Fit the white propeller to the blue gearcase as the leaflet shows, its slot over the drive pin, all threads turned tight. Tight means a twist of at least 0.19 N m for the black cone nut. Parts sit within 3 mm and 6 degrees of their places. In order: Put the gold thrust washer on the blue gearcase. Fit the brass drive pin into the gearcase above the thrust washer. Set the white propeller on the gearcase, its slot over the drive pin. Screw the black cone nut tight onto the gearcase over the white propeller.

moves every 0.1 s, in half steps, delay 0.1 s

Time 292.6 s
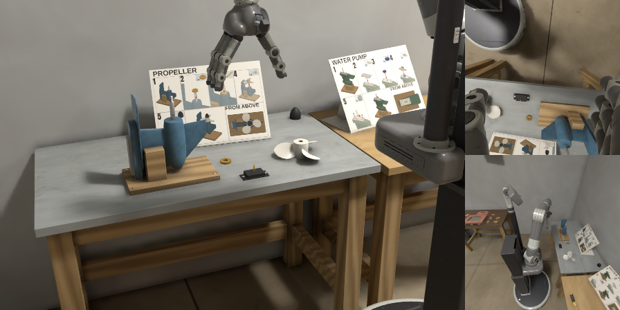C524 R508593583500600500407500463152t500408676i530590678m500590678r470590678e605508590

hold
B500500502
B499500507
B499500514
B498500522
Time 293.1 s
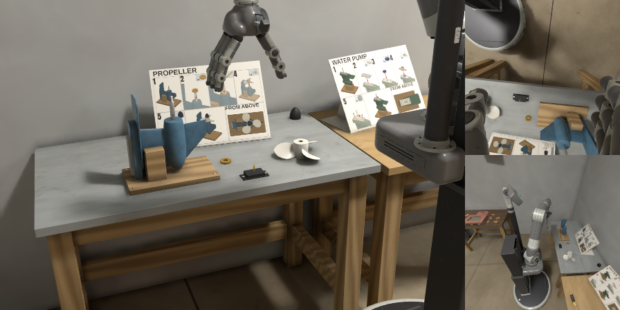C524 R508593582500600500407500462152t500408676i530590678m500590678r470590678e605508589

B497500529
R500500497 B497500535
B496500542
B496500548
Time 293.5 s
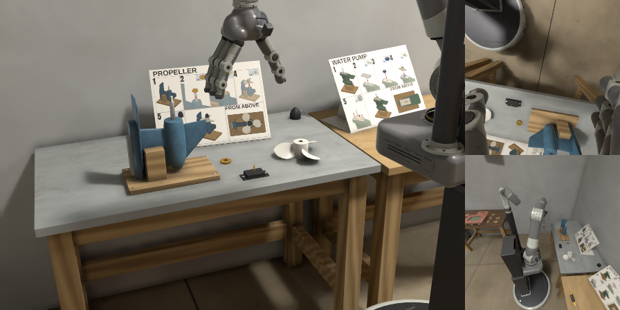C524 R507593567500600500412500453152t500408676i530590678m500590678r470590678e604508585

B495500553
B495500559
R501500499 B494500563
B494500568
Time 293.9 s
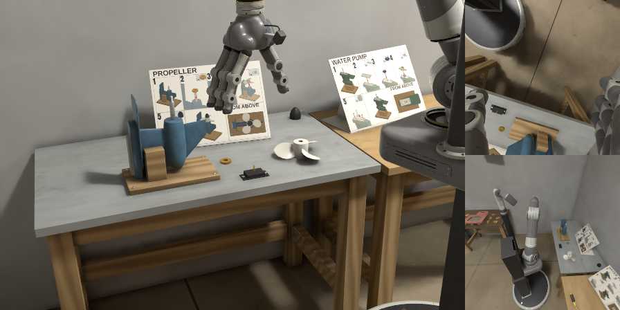C524 R509593545500600500419500441152t500408676i530590678m500590678r470590678e602508576

B493500572
B493500575
B493499577
B493499580
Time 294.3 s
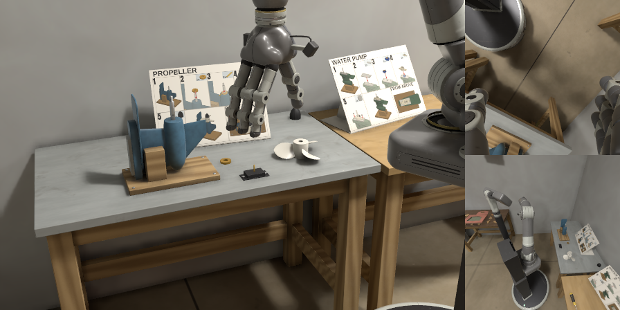C524 R518593514500600500434500425152t500408676i530590678m500590678r470590678e601508564

B492499582
R501498499 B492499582
B492499582
B493499582
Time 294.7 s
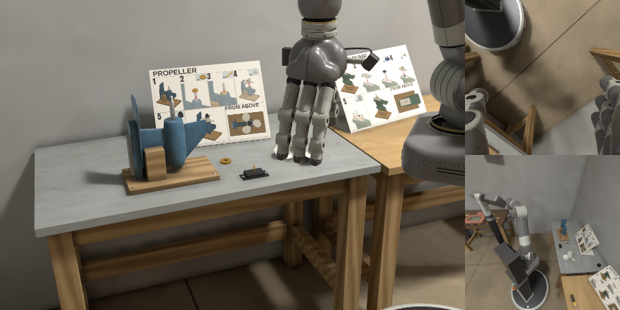C524 R539593477500600500458500409152t500408676i530590678m500590678r470590678e604508551

B493499581
B493499579
B493499577
B493499574
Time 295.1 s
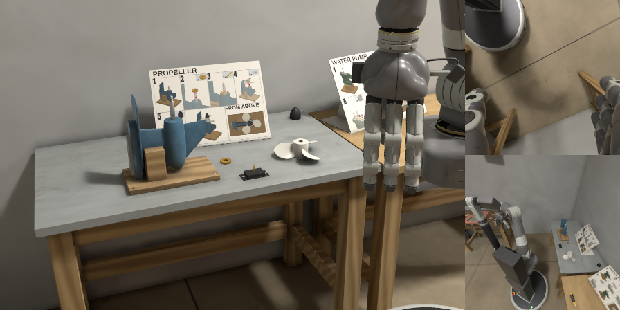C524 R566593451500600500482500402152t500408676i530590678m500590678r470590678e610508539

R500500503 B493499571
B494500567
B494500563
B495500558
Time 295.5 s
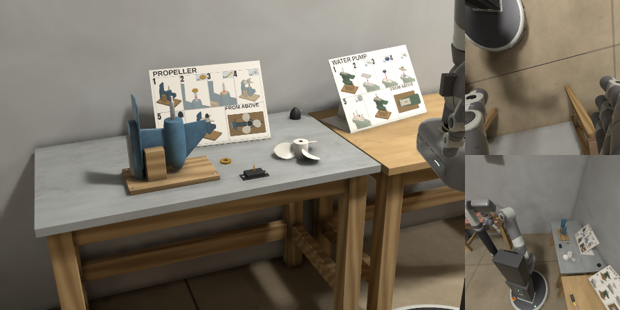C524 R593593435500600500503500400152t500408676i530590678m500590678r470590678e619508530

R499500501 B495500552
B496500547
B496500541
B497500534
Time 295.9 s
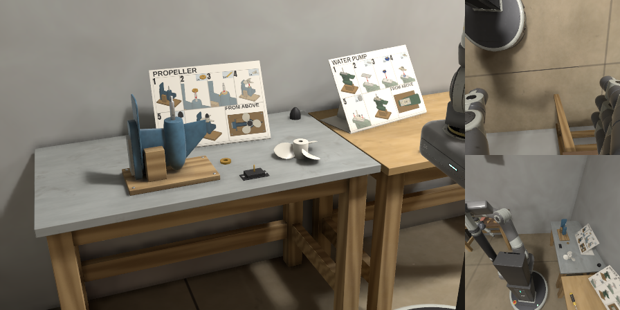C524 R615593427500600500519500402152t500408676i530590678m500590678r470590678e626508524

B498500527
R497500500 B498500521
B499500514
hold
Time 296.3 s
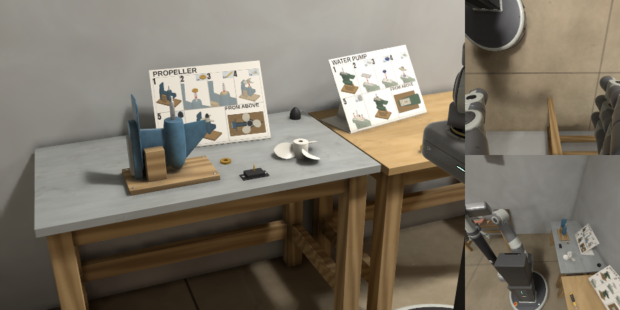C524 R625593425500600500526500403152t500408676i530590678m500590678r470590678e630508522

B502500498
B508500489
B516500479
R493500502 B524499469
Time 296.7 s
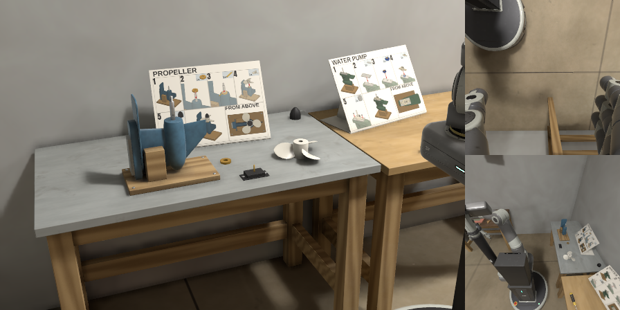C524 R624593424500600500526500403152t500408676i530590678m500590678r470590678e628508522

R493500502 B530499459
B537498453
B542498445
R494500500 B547497439
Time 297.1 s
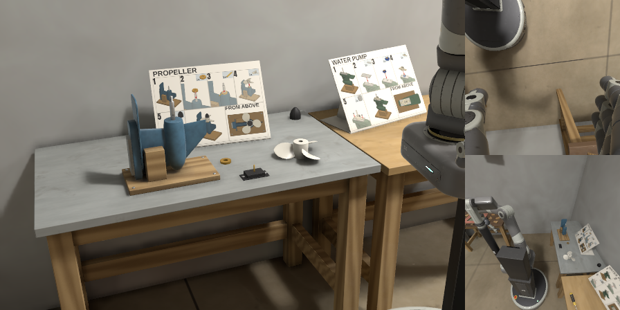C524 R595593427500600500514500401152t500408676i530590678m500590678r470590678e611508523

B552497433
B556496429
B558496425
B559496424
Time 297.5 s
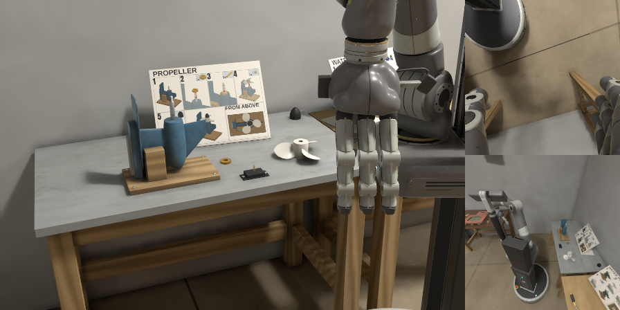C524 R540593442500600500490500400152t500408676i530590678m500590678r470590678e583508529

B560495423
B560495422
B558496426
B556496429
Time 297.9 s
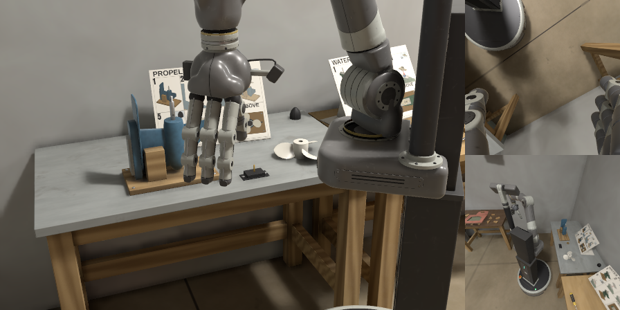C524 R495593466500600500469500405152t500408676i530590678m500590678r470590678e552508544

B552496432
B549496436
B544497444
B538497453
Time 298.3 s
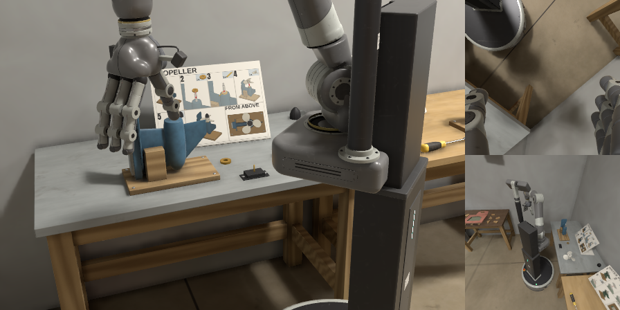C524 R456593499500600500449500414152t500408676i530590678m500590678r470590678e529508564

B532498460
B525498469
R503500497 B518499478
B510499488
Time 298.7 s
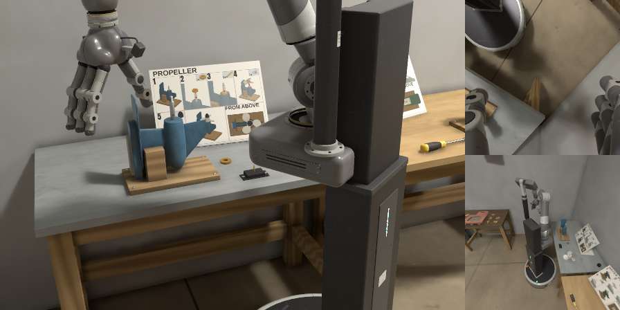C524 R434593526500600500438500422152t500408676i530590678m500590678r470590678e517508578

R504498496
hold
hold
hold
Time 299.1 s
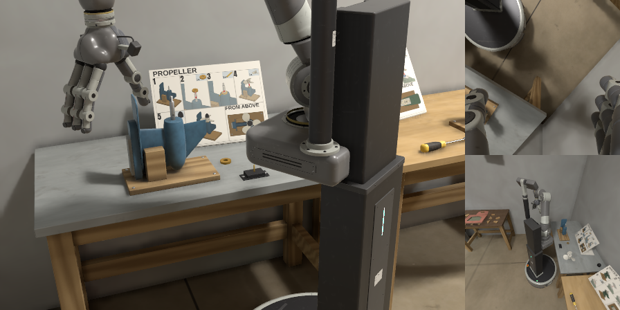C524 R433593527500600500437500422152t500408676i530590678m500590678r470590678e515508580

hold
hold
hold
B500500500
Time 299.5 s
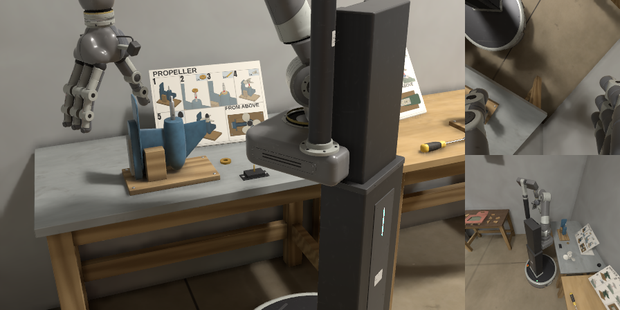C524 R433593527500600500437500422152t500408676i530590678m500590678r470590678e515508580

Ri500504499r500504499
Ri500514494r500514494
Ri500522488r500522488
Ri500520488r500520488
Ri500516489r500516489
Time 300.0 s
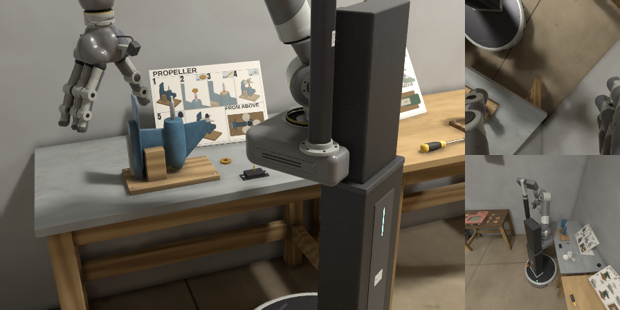C524 R433593527500600500437500422152t500408676i530602673m500590678r470603673e515508580

Ri500515489r500515489
Ri500511491r500511491
hold
Rt500502500m500499500
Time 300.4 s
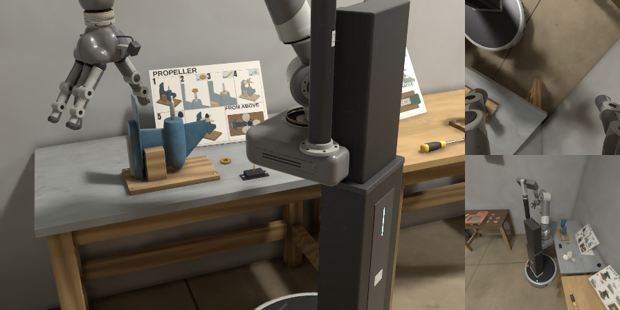C524 R433593527500600500437500422152t500407676i530620661m500590678r470620661e515508580

R507504517500508500500t500510500m500490500
R517510539500522500500t500512500m500488500
R527516566500536500500t500511499m500489499
R535520587500548500500t500509499m500490499
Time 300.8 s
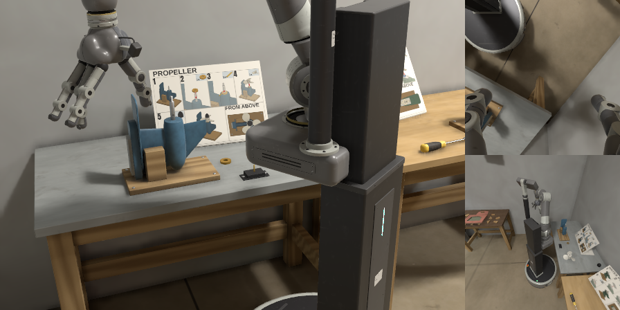C524 R434594530500600500433500425147t500413677i530625657m500584679r470625657e518507581

R540522602500556500500t500507500m500489500
R545522609500558500500t500507500m500488500
R546522611500560500500t500507500m500488500
R545520612501562499500t500507500m500488500
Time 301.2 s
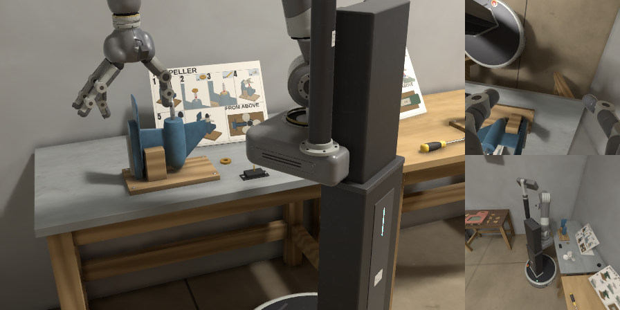C524 R443599553499600500408499461120t500425676i530625657m500568678r470625657e533503584

R545520612501560499500t500507500m500488500
R545520612501560499500t500508499m500488500
R545520612501560499500t500509499m500488498
R545520612501560499500t500509500m500495500
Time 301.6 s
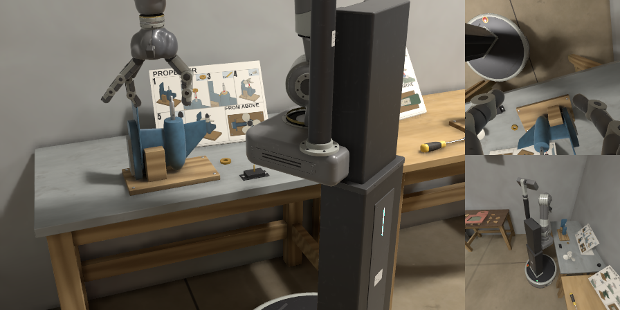C524 R453604578499600499400500508098t500433676i530625657m500554678r470625657e547502584

R545522612501560499500t500509500m500495499
R545522612501560499500t500510500
R544526611501560499500t500510500
R544528611503562500500t500510498
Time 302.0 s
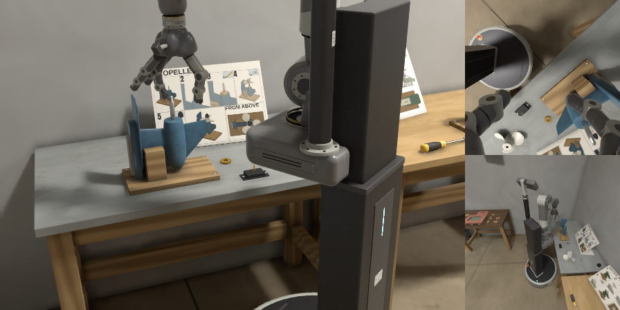C524 R463609603500600499415500553080t500443676i530625657m500546677r470625657e552502583

R544532611503562500500t500503500i500499501m500493499r500499501
R542536609501560499500i500500501m500500499r500500501
R541544608501560499500t500502499m500501500
R540550605503560500500
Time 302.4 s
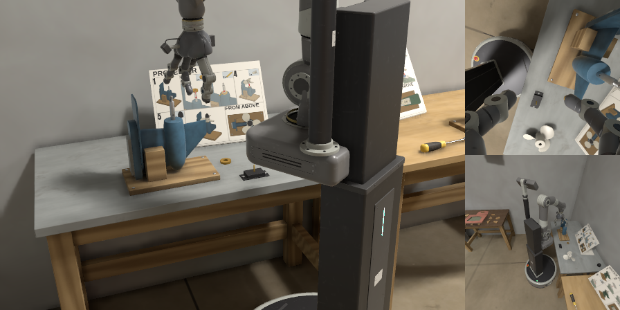C524 R473616627500600499449501586069t500449675i530625657m500542676r470625657e550502585

R540556600503558500500
R539564598503554500500
R534574594504538498500i500501499r500501499
R532580587
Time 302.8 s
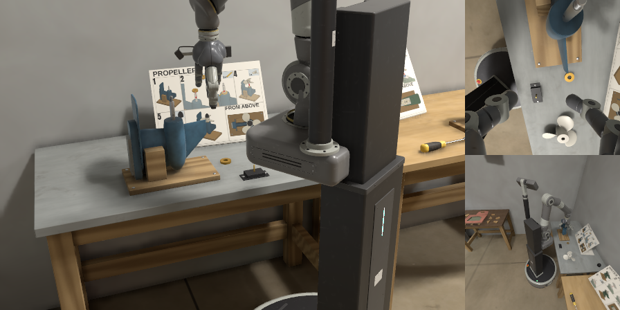C524 R482629650499600499492501600069t500452674i530624658m500545676r470624658e540502594

R530588578
R526596571501498501500i500502498r500502498
R521606561
R517612550
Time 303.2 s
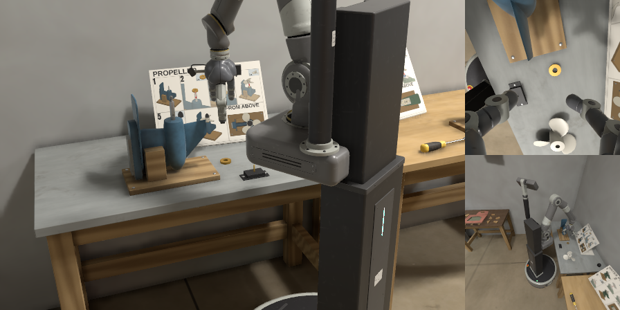C524 R489648667500600499499501600069t500452674i530623659m500545676r470623658e527507611

R514610536
R507604525
R504588514
R500568506
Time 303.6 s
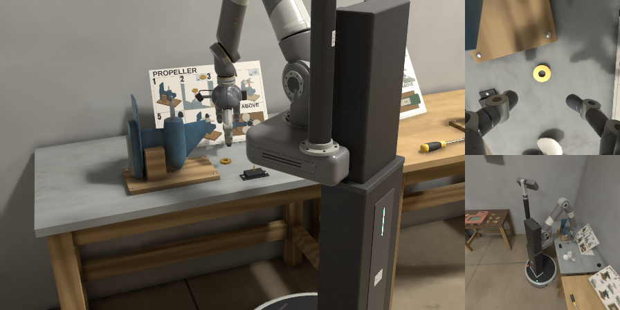C524 R493672676500600499499501600069t500452674i530623659m500545676r470623659e516519630

R499540501
hold
hold
hold
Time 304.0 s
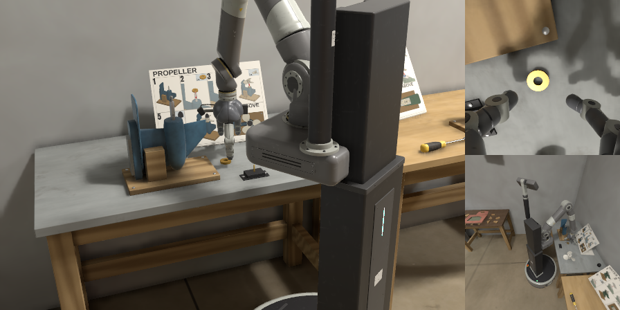C524 R493682677500600500499500600069t500452674i530623659m500545676r470623659e512524637

hold
R493506496t500504494i500502498m500495491r500502498
R487510494t500510489m500489484
R484514494t500512485m500489486
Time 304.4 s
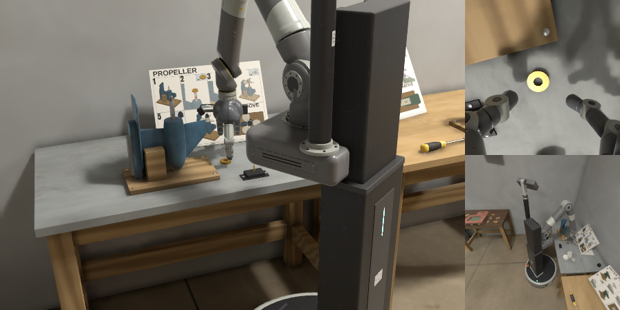C524 R493682676500600500499500600069t500453674i530623659m500545676r470623659e512524637

R484518494t500509494i500502498m500498501r500502498
R487520494t500507498i500499500m500491501r500499500
R491520495t500496501i500503497m500499497r500503497
R496520496t500496498m500500494
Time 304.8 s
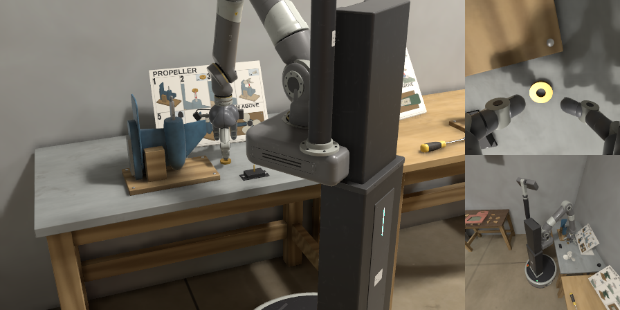C524 R489686675500600500498500600044t500466662i530621661m500534666r470621660e508527638

R499520499t500498497m500503496
R500518500t500501497i500503497r500503497
R500516500i500503497r500503497
R500514500
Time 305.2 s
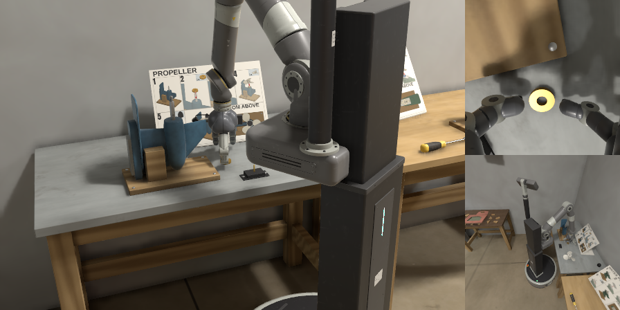C524 R488690674500600500498500600045t500464659i530621661m500533660r470621661e507530641

R500510500i500503497r500503497
hold
Ri500503497r500503497
R500500500i500506494r500503497
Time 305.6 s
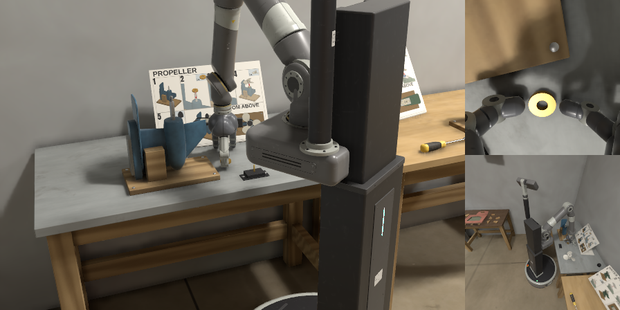C524 R488692674500600500498500600044t500465658i530618663m500533660r470618663e506532642

Ri500507494r500503497
Rt500506500m500496500r500507493
Rt500507500m500495500
Rm500495500
Rt500504500m500495500
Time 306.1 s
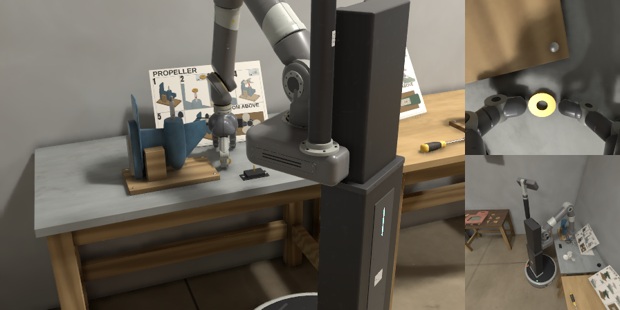C524 R488692674500600500498500600040t500467658i530623659m500531660r470617663e506532642

Rt500503500m500495500
Rm500495500
Rt500499499m500498499
Rt500501498i500498501m500495497r500504497
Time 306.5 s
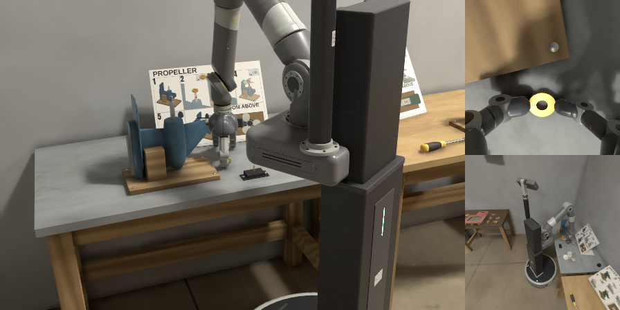C524 R488692674500600500498500600030t500472659i530624658m500526661r470619662e506531642

Ri500496503r500501499
Rt500503499i500495504m500495499r500499500
Ri500498501r500497502
Ri500501499r500494504
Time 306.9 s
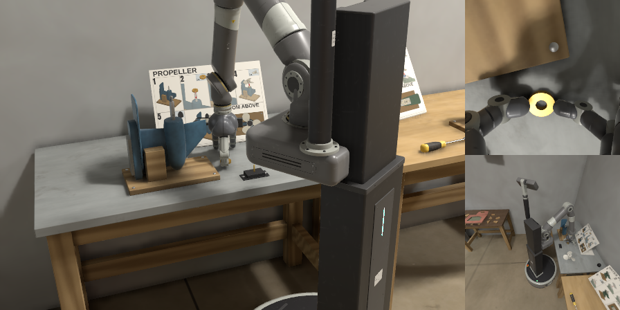C524 R488692674500600500499500600029t500471658i530616665m500524659r470619662e506531642

R500500500r500493505
R500494500i500502498
R500484500
R501468499t500505498i500503498m500495498r500497502
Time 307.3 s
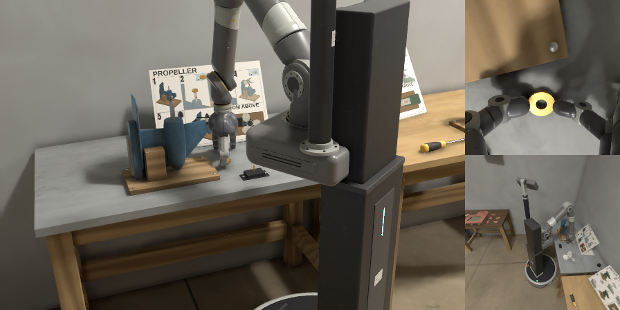C524 R488691674500600500499500600029t500472658i530613667m500524660r470612666e506531642

R500452497i500503497m500494497r500496503
R499432492t500505498i500502498m500493497r500494504
R499412486t500506498i500499500m500492497r500494504
R500404479m500491496r500494503
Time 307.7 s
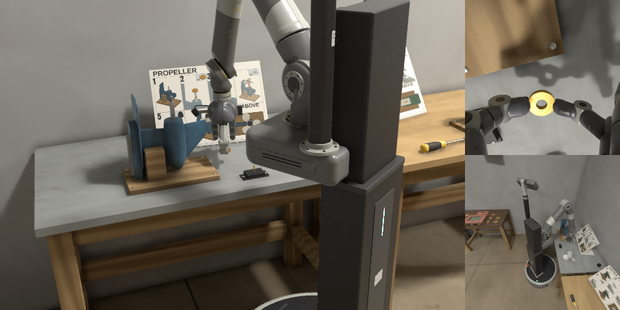C524 R488679673499600500498500600029t500472658i530610669m500524660r470607670e510524635

R500402470t500507497i500502499m500490496r500494503
R496404465i500502498m500489495r500494503
R495406461i500502499r500494503
R492410455
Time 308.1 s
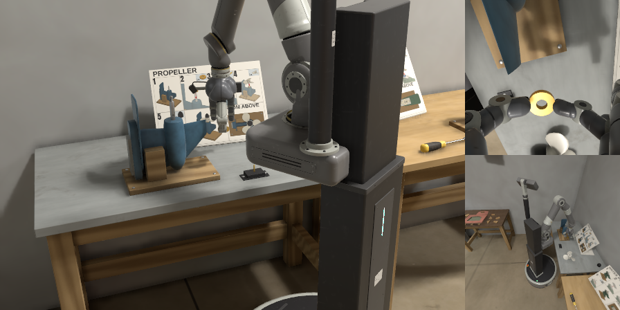C524 R488657666499600501498499600028t500472658i530607671m500524660r470600673e520511617

R487412451r500496502
R481414449
R474416448
R462418450
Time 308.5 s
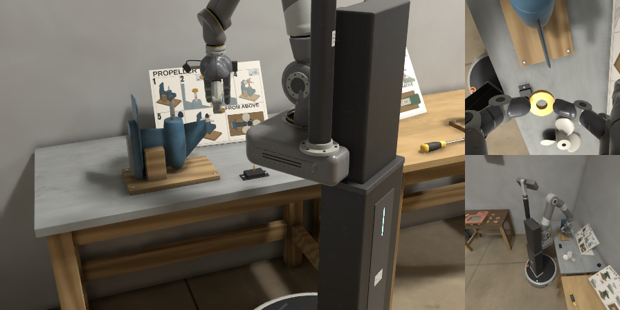C524 R485638655499600501499499600028t500472658i530607671m500524660r470596676e533504601

R452422455
R440434465
R429444477
R419458492499500499500
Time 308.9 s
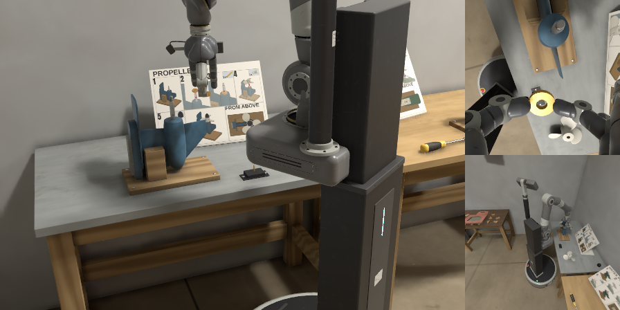C524 R473622646499600501499499600028t500472658i530607671m500524660r470596676e540502593

R417472506
R417488518
R426502526
R448516523
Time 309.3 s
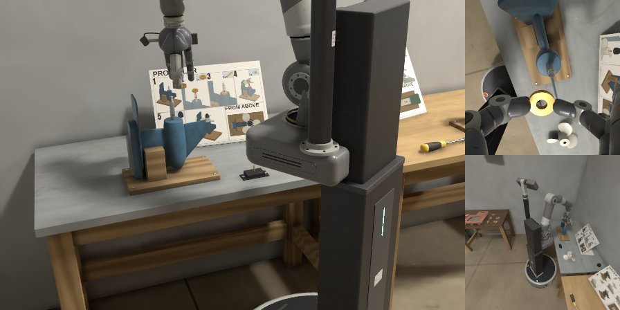C524 R455616648501600500499500600028t500472658i530607671m500524660r470596676e530504598

R470522516
R488514508
hold
hold
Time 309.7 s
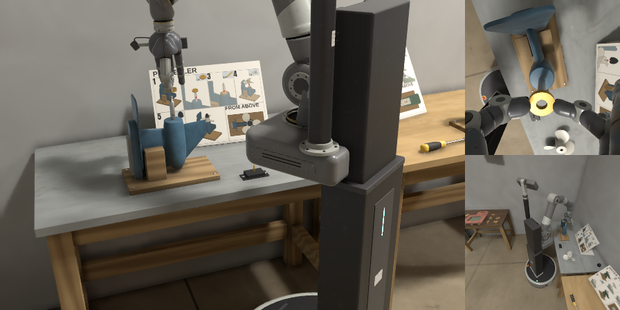C524 R449620651500600500499500600028t500472658i530607671m500524660r470596676e522507602

hold
R500518500
R500536500
R500536500
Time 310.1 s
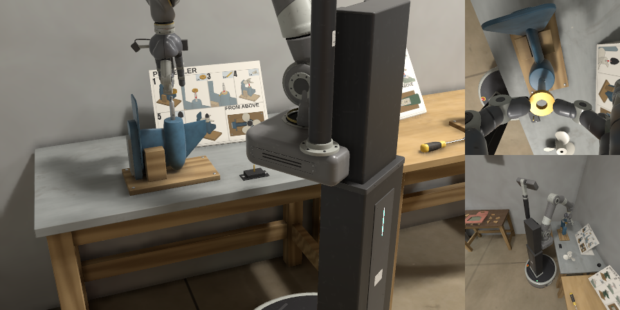C524 R449621651500600500499500600028t500472658i530607671m500524660r470596676e522507603

R500528500
R501524499
R500524500
R500530500
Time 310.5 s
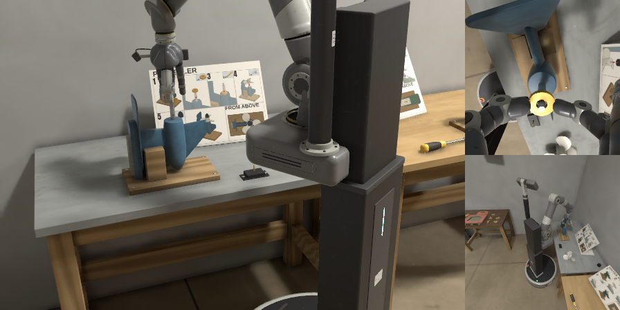C524 R449628651500600500499500600028t500472658i530607671m500524660r470596676e519508604

R500538500
R500544500
R500546500
R500538500
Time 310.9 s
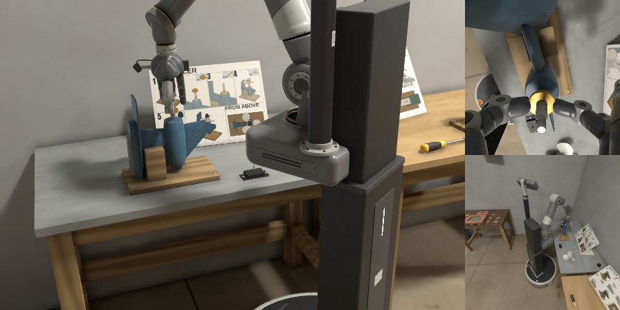C524 R449637651500600500499500600028t500472658i530607671m500524660r470596676e515510607

R500526500
R500512500
R500504500
hold
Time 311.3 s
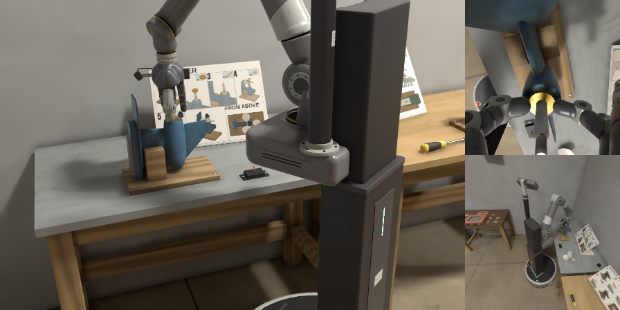C524 R449643651500600500499500600028t500472658i530607671m500524660r470596676e512511608

hold
Rt500504499i500501500m500494498
Rt500500499m500499500
Rt500498500m500502500
Rt500497500i500500501m500503500
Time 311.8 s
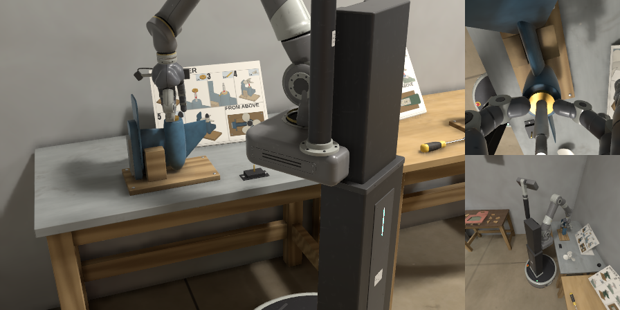C524 R449643651500600500499500600028t500472658i530607671m500524660r470596676e512511608

Rt500495500i500500501m500505500
R500496500i500506496m500506500r500511494
R501476501i500510492r500517491
R501452501i500514489r500517490
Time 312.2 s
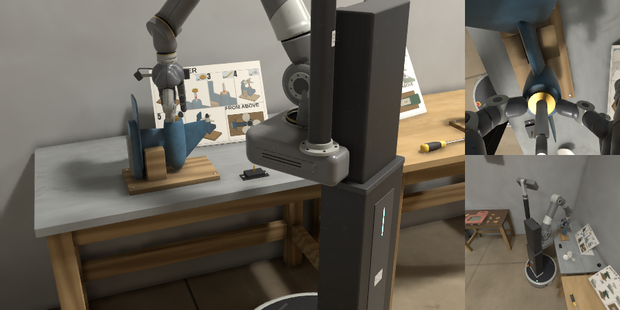C524 R449643651500600500499500600035t500469658i530607671m500527660r470596676e512511608

R500428500i500510492m500501500r500516489
R500414500i500510492r500513490
R500414500i500508493r500510492
R500426500
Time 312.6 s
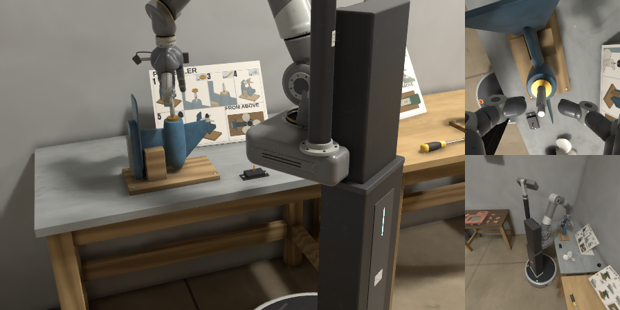C524 R449628651499600500499500600041t500467658i530620661m500531660r470619662e520508604

R500458500
Rr500501499
Rt500501500r500501499
hold
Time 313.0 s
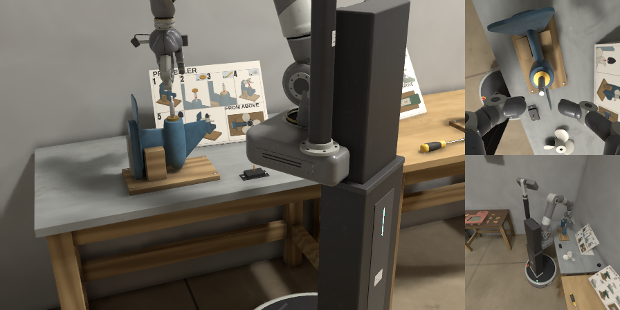C524 R449618651500600500499500600041t500467658i530624657m500531660r470624658e524506602

R500500500
Rt500493507m500507506
Rt500478517m500525517
Rt500459520m500546519
Rt500450511m500550510
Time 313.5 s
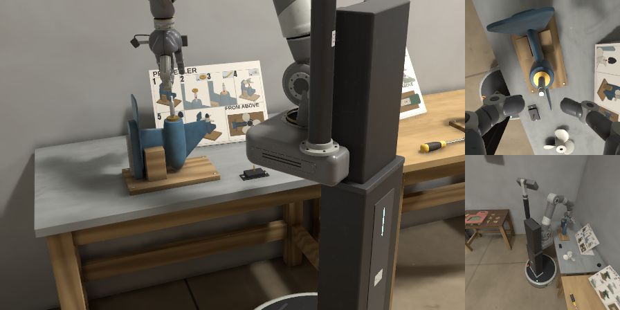C524 R449618651500600500499500600047t500464662i530625657m500534664r470625657e523506602

Rt500461502
Rm500516498
Rt500490498
hold
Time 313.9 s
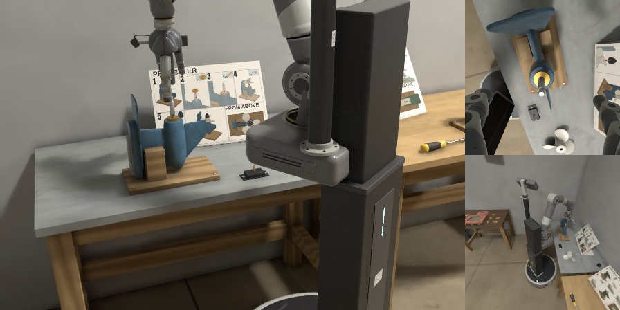C524 R449618651500600500499500600152t500412677i530625657m500589678r470625657e523506602

R503500500t500503500m500496500
R520510507499498507500t500511500m500488500
R542522519500498516500m500489500
R566532534500496521500t500510499m500490499
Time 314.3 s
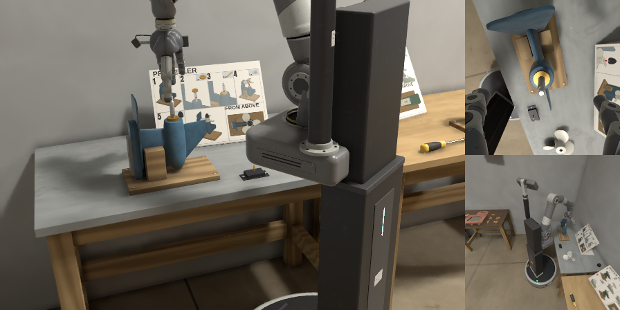C524 R451619652498600500498500600149t500413677i530625657m500585679r470625657e525506601

R579542543500496527500t500508499m500490499
R583550545498496530500t500507500m500489500
R585552540498494530500t500506500m500489500
R577550531500496527500t500507500m500495500
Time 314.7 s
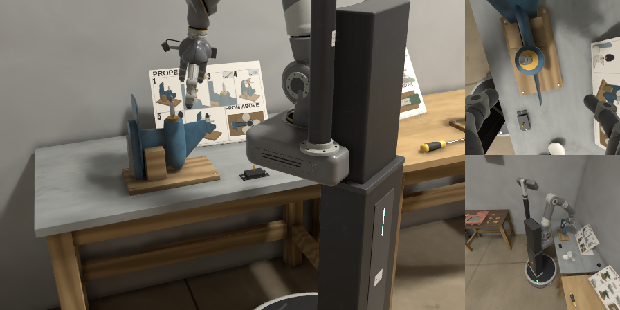C524 R466628660479598498494500600123t500424676i530625657m500571678r470625657e534504601

R572548521500498524500t500507499m500496500
R569548513499496523500t500503500m500499500
R567550506497496521500t500499500i500498501m500492500r500498502
R568552499496496523500t500502500i500500499m500499500r500500499
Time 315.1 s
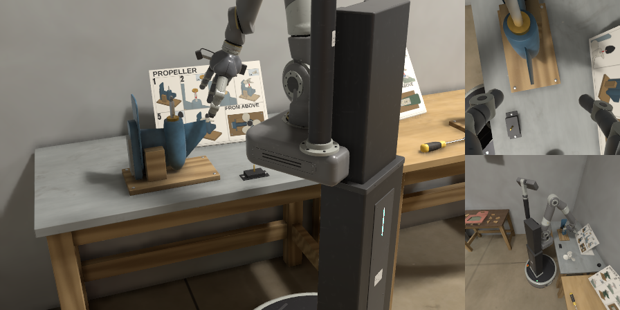C524 R482639665461592497491500600110t500431676i530625657m500565678r470625657e537504606

R567556487497496524500t500504500i500501499r500500499
R565558480497496524500t500504500r500501499
R565560472497494524500t500503500
R566564459497494527500
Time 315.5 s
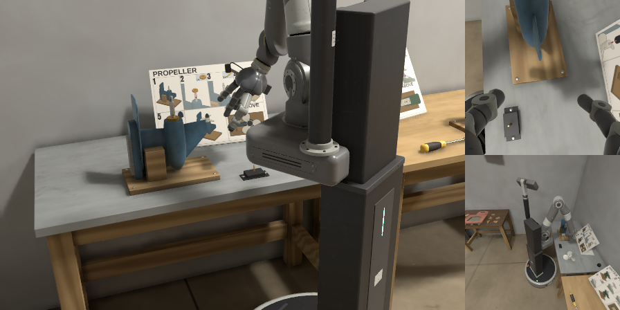C524 R497651663445583493488500599107t500433676i530625656m500563678r470624657e538508619

R564566449496494529500
R553564446496494529500
R544562448496496526500
R529556459496496520500
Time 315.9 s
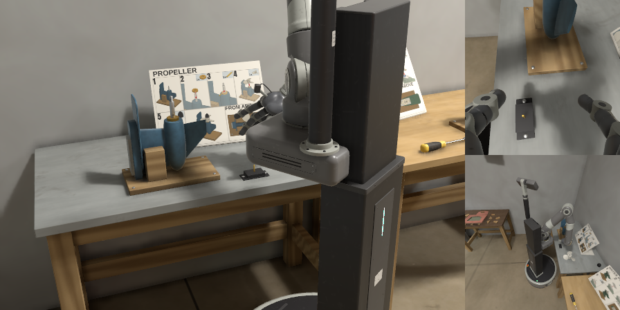C524 R510665653429569488483500599106t500434676i530625656m500563678r470625657e548520644

R518546471497496516500
R508526485
hold
hold
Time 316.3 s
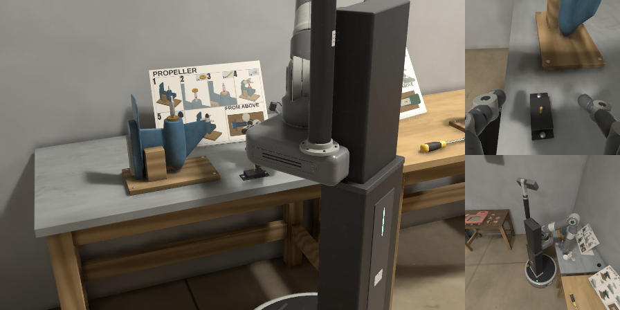C524 R514675646421560485482500598106t500434676i530625656m500563678r470625657e559535659

hold
Rm500499500
R500506500t500509500m500491500
R500514500t500511500m500488500
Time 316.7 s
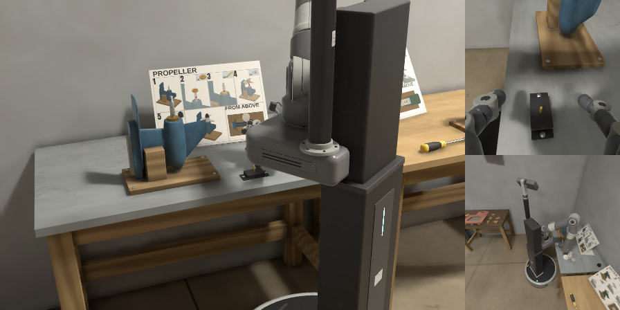C524 R514675646422560485481500598106t500434676i530625656m500563678r470625657e558535659

R501518501t500511500m500488500
R501520501t500507500m500495500
R500520500t500505500m500496500
R500520500t500499500m500499500
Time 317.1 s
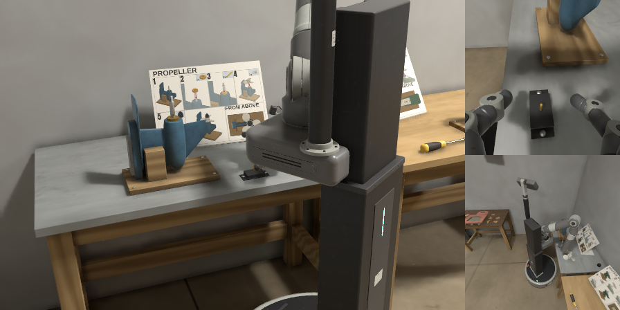C524 R514678646422560485481500598083t500444676i530625656m500551678r470625657e559539662

R501516501500500500500t500497500i500498502m500493500r500498501
R500514500t500502500i500500501m500499500r500500501
R500512500i500499501m500496500
R500508500t500508499i500495504m500491499r500497503
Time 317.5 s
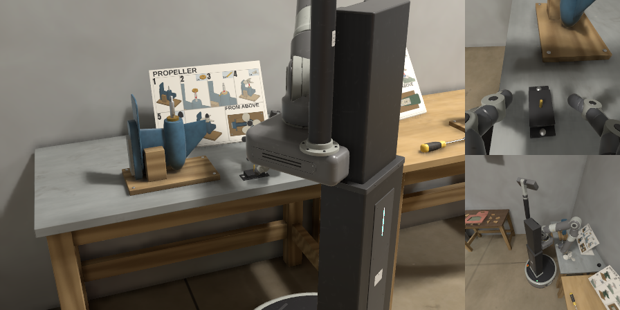C524 R514682646421560485481500598080t500444676i530624657m500548678r470623658e560543665

R501504499t500500499i500499500m500501500r500501500
Rt500501500i500504496
Ri500509492
R500500500t500501500m500503500
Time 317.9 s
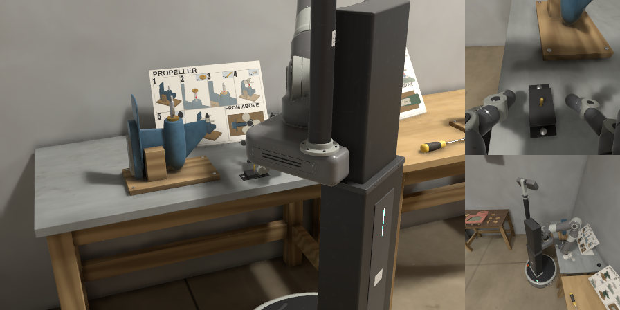C524 R514683646422560485481500598074t500448676i530618662m500546678r470624657e560544666

Rt500504500i500504496m500495500
Rt500505500m500495500
Rt500505500m500495500
Rt500505500m500495500
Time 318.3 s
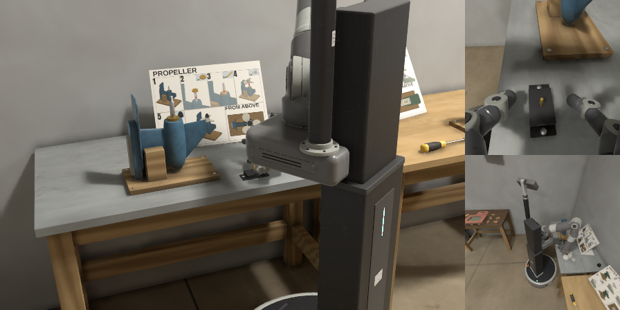C524 R514684646422560485481500598071t500451676i530622659m500545678r470625657e560544666

Rt500505500m500495500
Rt500505500m500495500
Rt500505500m500495500
Rt500505500m500495500
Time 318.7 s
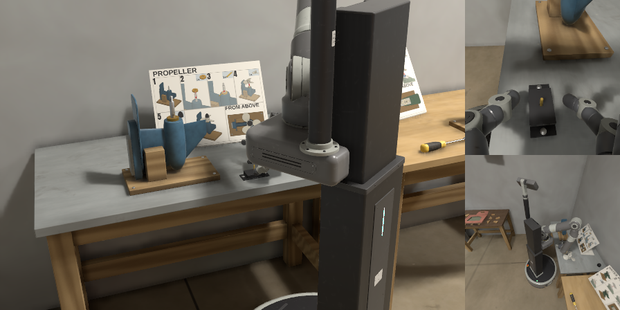C524 R514684646422560485481500598062t500455676i530620661m500540678r470625657e560544666

Rt500505500m500495500
Rt500505500m500495500
Rt500505500m500495500
Rt500505500m500495500
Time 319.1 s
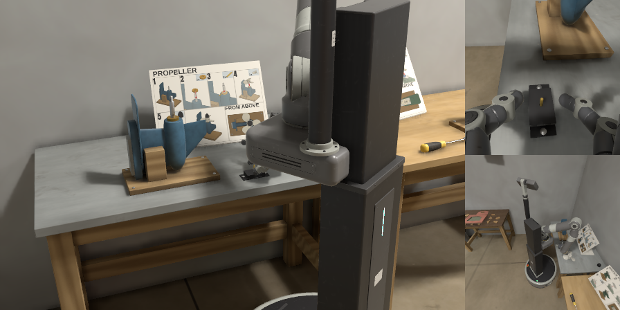C524 R514683646422560485481500598050t500461676i530620661m500534678r470625657e560544666

Rt500505500m500495500
Rt500505500m500495500
Rt500505500m500495500
Rt500505500m500495500
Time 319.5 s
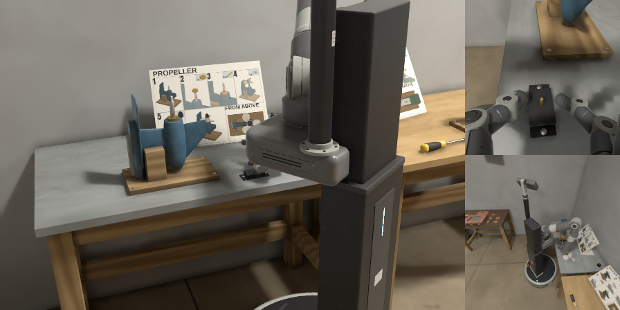C524 R514683646422560485481500598038t500466676i530620661m500528678r470625657e560544666

Rt500505500m500495500
Rt500505500m500495500
Rt500505500m500495500
Rt500505500m500495500
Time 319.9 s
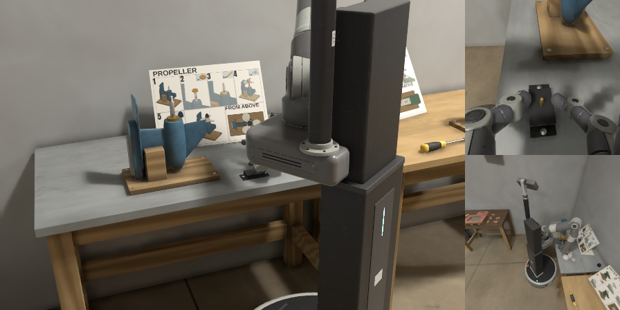C524 R514683646422560485481500598029t500471676i530620661m500523678r470625657e560544666

Rt500505500m500495500
Rt500505500m500495500
Rt500505500m500495500
Rt500505500m500495500
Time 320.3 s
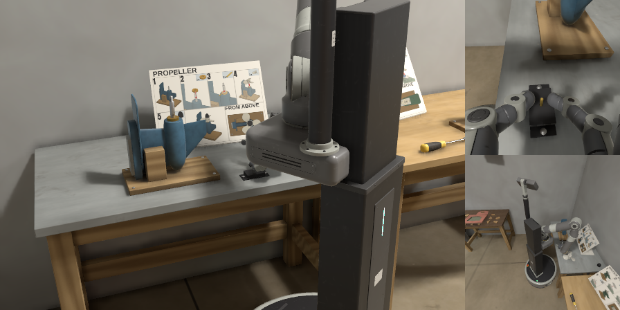C524 R514683646422560485481500598016t500477676i530620661m500517678r470625657e560544666

Rt500505500m500495500
Rt500505500m500495500
Rt500505500m500495500
Rt500505500m500496500
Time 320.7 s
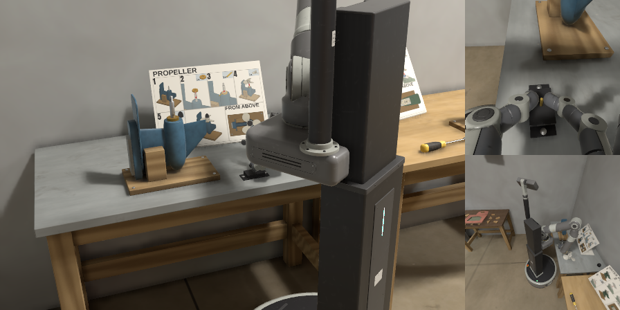C524 R514683646422560485481500598005t500483676i530620661m500511678r470625657e560544666

Rt500502499m500496498
Rt500507497i500502498m500488494r500496503
Rt500511494i500498502m500480489r500493506
Rt500513494i500494504m500478489r500493506
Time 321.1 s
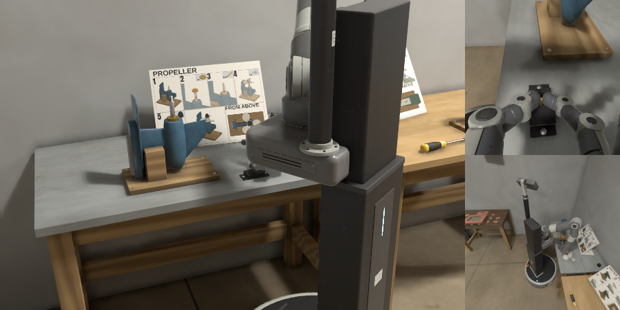C524 R514683646422560485481500598001t500485676i530620661m500509679r470625657e560544666

Rt500513494i500493505r500492506
Ri500493505r500492506
Ri500492505r500492506
Ri500492505r500492505
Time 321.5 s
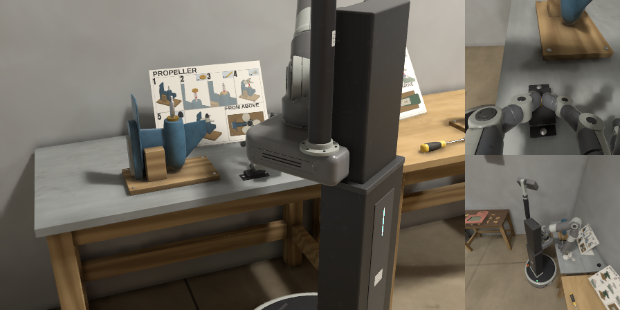C524 R514684646422560485481500598000t500486675i530612667m500508677r470614665e560544666

Ri500493504r500492505
Ri500493504r500492505
Ri500494503r500492505
Ri500494503
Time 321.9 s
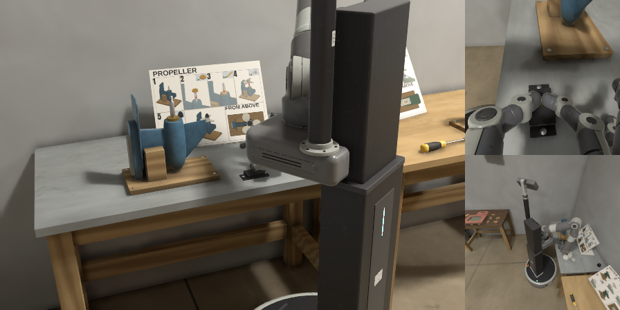C524 R514684646422560485481500598000t500486675i530603672m500508677r470605671e560544666

hold
Ri500496502r500499500
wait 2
Ri500498501r500498501
hold
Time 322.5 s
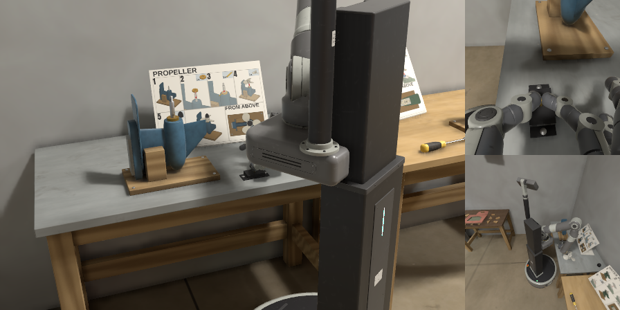C524 R514684646422560485481500598000t500486675i530596676m500508677r470599675e560544666

R500496500
R500480500
R500462500
R500454500
R497454503
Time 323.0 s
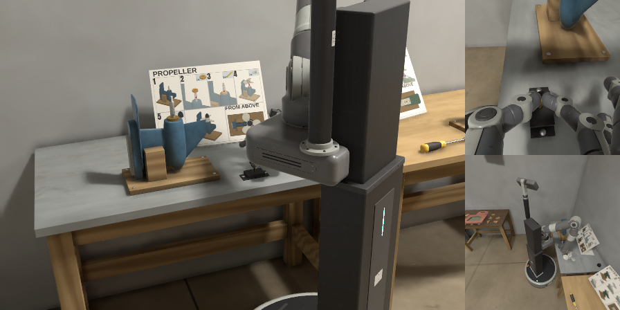C524 R514679646422560485482500598000t500486675i530595677m500508677r470597676e559539662

R492458515
R485462532
R471460560
R456458576499502499500
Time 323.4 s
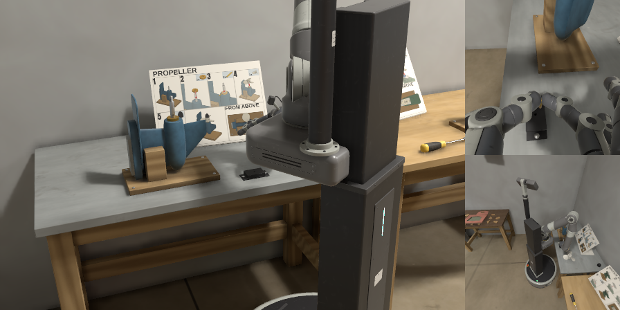C524 R513670650422561485482500598000t500486675i530595677m500508677r470597676e556530654

R444458581502512486500
R438462576505524473500
R442466556502532467500e448440408
R453474538501534466500
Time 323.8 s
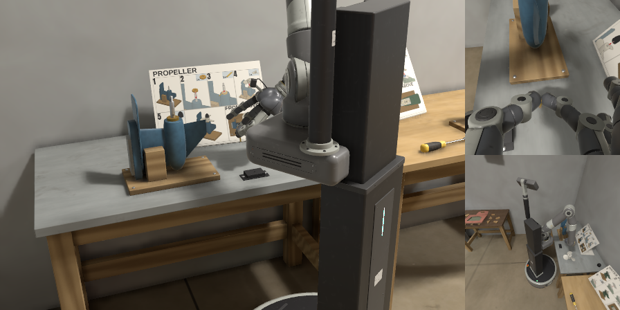C524 R501661667428569492490501600000t500486675i530595677m500508677r470597676e543520642

R460480534501532466500
R462482528501528469500
R466484520498524475500
R473488516497520479500
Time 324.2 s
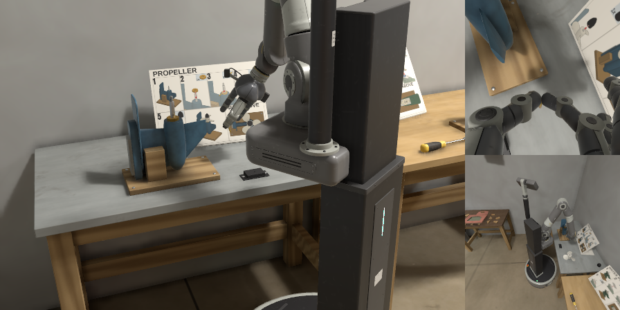C524 R493657675444583505511501599000t500486675i530595677m500508677r470597676e535511625

R473488516497518479500
R470488516497518479500
R470490516496520480500
R468490515493520481500
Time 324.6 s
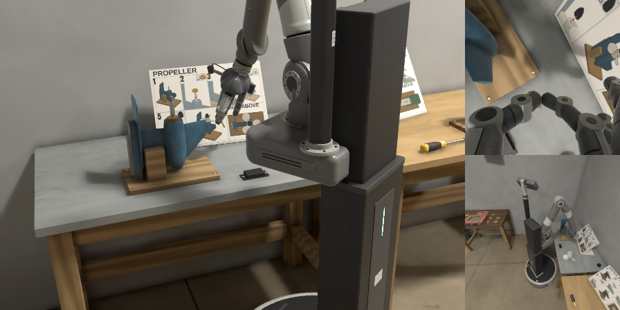C524 R486654679462592511528501596000t500486675i530595677m500508677r470597676e529509618

R465490512492520479500
R464490511492520479500
R464488511492520479500
R465490512490520478500
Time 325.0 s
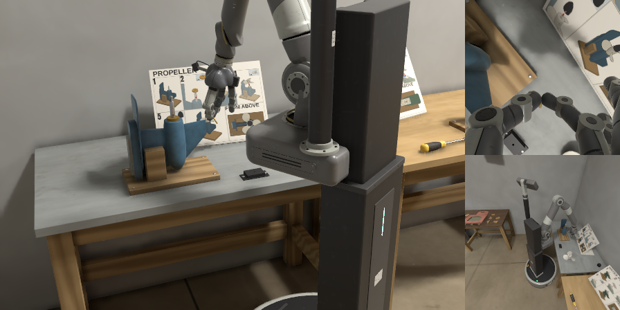C524 R479652681476596510541501591000t500486675i530595677m500508677r470597676e518511614

R454488513486526474500
R437484511480534469500e420546515
R427482507474538466500e427556540
R429484501470540468500e438564560
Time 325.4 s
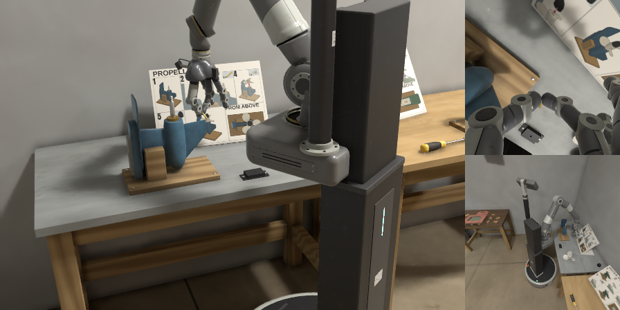C524 R470649684495600503557501582000t500486675i530595677m500508677r470597676e502518614

R432486496468540469500e452570575
R431488490466538472500e463578587
R432488480460540475500e475584595
R436490473458542478500e486588594
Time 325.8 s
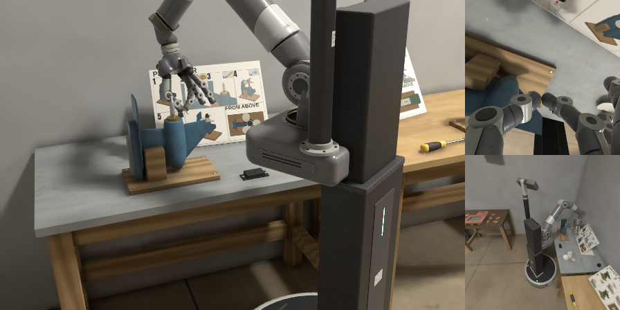C524 R453644683519595476581499558000t500486675i530595677m500508677r470597676e491533628

R454492467462536485500e494572573
R474496466468530491500
R489496477480518496500
R497500492
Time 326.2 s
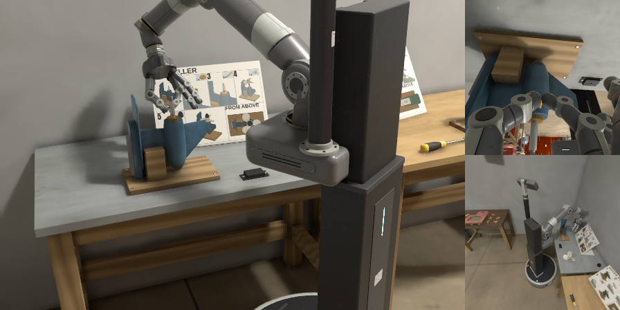C524 R443642675520582447594499534000t500486675i530595677m500508677r470597676e488547643

hold
hold
R506492484499498501500
R512486468499496501500
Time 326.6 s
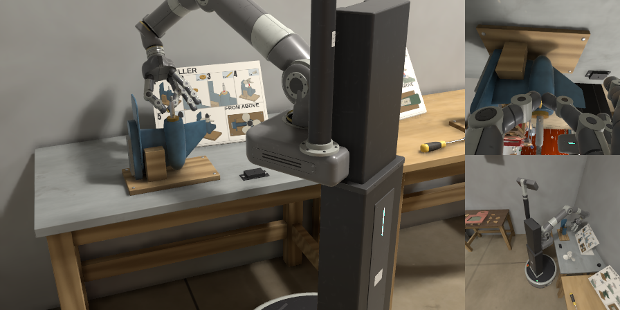C524 R443642674519580443595500532000t500486675i530595677m500508677r470597676e488549644

R513486461500496500500
R512490462500496500500
R511496467
R510498474
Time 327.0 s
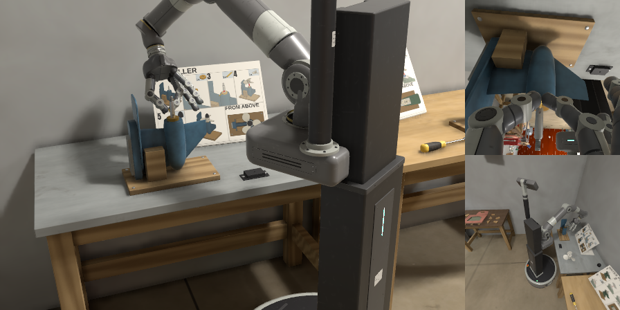C524 R445640667520580444594501534000t500486675i530595677m500508677r470597676e490541639

R505498486
R501498496
hold
hold
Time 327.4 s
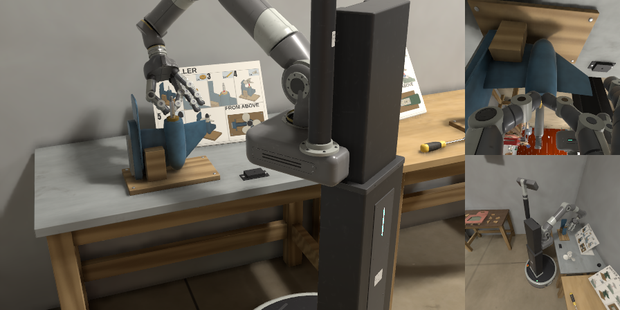C524 R446639663520580444594501534000t500486675i530595677m500508677r470597676e491539636

R501502499
R503502497
R502500494
R502500494
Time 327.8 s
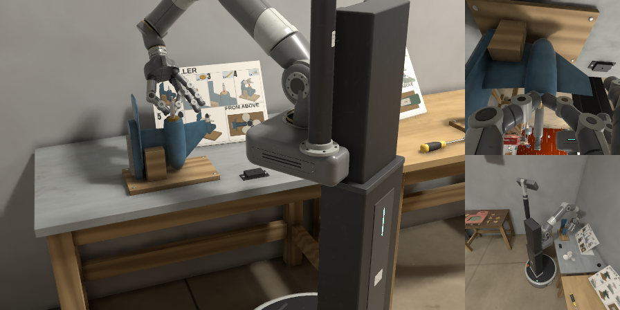C524 R447640662520580443594501534000t500486675i530595677m500508677r470597676e491538636

R504500493
R502500491501500499500
R502498489
R503498487
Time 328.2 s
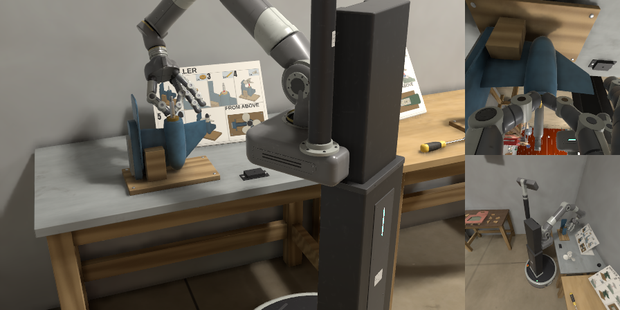C524 R447640660521580444594500534000t500486675i530595677m500508677r470597676e491537635

R504500493
hold
hold
Rt500510496m500484493r500499500
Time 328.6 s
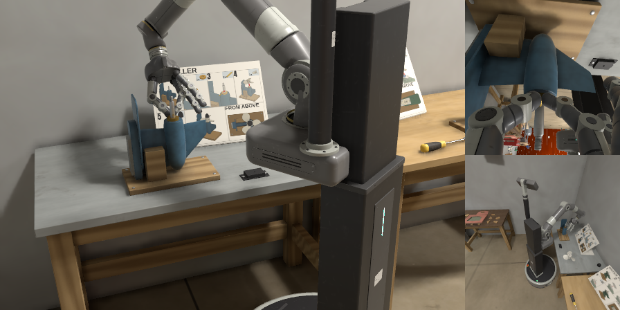C524 R448640659521580444594500534000t500486675i530595677m500508677r470597676e492536634

Rt500503499m500494498
Rt500499500m500501500r500501500
Rt500498500m500502500r500501500
Rt500497500m500503500
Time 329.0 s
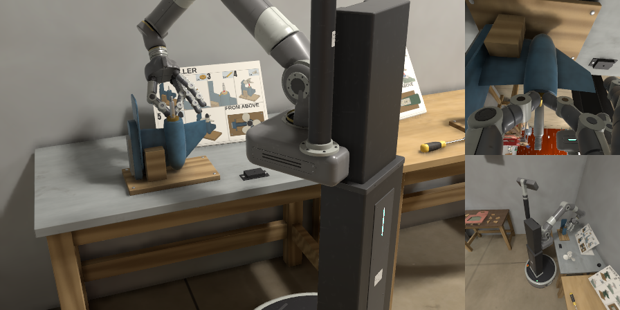C524 R448639659521580444594500534002t500485675i530595677m500510678r470597676e492536634

R499498501t500496500m500503500
R488498511t500494500i500514492m500507500r500513492
R477498520t500497500i500517491r500520487
R473498516i500519489r500520487
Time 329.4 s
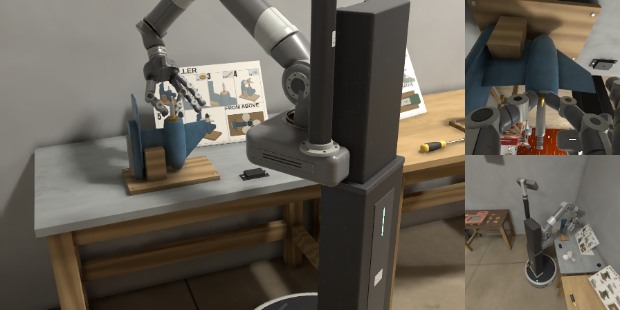C524 R447639660521580444594500534009t500481675i530597675m500513678r470599675e491537635

R475498504i500515489r500515489
R484498497i500508494r500509493
Ri500505496r500506495
R500500500i500505496
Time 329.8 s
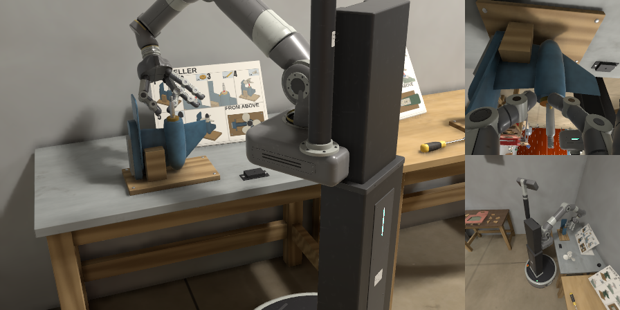C524 R442639662521580444594500535015t500480676i530617664m500518678r470622659e489541636

Ri500505496r500502498
Ri500505495
R501500496
R504502490i500504496
R505502488i500503497
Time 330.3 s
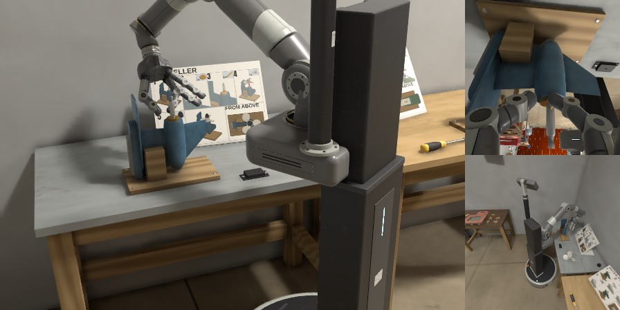C524 R442639662521580444594500535015t500479676i530621660m500518678r470624657e489540636

R504500490i500503497
R504498490
R504500490i500503497
Ri500503497
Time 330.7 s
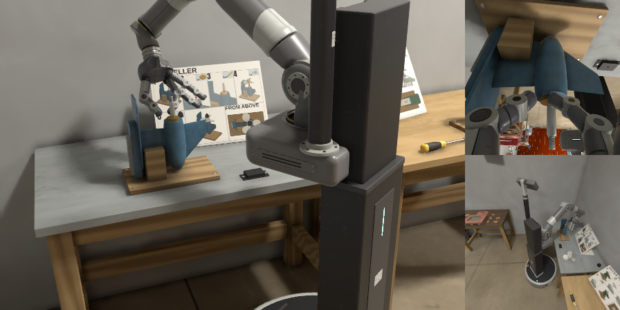C524 R443639659521580444594500534015t500479676i530619662m500518678r470624657e489539634

R501500499i500503497
Ri500503497
hold
R499498501t500496500i500505496m500505500
R494490516t500487500m500513500
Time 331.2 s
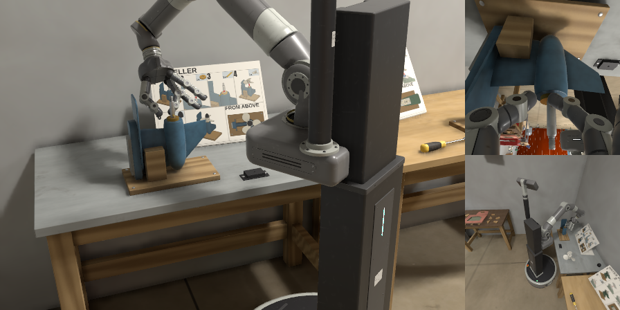C524 R443639658521580444594500535015t500479676i530616665m500518678r470624657e489538634

R492482533501498501500t500479500m500521500
R504484538506494502500t500478500i500505496m500521500
R521490537510492504500i500504496m500515500
R547494534515490508500
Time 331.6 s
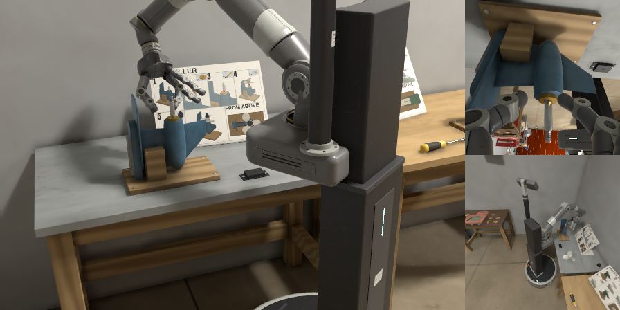C524 R442636664521581446593500536050t500463676i530621660m500536678r470624657e489539636

R571500534519486509500i500504496
R590504531522482511500
R598510528525482511500
R599514524525482511500
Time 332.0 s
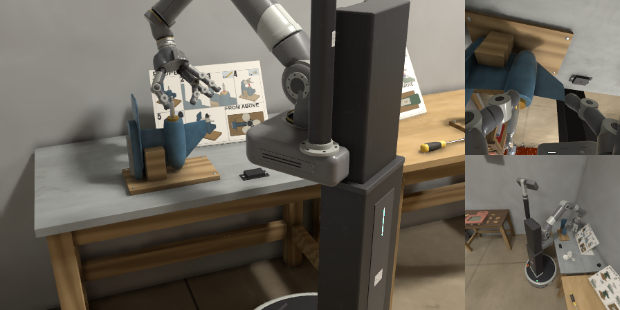C524 R457637672520589459589501546065t500455676i530621660m500543678r470624657e498529632

R598516520523482513500
R600518517522482514500
R602520515522482514500
R604522515522480514500
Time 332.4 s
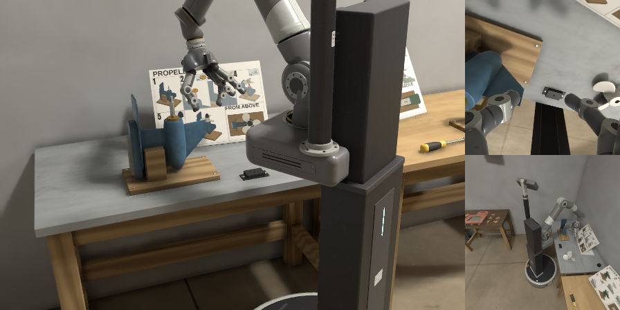C524 R479641677514596478581501558066t500454676i530621660m500543678r470624657e512517624

R604522515522480517500
R604524512522482517500
R604526512519482517500
R600528511518484519500
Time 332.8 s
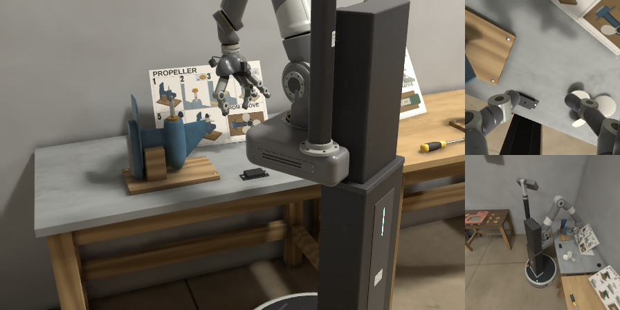C524 R499646680505600493573501568066t500454676i530621660m500543678r470624657e526509617

R596528510518484519500
R584526508515486516500i500505496
R568522507512488513500
R561522506511488512500i500503497
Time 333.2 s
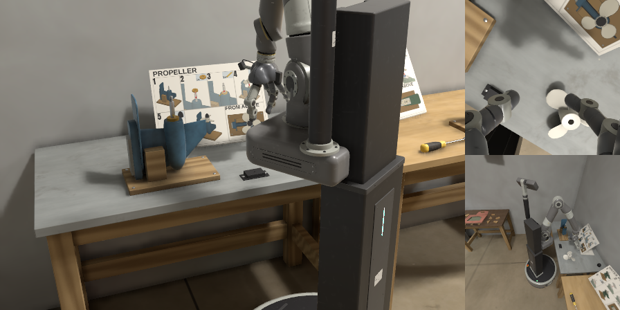C524 R522653683489599508562501578066t500454676i530622660m500543678r470624657e538507616

R561524506511490512500
R560524505509490514500
R557524505508490512500
R557526505508490512500
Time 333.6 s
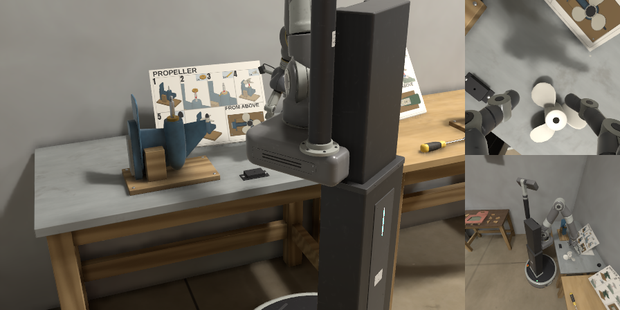C524 R536658685479597514555500583066t500454676i530625657m500543678r470624657e547508621

R558532504509488514500
R560536505511488515500
R554540505509488516500
R543544503508488515500
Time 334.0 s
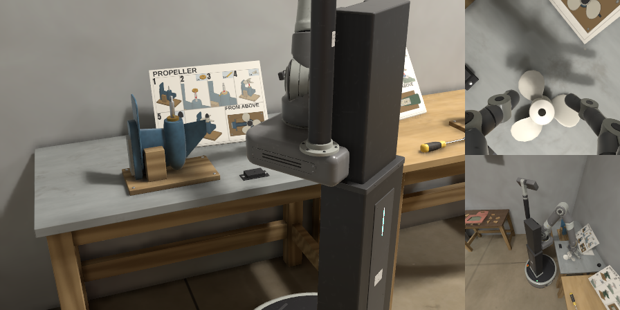C524 R548665686468593518548500588066t500454676i530625657m500543678r470624657e561513629

R527538503506492511500e555534538
R511520499503496505500
R503506500
R500500500
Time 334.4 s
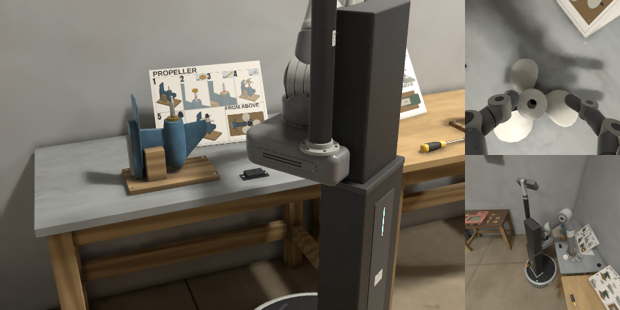C524 R555672686458589519542500591066t500454676i530625657m500543678r470624657e573519637

hold
R500498497498500496500
R498492490494500489500
R498482485492500482500
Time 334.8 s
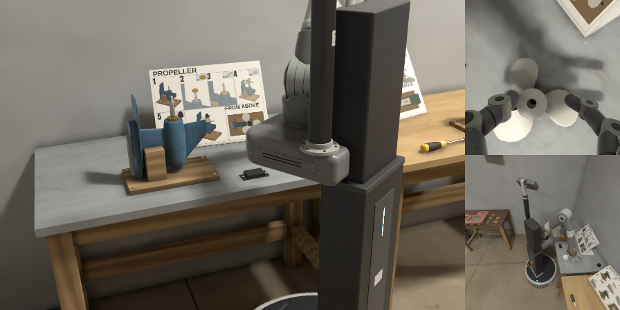C524 R555672686460590519542500591066t500454676i530625657m500543678r470624657e572519637

R496474486490500478500
R496478489489500477500
R495494493489500479500
R496512496490500481500
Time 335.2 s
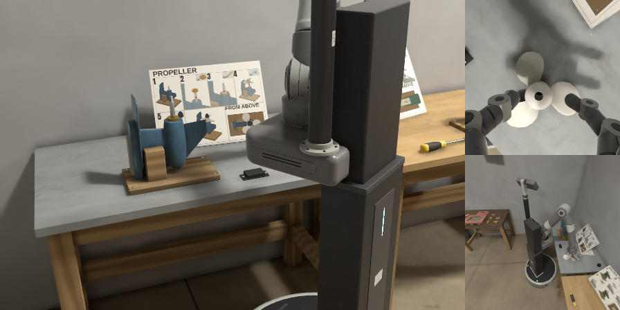C524 R555668683471595513542500591066t500454676i530625657m500543678r470624657e559514632

R497528497489500477500e452512527
R497536500487500472500e441520536
R496538502488500474500
R496536502491500476500
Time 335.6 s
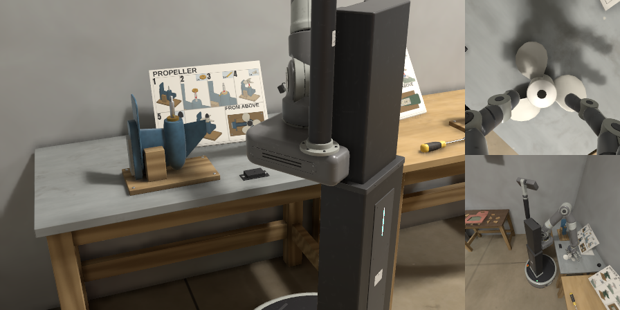C524 R554672682487599505542501591066t500454676i530625657m500543678r470624657e549516637

R497532500
R500524500
hold
R500502500500498500500
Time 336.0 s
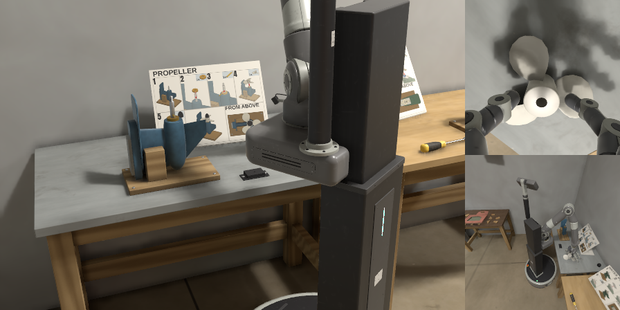C524 R554680682500600500543500590066t500454676i530625657m500543678r470624657e540521644

hold
hold
Rt500505500m500495500
hold
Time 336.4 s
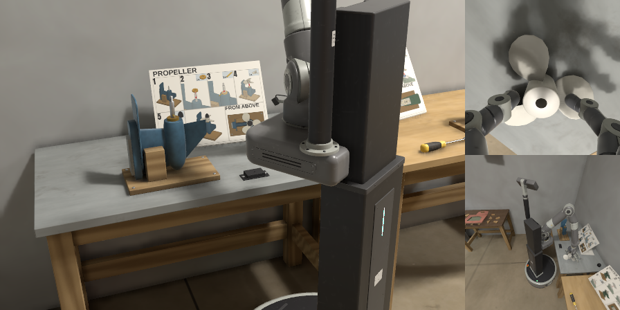C524 R554680682500600500542500591066t500454676i530625657m500543678r470624657e540521644

Rm500495500
Rt500505500m500495500
Rt500505500m500495500
Rt500505500m500495500
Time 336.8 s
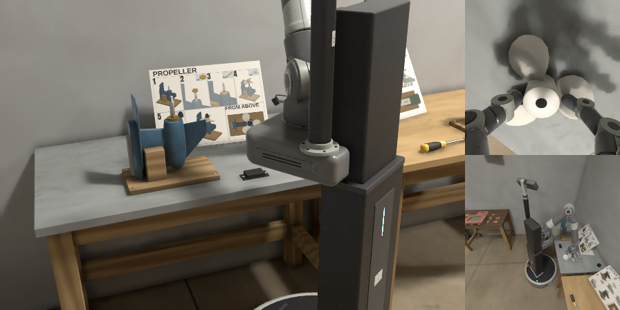C524 R554680682500600500542500591054t500460676i530625657m500537678r470624657e540521644

Rt500500501m500495500
Rt500499500m500494500
Rt500506499i500498502m500491498r500499501
Rt500514496i500493506m500482494r500494505
Rt500522494m500472490r500493506
Ri500492506m500472490r500492506
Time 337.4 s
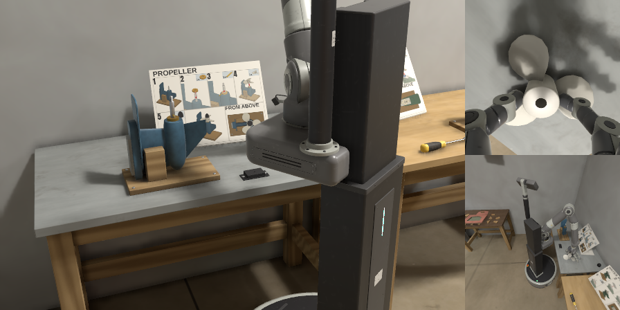C524 R554680682500600500542500591048t500461676i530624657m500533678r470624657e540521644

R500490500t500521494i500492506m500471490r500492506
R500468500i500492506r500492506
R496442499500494500500i500492505r500492505
R486418495500484500500i500492505r500492505
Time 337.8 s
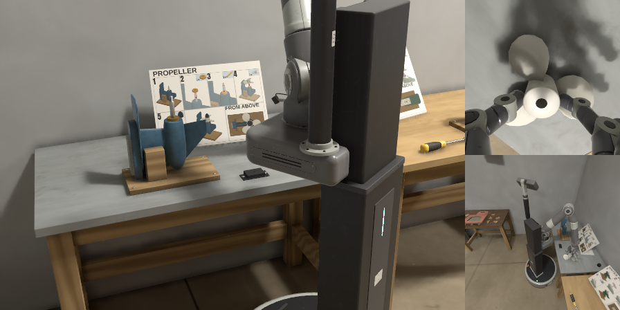C524 R554678682500600500542500591046t500463675i530613666m500532678r470613666e539519642

R473408492500476500500i500492505r500492505
R458406487500474500500i500492505r500492505
R447412485499474499500i500492505r500492505
R438418483499472499500i500494503r500492504
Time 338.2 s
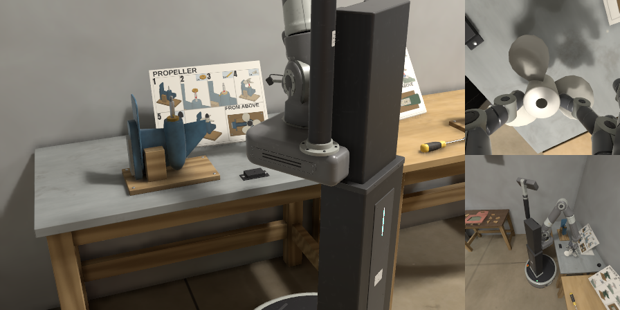C524 R550661681500600501529499596046t500463675i530605671m500532678r470605671e539509623

R431422482499472499500
R426426478497474500500
R422430479497472500500i500497501r500498501
R419434479500472500500
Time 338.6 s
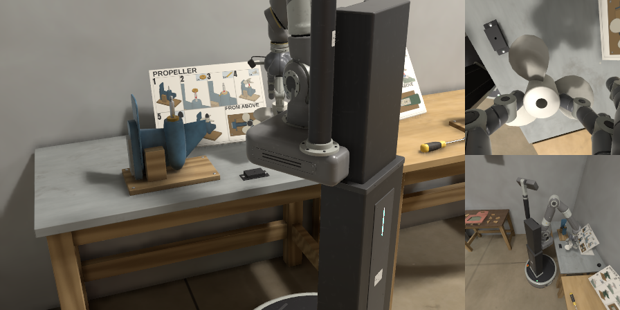C524 R534642676500600501507499600046t500463675i530598675m500532678r470596676e541504605

R418438475499472501500
R416440474499472501500
R414442477499474501500
R414446477499474499500
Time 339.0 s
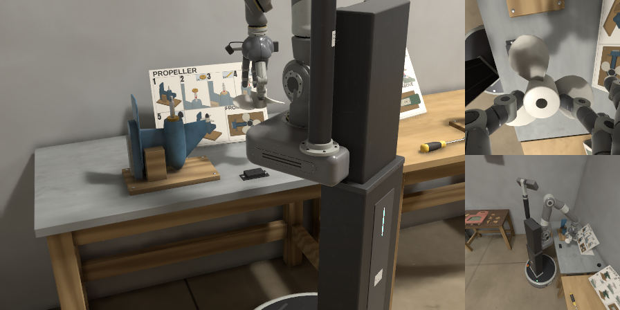C524 R516628671500600501485499599046t500463675i530595676m500532678r470595676e545502595

R412448476499474499500
R411452474499472501500
R411454474499472501500
R411454474499474501500
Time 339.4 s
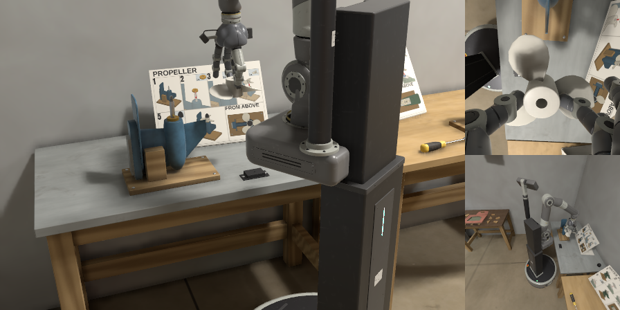C524 R499618666501600501468500595046t500463675i530595676m500532678r470595676e545502592

R408458474499474501500
R406462473499472501500
R406466473500472500500
R405472472500474500500
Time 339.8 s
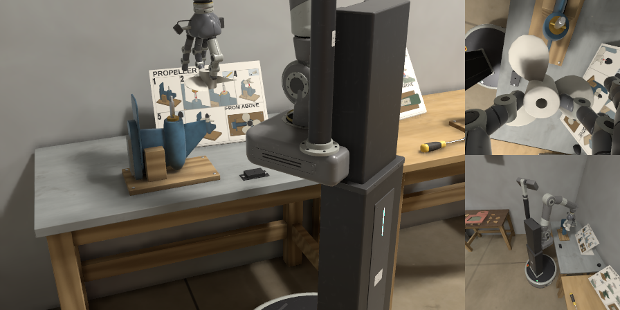C524 R476608659500600500446500584046t500463675i530595676m500532678r470595676e540502594

R409480473499476501500
R419494477499478501500
R437506481500480503500
R460518488500486503500
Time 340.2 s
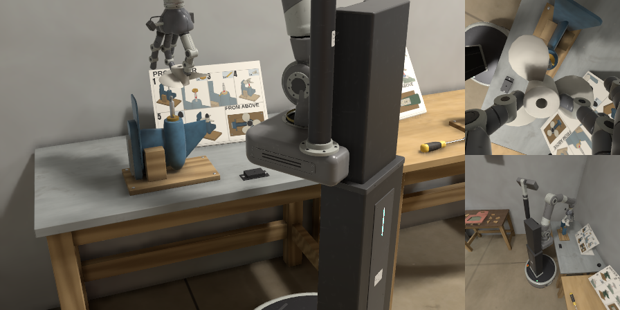C524 R458604654501600500432501574046t500463675i530595676m500532678r470595676e531504599

R480520493500490500500
R494512498500496500500
hold
hold
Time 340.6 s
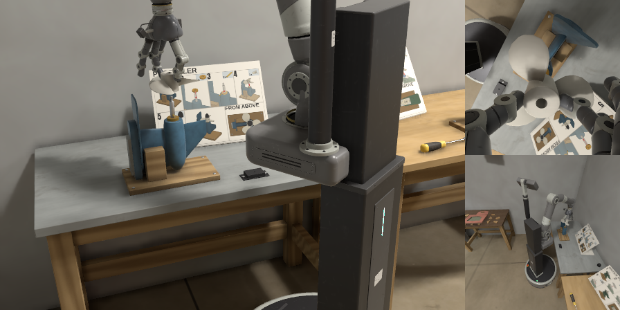C524 R449608652501600500425501566046t500463675i530595676m500532678r470595676e527505601

hold
R501516501
R501532501
R500536500
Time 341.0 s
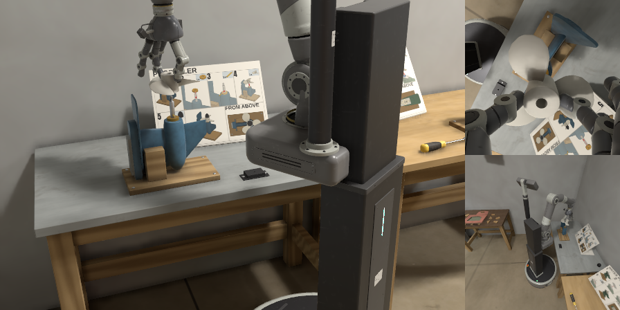C524 R450608652500600500425500567046t500463675i530595676m500532678r470595676e527505601

R500530500
R501524499
R501522499
R500526500
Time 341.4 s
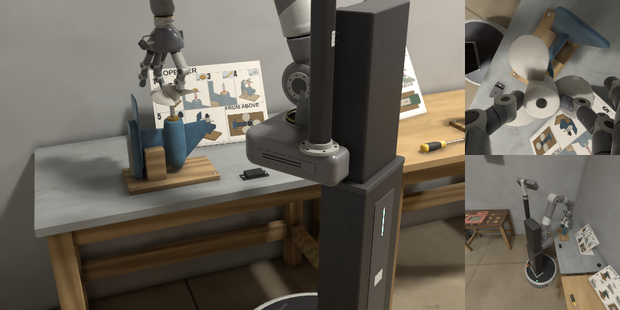C524 R450617652500600500426500567046t500463675i530595676m500532678r470595676e524506603

R500532500
R501532499
R501526501
R501518501
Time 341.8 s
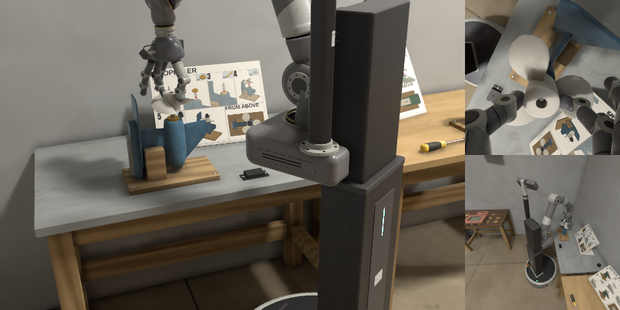C524 R450624652500600500426500567046t500463675i530595676m500532678r470595676e522507605

R500514500
R500512500
R501512501
hold
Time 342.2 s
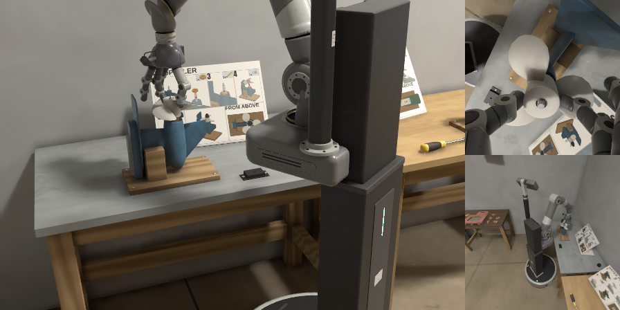C524 R450628652500600500426500567046t500463675i530595676m500532678r470595676e520508606

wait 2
R500500500t500516496m500478494
Rt500509501i500499501m500483497r500499500
Rt500486507i500498501m500509505r500498501
Rt500460505i500496501m500530505r500497501
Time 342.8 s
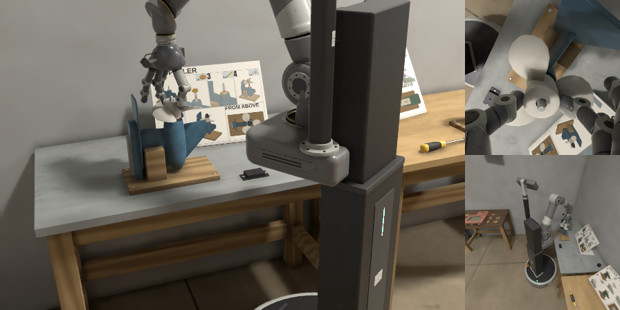C524 R450630652500600500426500567046t500463676i530595676m500532678r470595676e520508606

Rt500448499i500496501m500550501r500497501
Rt500457495m500548497r500497501
Rt500477495m500530495
R500500500t500489496m500514496
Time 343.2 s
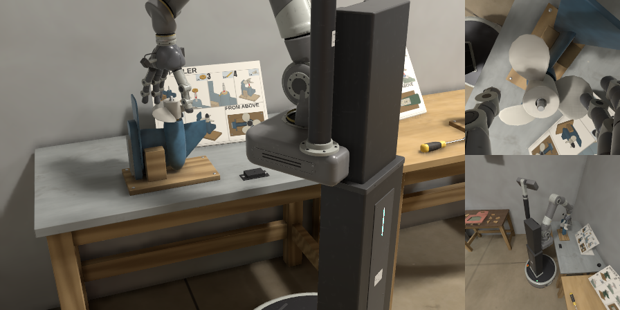C524 R450630652500600500426500567134t500418680i530591678m500576682r470591678e520508606

Rt500493497
R500496500t500501498i500495500m500499498r500495500
R500474500t500510499i500487500m500490499r500487500
R501452501i500487500m500489499r500488500
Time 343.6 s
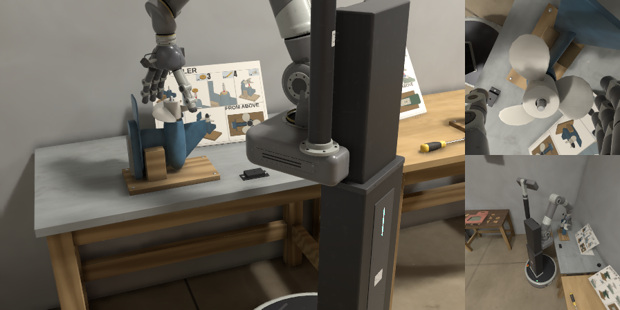C524 R450629652500600500426500567152t500409676i530589678m500589679r470589678e520508606

R506442500500498500500t500510499i500488500m500489500r500489500
R513444501t500508499i500488500m500488500r500489500
R534448504501494499500t500507500i500488500m500488500r500488500
R563452505501492499500t500507500i500488500m500488500r500489500
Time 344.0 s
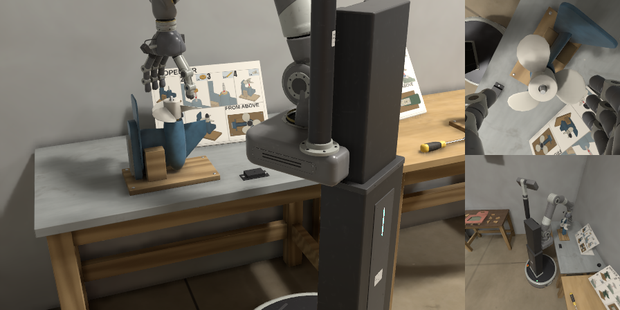C524 R451618652500600500425500566129t500422676i530573678m500574678r470574678e525506602

R593456510501490499500t500507500i500488500m500488500r500489500
R613462520503488497500t500508500i500488500m500488500r500488500
R621472527501486496500t500509500i500488500m500488500r500488500
R622480534501486496500t500509500i500488500m500488500r500488500
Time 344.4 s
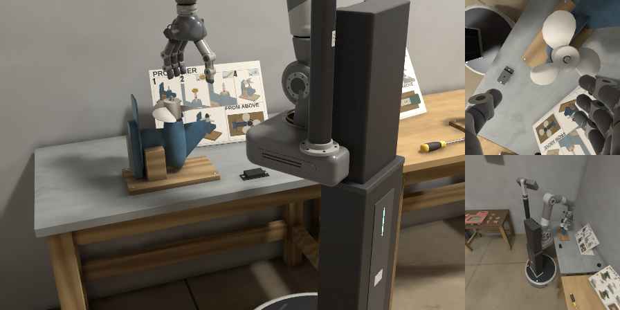C524 R467609654500600502421499561109t500428676i530560678m500561678r470561678e540502593

R620486542501486496500t500510500i500488500m500488500r500488500
R619492549501486496500t500511500i500489500m500488500r500488500
R618500557501486496500t500511500i500495500m500495500r500495500
R614506564503486497500t500511500i500496500m500495500r500495500
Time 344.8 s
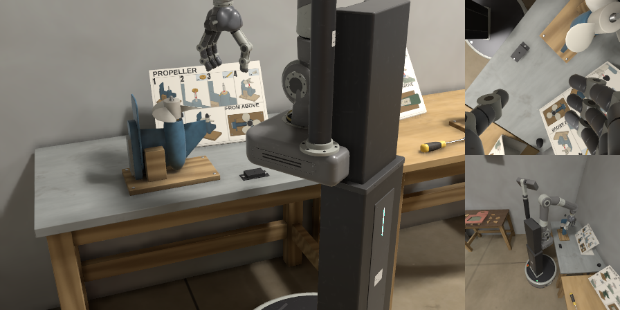C524 R493605662501600504414499552085t500438676i530545678m500546678r470547678e551502586

R609510573504486496500t500510500r500497500
R604514579504488496500t500511500
R597520583503488497500t500502500i500498500m500498500r500498500
R592526589503486497500t500507498i500495499m500495499r500494499
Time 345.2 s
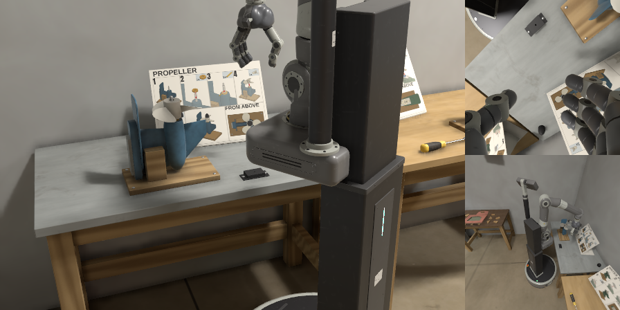C524 R521606679502600506409499541065t500452676i530541678m500540678r470541678e551502588

R587530595505486497500t500501500i500499500m500499500r500499500
R578534599505486497500t500509499i500497500m500497500r500496500
R570540602504486498500t500503500i500502500m500502500r500502500
R563544607504486498500t500502500i500502500m500502500r500502500
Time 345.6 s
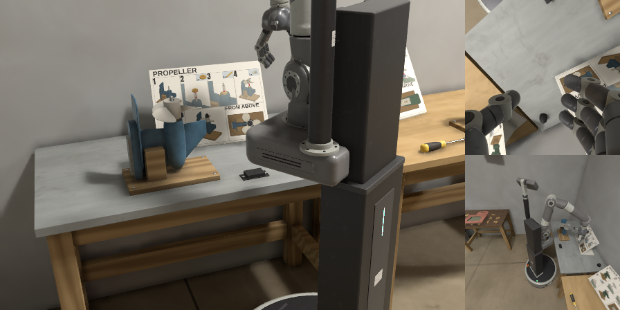C524 R540613699502600507405500531058t500456676i530538678m500538678r470538678e543503604

R558548610505488497500
R551552609507488498500
R541558611506488500500
R534562613506488500500
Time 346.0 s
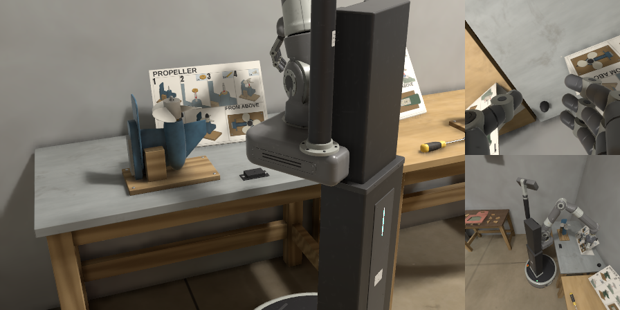C524 R552623723502600509402500521058t500459676i530539678m500539678r470539678e537512628

R528566613
R522568611
R515574607
R509580604
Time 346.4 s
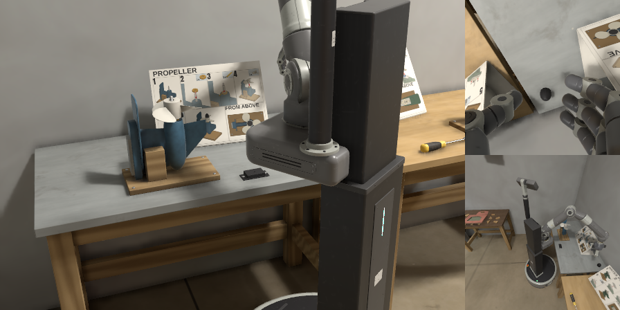C524 R559635744502599510401500516058t500458676i530540678m500539678r470539678e538528652

R505586600
R500592594
R495598578
R494596561
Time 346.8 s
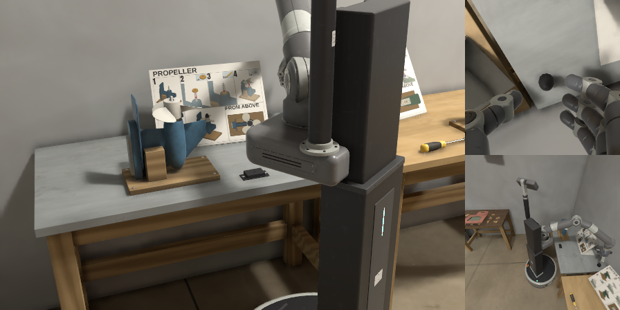C524 R561655769502599510401500516058t500458676i530540678m500539678r470539678e541551671

R495582539
R496564520
R496534507
hold
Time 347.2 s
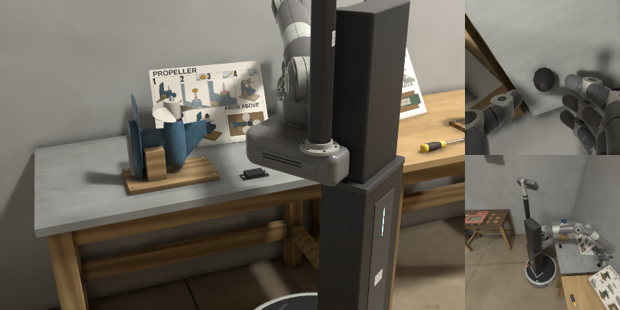C524 R560673778502599511401500516058t500458676i530540678m500539678r470539678e544570679

hold
R499520501
R499542501
R500552500
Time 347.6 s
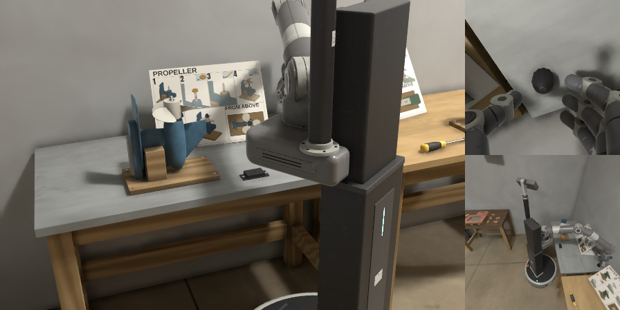C524 R560675778502599512401500516058t500458676i530540678m500539678r470539678e544571679

R500546500
R499540499
R497530500
R499516499
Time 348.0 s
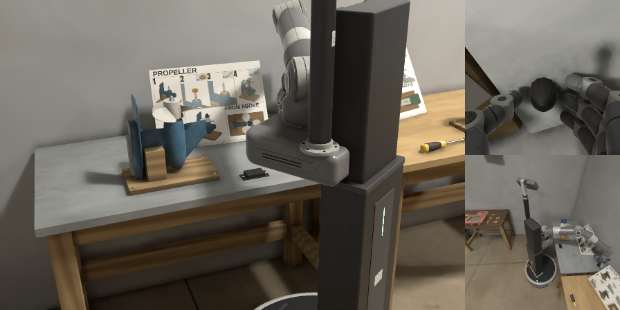C524 R560686778502599512401500516058t500458676i530540678m500539678r470539678e544577681

hold
hold
Rt500504500i500497501m500496500r500496500
Rt500512500i500489501m500488500r500488500
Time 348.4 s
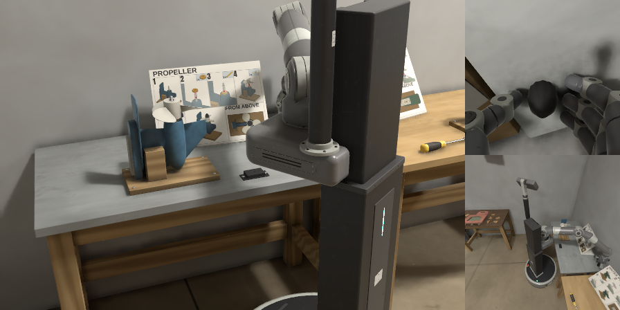C524 R560687778501599512401500516058t500458676i530539677m500539678r470539678e545578681

Rr500488500
Rt500510500i500488500m500495500r500495500
Rt500499500i500494500m500501500r500495500
Rt500501500i500499500m500499500r500499500
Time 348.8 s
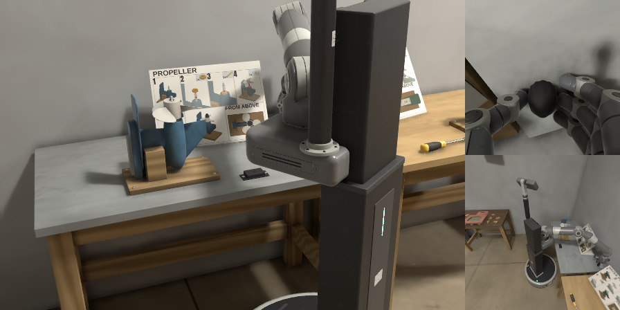C524 R559687778501599512401499516041t500467676i530530678m500532678r470529678e545578681

Rt500507498i500499499m500493499r500496499
Rt500516495i500496498m500490497r500494498
R500500500t500521493i500492498m500487497r500491497
R500480500t500519494r500493498
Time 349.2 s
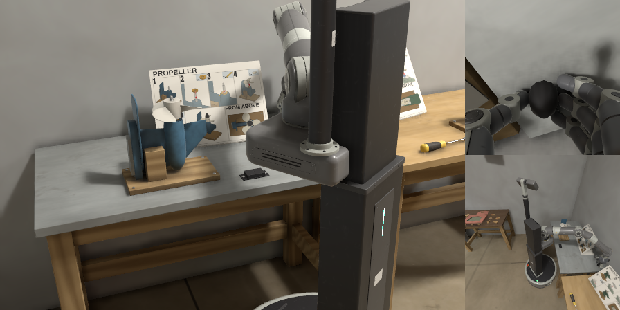C524 R560687778502599512401500516039t500470675i530527677m500533678r470524677e545578681

R500458497500496500500t500516495i500494499m500484496r500495499
R502444483500490500500t500513496i500495499m500479495r500497500
R503440463500482500500t500512497m500478495e493424478
R503436439500476500500t500510497i500499500m500481496
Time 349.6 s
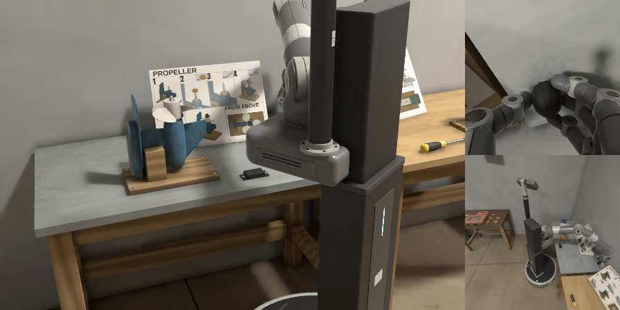C524 R560680777501599512401500513038t500475674i530521676m500536679r470518675e545571679

R502434419499472499500t500508498i500501501m500484497r500501501
R500434404499468499500t500506499i500503501m500485497r500503501
R493434393499466499500t500504499i500503501m500486497
R487436387497466500500t500503499i500503501m500487497r500503501
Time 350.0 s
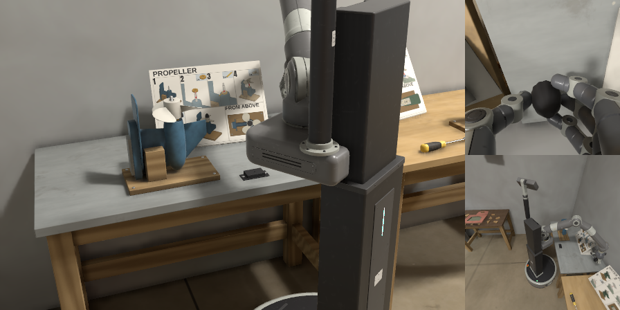C524 R560666760499599513400500491039t500473675i530520676m500536679r470518676e544546668

R483438386497464500500t500503499i500503501r500503501
R476440388497464500500m500489498
R471442388497466500500t500505499m500486497
R464444390497466500500t500507498i500499500r500499500
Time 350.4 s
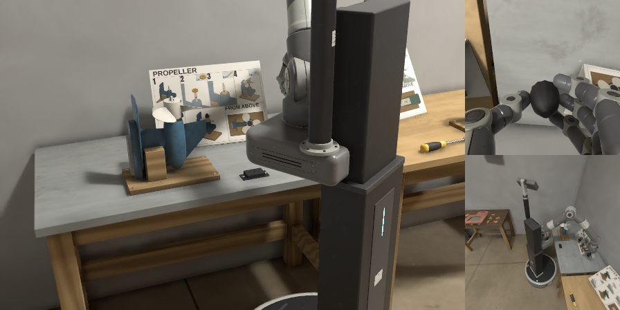C524 R555651732495599513408501462040t500471676i530524677m500534679r470522677e547524648

R459446392496466502500t500508498
R452446394496464499500i500499500
R445446396497464500500m500488497
R439448400497464500500
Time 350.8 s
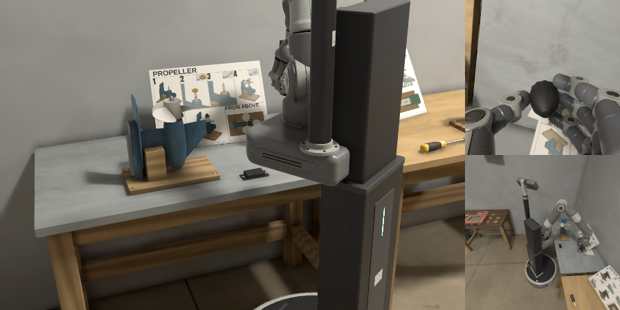C524 R547640711493599511419501441039t500471676i530523677m500533679r470521677e547510626

R432450405497464500500t500506499i500501500m500489498r500501500
R425452410497464500500m500490498
R420454413496464499500t500505499i500502500r500502500
R413454417497464500500
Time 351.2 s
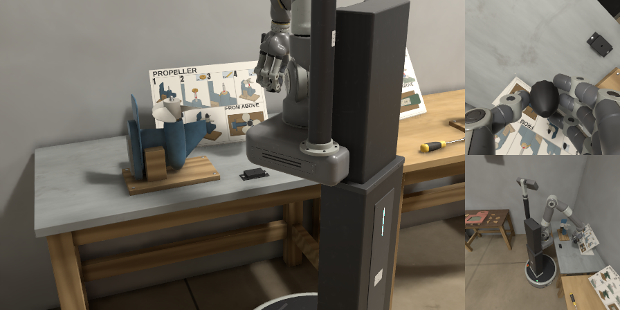C524 R530628687490599509441501419040t500470676i530523677m500534679r470521677e547503603

R407456421496466502500m500489497
R402460427496466502500t500506498m500488497
R395462434497464500500t500507498i500499500r500499500
R390466440497464500500t500508498m500487497
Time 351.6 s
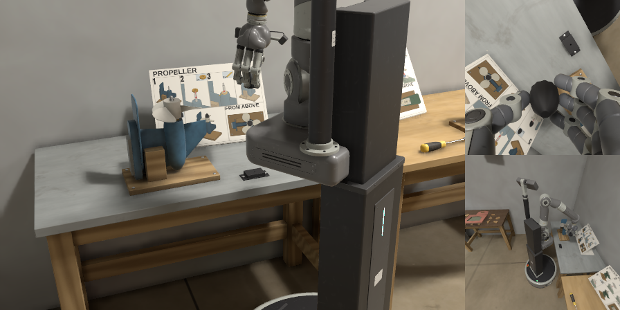C524 R512620672489599506461501408040t500470676i530525677m500533679r470522677e547502587

R386468445497464500500t500509498i500498500
R381472453499464501500r500499500
R379476459499464501500t500508498m500488497
R376484465497464503500t500507498m500489497
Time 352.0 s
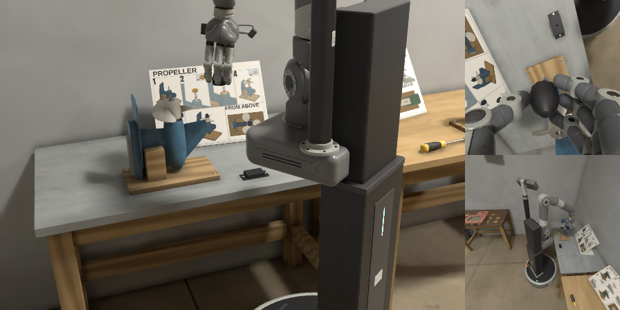C524 R484612658489599502492501400039t500471676i530523677m500533679r470521677e547502584

R374492471497466503500t500506498i500501500r500501500
R383502479499468501500t500505499m500490498
R396514488499470501500i500502500
R426524493500478503500i500501500m500488497
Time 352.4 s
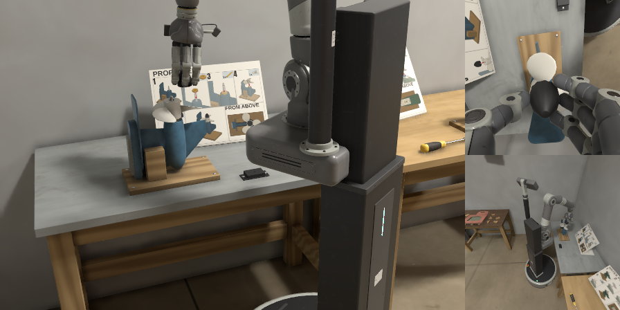C524 R458612652489599498517500402040t500470676i530524677m500533679r470522677e539503596

R456530498500486503500t500506498
R482522500500492503500t500507498
Ri500499500
Rt500508498m500488497r500499500
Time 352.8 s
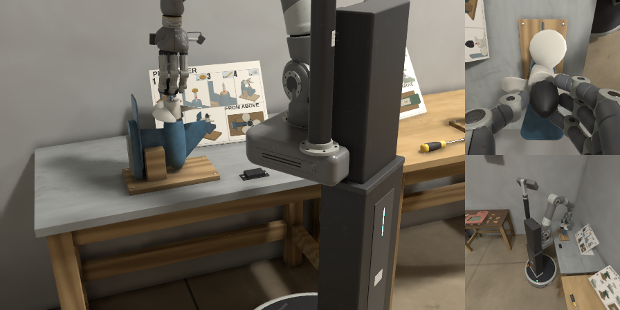C524 R450617651489599497527500404040t500470676i530524677m500533679r470522677e532505605

Rm500487497
hold
R500504503m500489498
R500508503
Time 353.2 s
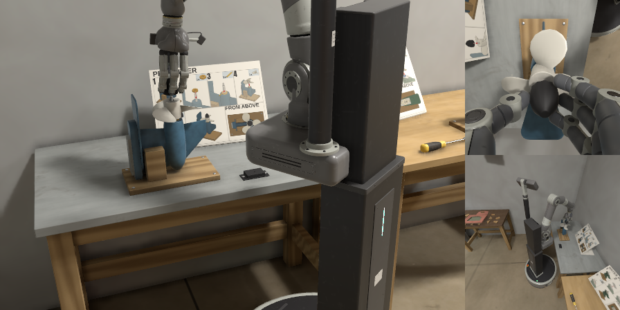C524 R450617651488599497527500404039t500470676i530523677m500533679r470521677e532505604

R500510503t500507498r500501500
R500510503t500506498i500501500m500489497
R501510501t500505498m500490497
R500510500
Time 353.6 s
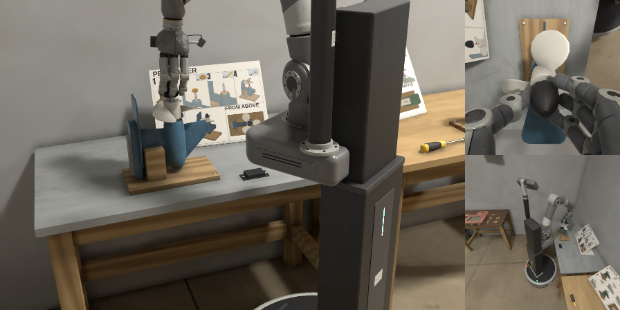C524 R450619652488599497527500404040t500470676i530524677m500533679r470522677e531505606

R500510500t500506498m500488497
R500510500t500510498i500498500m500487497r500498500
Rt500513496i500497499m500485496r500497499
R500500500
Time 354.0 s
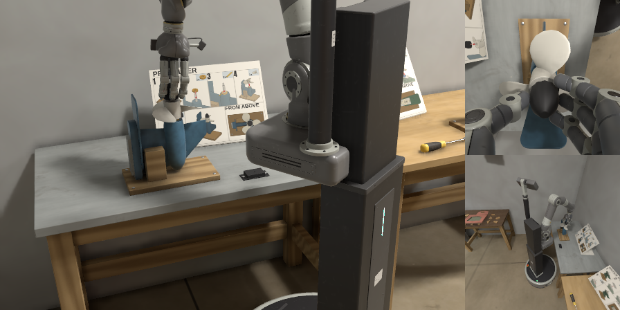C524 R450621652488599497527500404039t500470676i530523677m500533678r470521677e531505607

R500500500
Rt500512497
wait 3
R501500499500536500500t500511497m500487497
R501500499500572500500t500509497
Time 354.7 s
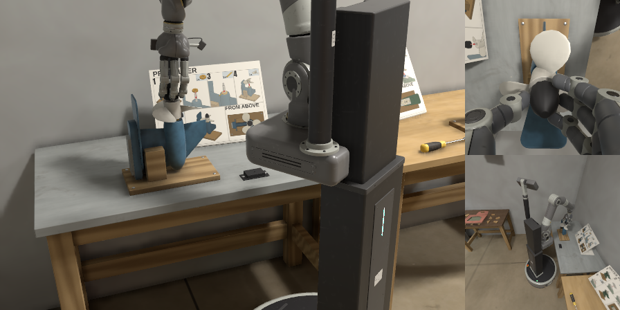C524 R450621652488599497527500404039t500471676i530522676m500533678r470520676e531505607

R503500497501582501500t500508498i500501501m500488498r500501501
R503500497500582500500
R501500499500582500500t500507498
R500500497501582499500i500501500m500489497r500501500
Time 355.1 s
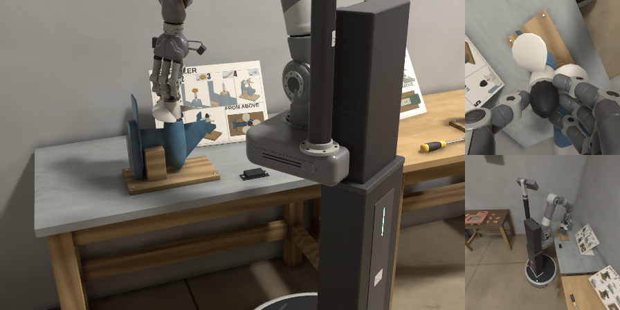C524 R450621652488599503469499405039t500470676i530522677m500533679r470520677e531505603

R500500497501582499500t500506499i500501500m500489498r500501500
R500502497500582500500t500505499i500502500m500490498r500502500
R500500497500584500500
R500500497500584500500t500506498m500488497r500501500
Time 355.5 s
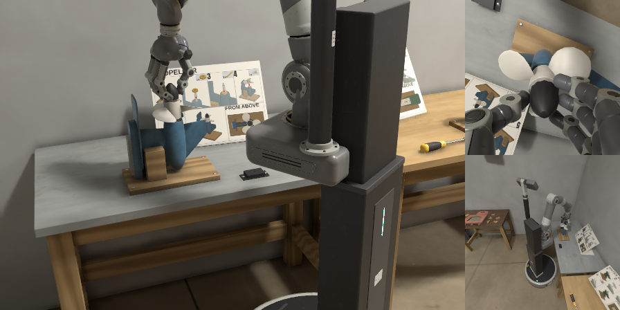C524 R451621651494599510414500448040t500470676i530524677m500533679r470522677e530504601

R499502499500586500500t500507498i500499500
R499500499500588500500t500509498m500487497r500499500
R499500499500592500500t500510497i500498499r500498499
R499502499500596500500
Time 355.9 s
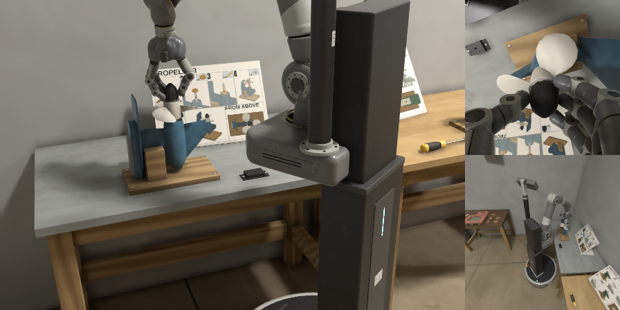C524 R451621651501599512401500513039t500470676i530524677m500533678r470522677e527505602

R499500499500598500500i500499500r500499500
R497500500500600500500t500509498
R497500500500602500500
R497500500500602500500
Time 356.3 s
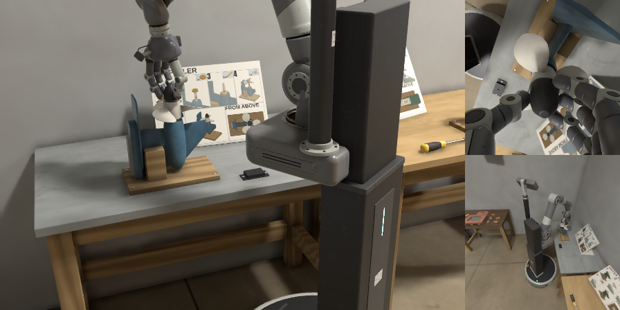C524 R450621650509599508438500578039t500470676i530523677m500533679r470521677e522507603

R497502503500602500500t500508498m500489498
R497502503500602500500t500507498i500501500r500501500
R497500503500600500500t500506498
R500500503500600500500i500502500
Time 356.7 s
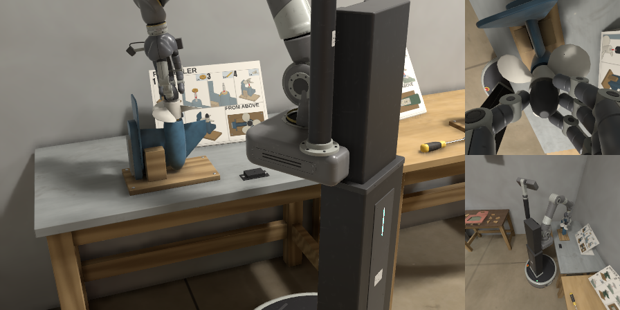C524 R450621650512599499512500599039t500470676i530523677m500533679r470521677e517509605

R500502503500600500500
R500502503500602500500t500508498i500501500m500488497
R500502503500602500500t500510498i500498500m500487497r500499500
R500500503500600500500t500511497r500498499
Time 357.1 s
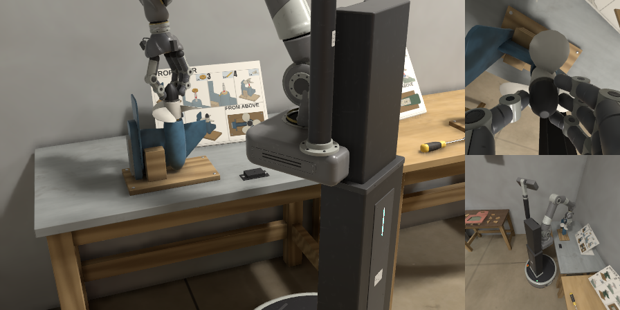C524 R449621651508599491578500562039t500470676i530524677m500532679r470522677e516509606

R501500501501600501500
R503502503501602501500t500510497m500488497r500499500
R503500503499600501500t500508498
R503500503499596501500i500501500m500489498r500501501
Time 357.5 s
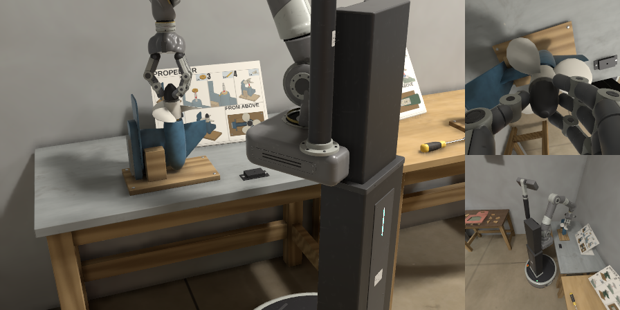C524 R449621651499599488599500489039t500470676i530522677m500533679r470520676e518508604

R503500500500568500500t500507498
Rt500506498r500501500
R500502500500504500500i500501500m500490497r500501500
hold
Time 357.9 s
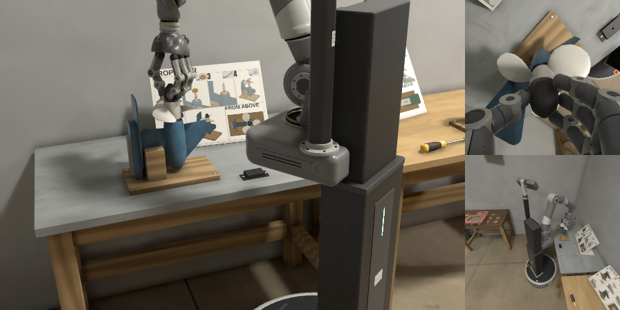C524 R450621652494599489587500451040t500470676i530523677m500533679r470521677e520507602

Rt500506499
Rt500503499m500495499
Rt500499500m500500501
Rt500498500i500502500m500502500r500502500
Rt500497500i500503500m500503500r500503500
Rt500496500i500505500m500504500r500505500
Rt500493500i500509501m500506500r500512501
R500500500501470499500t500495500i500509501m500503500
R499500499503430500500m500499500r500509501
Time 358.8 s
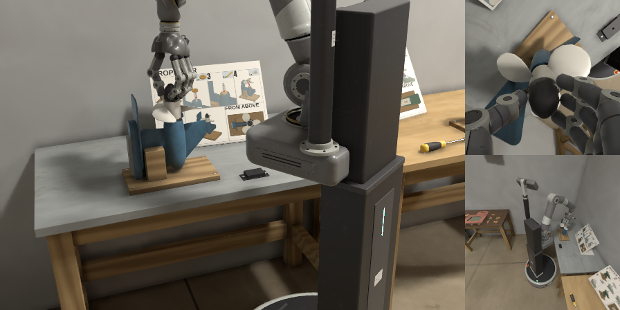C524 R450622652494599489587500451049t500465676i530529677m500537679r470527677e520507602

R496500499503408500500i500504500
R499498499503400500500
R500500497500398500500
R500500497500400500500m500499499
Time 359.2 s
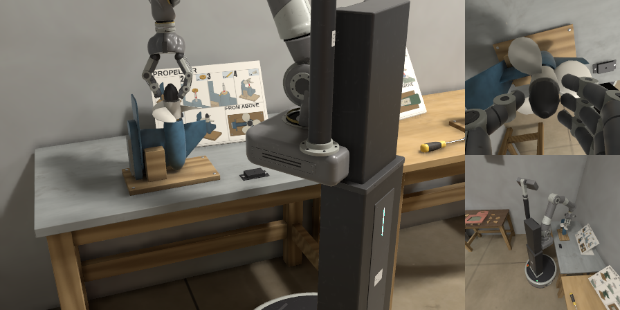C524 R449621651501599490599500514052t500462676i530536678m500537679r470535678e518508603

R500500497501400501500
R501500499503398503500
R501500499501398501500
R503500497501400501500
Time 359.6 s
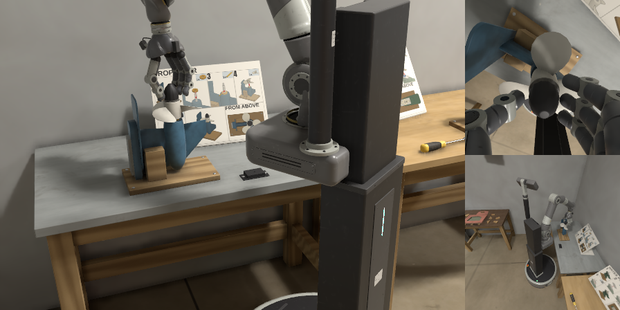C524 R449622651507600495560500580051t500462676i530536678m500536678r470536678e518508604

R501500499501400501500
R501498499500400503500
R503500500499398501500
R504500501499398501500
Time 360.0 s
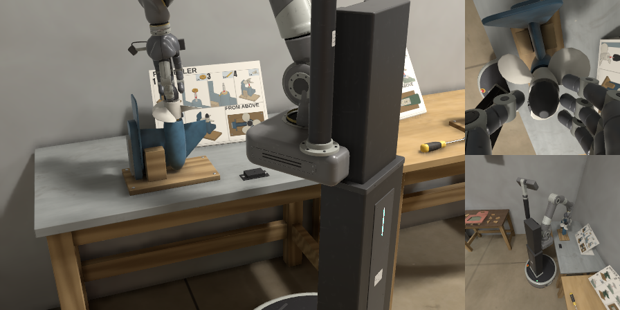C524 R450622651507600501496500600051t500462676i530536678m500536678r470536678e520508604

R503498500499400501500
R503500500499402501500
R501500501499406501500
R501500501497408500500
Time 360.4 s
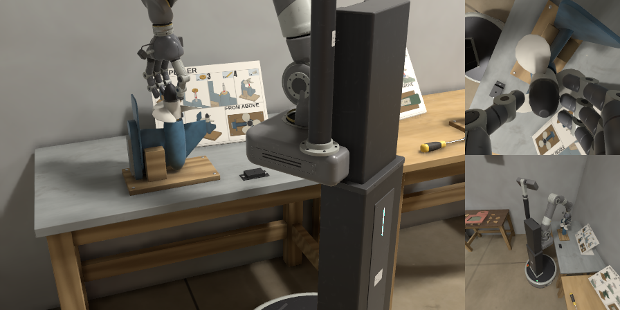C524 R450622651503600504421500561051t500462676i530536678m500536678r470536678e523506604

R501500501497408500500
R500500503497408500500
R500500503499408499500
R500500503499408499500
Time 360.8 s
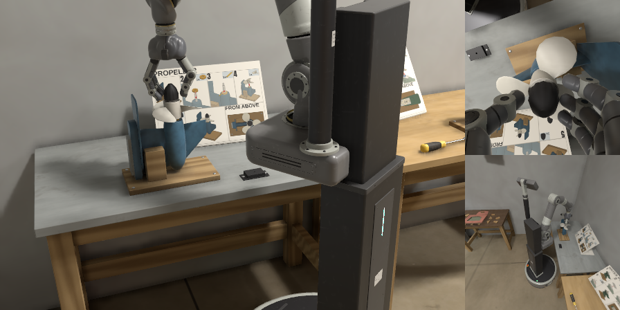C524 R450622651500600504400500494051t500462676i530536678m500536678r470536678e526506604

R500500503497408500500
R499500501497408500500
R499500501499408499500
R499500501500408497500
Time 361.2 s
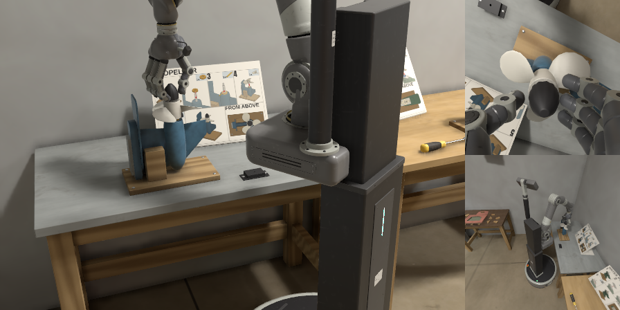C524 R450622651498600501429500430051t500462676i530536678m500536678r470536678e527506606

R499500499500406497500
R499500499500404497500
R499498501500404497500
R499498501499426499500
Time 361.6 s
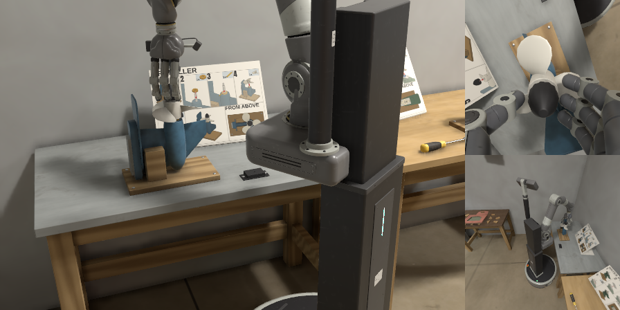C524 R450622651499600500494500400051t500462676i530536678m500536678r470536678e526507608

R500500500500466500500
hold
R499500499500500500500
R500500500
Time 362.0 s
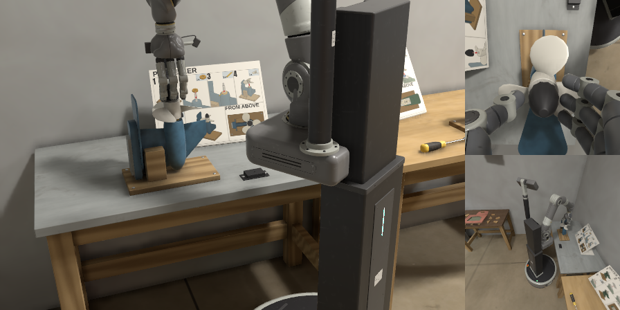C524 R450621651500600500527500404051t500462676i530536678m500536678r470536678e527507609

hold
Rt500506500i500495500m500496500r500495500
hold
Rm500496500r500495500
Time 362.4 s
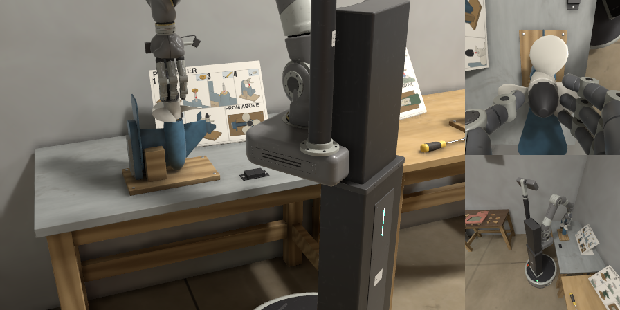C524 R450622651500600500527500404051t500462676i530536678m500536678r470536678e527507609

Rt500506500i500495500m500501500r500495500
Rt500501500m500501500r500495500
Rt500502499i500501500m500499500r500499500
Rt500508497i500498499m500495499r500498499
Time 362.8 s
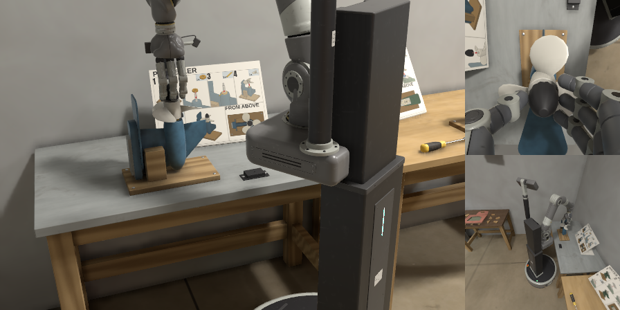C524 R450621652500600500527500404044t500467676i530529678m500535678r470528678e527507609

Rt500515495i500495498m500491498r500495498
Rt500520494i500491498m500488498r500492498
Rr500493498
R500498497500522500500t500518494i500495499m500486497r500495499
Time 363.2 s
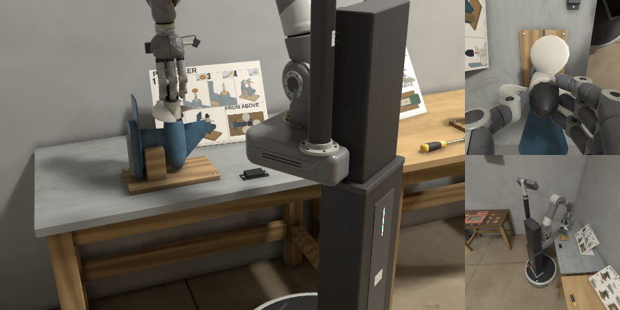C524 R450622652500600500527500404041t500470675i530525676m500534678r470524677e527507609

R501500496500562500500i500497499r500496499
R502500494500588500500t500516495i500499500r500498500
R500498494501598501500t500515495r500500501
R500498494500598500500t500513496i500501500m500486497
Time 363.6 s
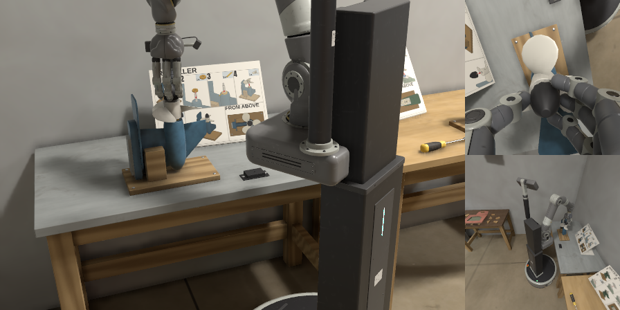C524 R450622652500600500488500401040t500471675i530520675m500535678r470518675e526507608

R500498494500598500500i500501500m500487497r500502500
R498500496500598500500t500511497i500502501m500488498r500502500
R497500495500598500500
R496500496501598499500
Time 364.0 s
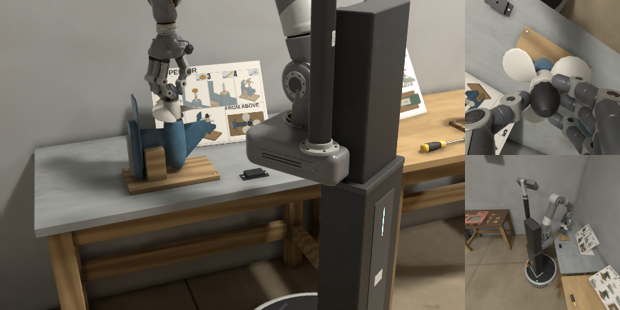C524 R451622652500600499423499436040t500471675i530521676m500535678r470520676e525507607

R497500497501598499500
R496500499501598501500
R496500499501598501500
R496500499500598500500t500511497m500489498
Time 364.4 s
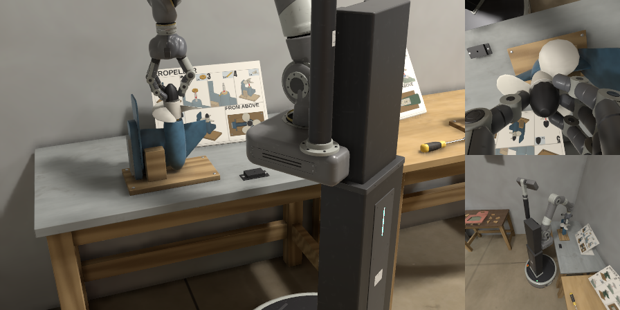C524 R451622651500600500400500505040t500470676i530522677m500534678r470521676e525506605

R496500502500598500500i500501500r500501500
R496500502500598500500
R496500502500598500500m500490498
R497500503500598500500
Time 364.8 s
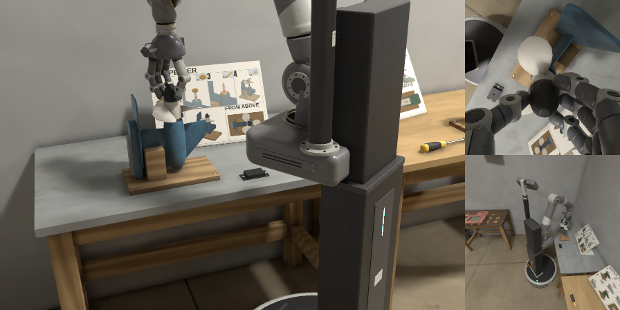C524 R450622650500600500430500572041t500470676i530523677m500534678r470521676e524506604

R497500503501598501500
R497500503501598501500
R499500504500598500500t500512496i500499500m500489497r500499500
R499500504500598500500
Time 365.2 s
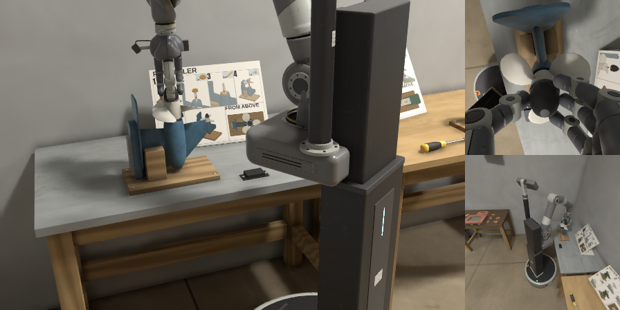C524 R450622650500600500497500600041t500470676i530523677m500534678r470522676e523506602

R500500506500598500500
R502500504500598500500
R502500504500598500500
R502500504500600500500
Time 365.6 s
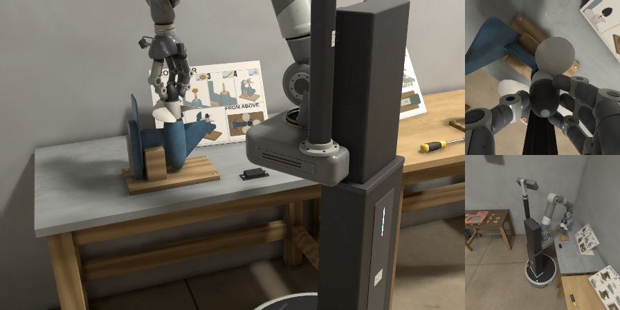C524 R449622651500600500566500575040t500470676i530522677m500534678r470521676e522507601

R503500503500600500500
R503500503500598500500
R504500501500598500500m500488498
R504500501500598500500
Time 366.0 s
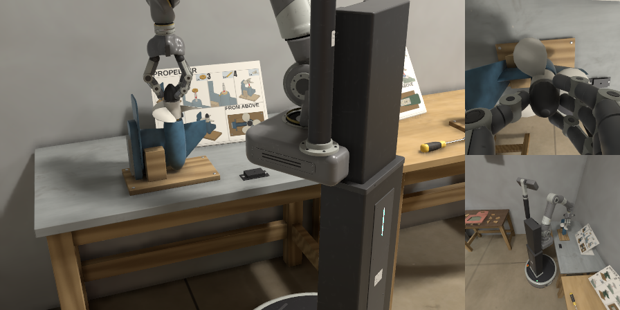C524 R449622651500600500598500519040t500470676i530522677m500534678r470521676e520507600

R504500501500588500500
R503500500500554500500
hold
hold
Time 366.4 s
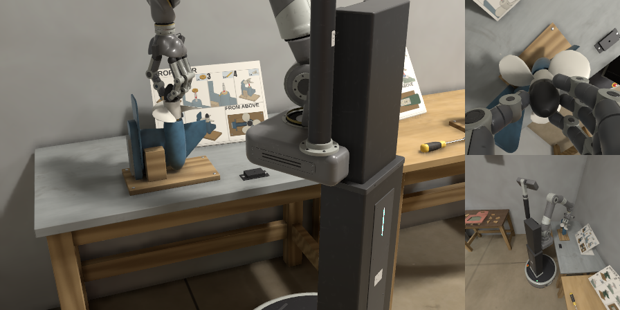C524 R449622652500600500588500452040t500470676i530522677m500534678r470521676e520507599

Rt500511497m500489498
Rt500505499m500495499
Rt500499500m500500501
Rt500498500i500502500m500502500r500502500
Rt500497500i500503500m500503500r500503500
R503500500t500497499i500505500m500504499r500505500
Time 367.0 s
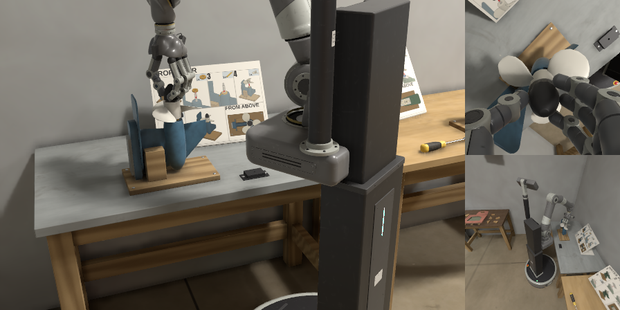C524 R449622651500600500587500451044t500468676i530522677m500535679r470521676e520507599

R503500500500494500500t500494500i500510501m500505500r500511501
R500500500500460500500t500494500i500510501m500502500r500511501
R499500499500422500500i500508501m500498500r500509501
R500500500500406500500t500498500r500505501
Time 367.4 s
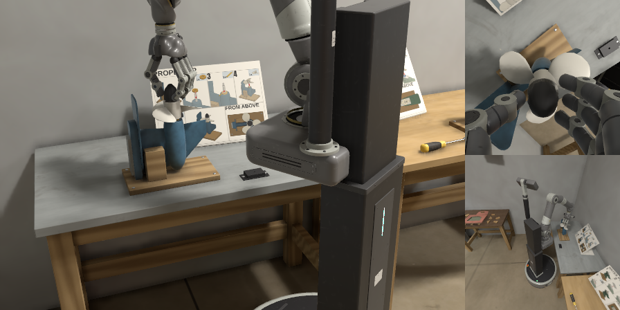C524 R450622651500600500593500464053t500463676i530531677m500539678r470530677e520507599

R500498500500404500500m500497500r500503501
R500498497500402500500
R501500499500404500500i500501500
R500500500500404500500
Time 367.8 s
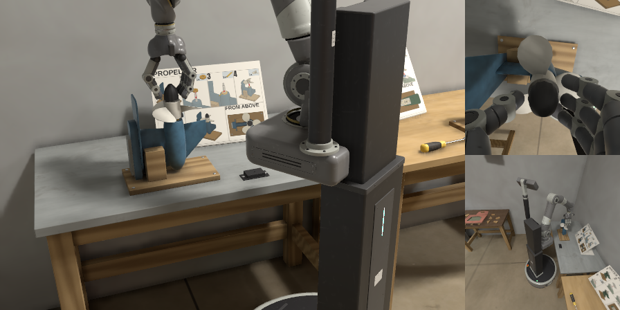C524 R450622651500600500593500536052t500461676i530535678m500537678r470535678e521507600

R500500500500404500500
R500500500500404500500
R501500499500404500500
R503500500500404500500
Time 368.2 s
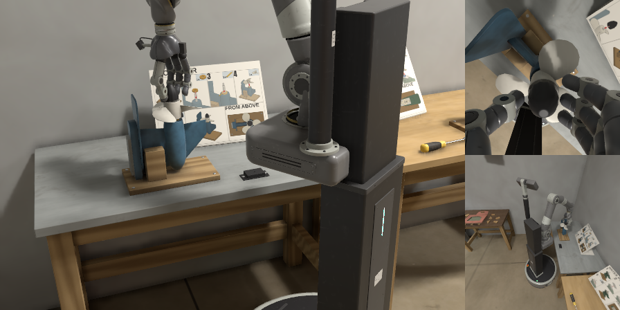C524 R450622651500600500536500593052t500461676i530536678m500536678r470536678e522507602

R501500501500404500500
R501500501500404500500
R501500501500404500500
R500500500500402500500
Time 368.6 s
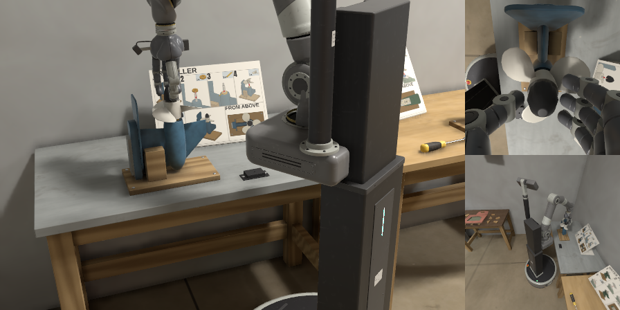C524 R450622651500600500463500593051t500461676i530536678m500536678r470536678e523506603

R500500500500404500500
R501500501499404499500
R501500501499404499500
R500500500500404500500
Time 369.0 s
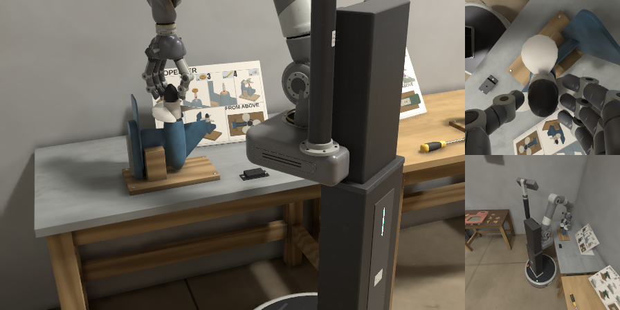C524 R450622651500600500409500542051t500461676i530536678m500536678r470536678e524506604

R500498500500404500500
R500498500500404500500
R500500503500404500500
R500500503500404500500
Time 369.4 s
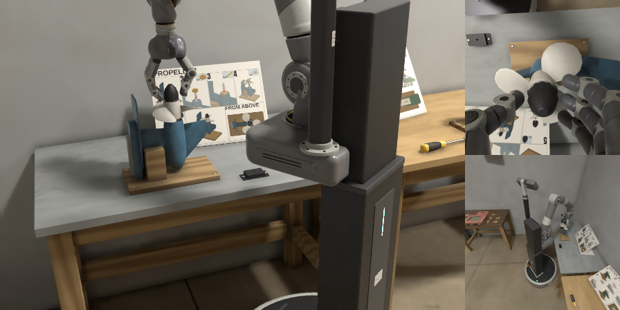C524 R450622651500600500405500470051t500461676i530536678m500536678r470536678e525506606

R500500500500404500500e508500512
R500500500500404500500
R499500501500404500500
R497500500500402500500
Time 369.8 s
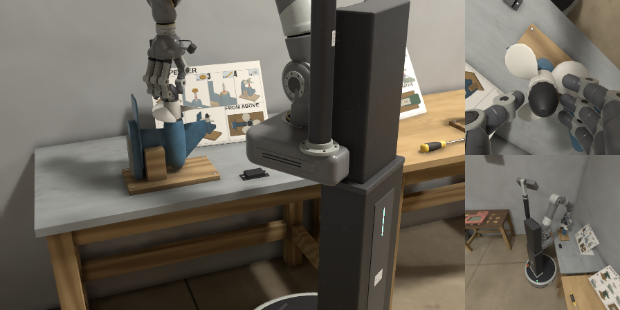C524 R450622651500600500451500413051t500461676i530536678m500536678r470536678e526507608

R499500499500404500500
R500500500500404500500
R500500500500430500500
R500500500500470500500
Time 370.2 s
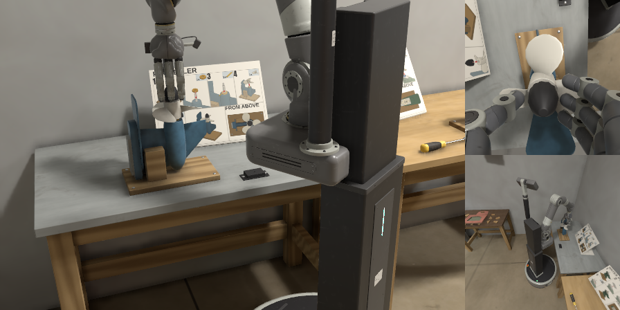C524 R450622651500600500521500402051t500461676i530536678m500536678r470536678e527507610

hold
hold
Rt500505500i500496500m500495500r500495500
hold
Rt500505500i500496500m500495500r500495500
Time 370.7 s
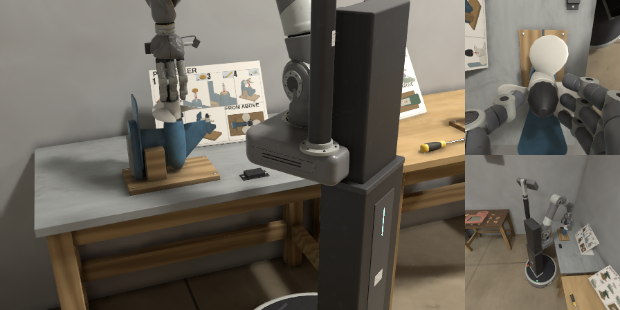C524 R450622651500600500527500404050t500462676i530535678m500535678r470535678e527507610

Rt500505500i500496500m500499500r500495500
Rt500505500i500496501r500495500
Rt500501500i500496501
Rt500503499i500499500m500497499r500499500
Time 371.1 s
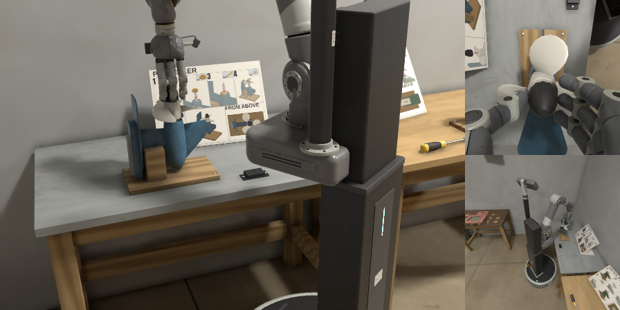C524 R450622651500600500527500404042t500467676i530531678m500533678r470529678e527507610

R500500500t500510497i500497498m500492498r500496499
Rt500518494i500494497m500489497r500493497
Rt500519494i500493498m500488497r500492497
R501500499500510500500t500518494i500494499m500486497r500493498
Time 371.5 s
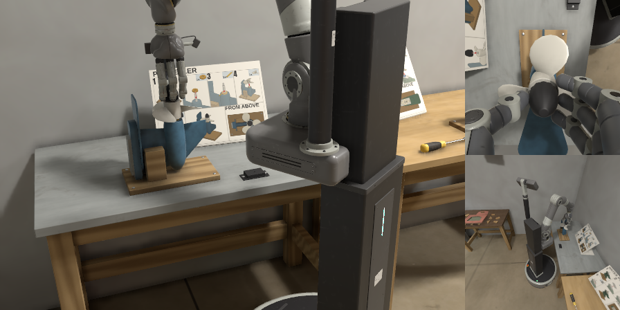C524 R450622652500600500527500404040t500470675i530526677m500533678r470524677e527507610

R503498497500546500500m500485497
R503498497500580500500t500516495i500497500
R501500496501594501500i500499500r500500501
R501500496501598501500t500513496i500501500m500486497r500501501
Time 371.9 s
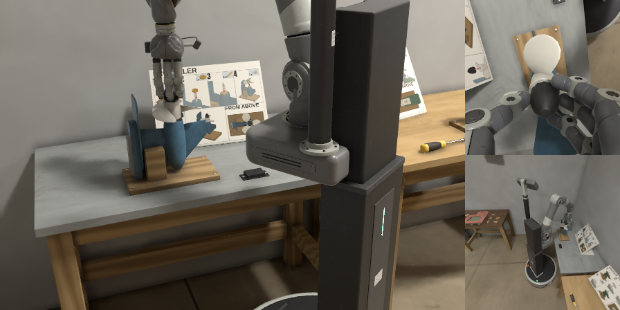C524 R450622652500600499495499400039t500471675i530520676m500533678r470517675e526507609

R500498494500598500500t500511497m500488498r500502501
R498500496500598500500t500509498i500503501m500489498r500503501
R498500496500598500500i500503501m500488498
R498500496500598500500t500508498m500489498
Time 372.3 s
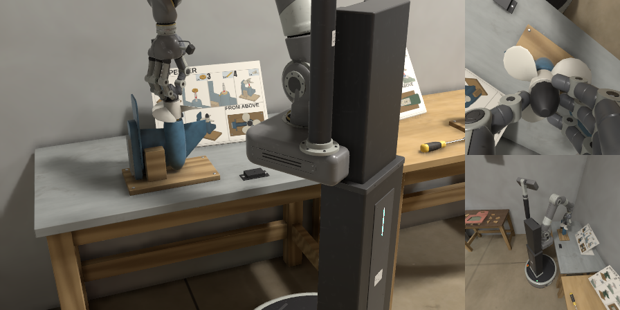C524 R450622652500600500428500430039t500471675i530521676m500533678r470519676e526507607

R497500497500598500500r500502500
R499500499500598500500i500501500m500490498
R499500499500598500500
R497500500500598500500
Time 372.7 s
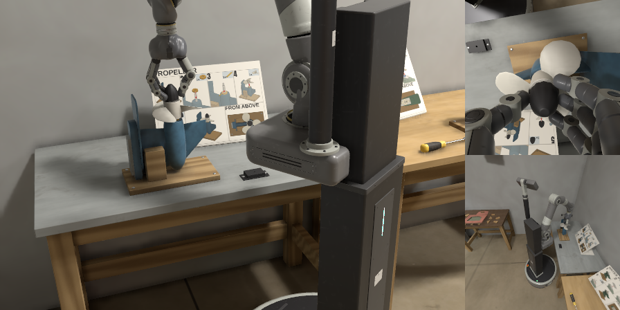C524 R451622651500600500400500498039t500470676i530523677m500533678r470521677e525506606

R497500500500598500500t500510497m500489498r500499500
R497500500500598500500t500511497i500499500
R497500500500598500500
R497500500500598500500
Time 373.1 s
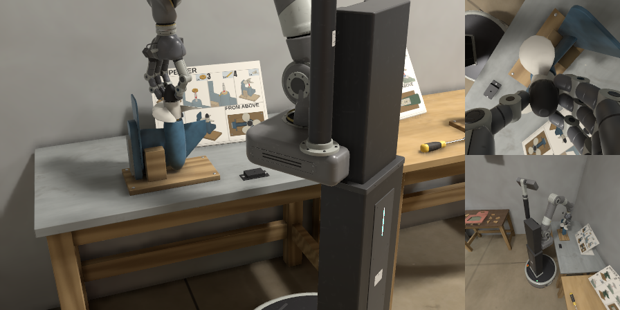C524 R450622651500600500425500567039t500470676i530524677m500533678r470521677e524506604

R497500503500596500500t500510497
R497500503500598500500
R497500503500598500500t500509497i500501500m500490498r500501500
R499500501501598501500
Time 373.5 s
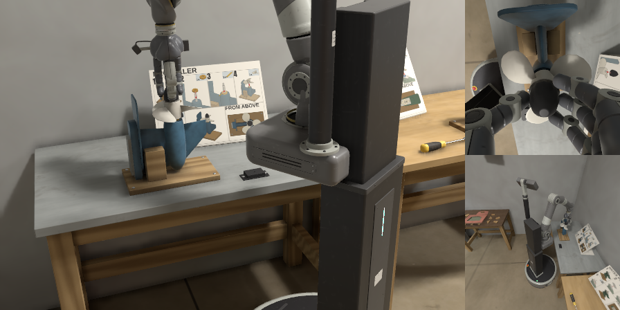C524 R450622651500600500490500600039t500470676i530523677m500533679r470521676e523506603

R500500503501598501500
R500500503500598500500t500510497
R500500503500596500500t500512497i500499500m500489498r500499500
R500500503500596500500r500498500
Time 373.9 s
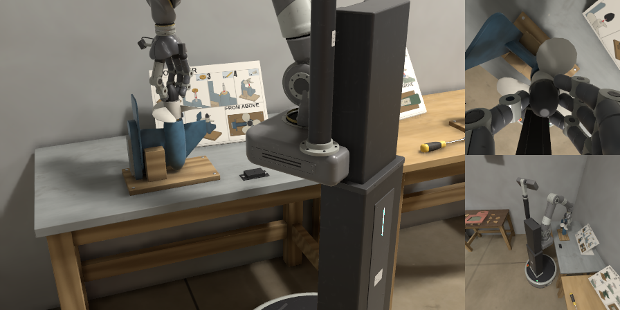C524 R450622651500600500561500579040t500470676i530524677m500533679r470522677e522506602

R502500504500598500500t500513496i500498499m500488497
R502500504500598500500t500512497i500499500
R503500503500596500500t500510497
R503500503500596500500i500501500m500489497r500501500
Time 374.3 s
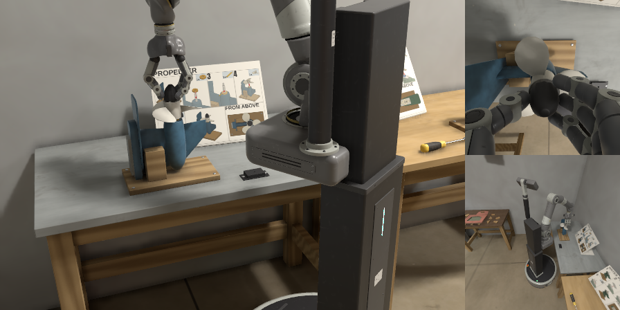C524 R449622651500600500599500516039t500470676i530522676m500533679r470520677e521507601

R503500503500596500500t500509498m500490498
R503500500500568500500t500508498i500501501
R503500500500528500500
Rt500509497
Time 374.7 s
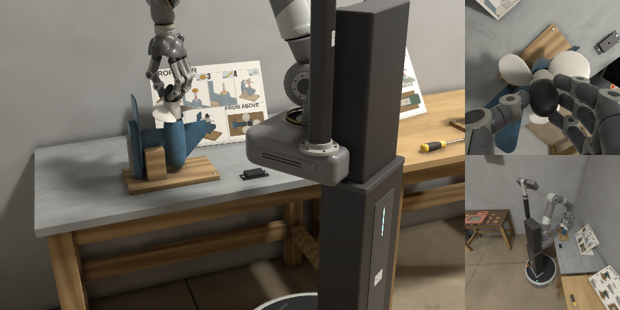C524 R449622651500600500588500453040t500470676i530523676m500533679r470521677e520507599

hold
Rt500508498m500491498r500501500
Rt500503499m500496499
Rt500499500m500501500
Rt500498500i500502500m500502500r500501500
Rt500497500i500504500m500503500r500503500
Rt500497500i500505500m500504500r500504500
R500500500500498500500t500493500i500510500m500506500r500511501
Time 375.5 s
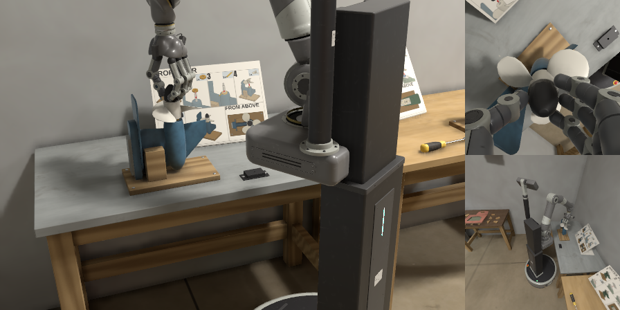C524 R450622651500600500587500451043t500468676i530524677m500534679r470522677e520507599

R500500500500470500500m500502500r500511501
R499500499500430500500t500497500i500507501m500499500r500509501
R500500500500408500500t500499500
R500500500500404500500
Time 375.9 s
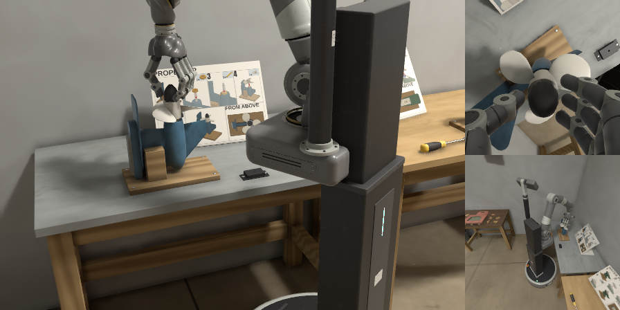C524 R450622651500600500597500475053t500462676i530534678m500538679r470533678e520507600

R501500499500404500500i500501500r500502500
R501500499500404500500
R500498500500404500500
R500498500500404500500
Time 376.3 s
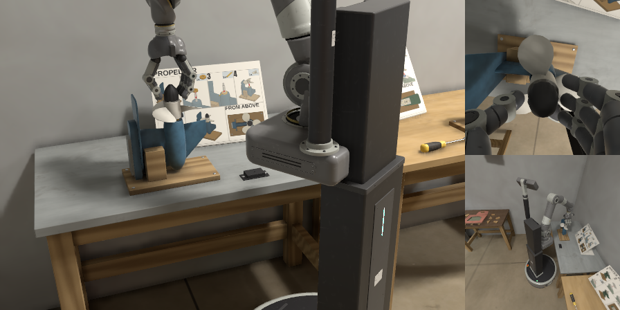C524 R450622651500600500588500548052t500462676i530536678m500537679r470536678e521507601

R501500499500404500500m500499499
R501500499499404499500
R500500500499404499500
R501500501500404500500
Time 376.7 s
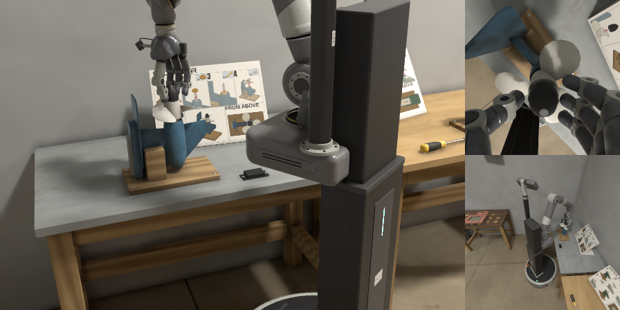C524 R450622651500600500541500591051t500462676i530536678m500536678r470536678e522506602

R501500501500404500500
R501500499500404500500
R501500501500404500500
R501500501500404500500
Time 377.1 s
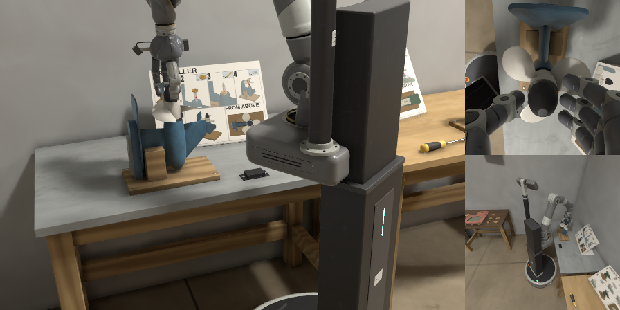C524 R450622651500600500468500595051t500462676i530536678m500536678r470536678e523506603

R501500501499404499500
R501500501499404499500
R499500501500404500500
R500500500500404500500
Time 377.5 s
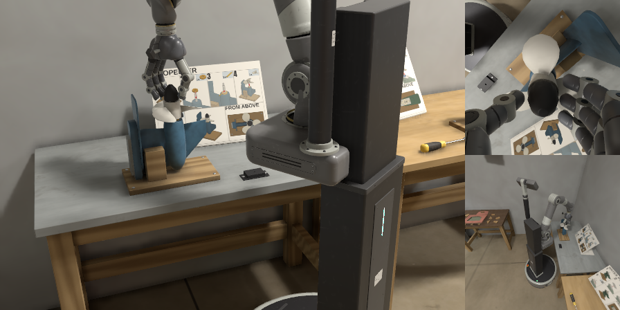C524 R450622651500600500408500539051t500462676i530536678m500536678r470536678e524506605

R500500500500404500500
R499500501500404500500
R501500501500402500500
R501500501500402500500
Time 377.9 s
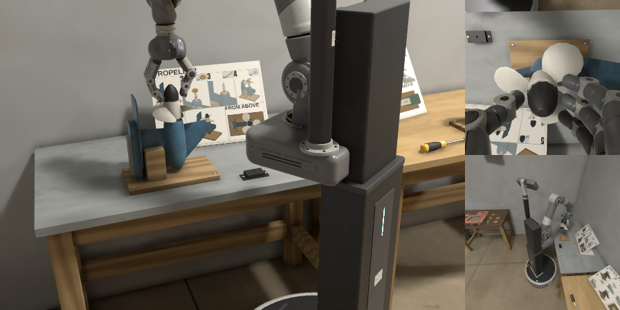C524 R450622651500600500403500475051t500462676i530536678m500536678r470536678e525507606

R499500501500404500500
R499500501500404500500
R500500500500404500500
R500500500500404500500
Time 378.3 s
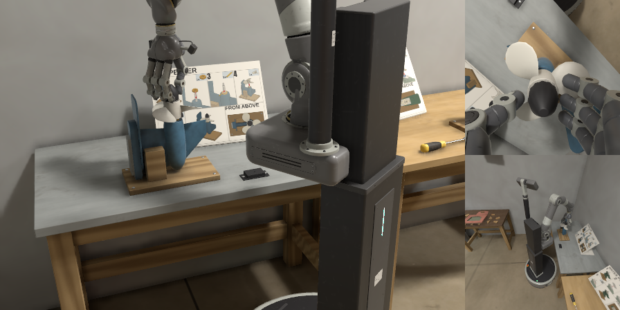C524 R450622652500600500455500411051t500462676i530536678m500536678r470536678e526507608

R500500500501404499500
R499500499500420500500
R499500499500458500500
hold
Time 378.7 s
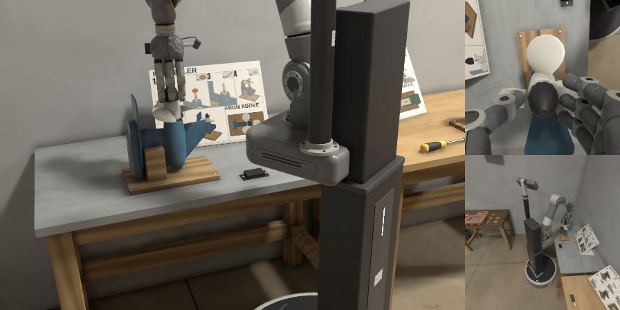C524 R450622651500600500523500403051t500462676i530536678m500536678r470536678e526507609

R500500500500500500500
hold
hold
Rt500505500i500495500m500496500r500494500
Rr500490500
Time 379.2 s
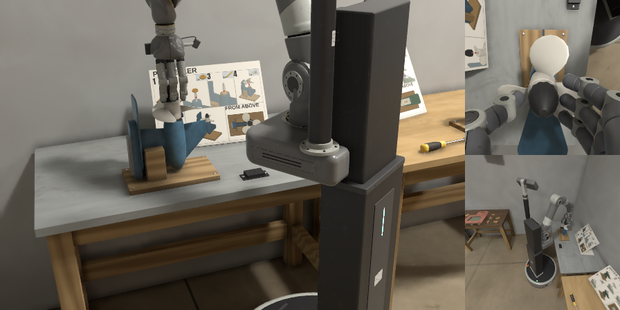C524 R450622651500600500527500404051t500462676i530536678m500536678r470536678e526507609

Rt500505500i500495500m500496500r500496500
Rt500505500i500495500m500501500r500496500
Rt500505500i500495500r500497500
Rt500505499i500498500m500497500r500498500
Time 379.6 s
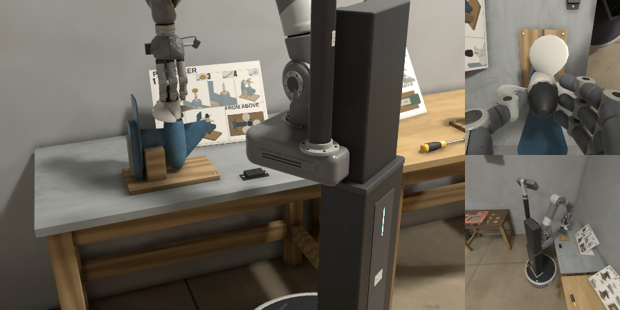C524 R450622651500600500527500404044t500466676i530531678m500534678r470530678e526507609

Rt500512497i500496499m500493499r500495499
Rt500518494i500493498m500489498r500492498
R500498500500514500500t500518494
R501498499500554500500t500519493i500492498m500486497r500493498
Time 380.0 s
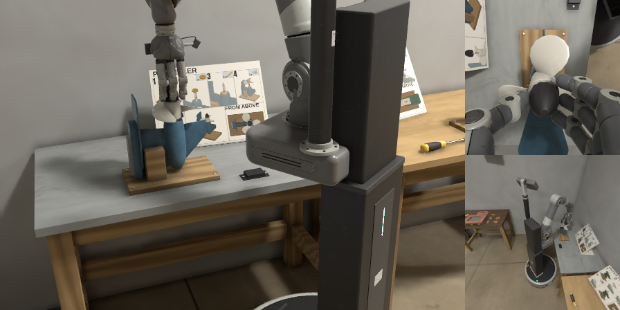C524 R450622652500600500527500404041t500469676i530527678m500534678r470526677e526507609

R501498496500586500500t500517495i500495499
R501498496500596500500t500515495i500498499r500498500
R501498496500598500500t500513496i500501500m500486497
R500498494501598501500t500512497m500488498r500501501
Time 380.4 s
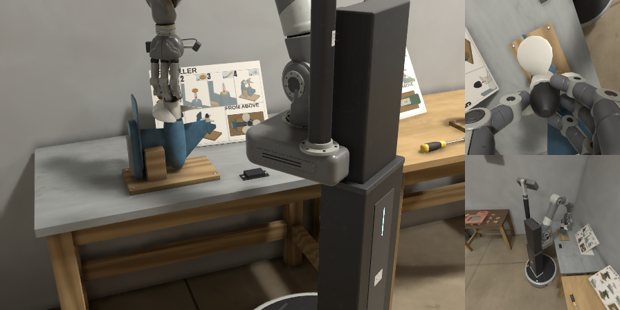C524 R450622652500600500482500402040t500471675i530519676m500534678r470518675e526507609

R498498496501598501500t500510497i500503501m500489498r500502501
R498498496500598500500t500509498r500503501
R497500497500598500500t500508498i500503501
R497500497500598500500t500507498r500502501
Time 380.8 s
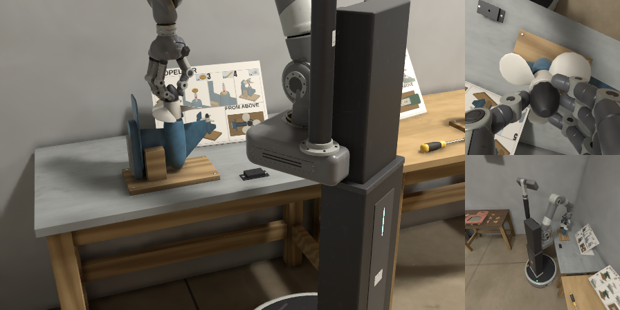C524 R451622652500600500420500440040t500471676i530521676m500534678r470519676e525507607

R497498497500598500500m500491499
R496500499500598500500r500501500
R497500500501598501500
R497500500501598501500t500509497
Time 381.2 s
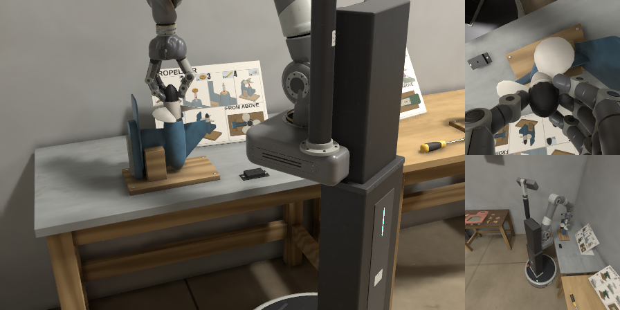C524 R451622651500600500401500511041t500470676i530523677m500533678r470521677e524506605

R497500500500598500500t500510497m500491498
R497500500500598500500
R496500502500598500500t500511497r500499500
R497500503500598500500i500499500
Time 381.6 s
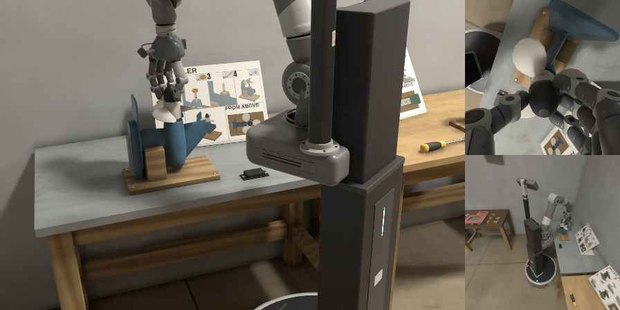C524 R450623651500600500442500582040t500470676i530523677m500533679r470522677e523506604

R497500503500598500500m500490498
R497500503501598501500
R499500504501598501500
R500500503500598500500t500510497i500501500m500491498r500501500
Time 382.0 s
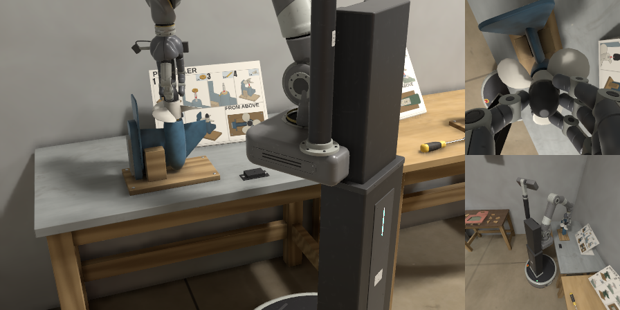C524 R450623650500600500513500599040t500470676i530522677m500533679r470521677e522507602

R499500504500598500500t500509497
R500500503500598500500t500509498
R502500504500596500500
R502500504500598500500t500511497i500499500m500490498r500499500
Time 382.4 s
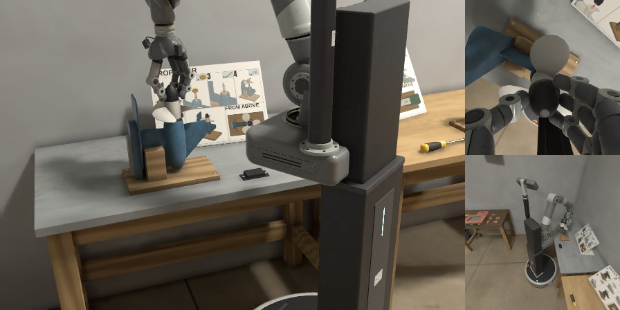C524 R449623651500600500577500564040t500470676i530523677m500533679r470522677e521507601

R503500503500598500500
R503500503501598501500
R503500503500598500500
R501500501500592500500t500510497i500501500m500491498r500501500
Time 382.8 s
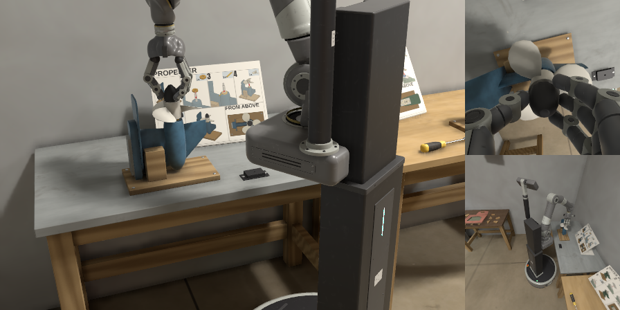C524 R449623651500600500600500494040t500470676i530522677m500533679r470521677e520507600

R501500501500560500500t500509498
R503500500500522500500
hold
hold
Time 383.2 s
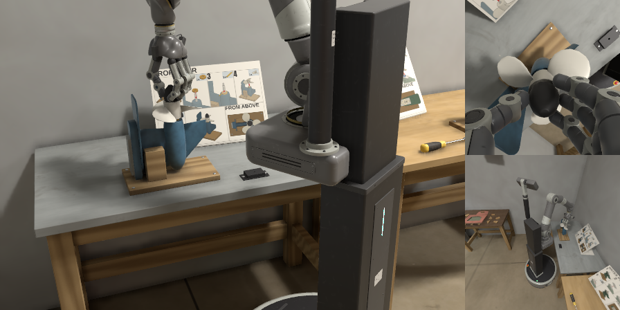C524 R449623651500600500587500451041t500470676i530523677m500533679r470522677e519507599

Rt500505499m500495499
Rt500501500m500499500
Rt500499500i500501500m500501500r500501500
Rt500497500i500503500m500503500r500503500
Rt500496500i500505500m500504500r500505500
R500500500500494500500t500493500i500510501m500507500r500511501
R500498500500458500500t500493500i500510501m500504500r500512501
R500498500500418500500t500496500i500509501m500500499
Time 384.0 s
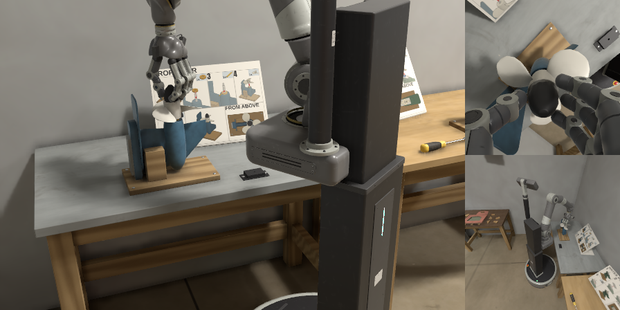C524 R450623651500600500588500453050t500465676i530528677m500538679r470527677e519507599

R500500500500402500500t500498499
R500500500500400500500r500503500
R501500499500402500500m500499500
R501500499500402500500
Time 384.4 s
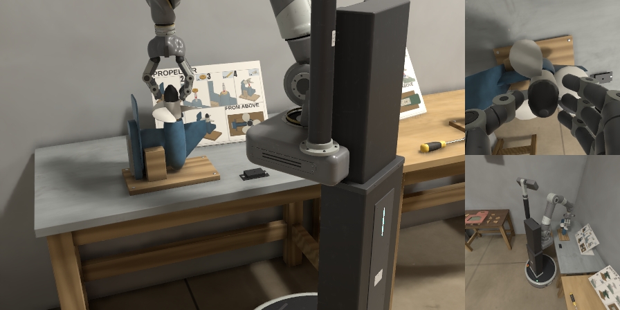C524 R450623651500600500598500520054t500461676i530536678m500538678r470536678e520507600

R500500500500400500500
R500500500500402500500
R501500499500402500500
R501498499500400500500
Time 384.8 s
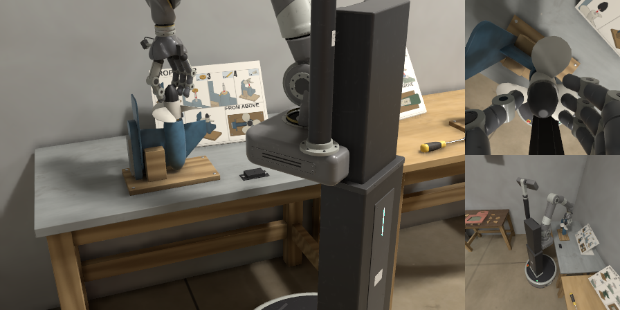C524 R450623651500600500557500582054t500460676i530536678m500538678r470537678e521507602

R501498501500402500500
R501500501500402500500
R500500500499400499500
R500500500499400499500
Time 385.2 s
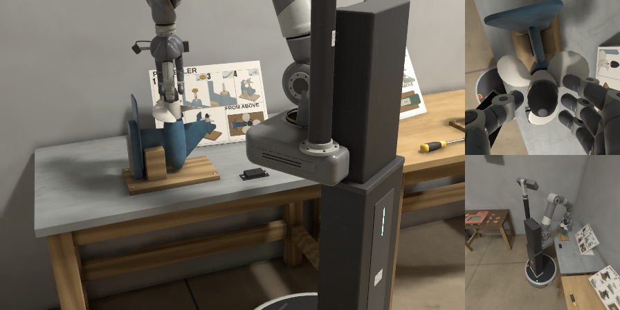C524 R450623651500600501484499599054t500460676i530536678m500538678r470537678e523506603

R501500501500402500500
R501500501500402500500
R501500501500404500500
R502500504500406500500
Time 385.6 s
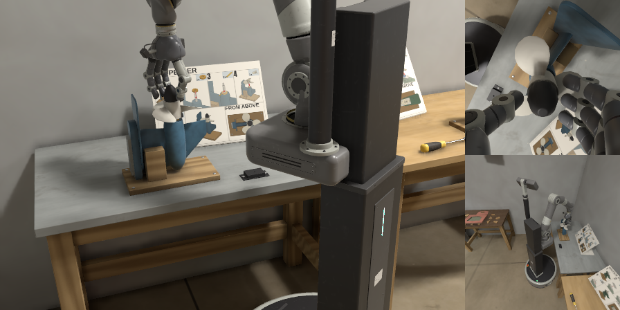C524 R450623651500600500426500567054t500460676i530536678m500538678r470537678e523506604

R500500506500406500500
R498500506500406500500
R495500506500404500500
R493500505500402500500e503504518
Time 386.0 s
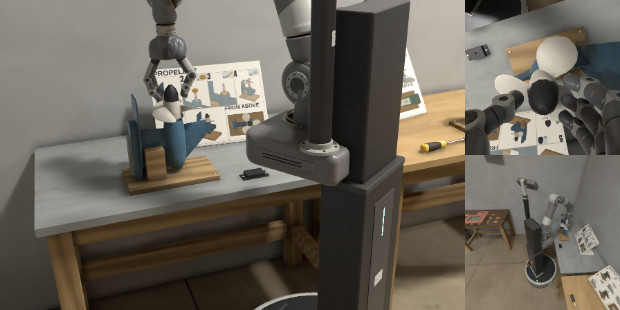C524 R450623652500600500400500500054t500460676i530536678m500538678r470537678e524507606

R495500503500400500500
R493500502500404500500
R493500499501436499500
hold
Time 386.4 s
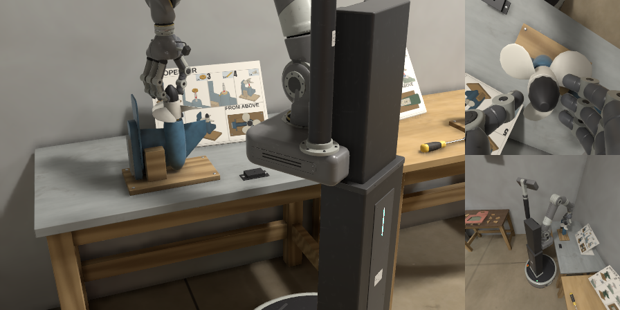C524 R449623653499600500434499425054t500460676i530536678m500538678r470537678e525507609

R501500499500498500500
hold
Rt500502500i500498500m500498500r500498500
Rt500510500i500489500m500489500r500490500
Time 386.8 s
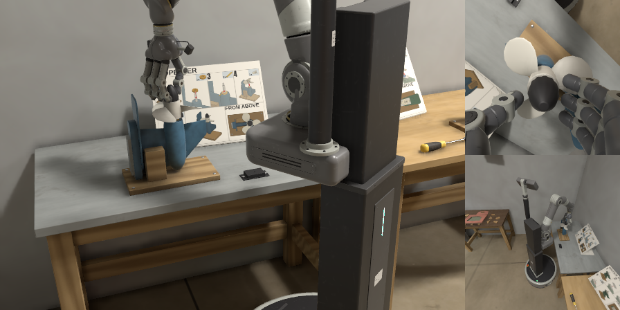C524 R448623653500600500442500418054t500460676i530536678m500538678r470537678e524507609

Rt500512500i500488500m500488500r500488500
Rt500512500i500488500m500488500r500488500
Rt500507500i500495500m500501500r500495500
Rt500498500i500499500r500495500
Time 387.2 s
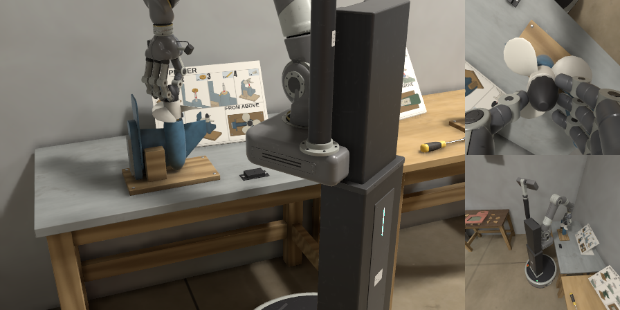C524 R448623653500600500442500418039t500468676i530526678m500531679r470526678e524507609

Rt500504499i500498500m500495499r500499500
Rt500514496i500492498m500488498r500495499
Rt500521493i500489496m500485496r500493497
hold
R500500500t500520493i500489497m500486496r500495498
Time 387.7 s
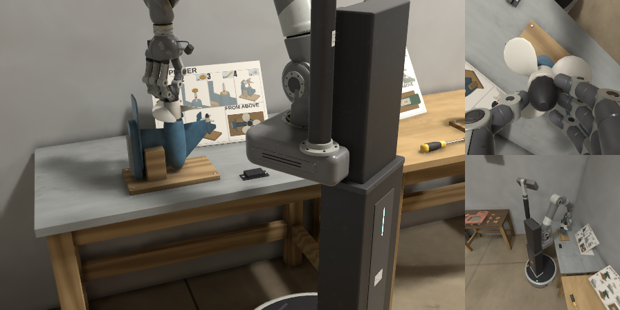C524 R448623653500600500442500419038t500470676i530524678m500531679r470520677e524507609

R501500501500516500500i500489497m500485496
R501500501500536500500t500520493r500498500
R503500503500544500500i500488496m500484496
R503500503500546500500t500523492i500487496m500483496r500497500
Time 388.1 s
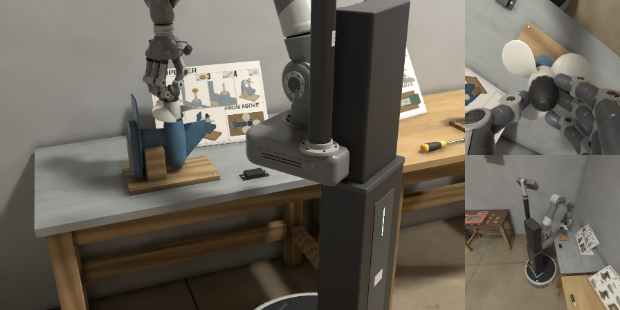C524 R449623653500600500432500427037t500471676i530525678m500531679r470515675e524507609

R501498501500548500500t500525490i500485495m500481495r500497499
R503498500500548500500r500497499
R503500500501546499500
R503498500501546499500
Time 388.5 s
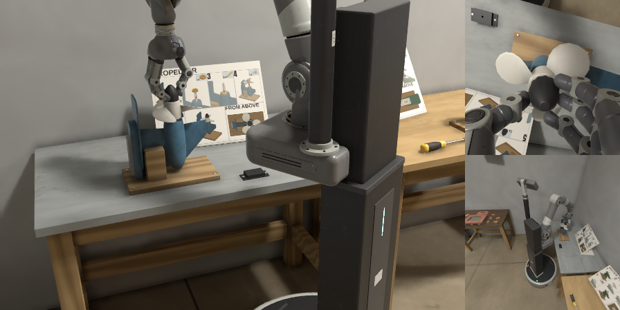C524 R449623653500600500412499452037t500471676i530525678m500531679r470513675e524507608

R503498500500546500500
R503498500500546500500
R503498500500548500500
R503498500500548500500
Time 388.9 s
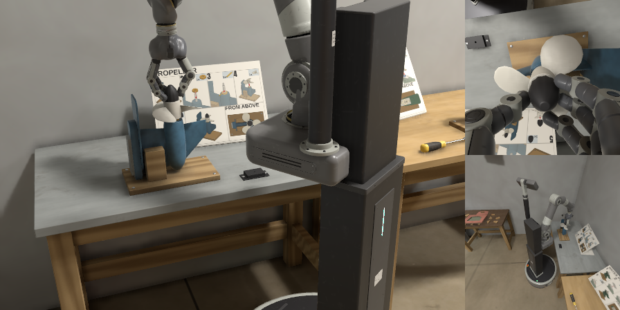C524 R450623653500600500400500491037t500471675i530525678m500531679r470512674e524507607

R501498499501546499500
R501498499501546499500
R501498499500546500500
R501498499500546500500
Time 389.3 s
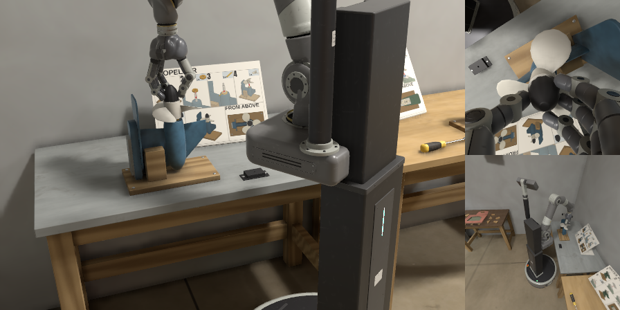C524 R451623653500600500404500527037t500471675i530524678m500531679r470512674e524507606

R501498499500546500500
R501498499500548500500
R500498500499548499500
R500498500499546499500
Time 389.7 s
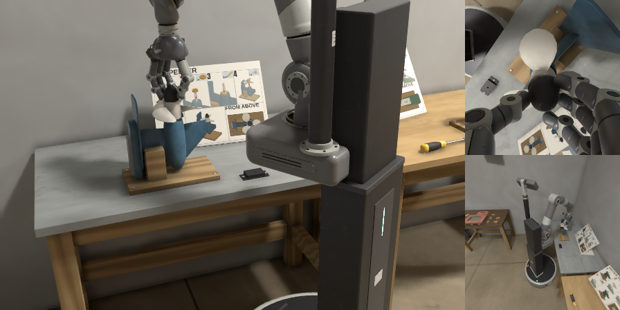C524 R452623653499600500420499560037t500471675i530525678m500531679r470512674e525506605

R500498500500546500500
R501498499500546500500
R500498500500546500500
R500498500500548500500
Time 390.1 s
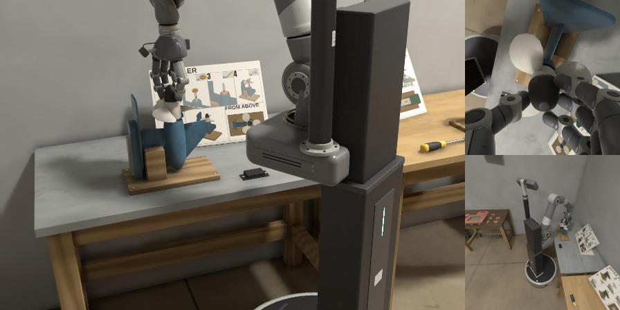C524 R452623652500600500446500584037t500471675i530524678m500531679r470512674e524506604

R499498499500548500500
R499498499500546500500
R500498500500546500500
R500498500500548500500
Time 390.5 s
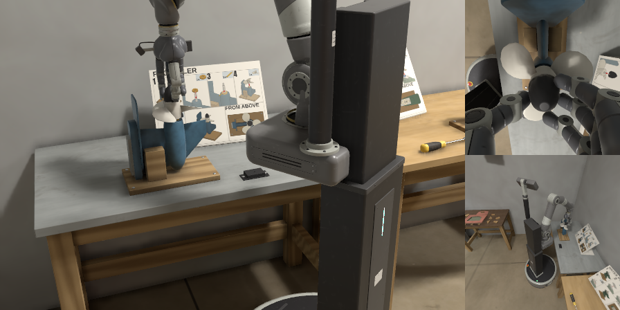C524 R452623651500600500479500598037t500471675i530524678m500531679r470512674e524506603

R499498499500546500500
R500498500500544500500
R499498501499544501500
R499498501499544501500
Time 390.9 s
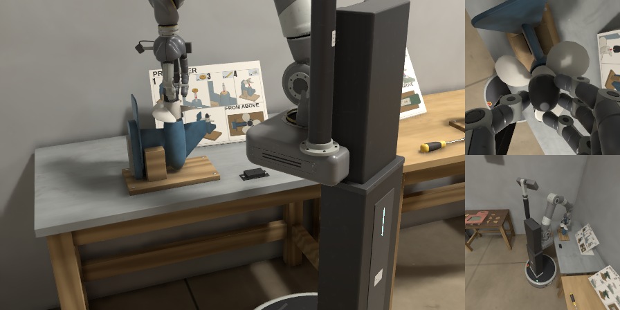C524 R452623650500600501510499599037t500471675i530524678m500531679r470512674e524506602

R499498501500542500500
R499498501500542500500
R499498501500544500500
R499498501500544500500
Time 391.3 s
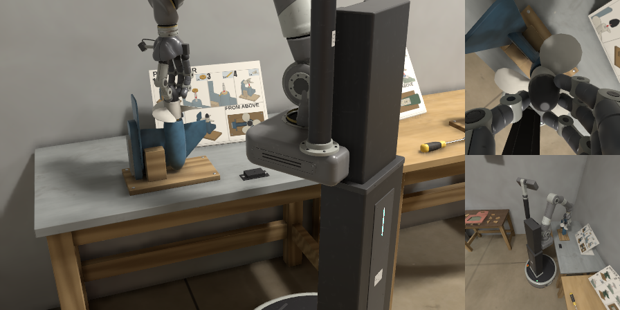C524 R452623650500600500542500591037t500471675i530524678m500531679r470512674e524506601

R499498501500544500500
R499498501499544501500
R499498501499530501500
hold
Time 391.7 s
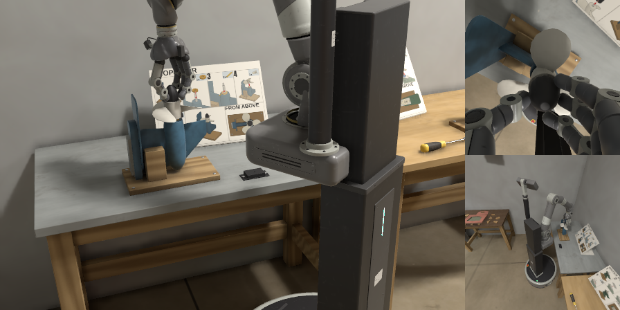C524 R451623649500600500572500569036t500472675i530524678m500531679r470512674e523506601

hold
R502498504500504500500t500520493i500487496m500483496
Rt500509498i500494499m500493499
Rt500499500i500501500m500501500r500501500
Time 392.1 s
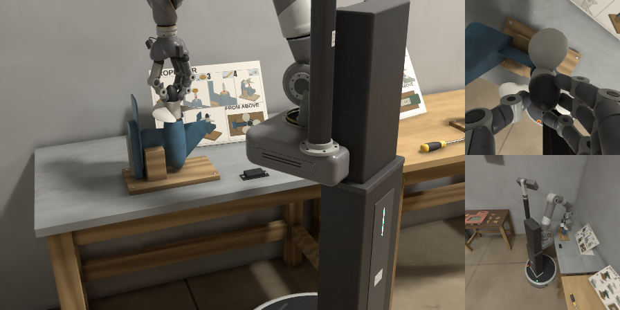C524 R451623649500600500575500566036t500472675i530524678m500531679r470512674e523506601

R502498504t500498500i500502500m500502500r500502500
Rt500497500i500503500m500503500r500504501
Rt500497500i500504500m500504500r500505501
Rt500490500i500512500m500509499r500520502
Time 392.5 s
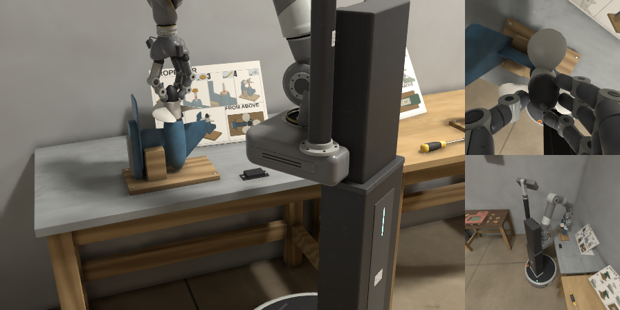C524 R451623649500600500576500565042t500468676i530526678m500533679r470513674e523506601

Rt500479499i500519500m500516499r500523503
Rt500481500i500518500m500513499r500524503
R500494500t500489500m500507500r500519502
R500474500t500497500r500512500
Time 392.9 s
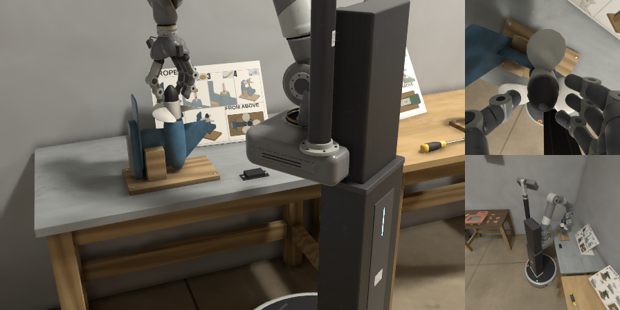C524 R451623649500600500576500565070t500453676i530543678m500547678r470535678e523506601

R501452499r500507500
R508432494
R518422489
R530424481
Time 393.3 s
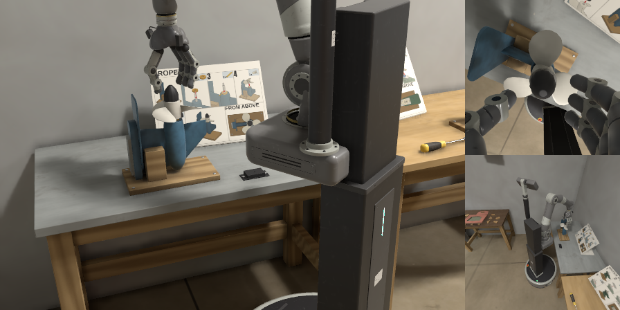C524 R452613649500600500576500565076t500450676i530548678m500548678r470547678e528505598

R539432474
R539446474
R531460480
R518480489
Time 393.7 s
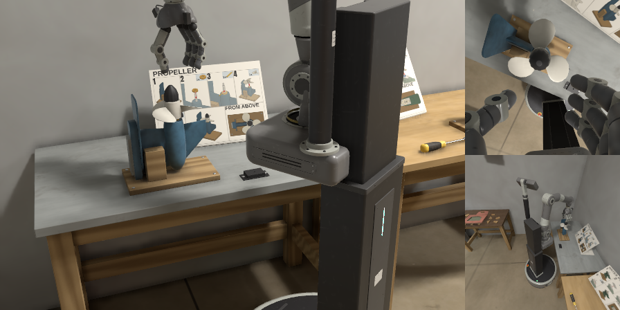C524 R459598644499600501576500565075t500450676i530548678m500548678r470547678e540502592

hold
R500500500
hold
hold
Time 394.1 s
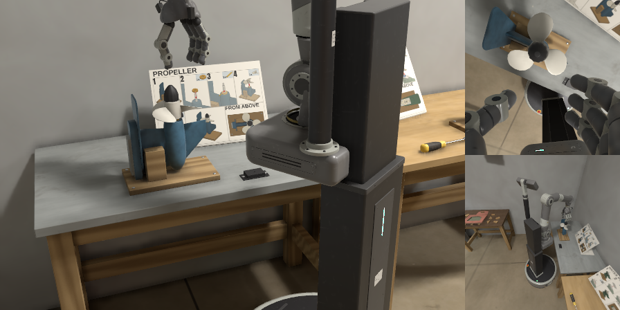C524 R462595643500600500576500565075t500450676i530548678m500548678r470547678e542502590

hold
hold
hold
hold
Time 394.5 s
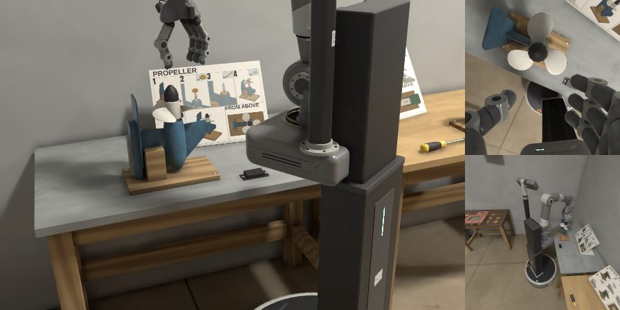C524 R462595643500600500576500565075t500450676i530548678m500548678r470547678e542502591

hold
hold
hold
hold
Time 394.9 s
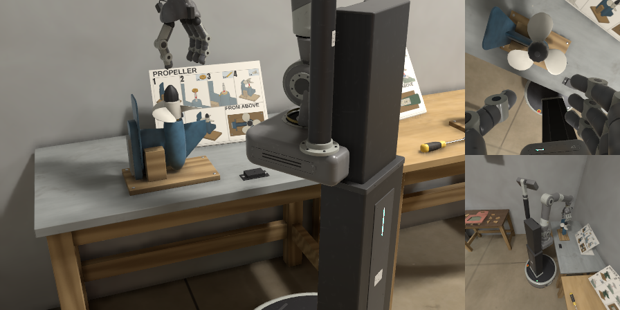C524 R462595643500600500576500565075t500450676i530548678m500548678r470547678e542502591

done
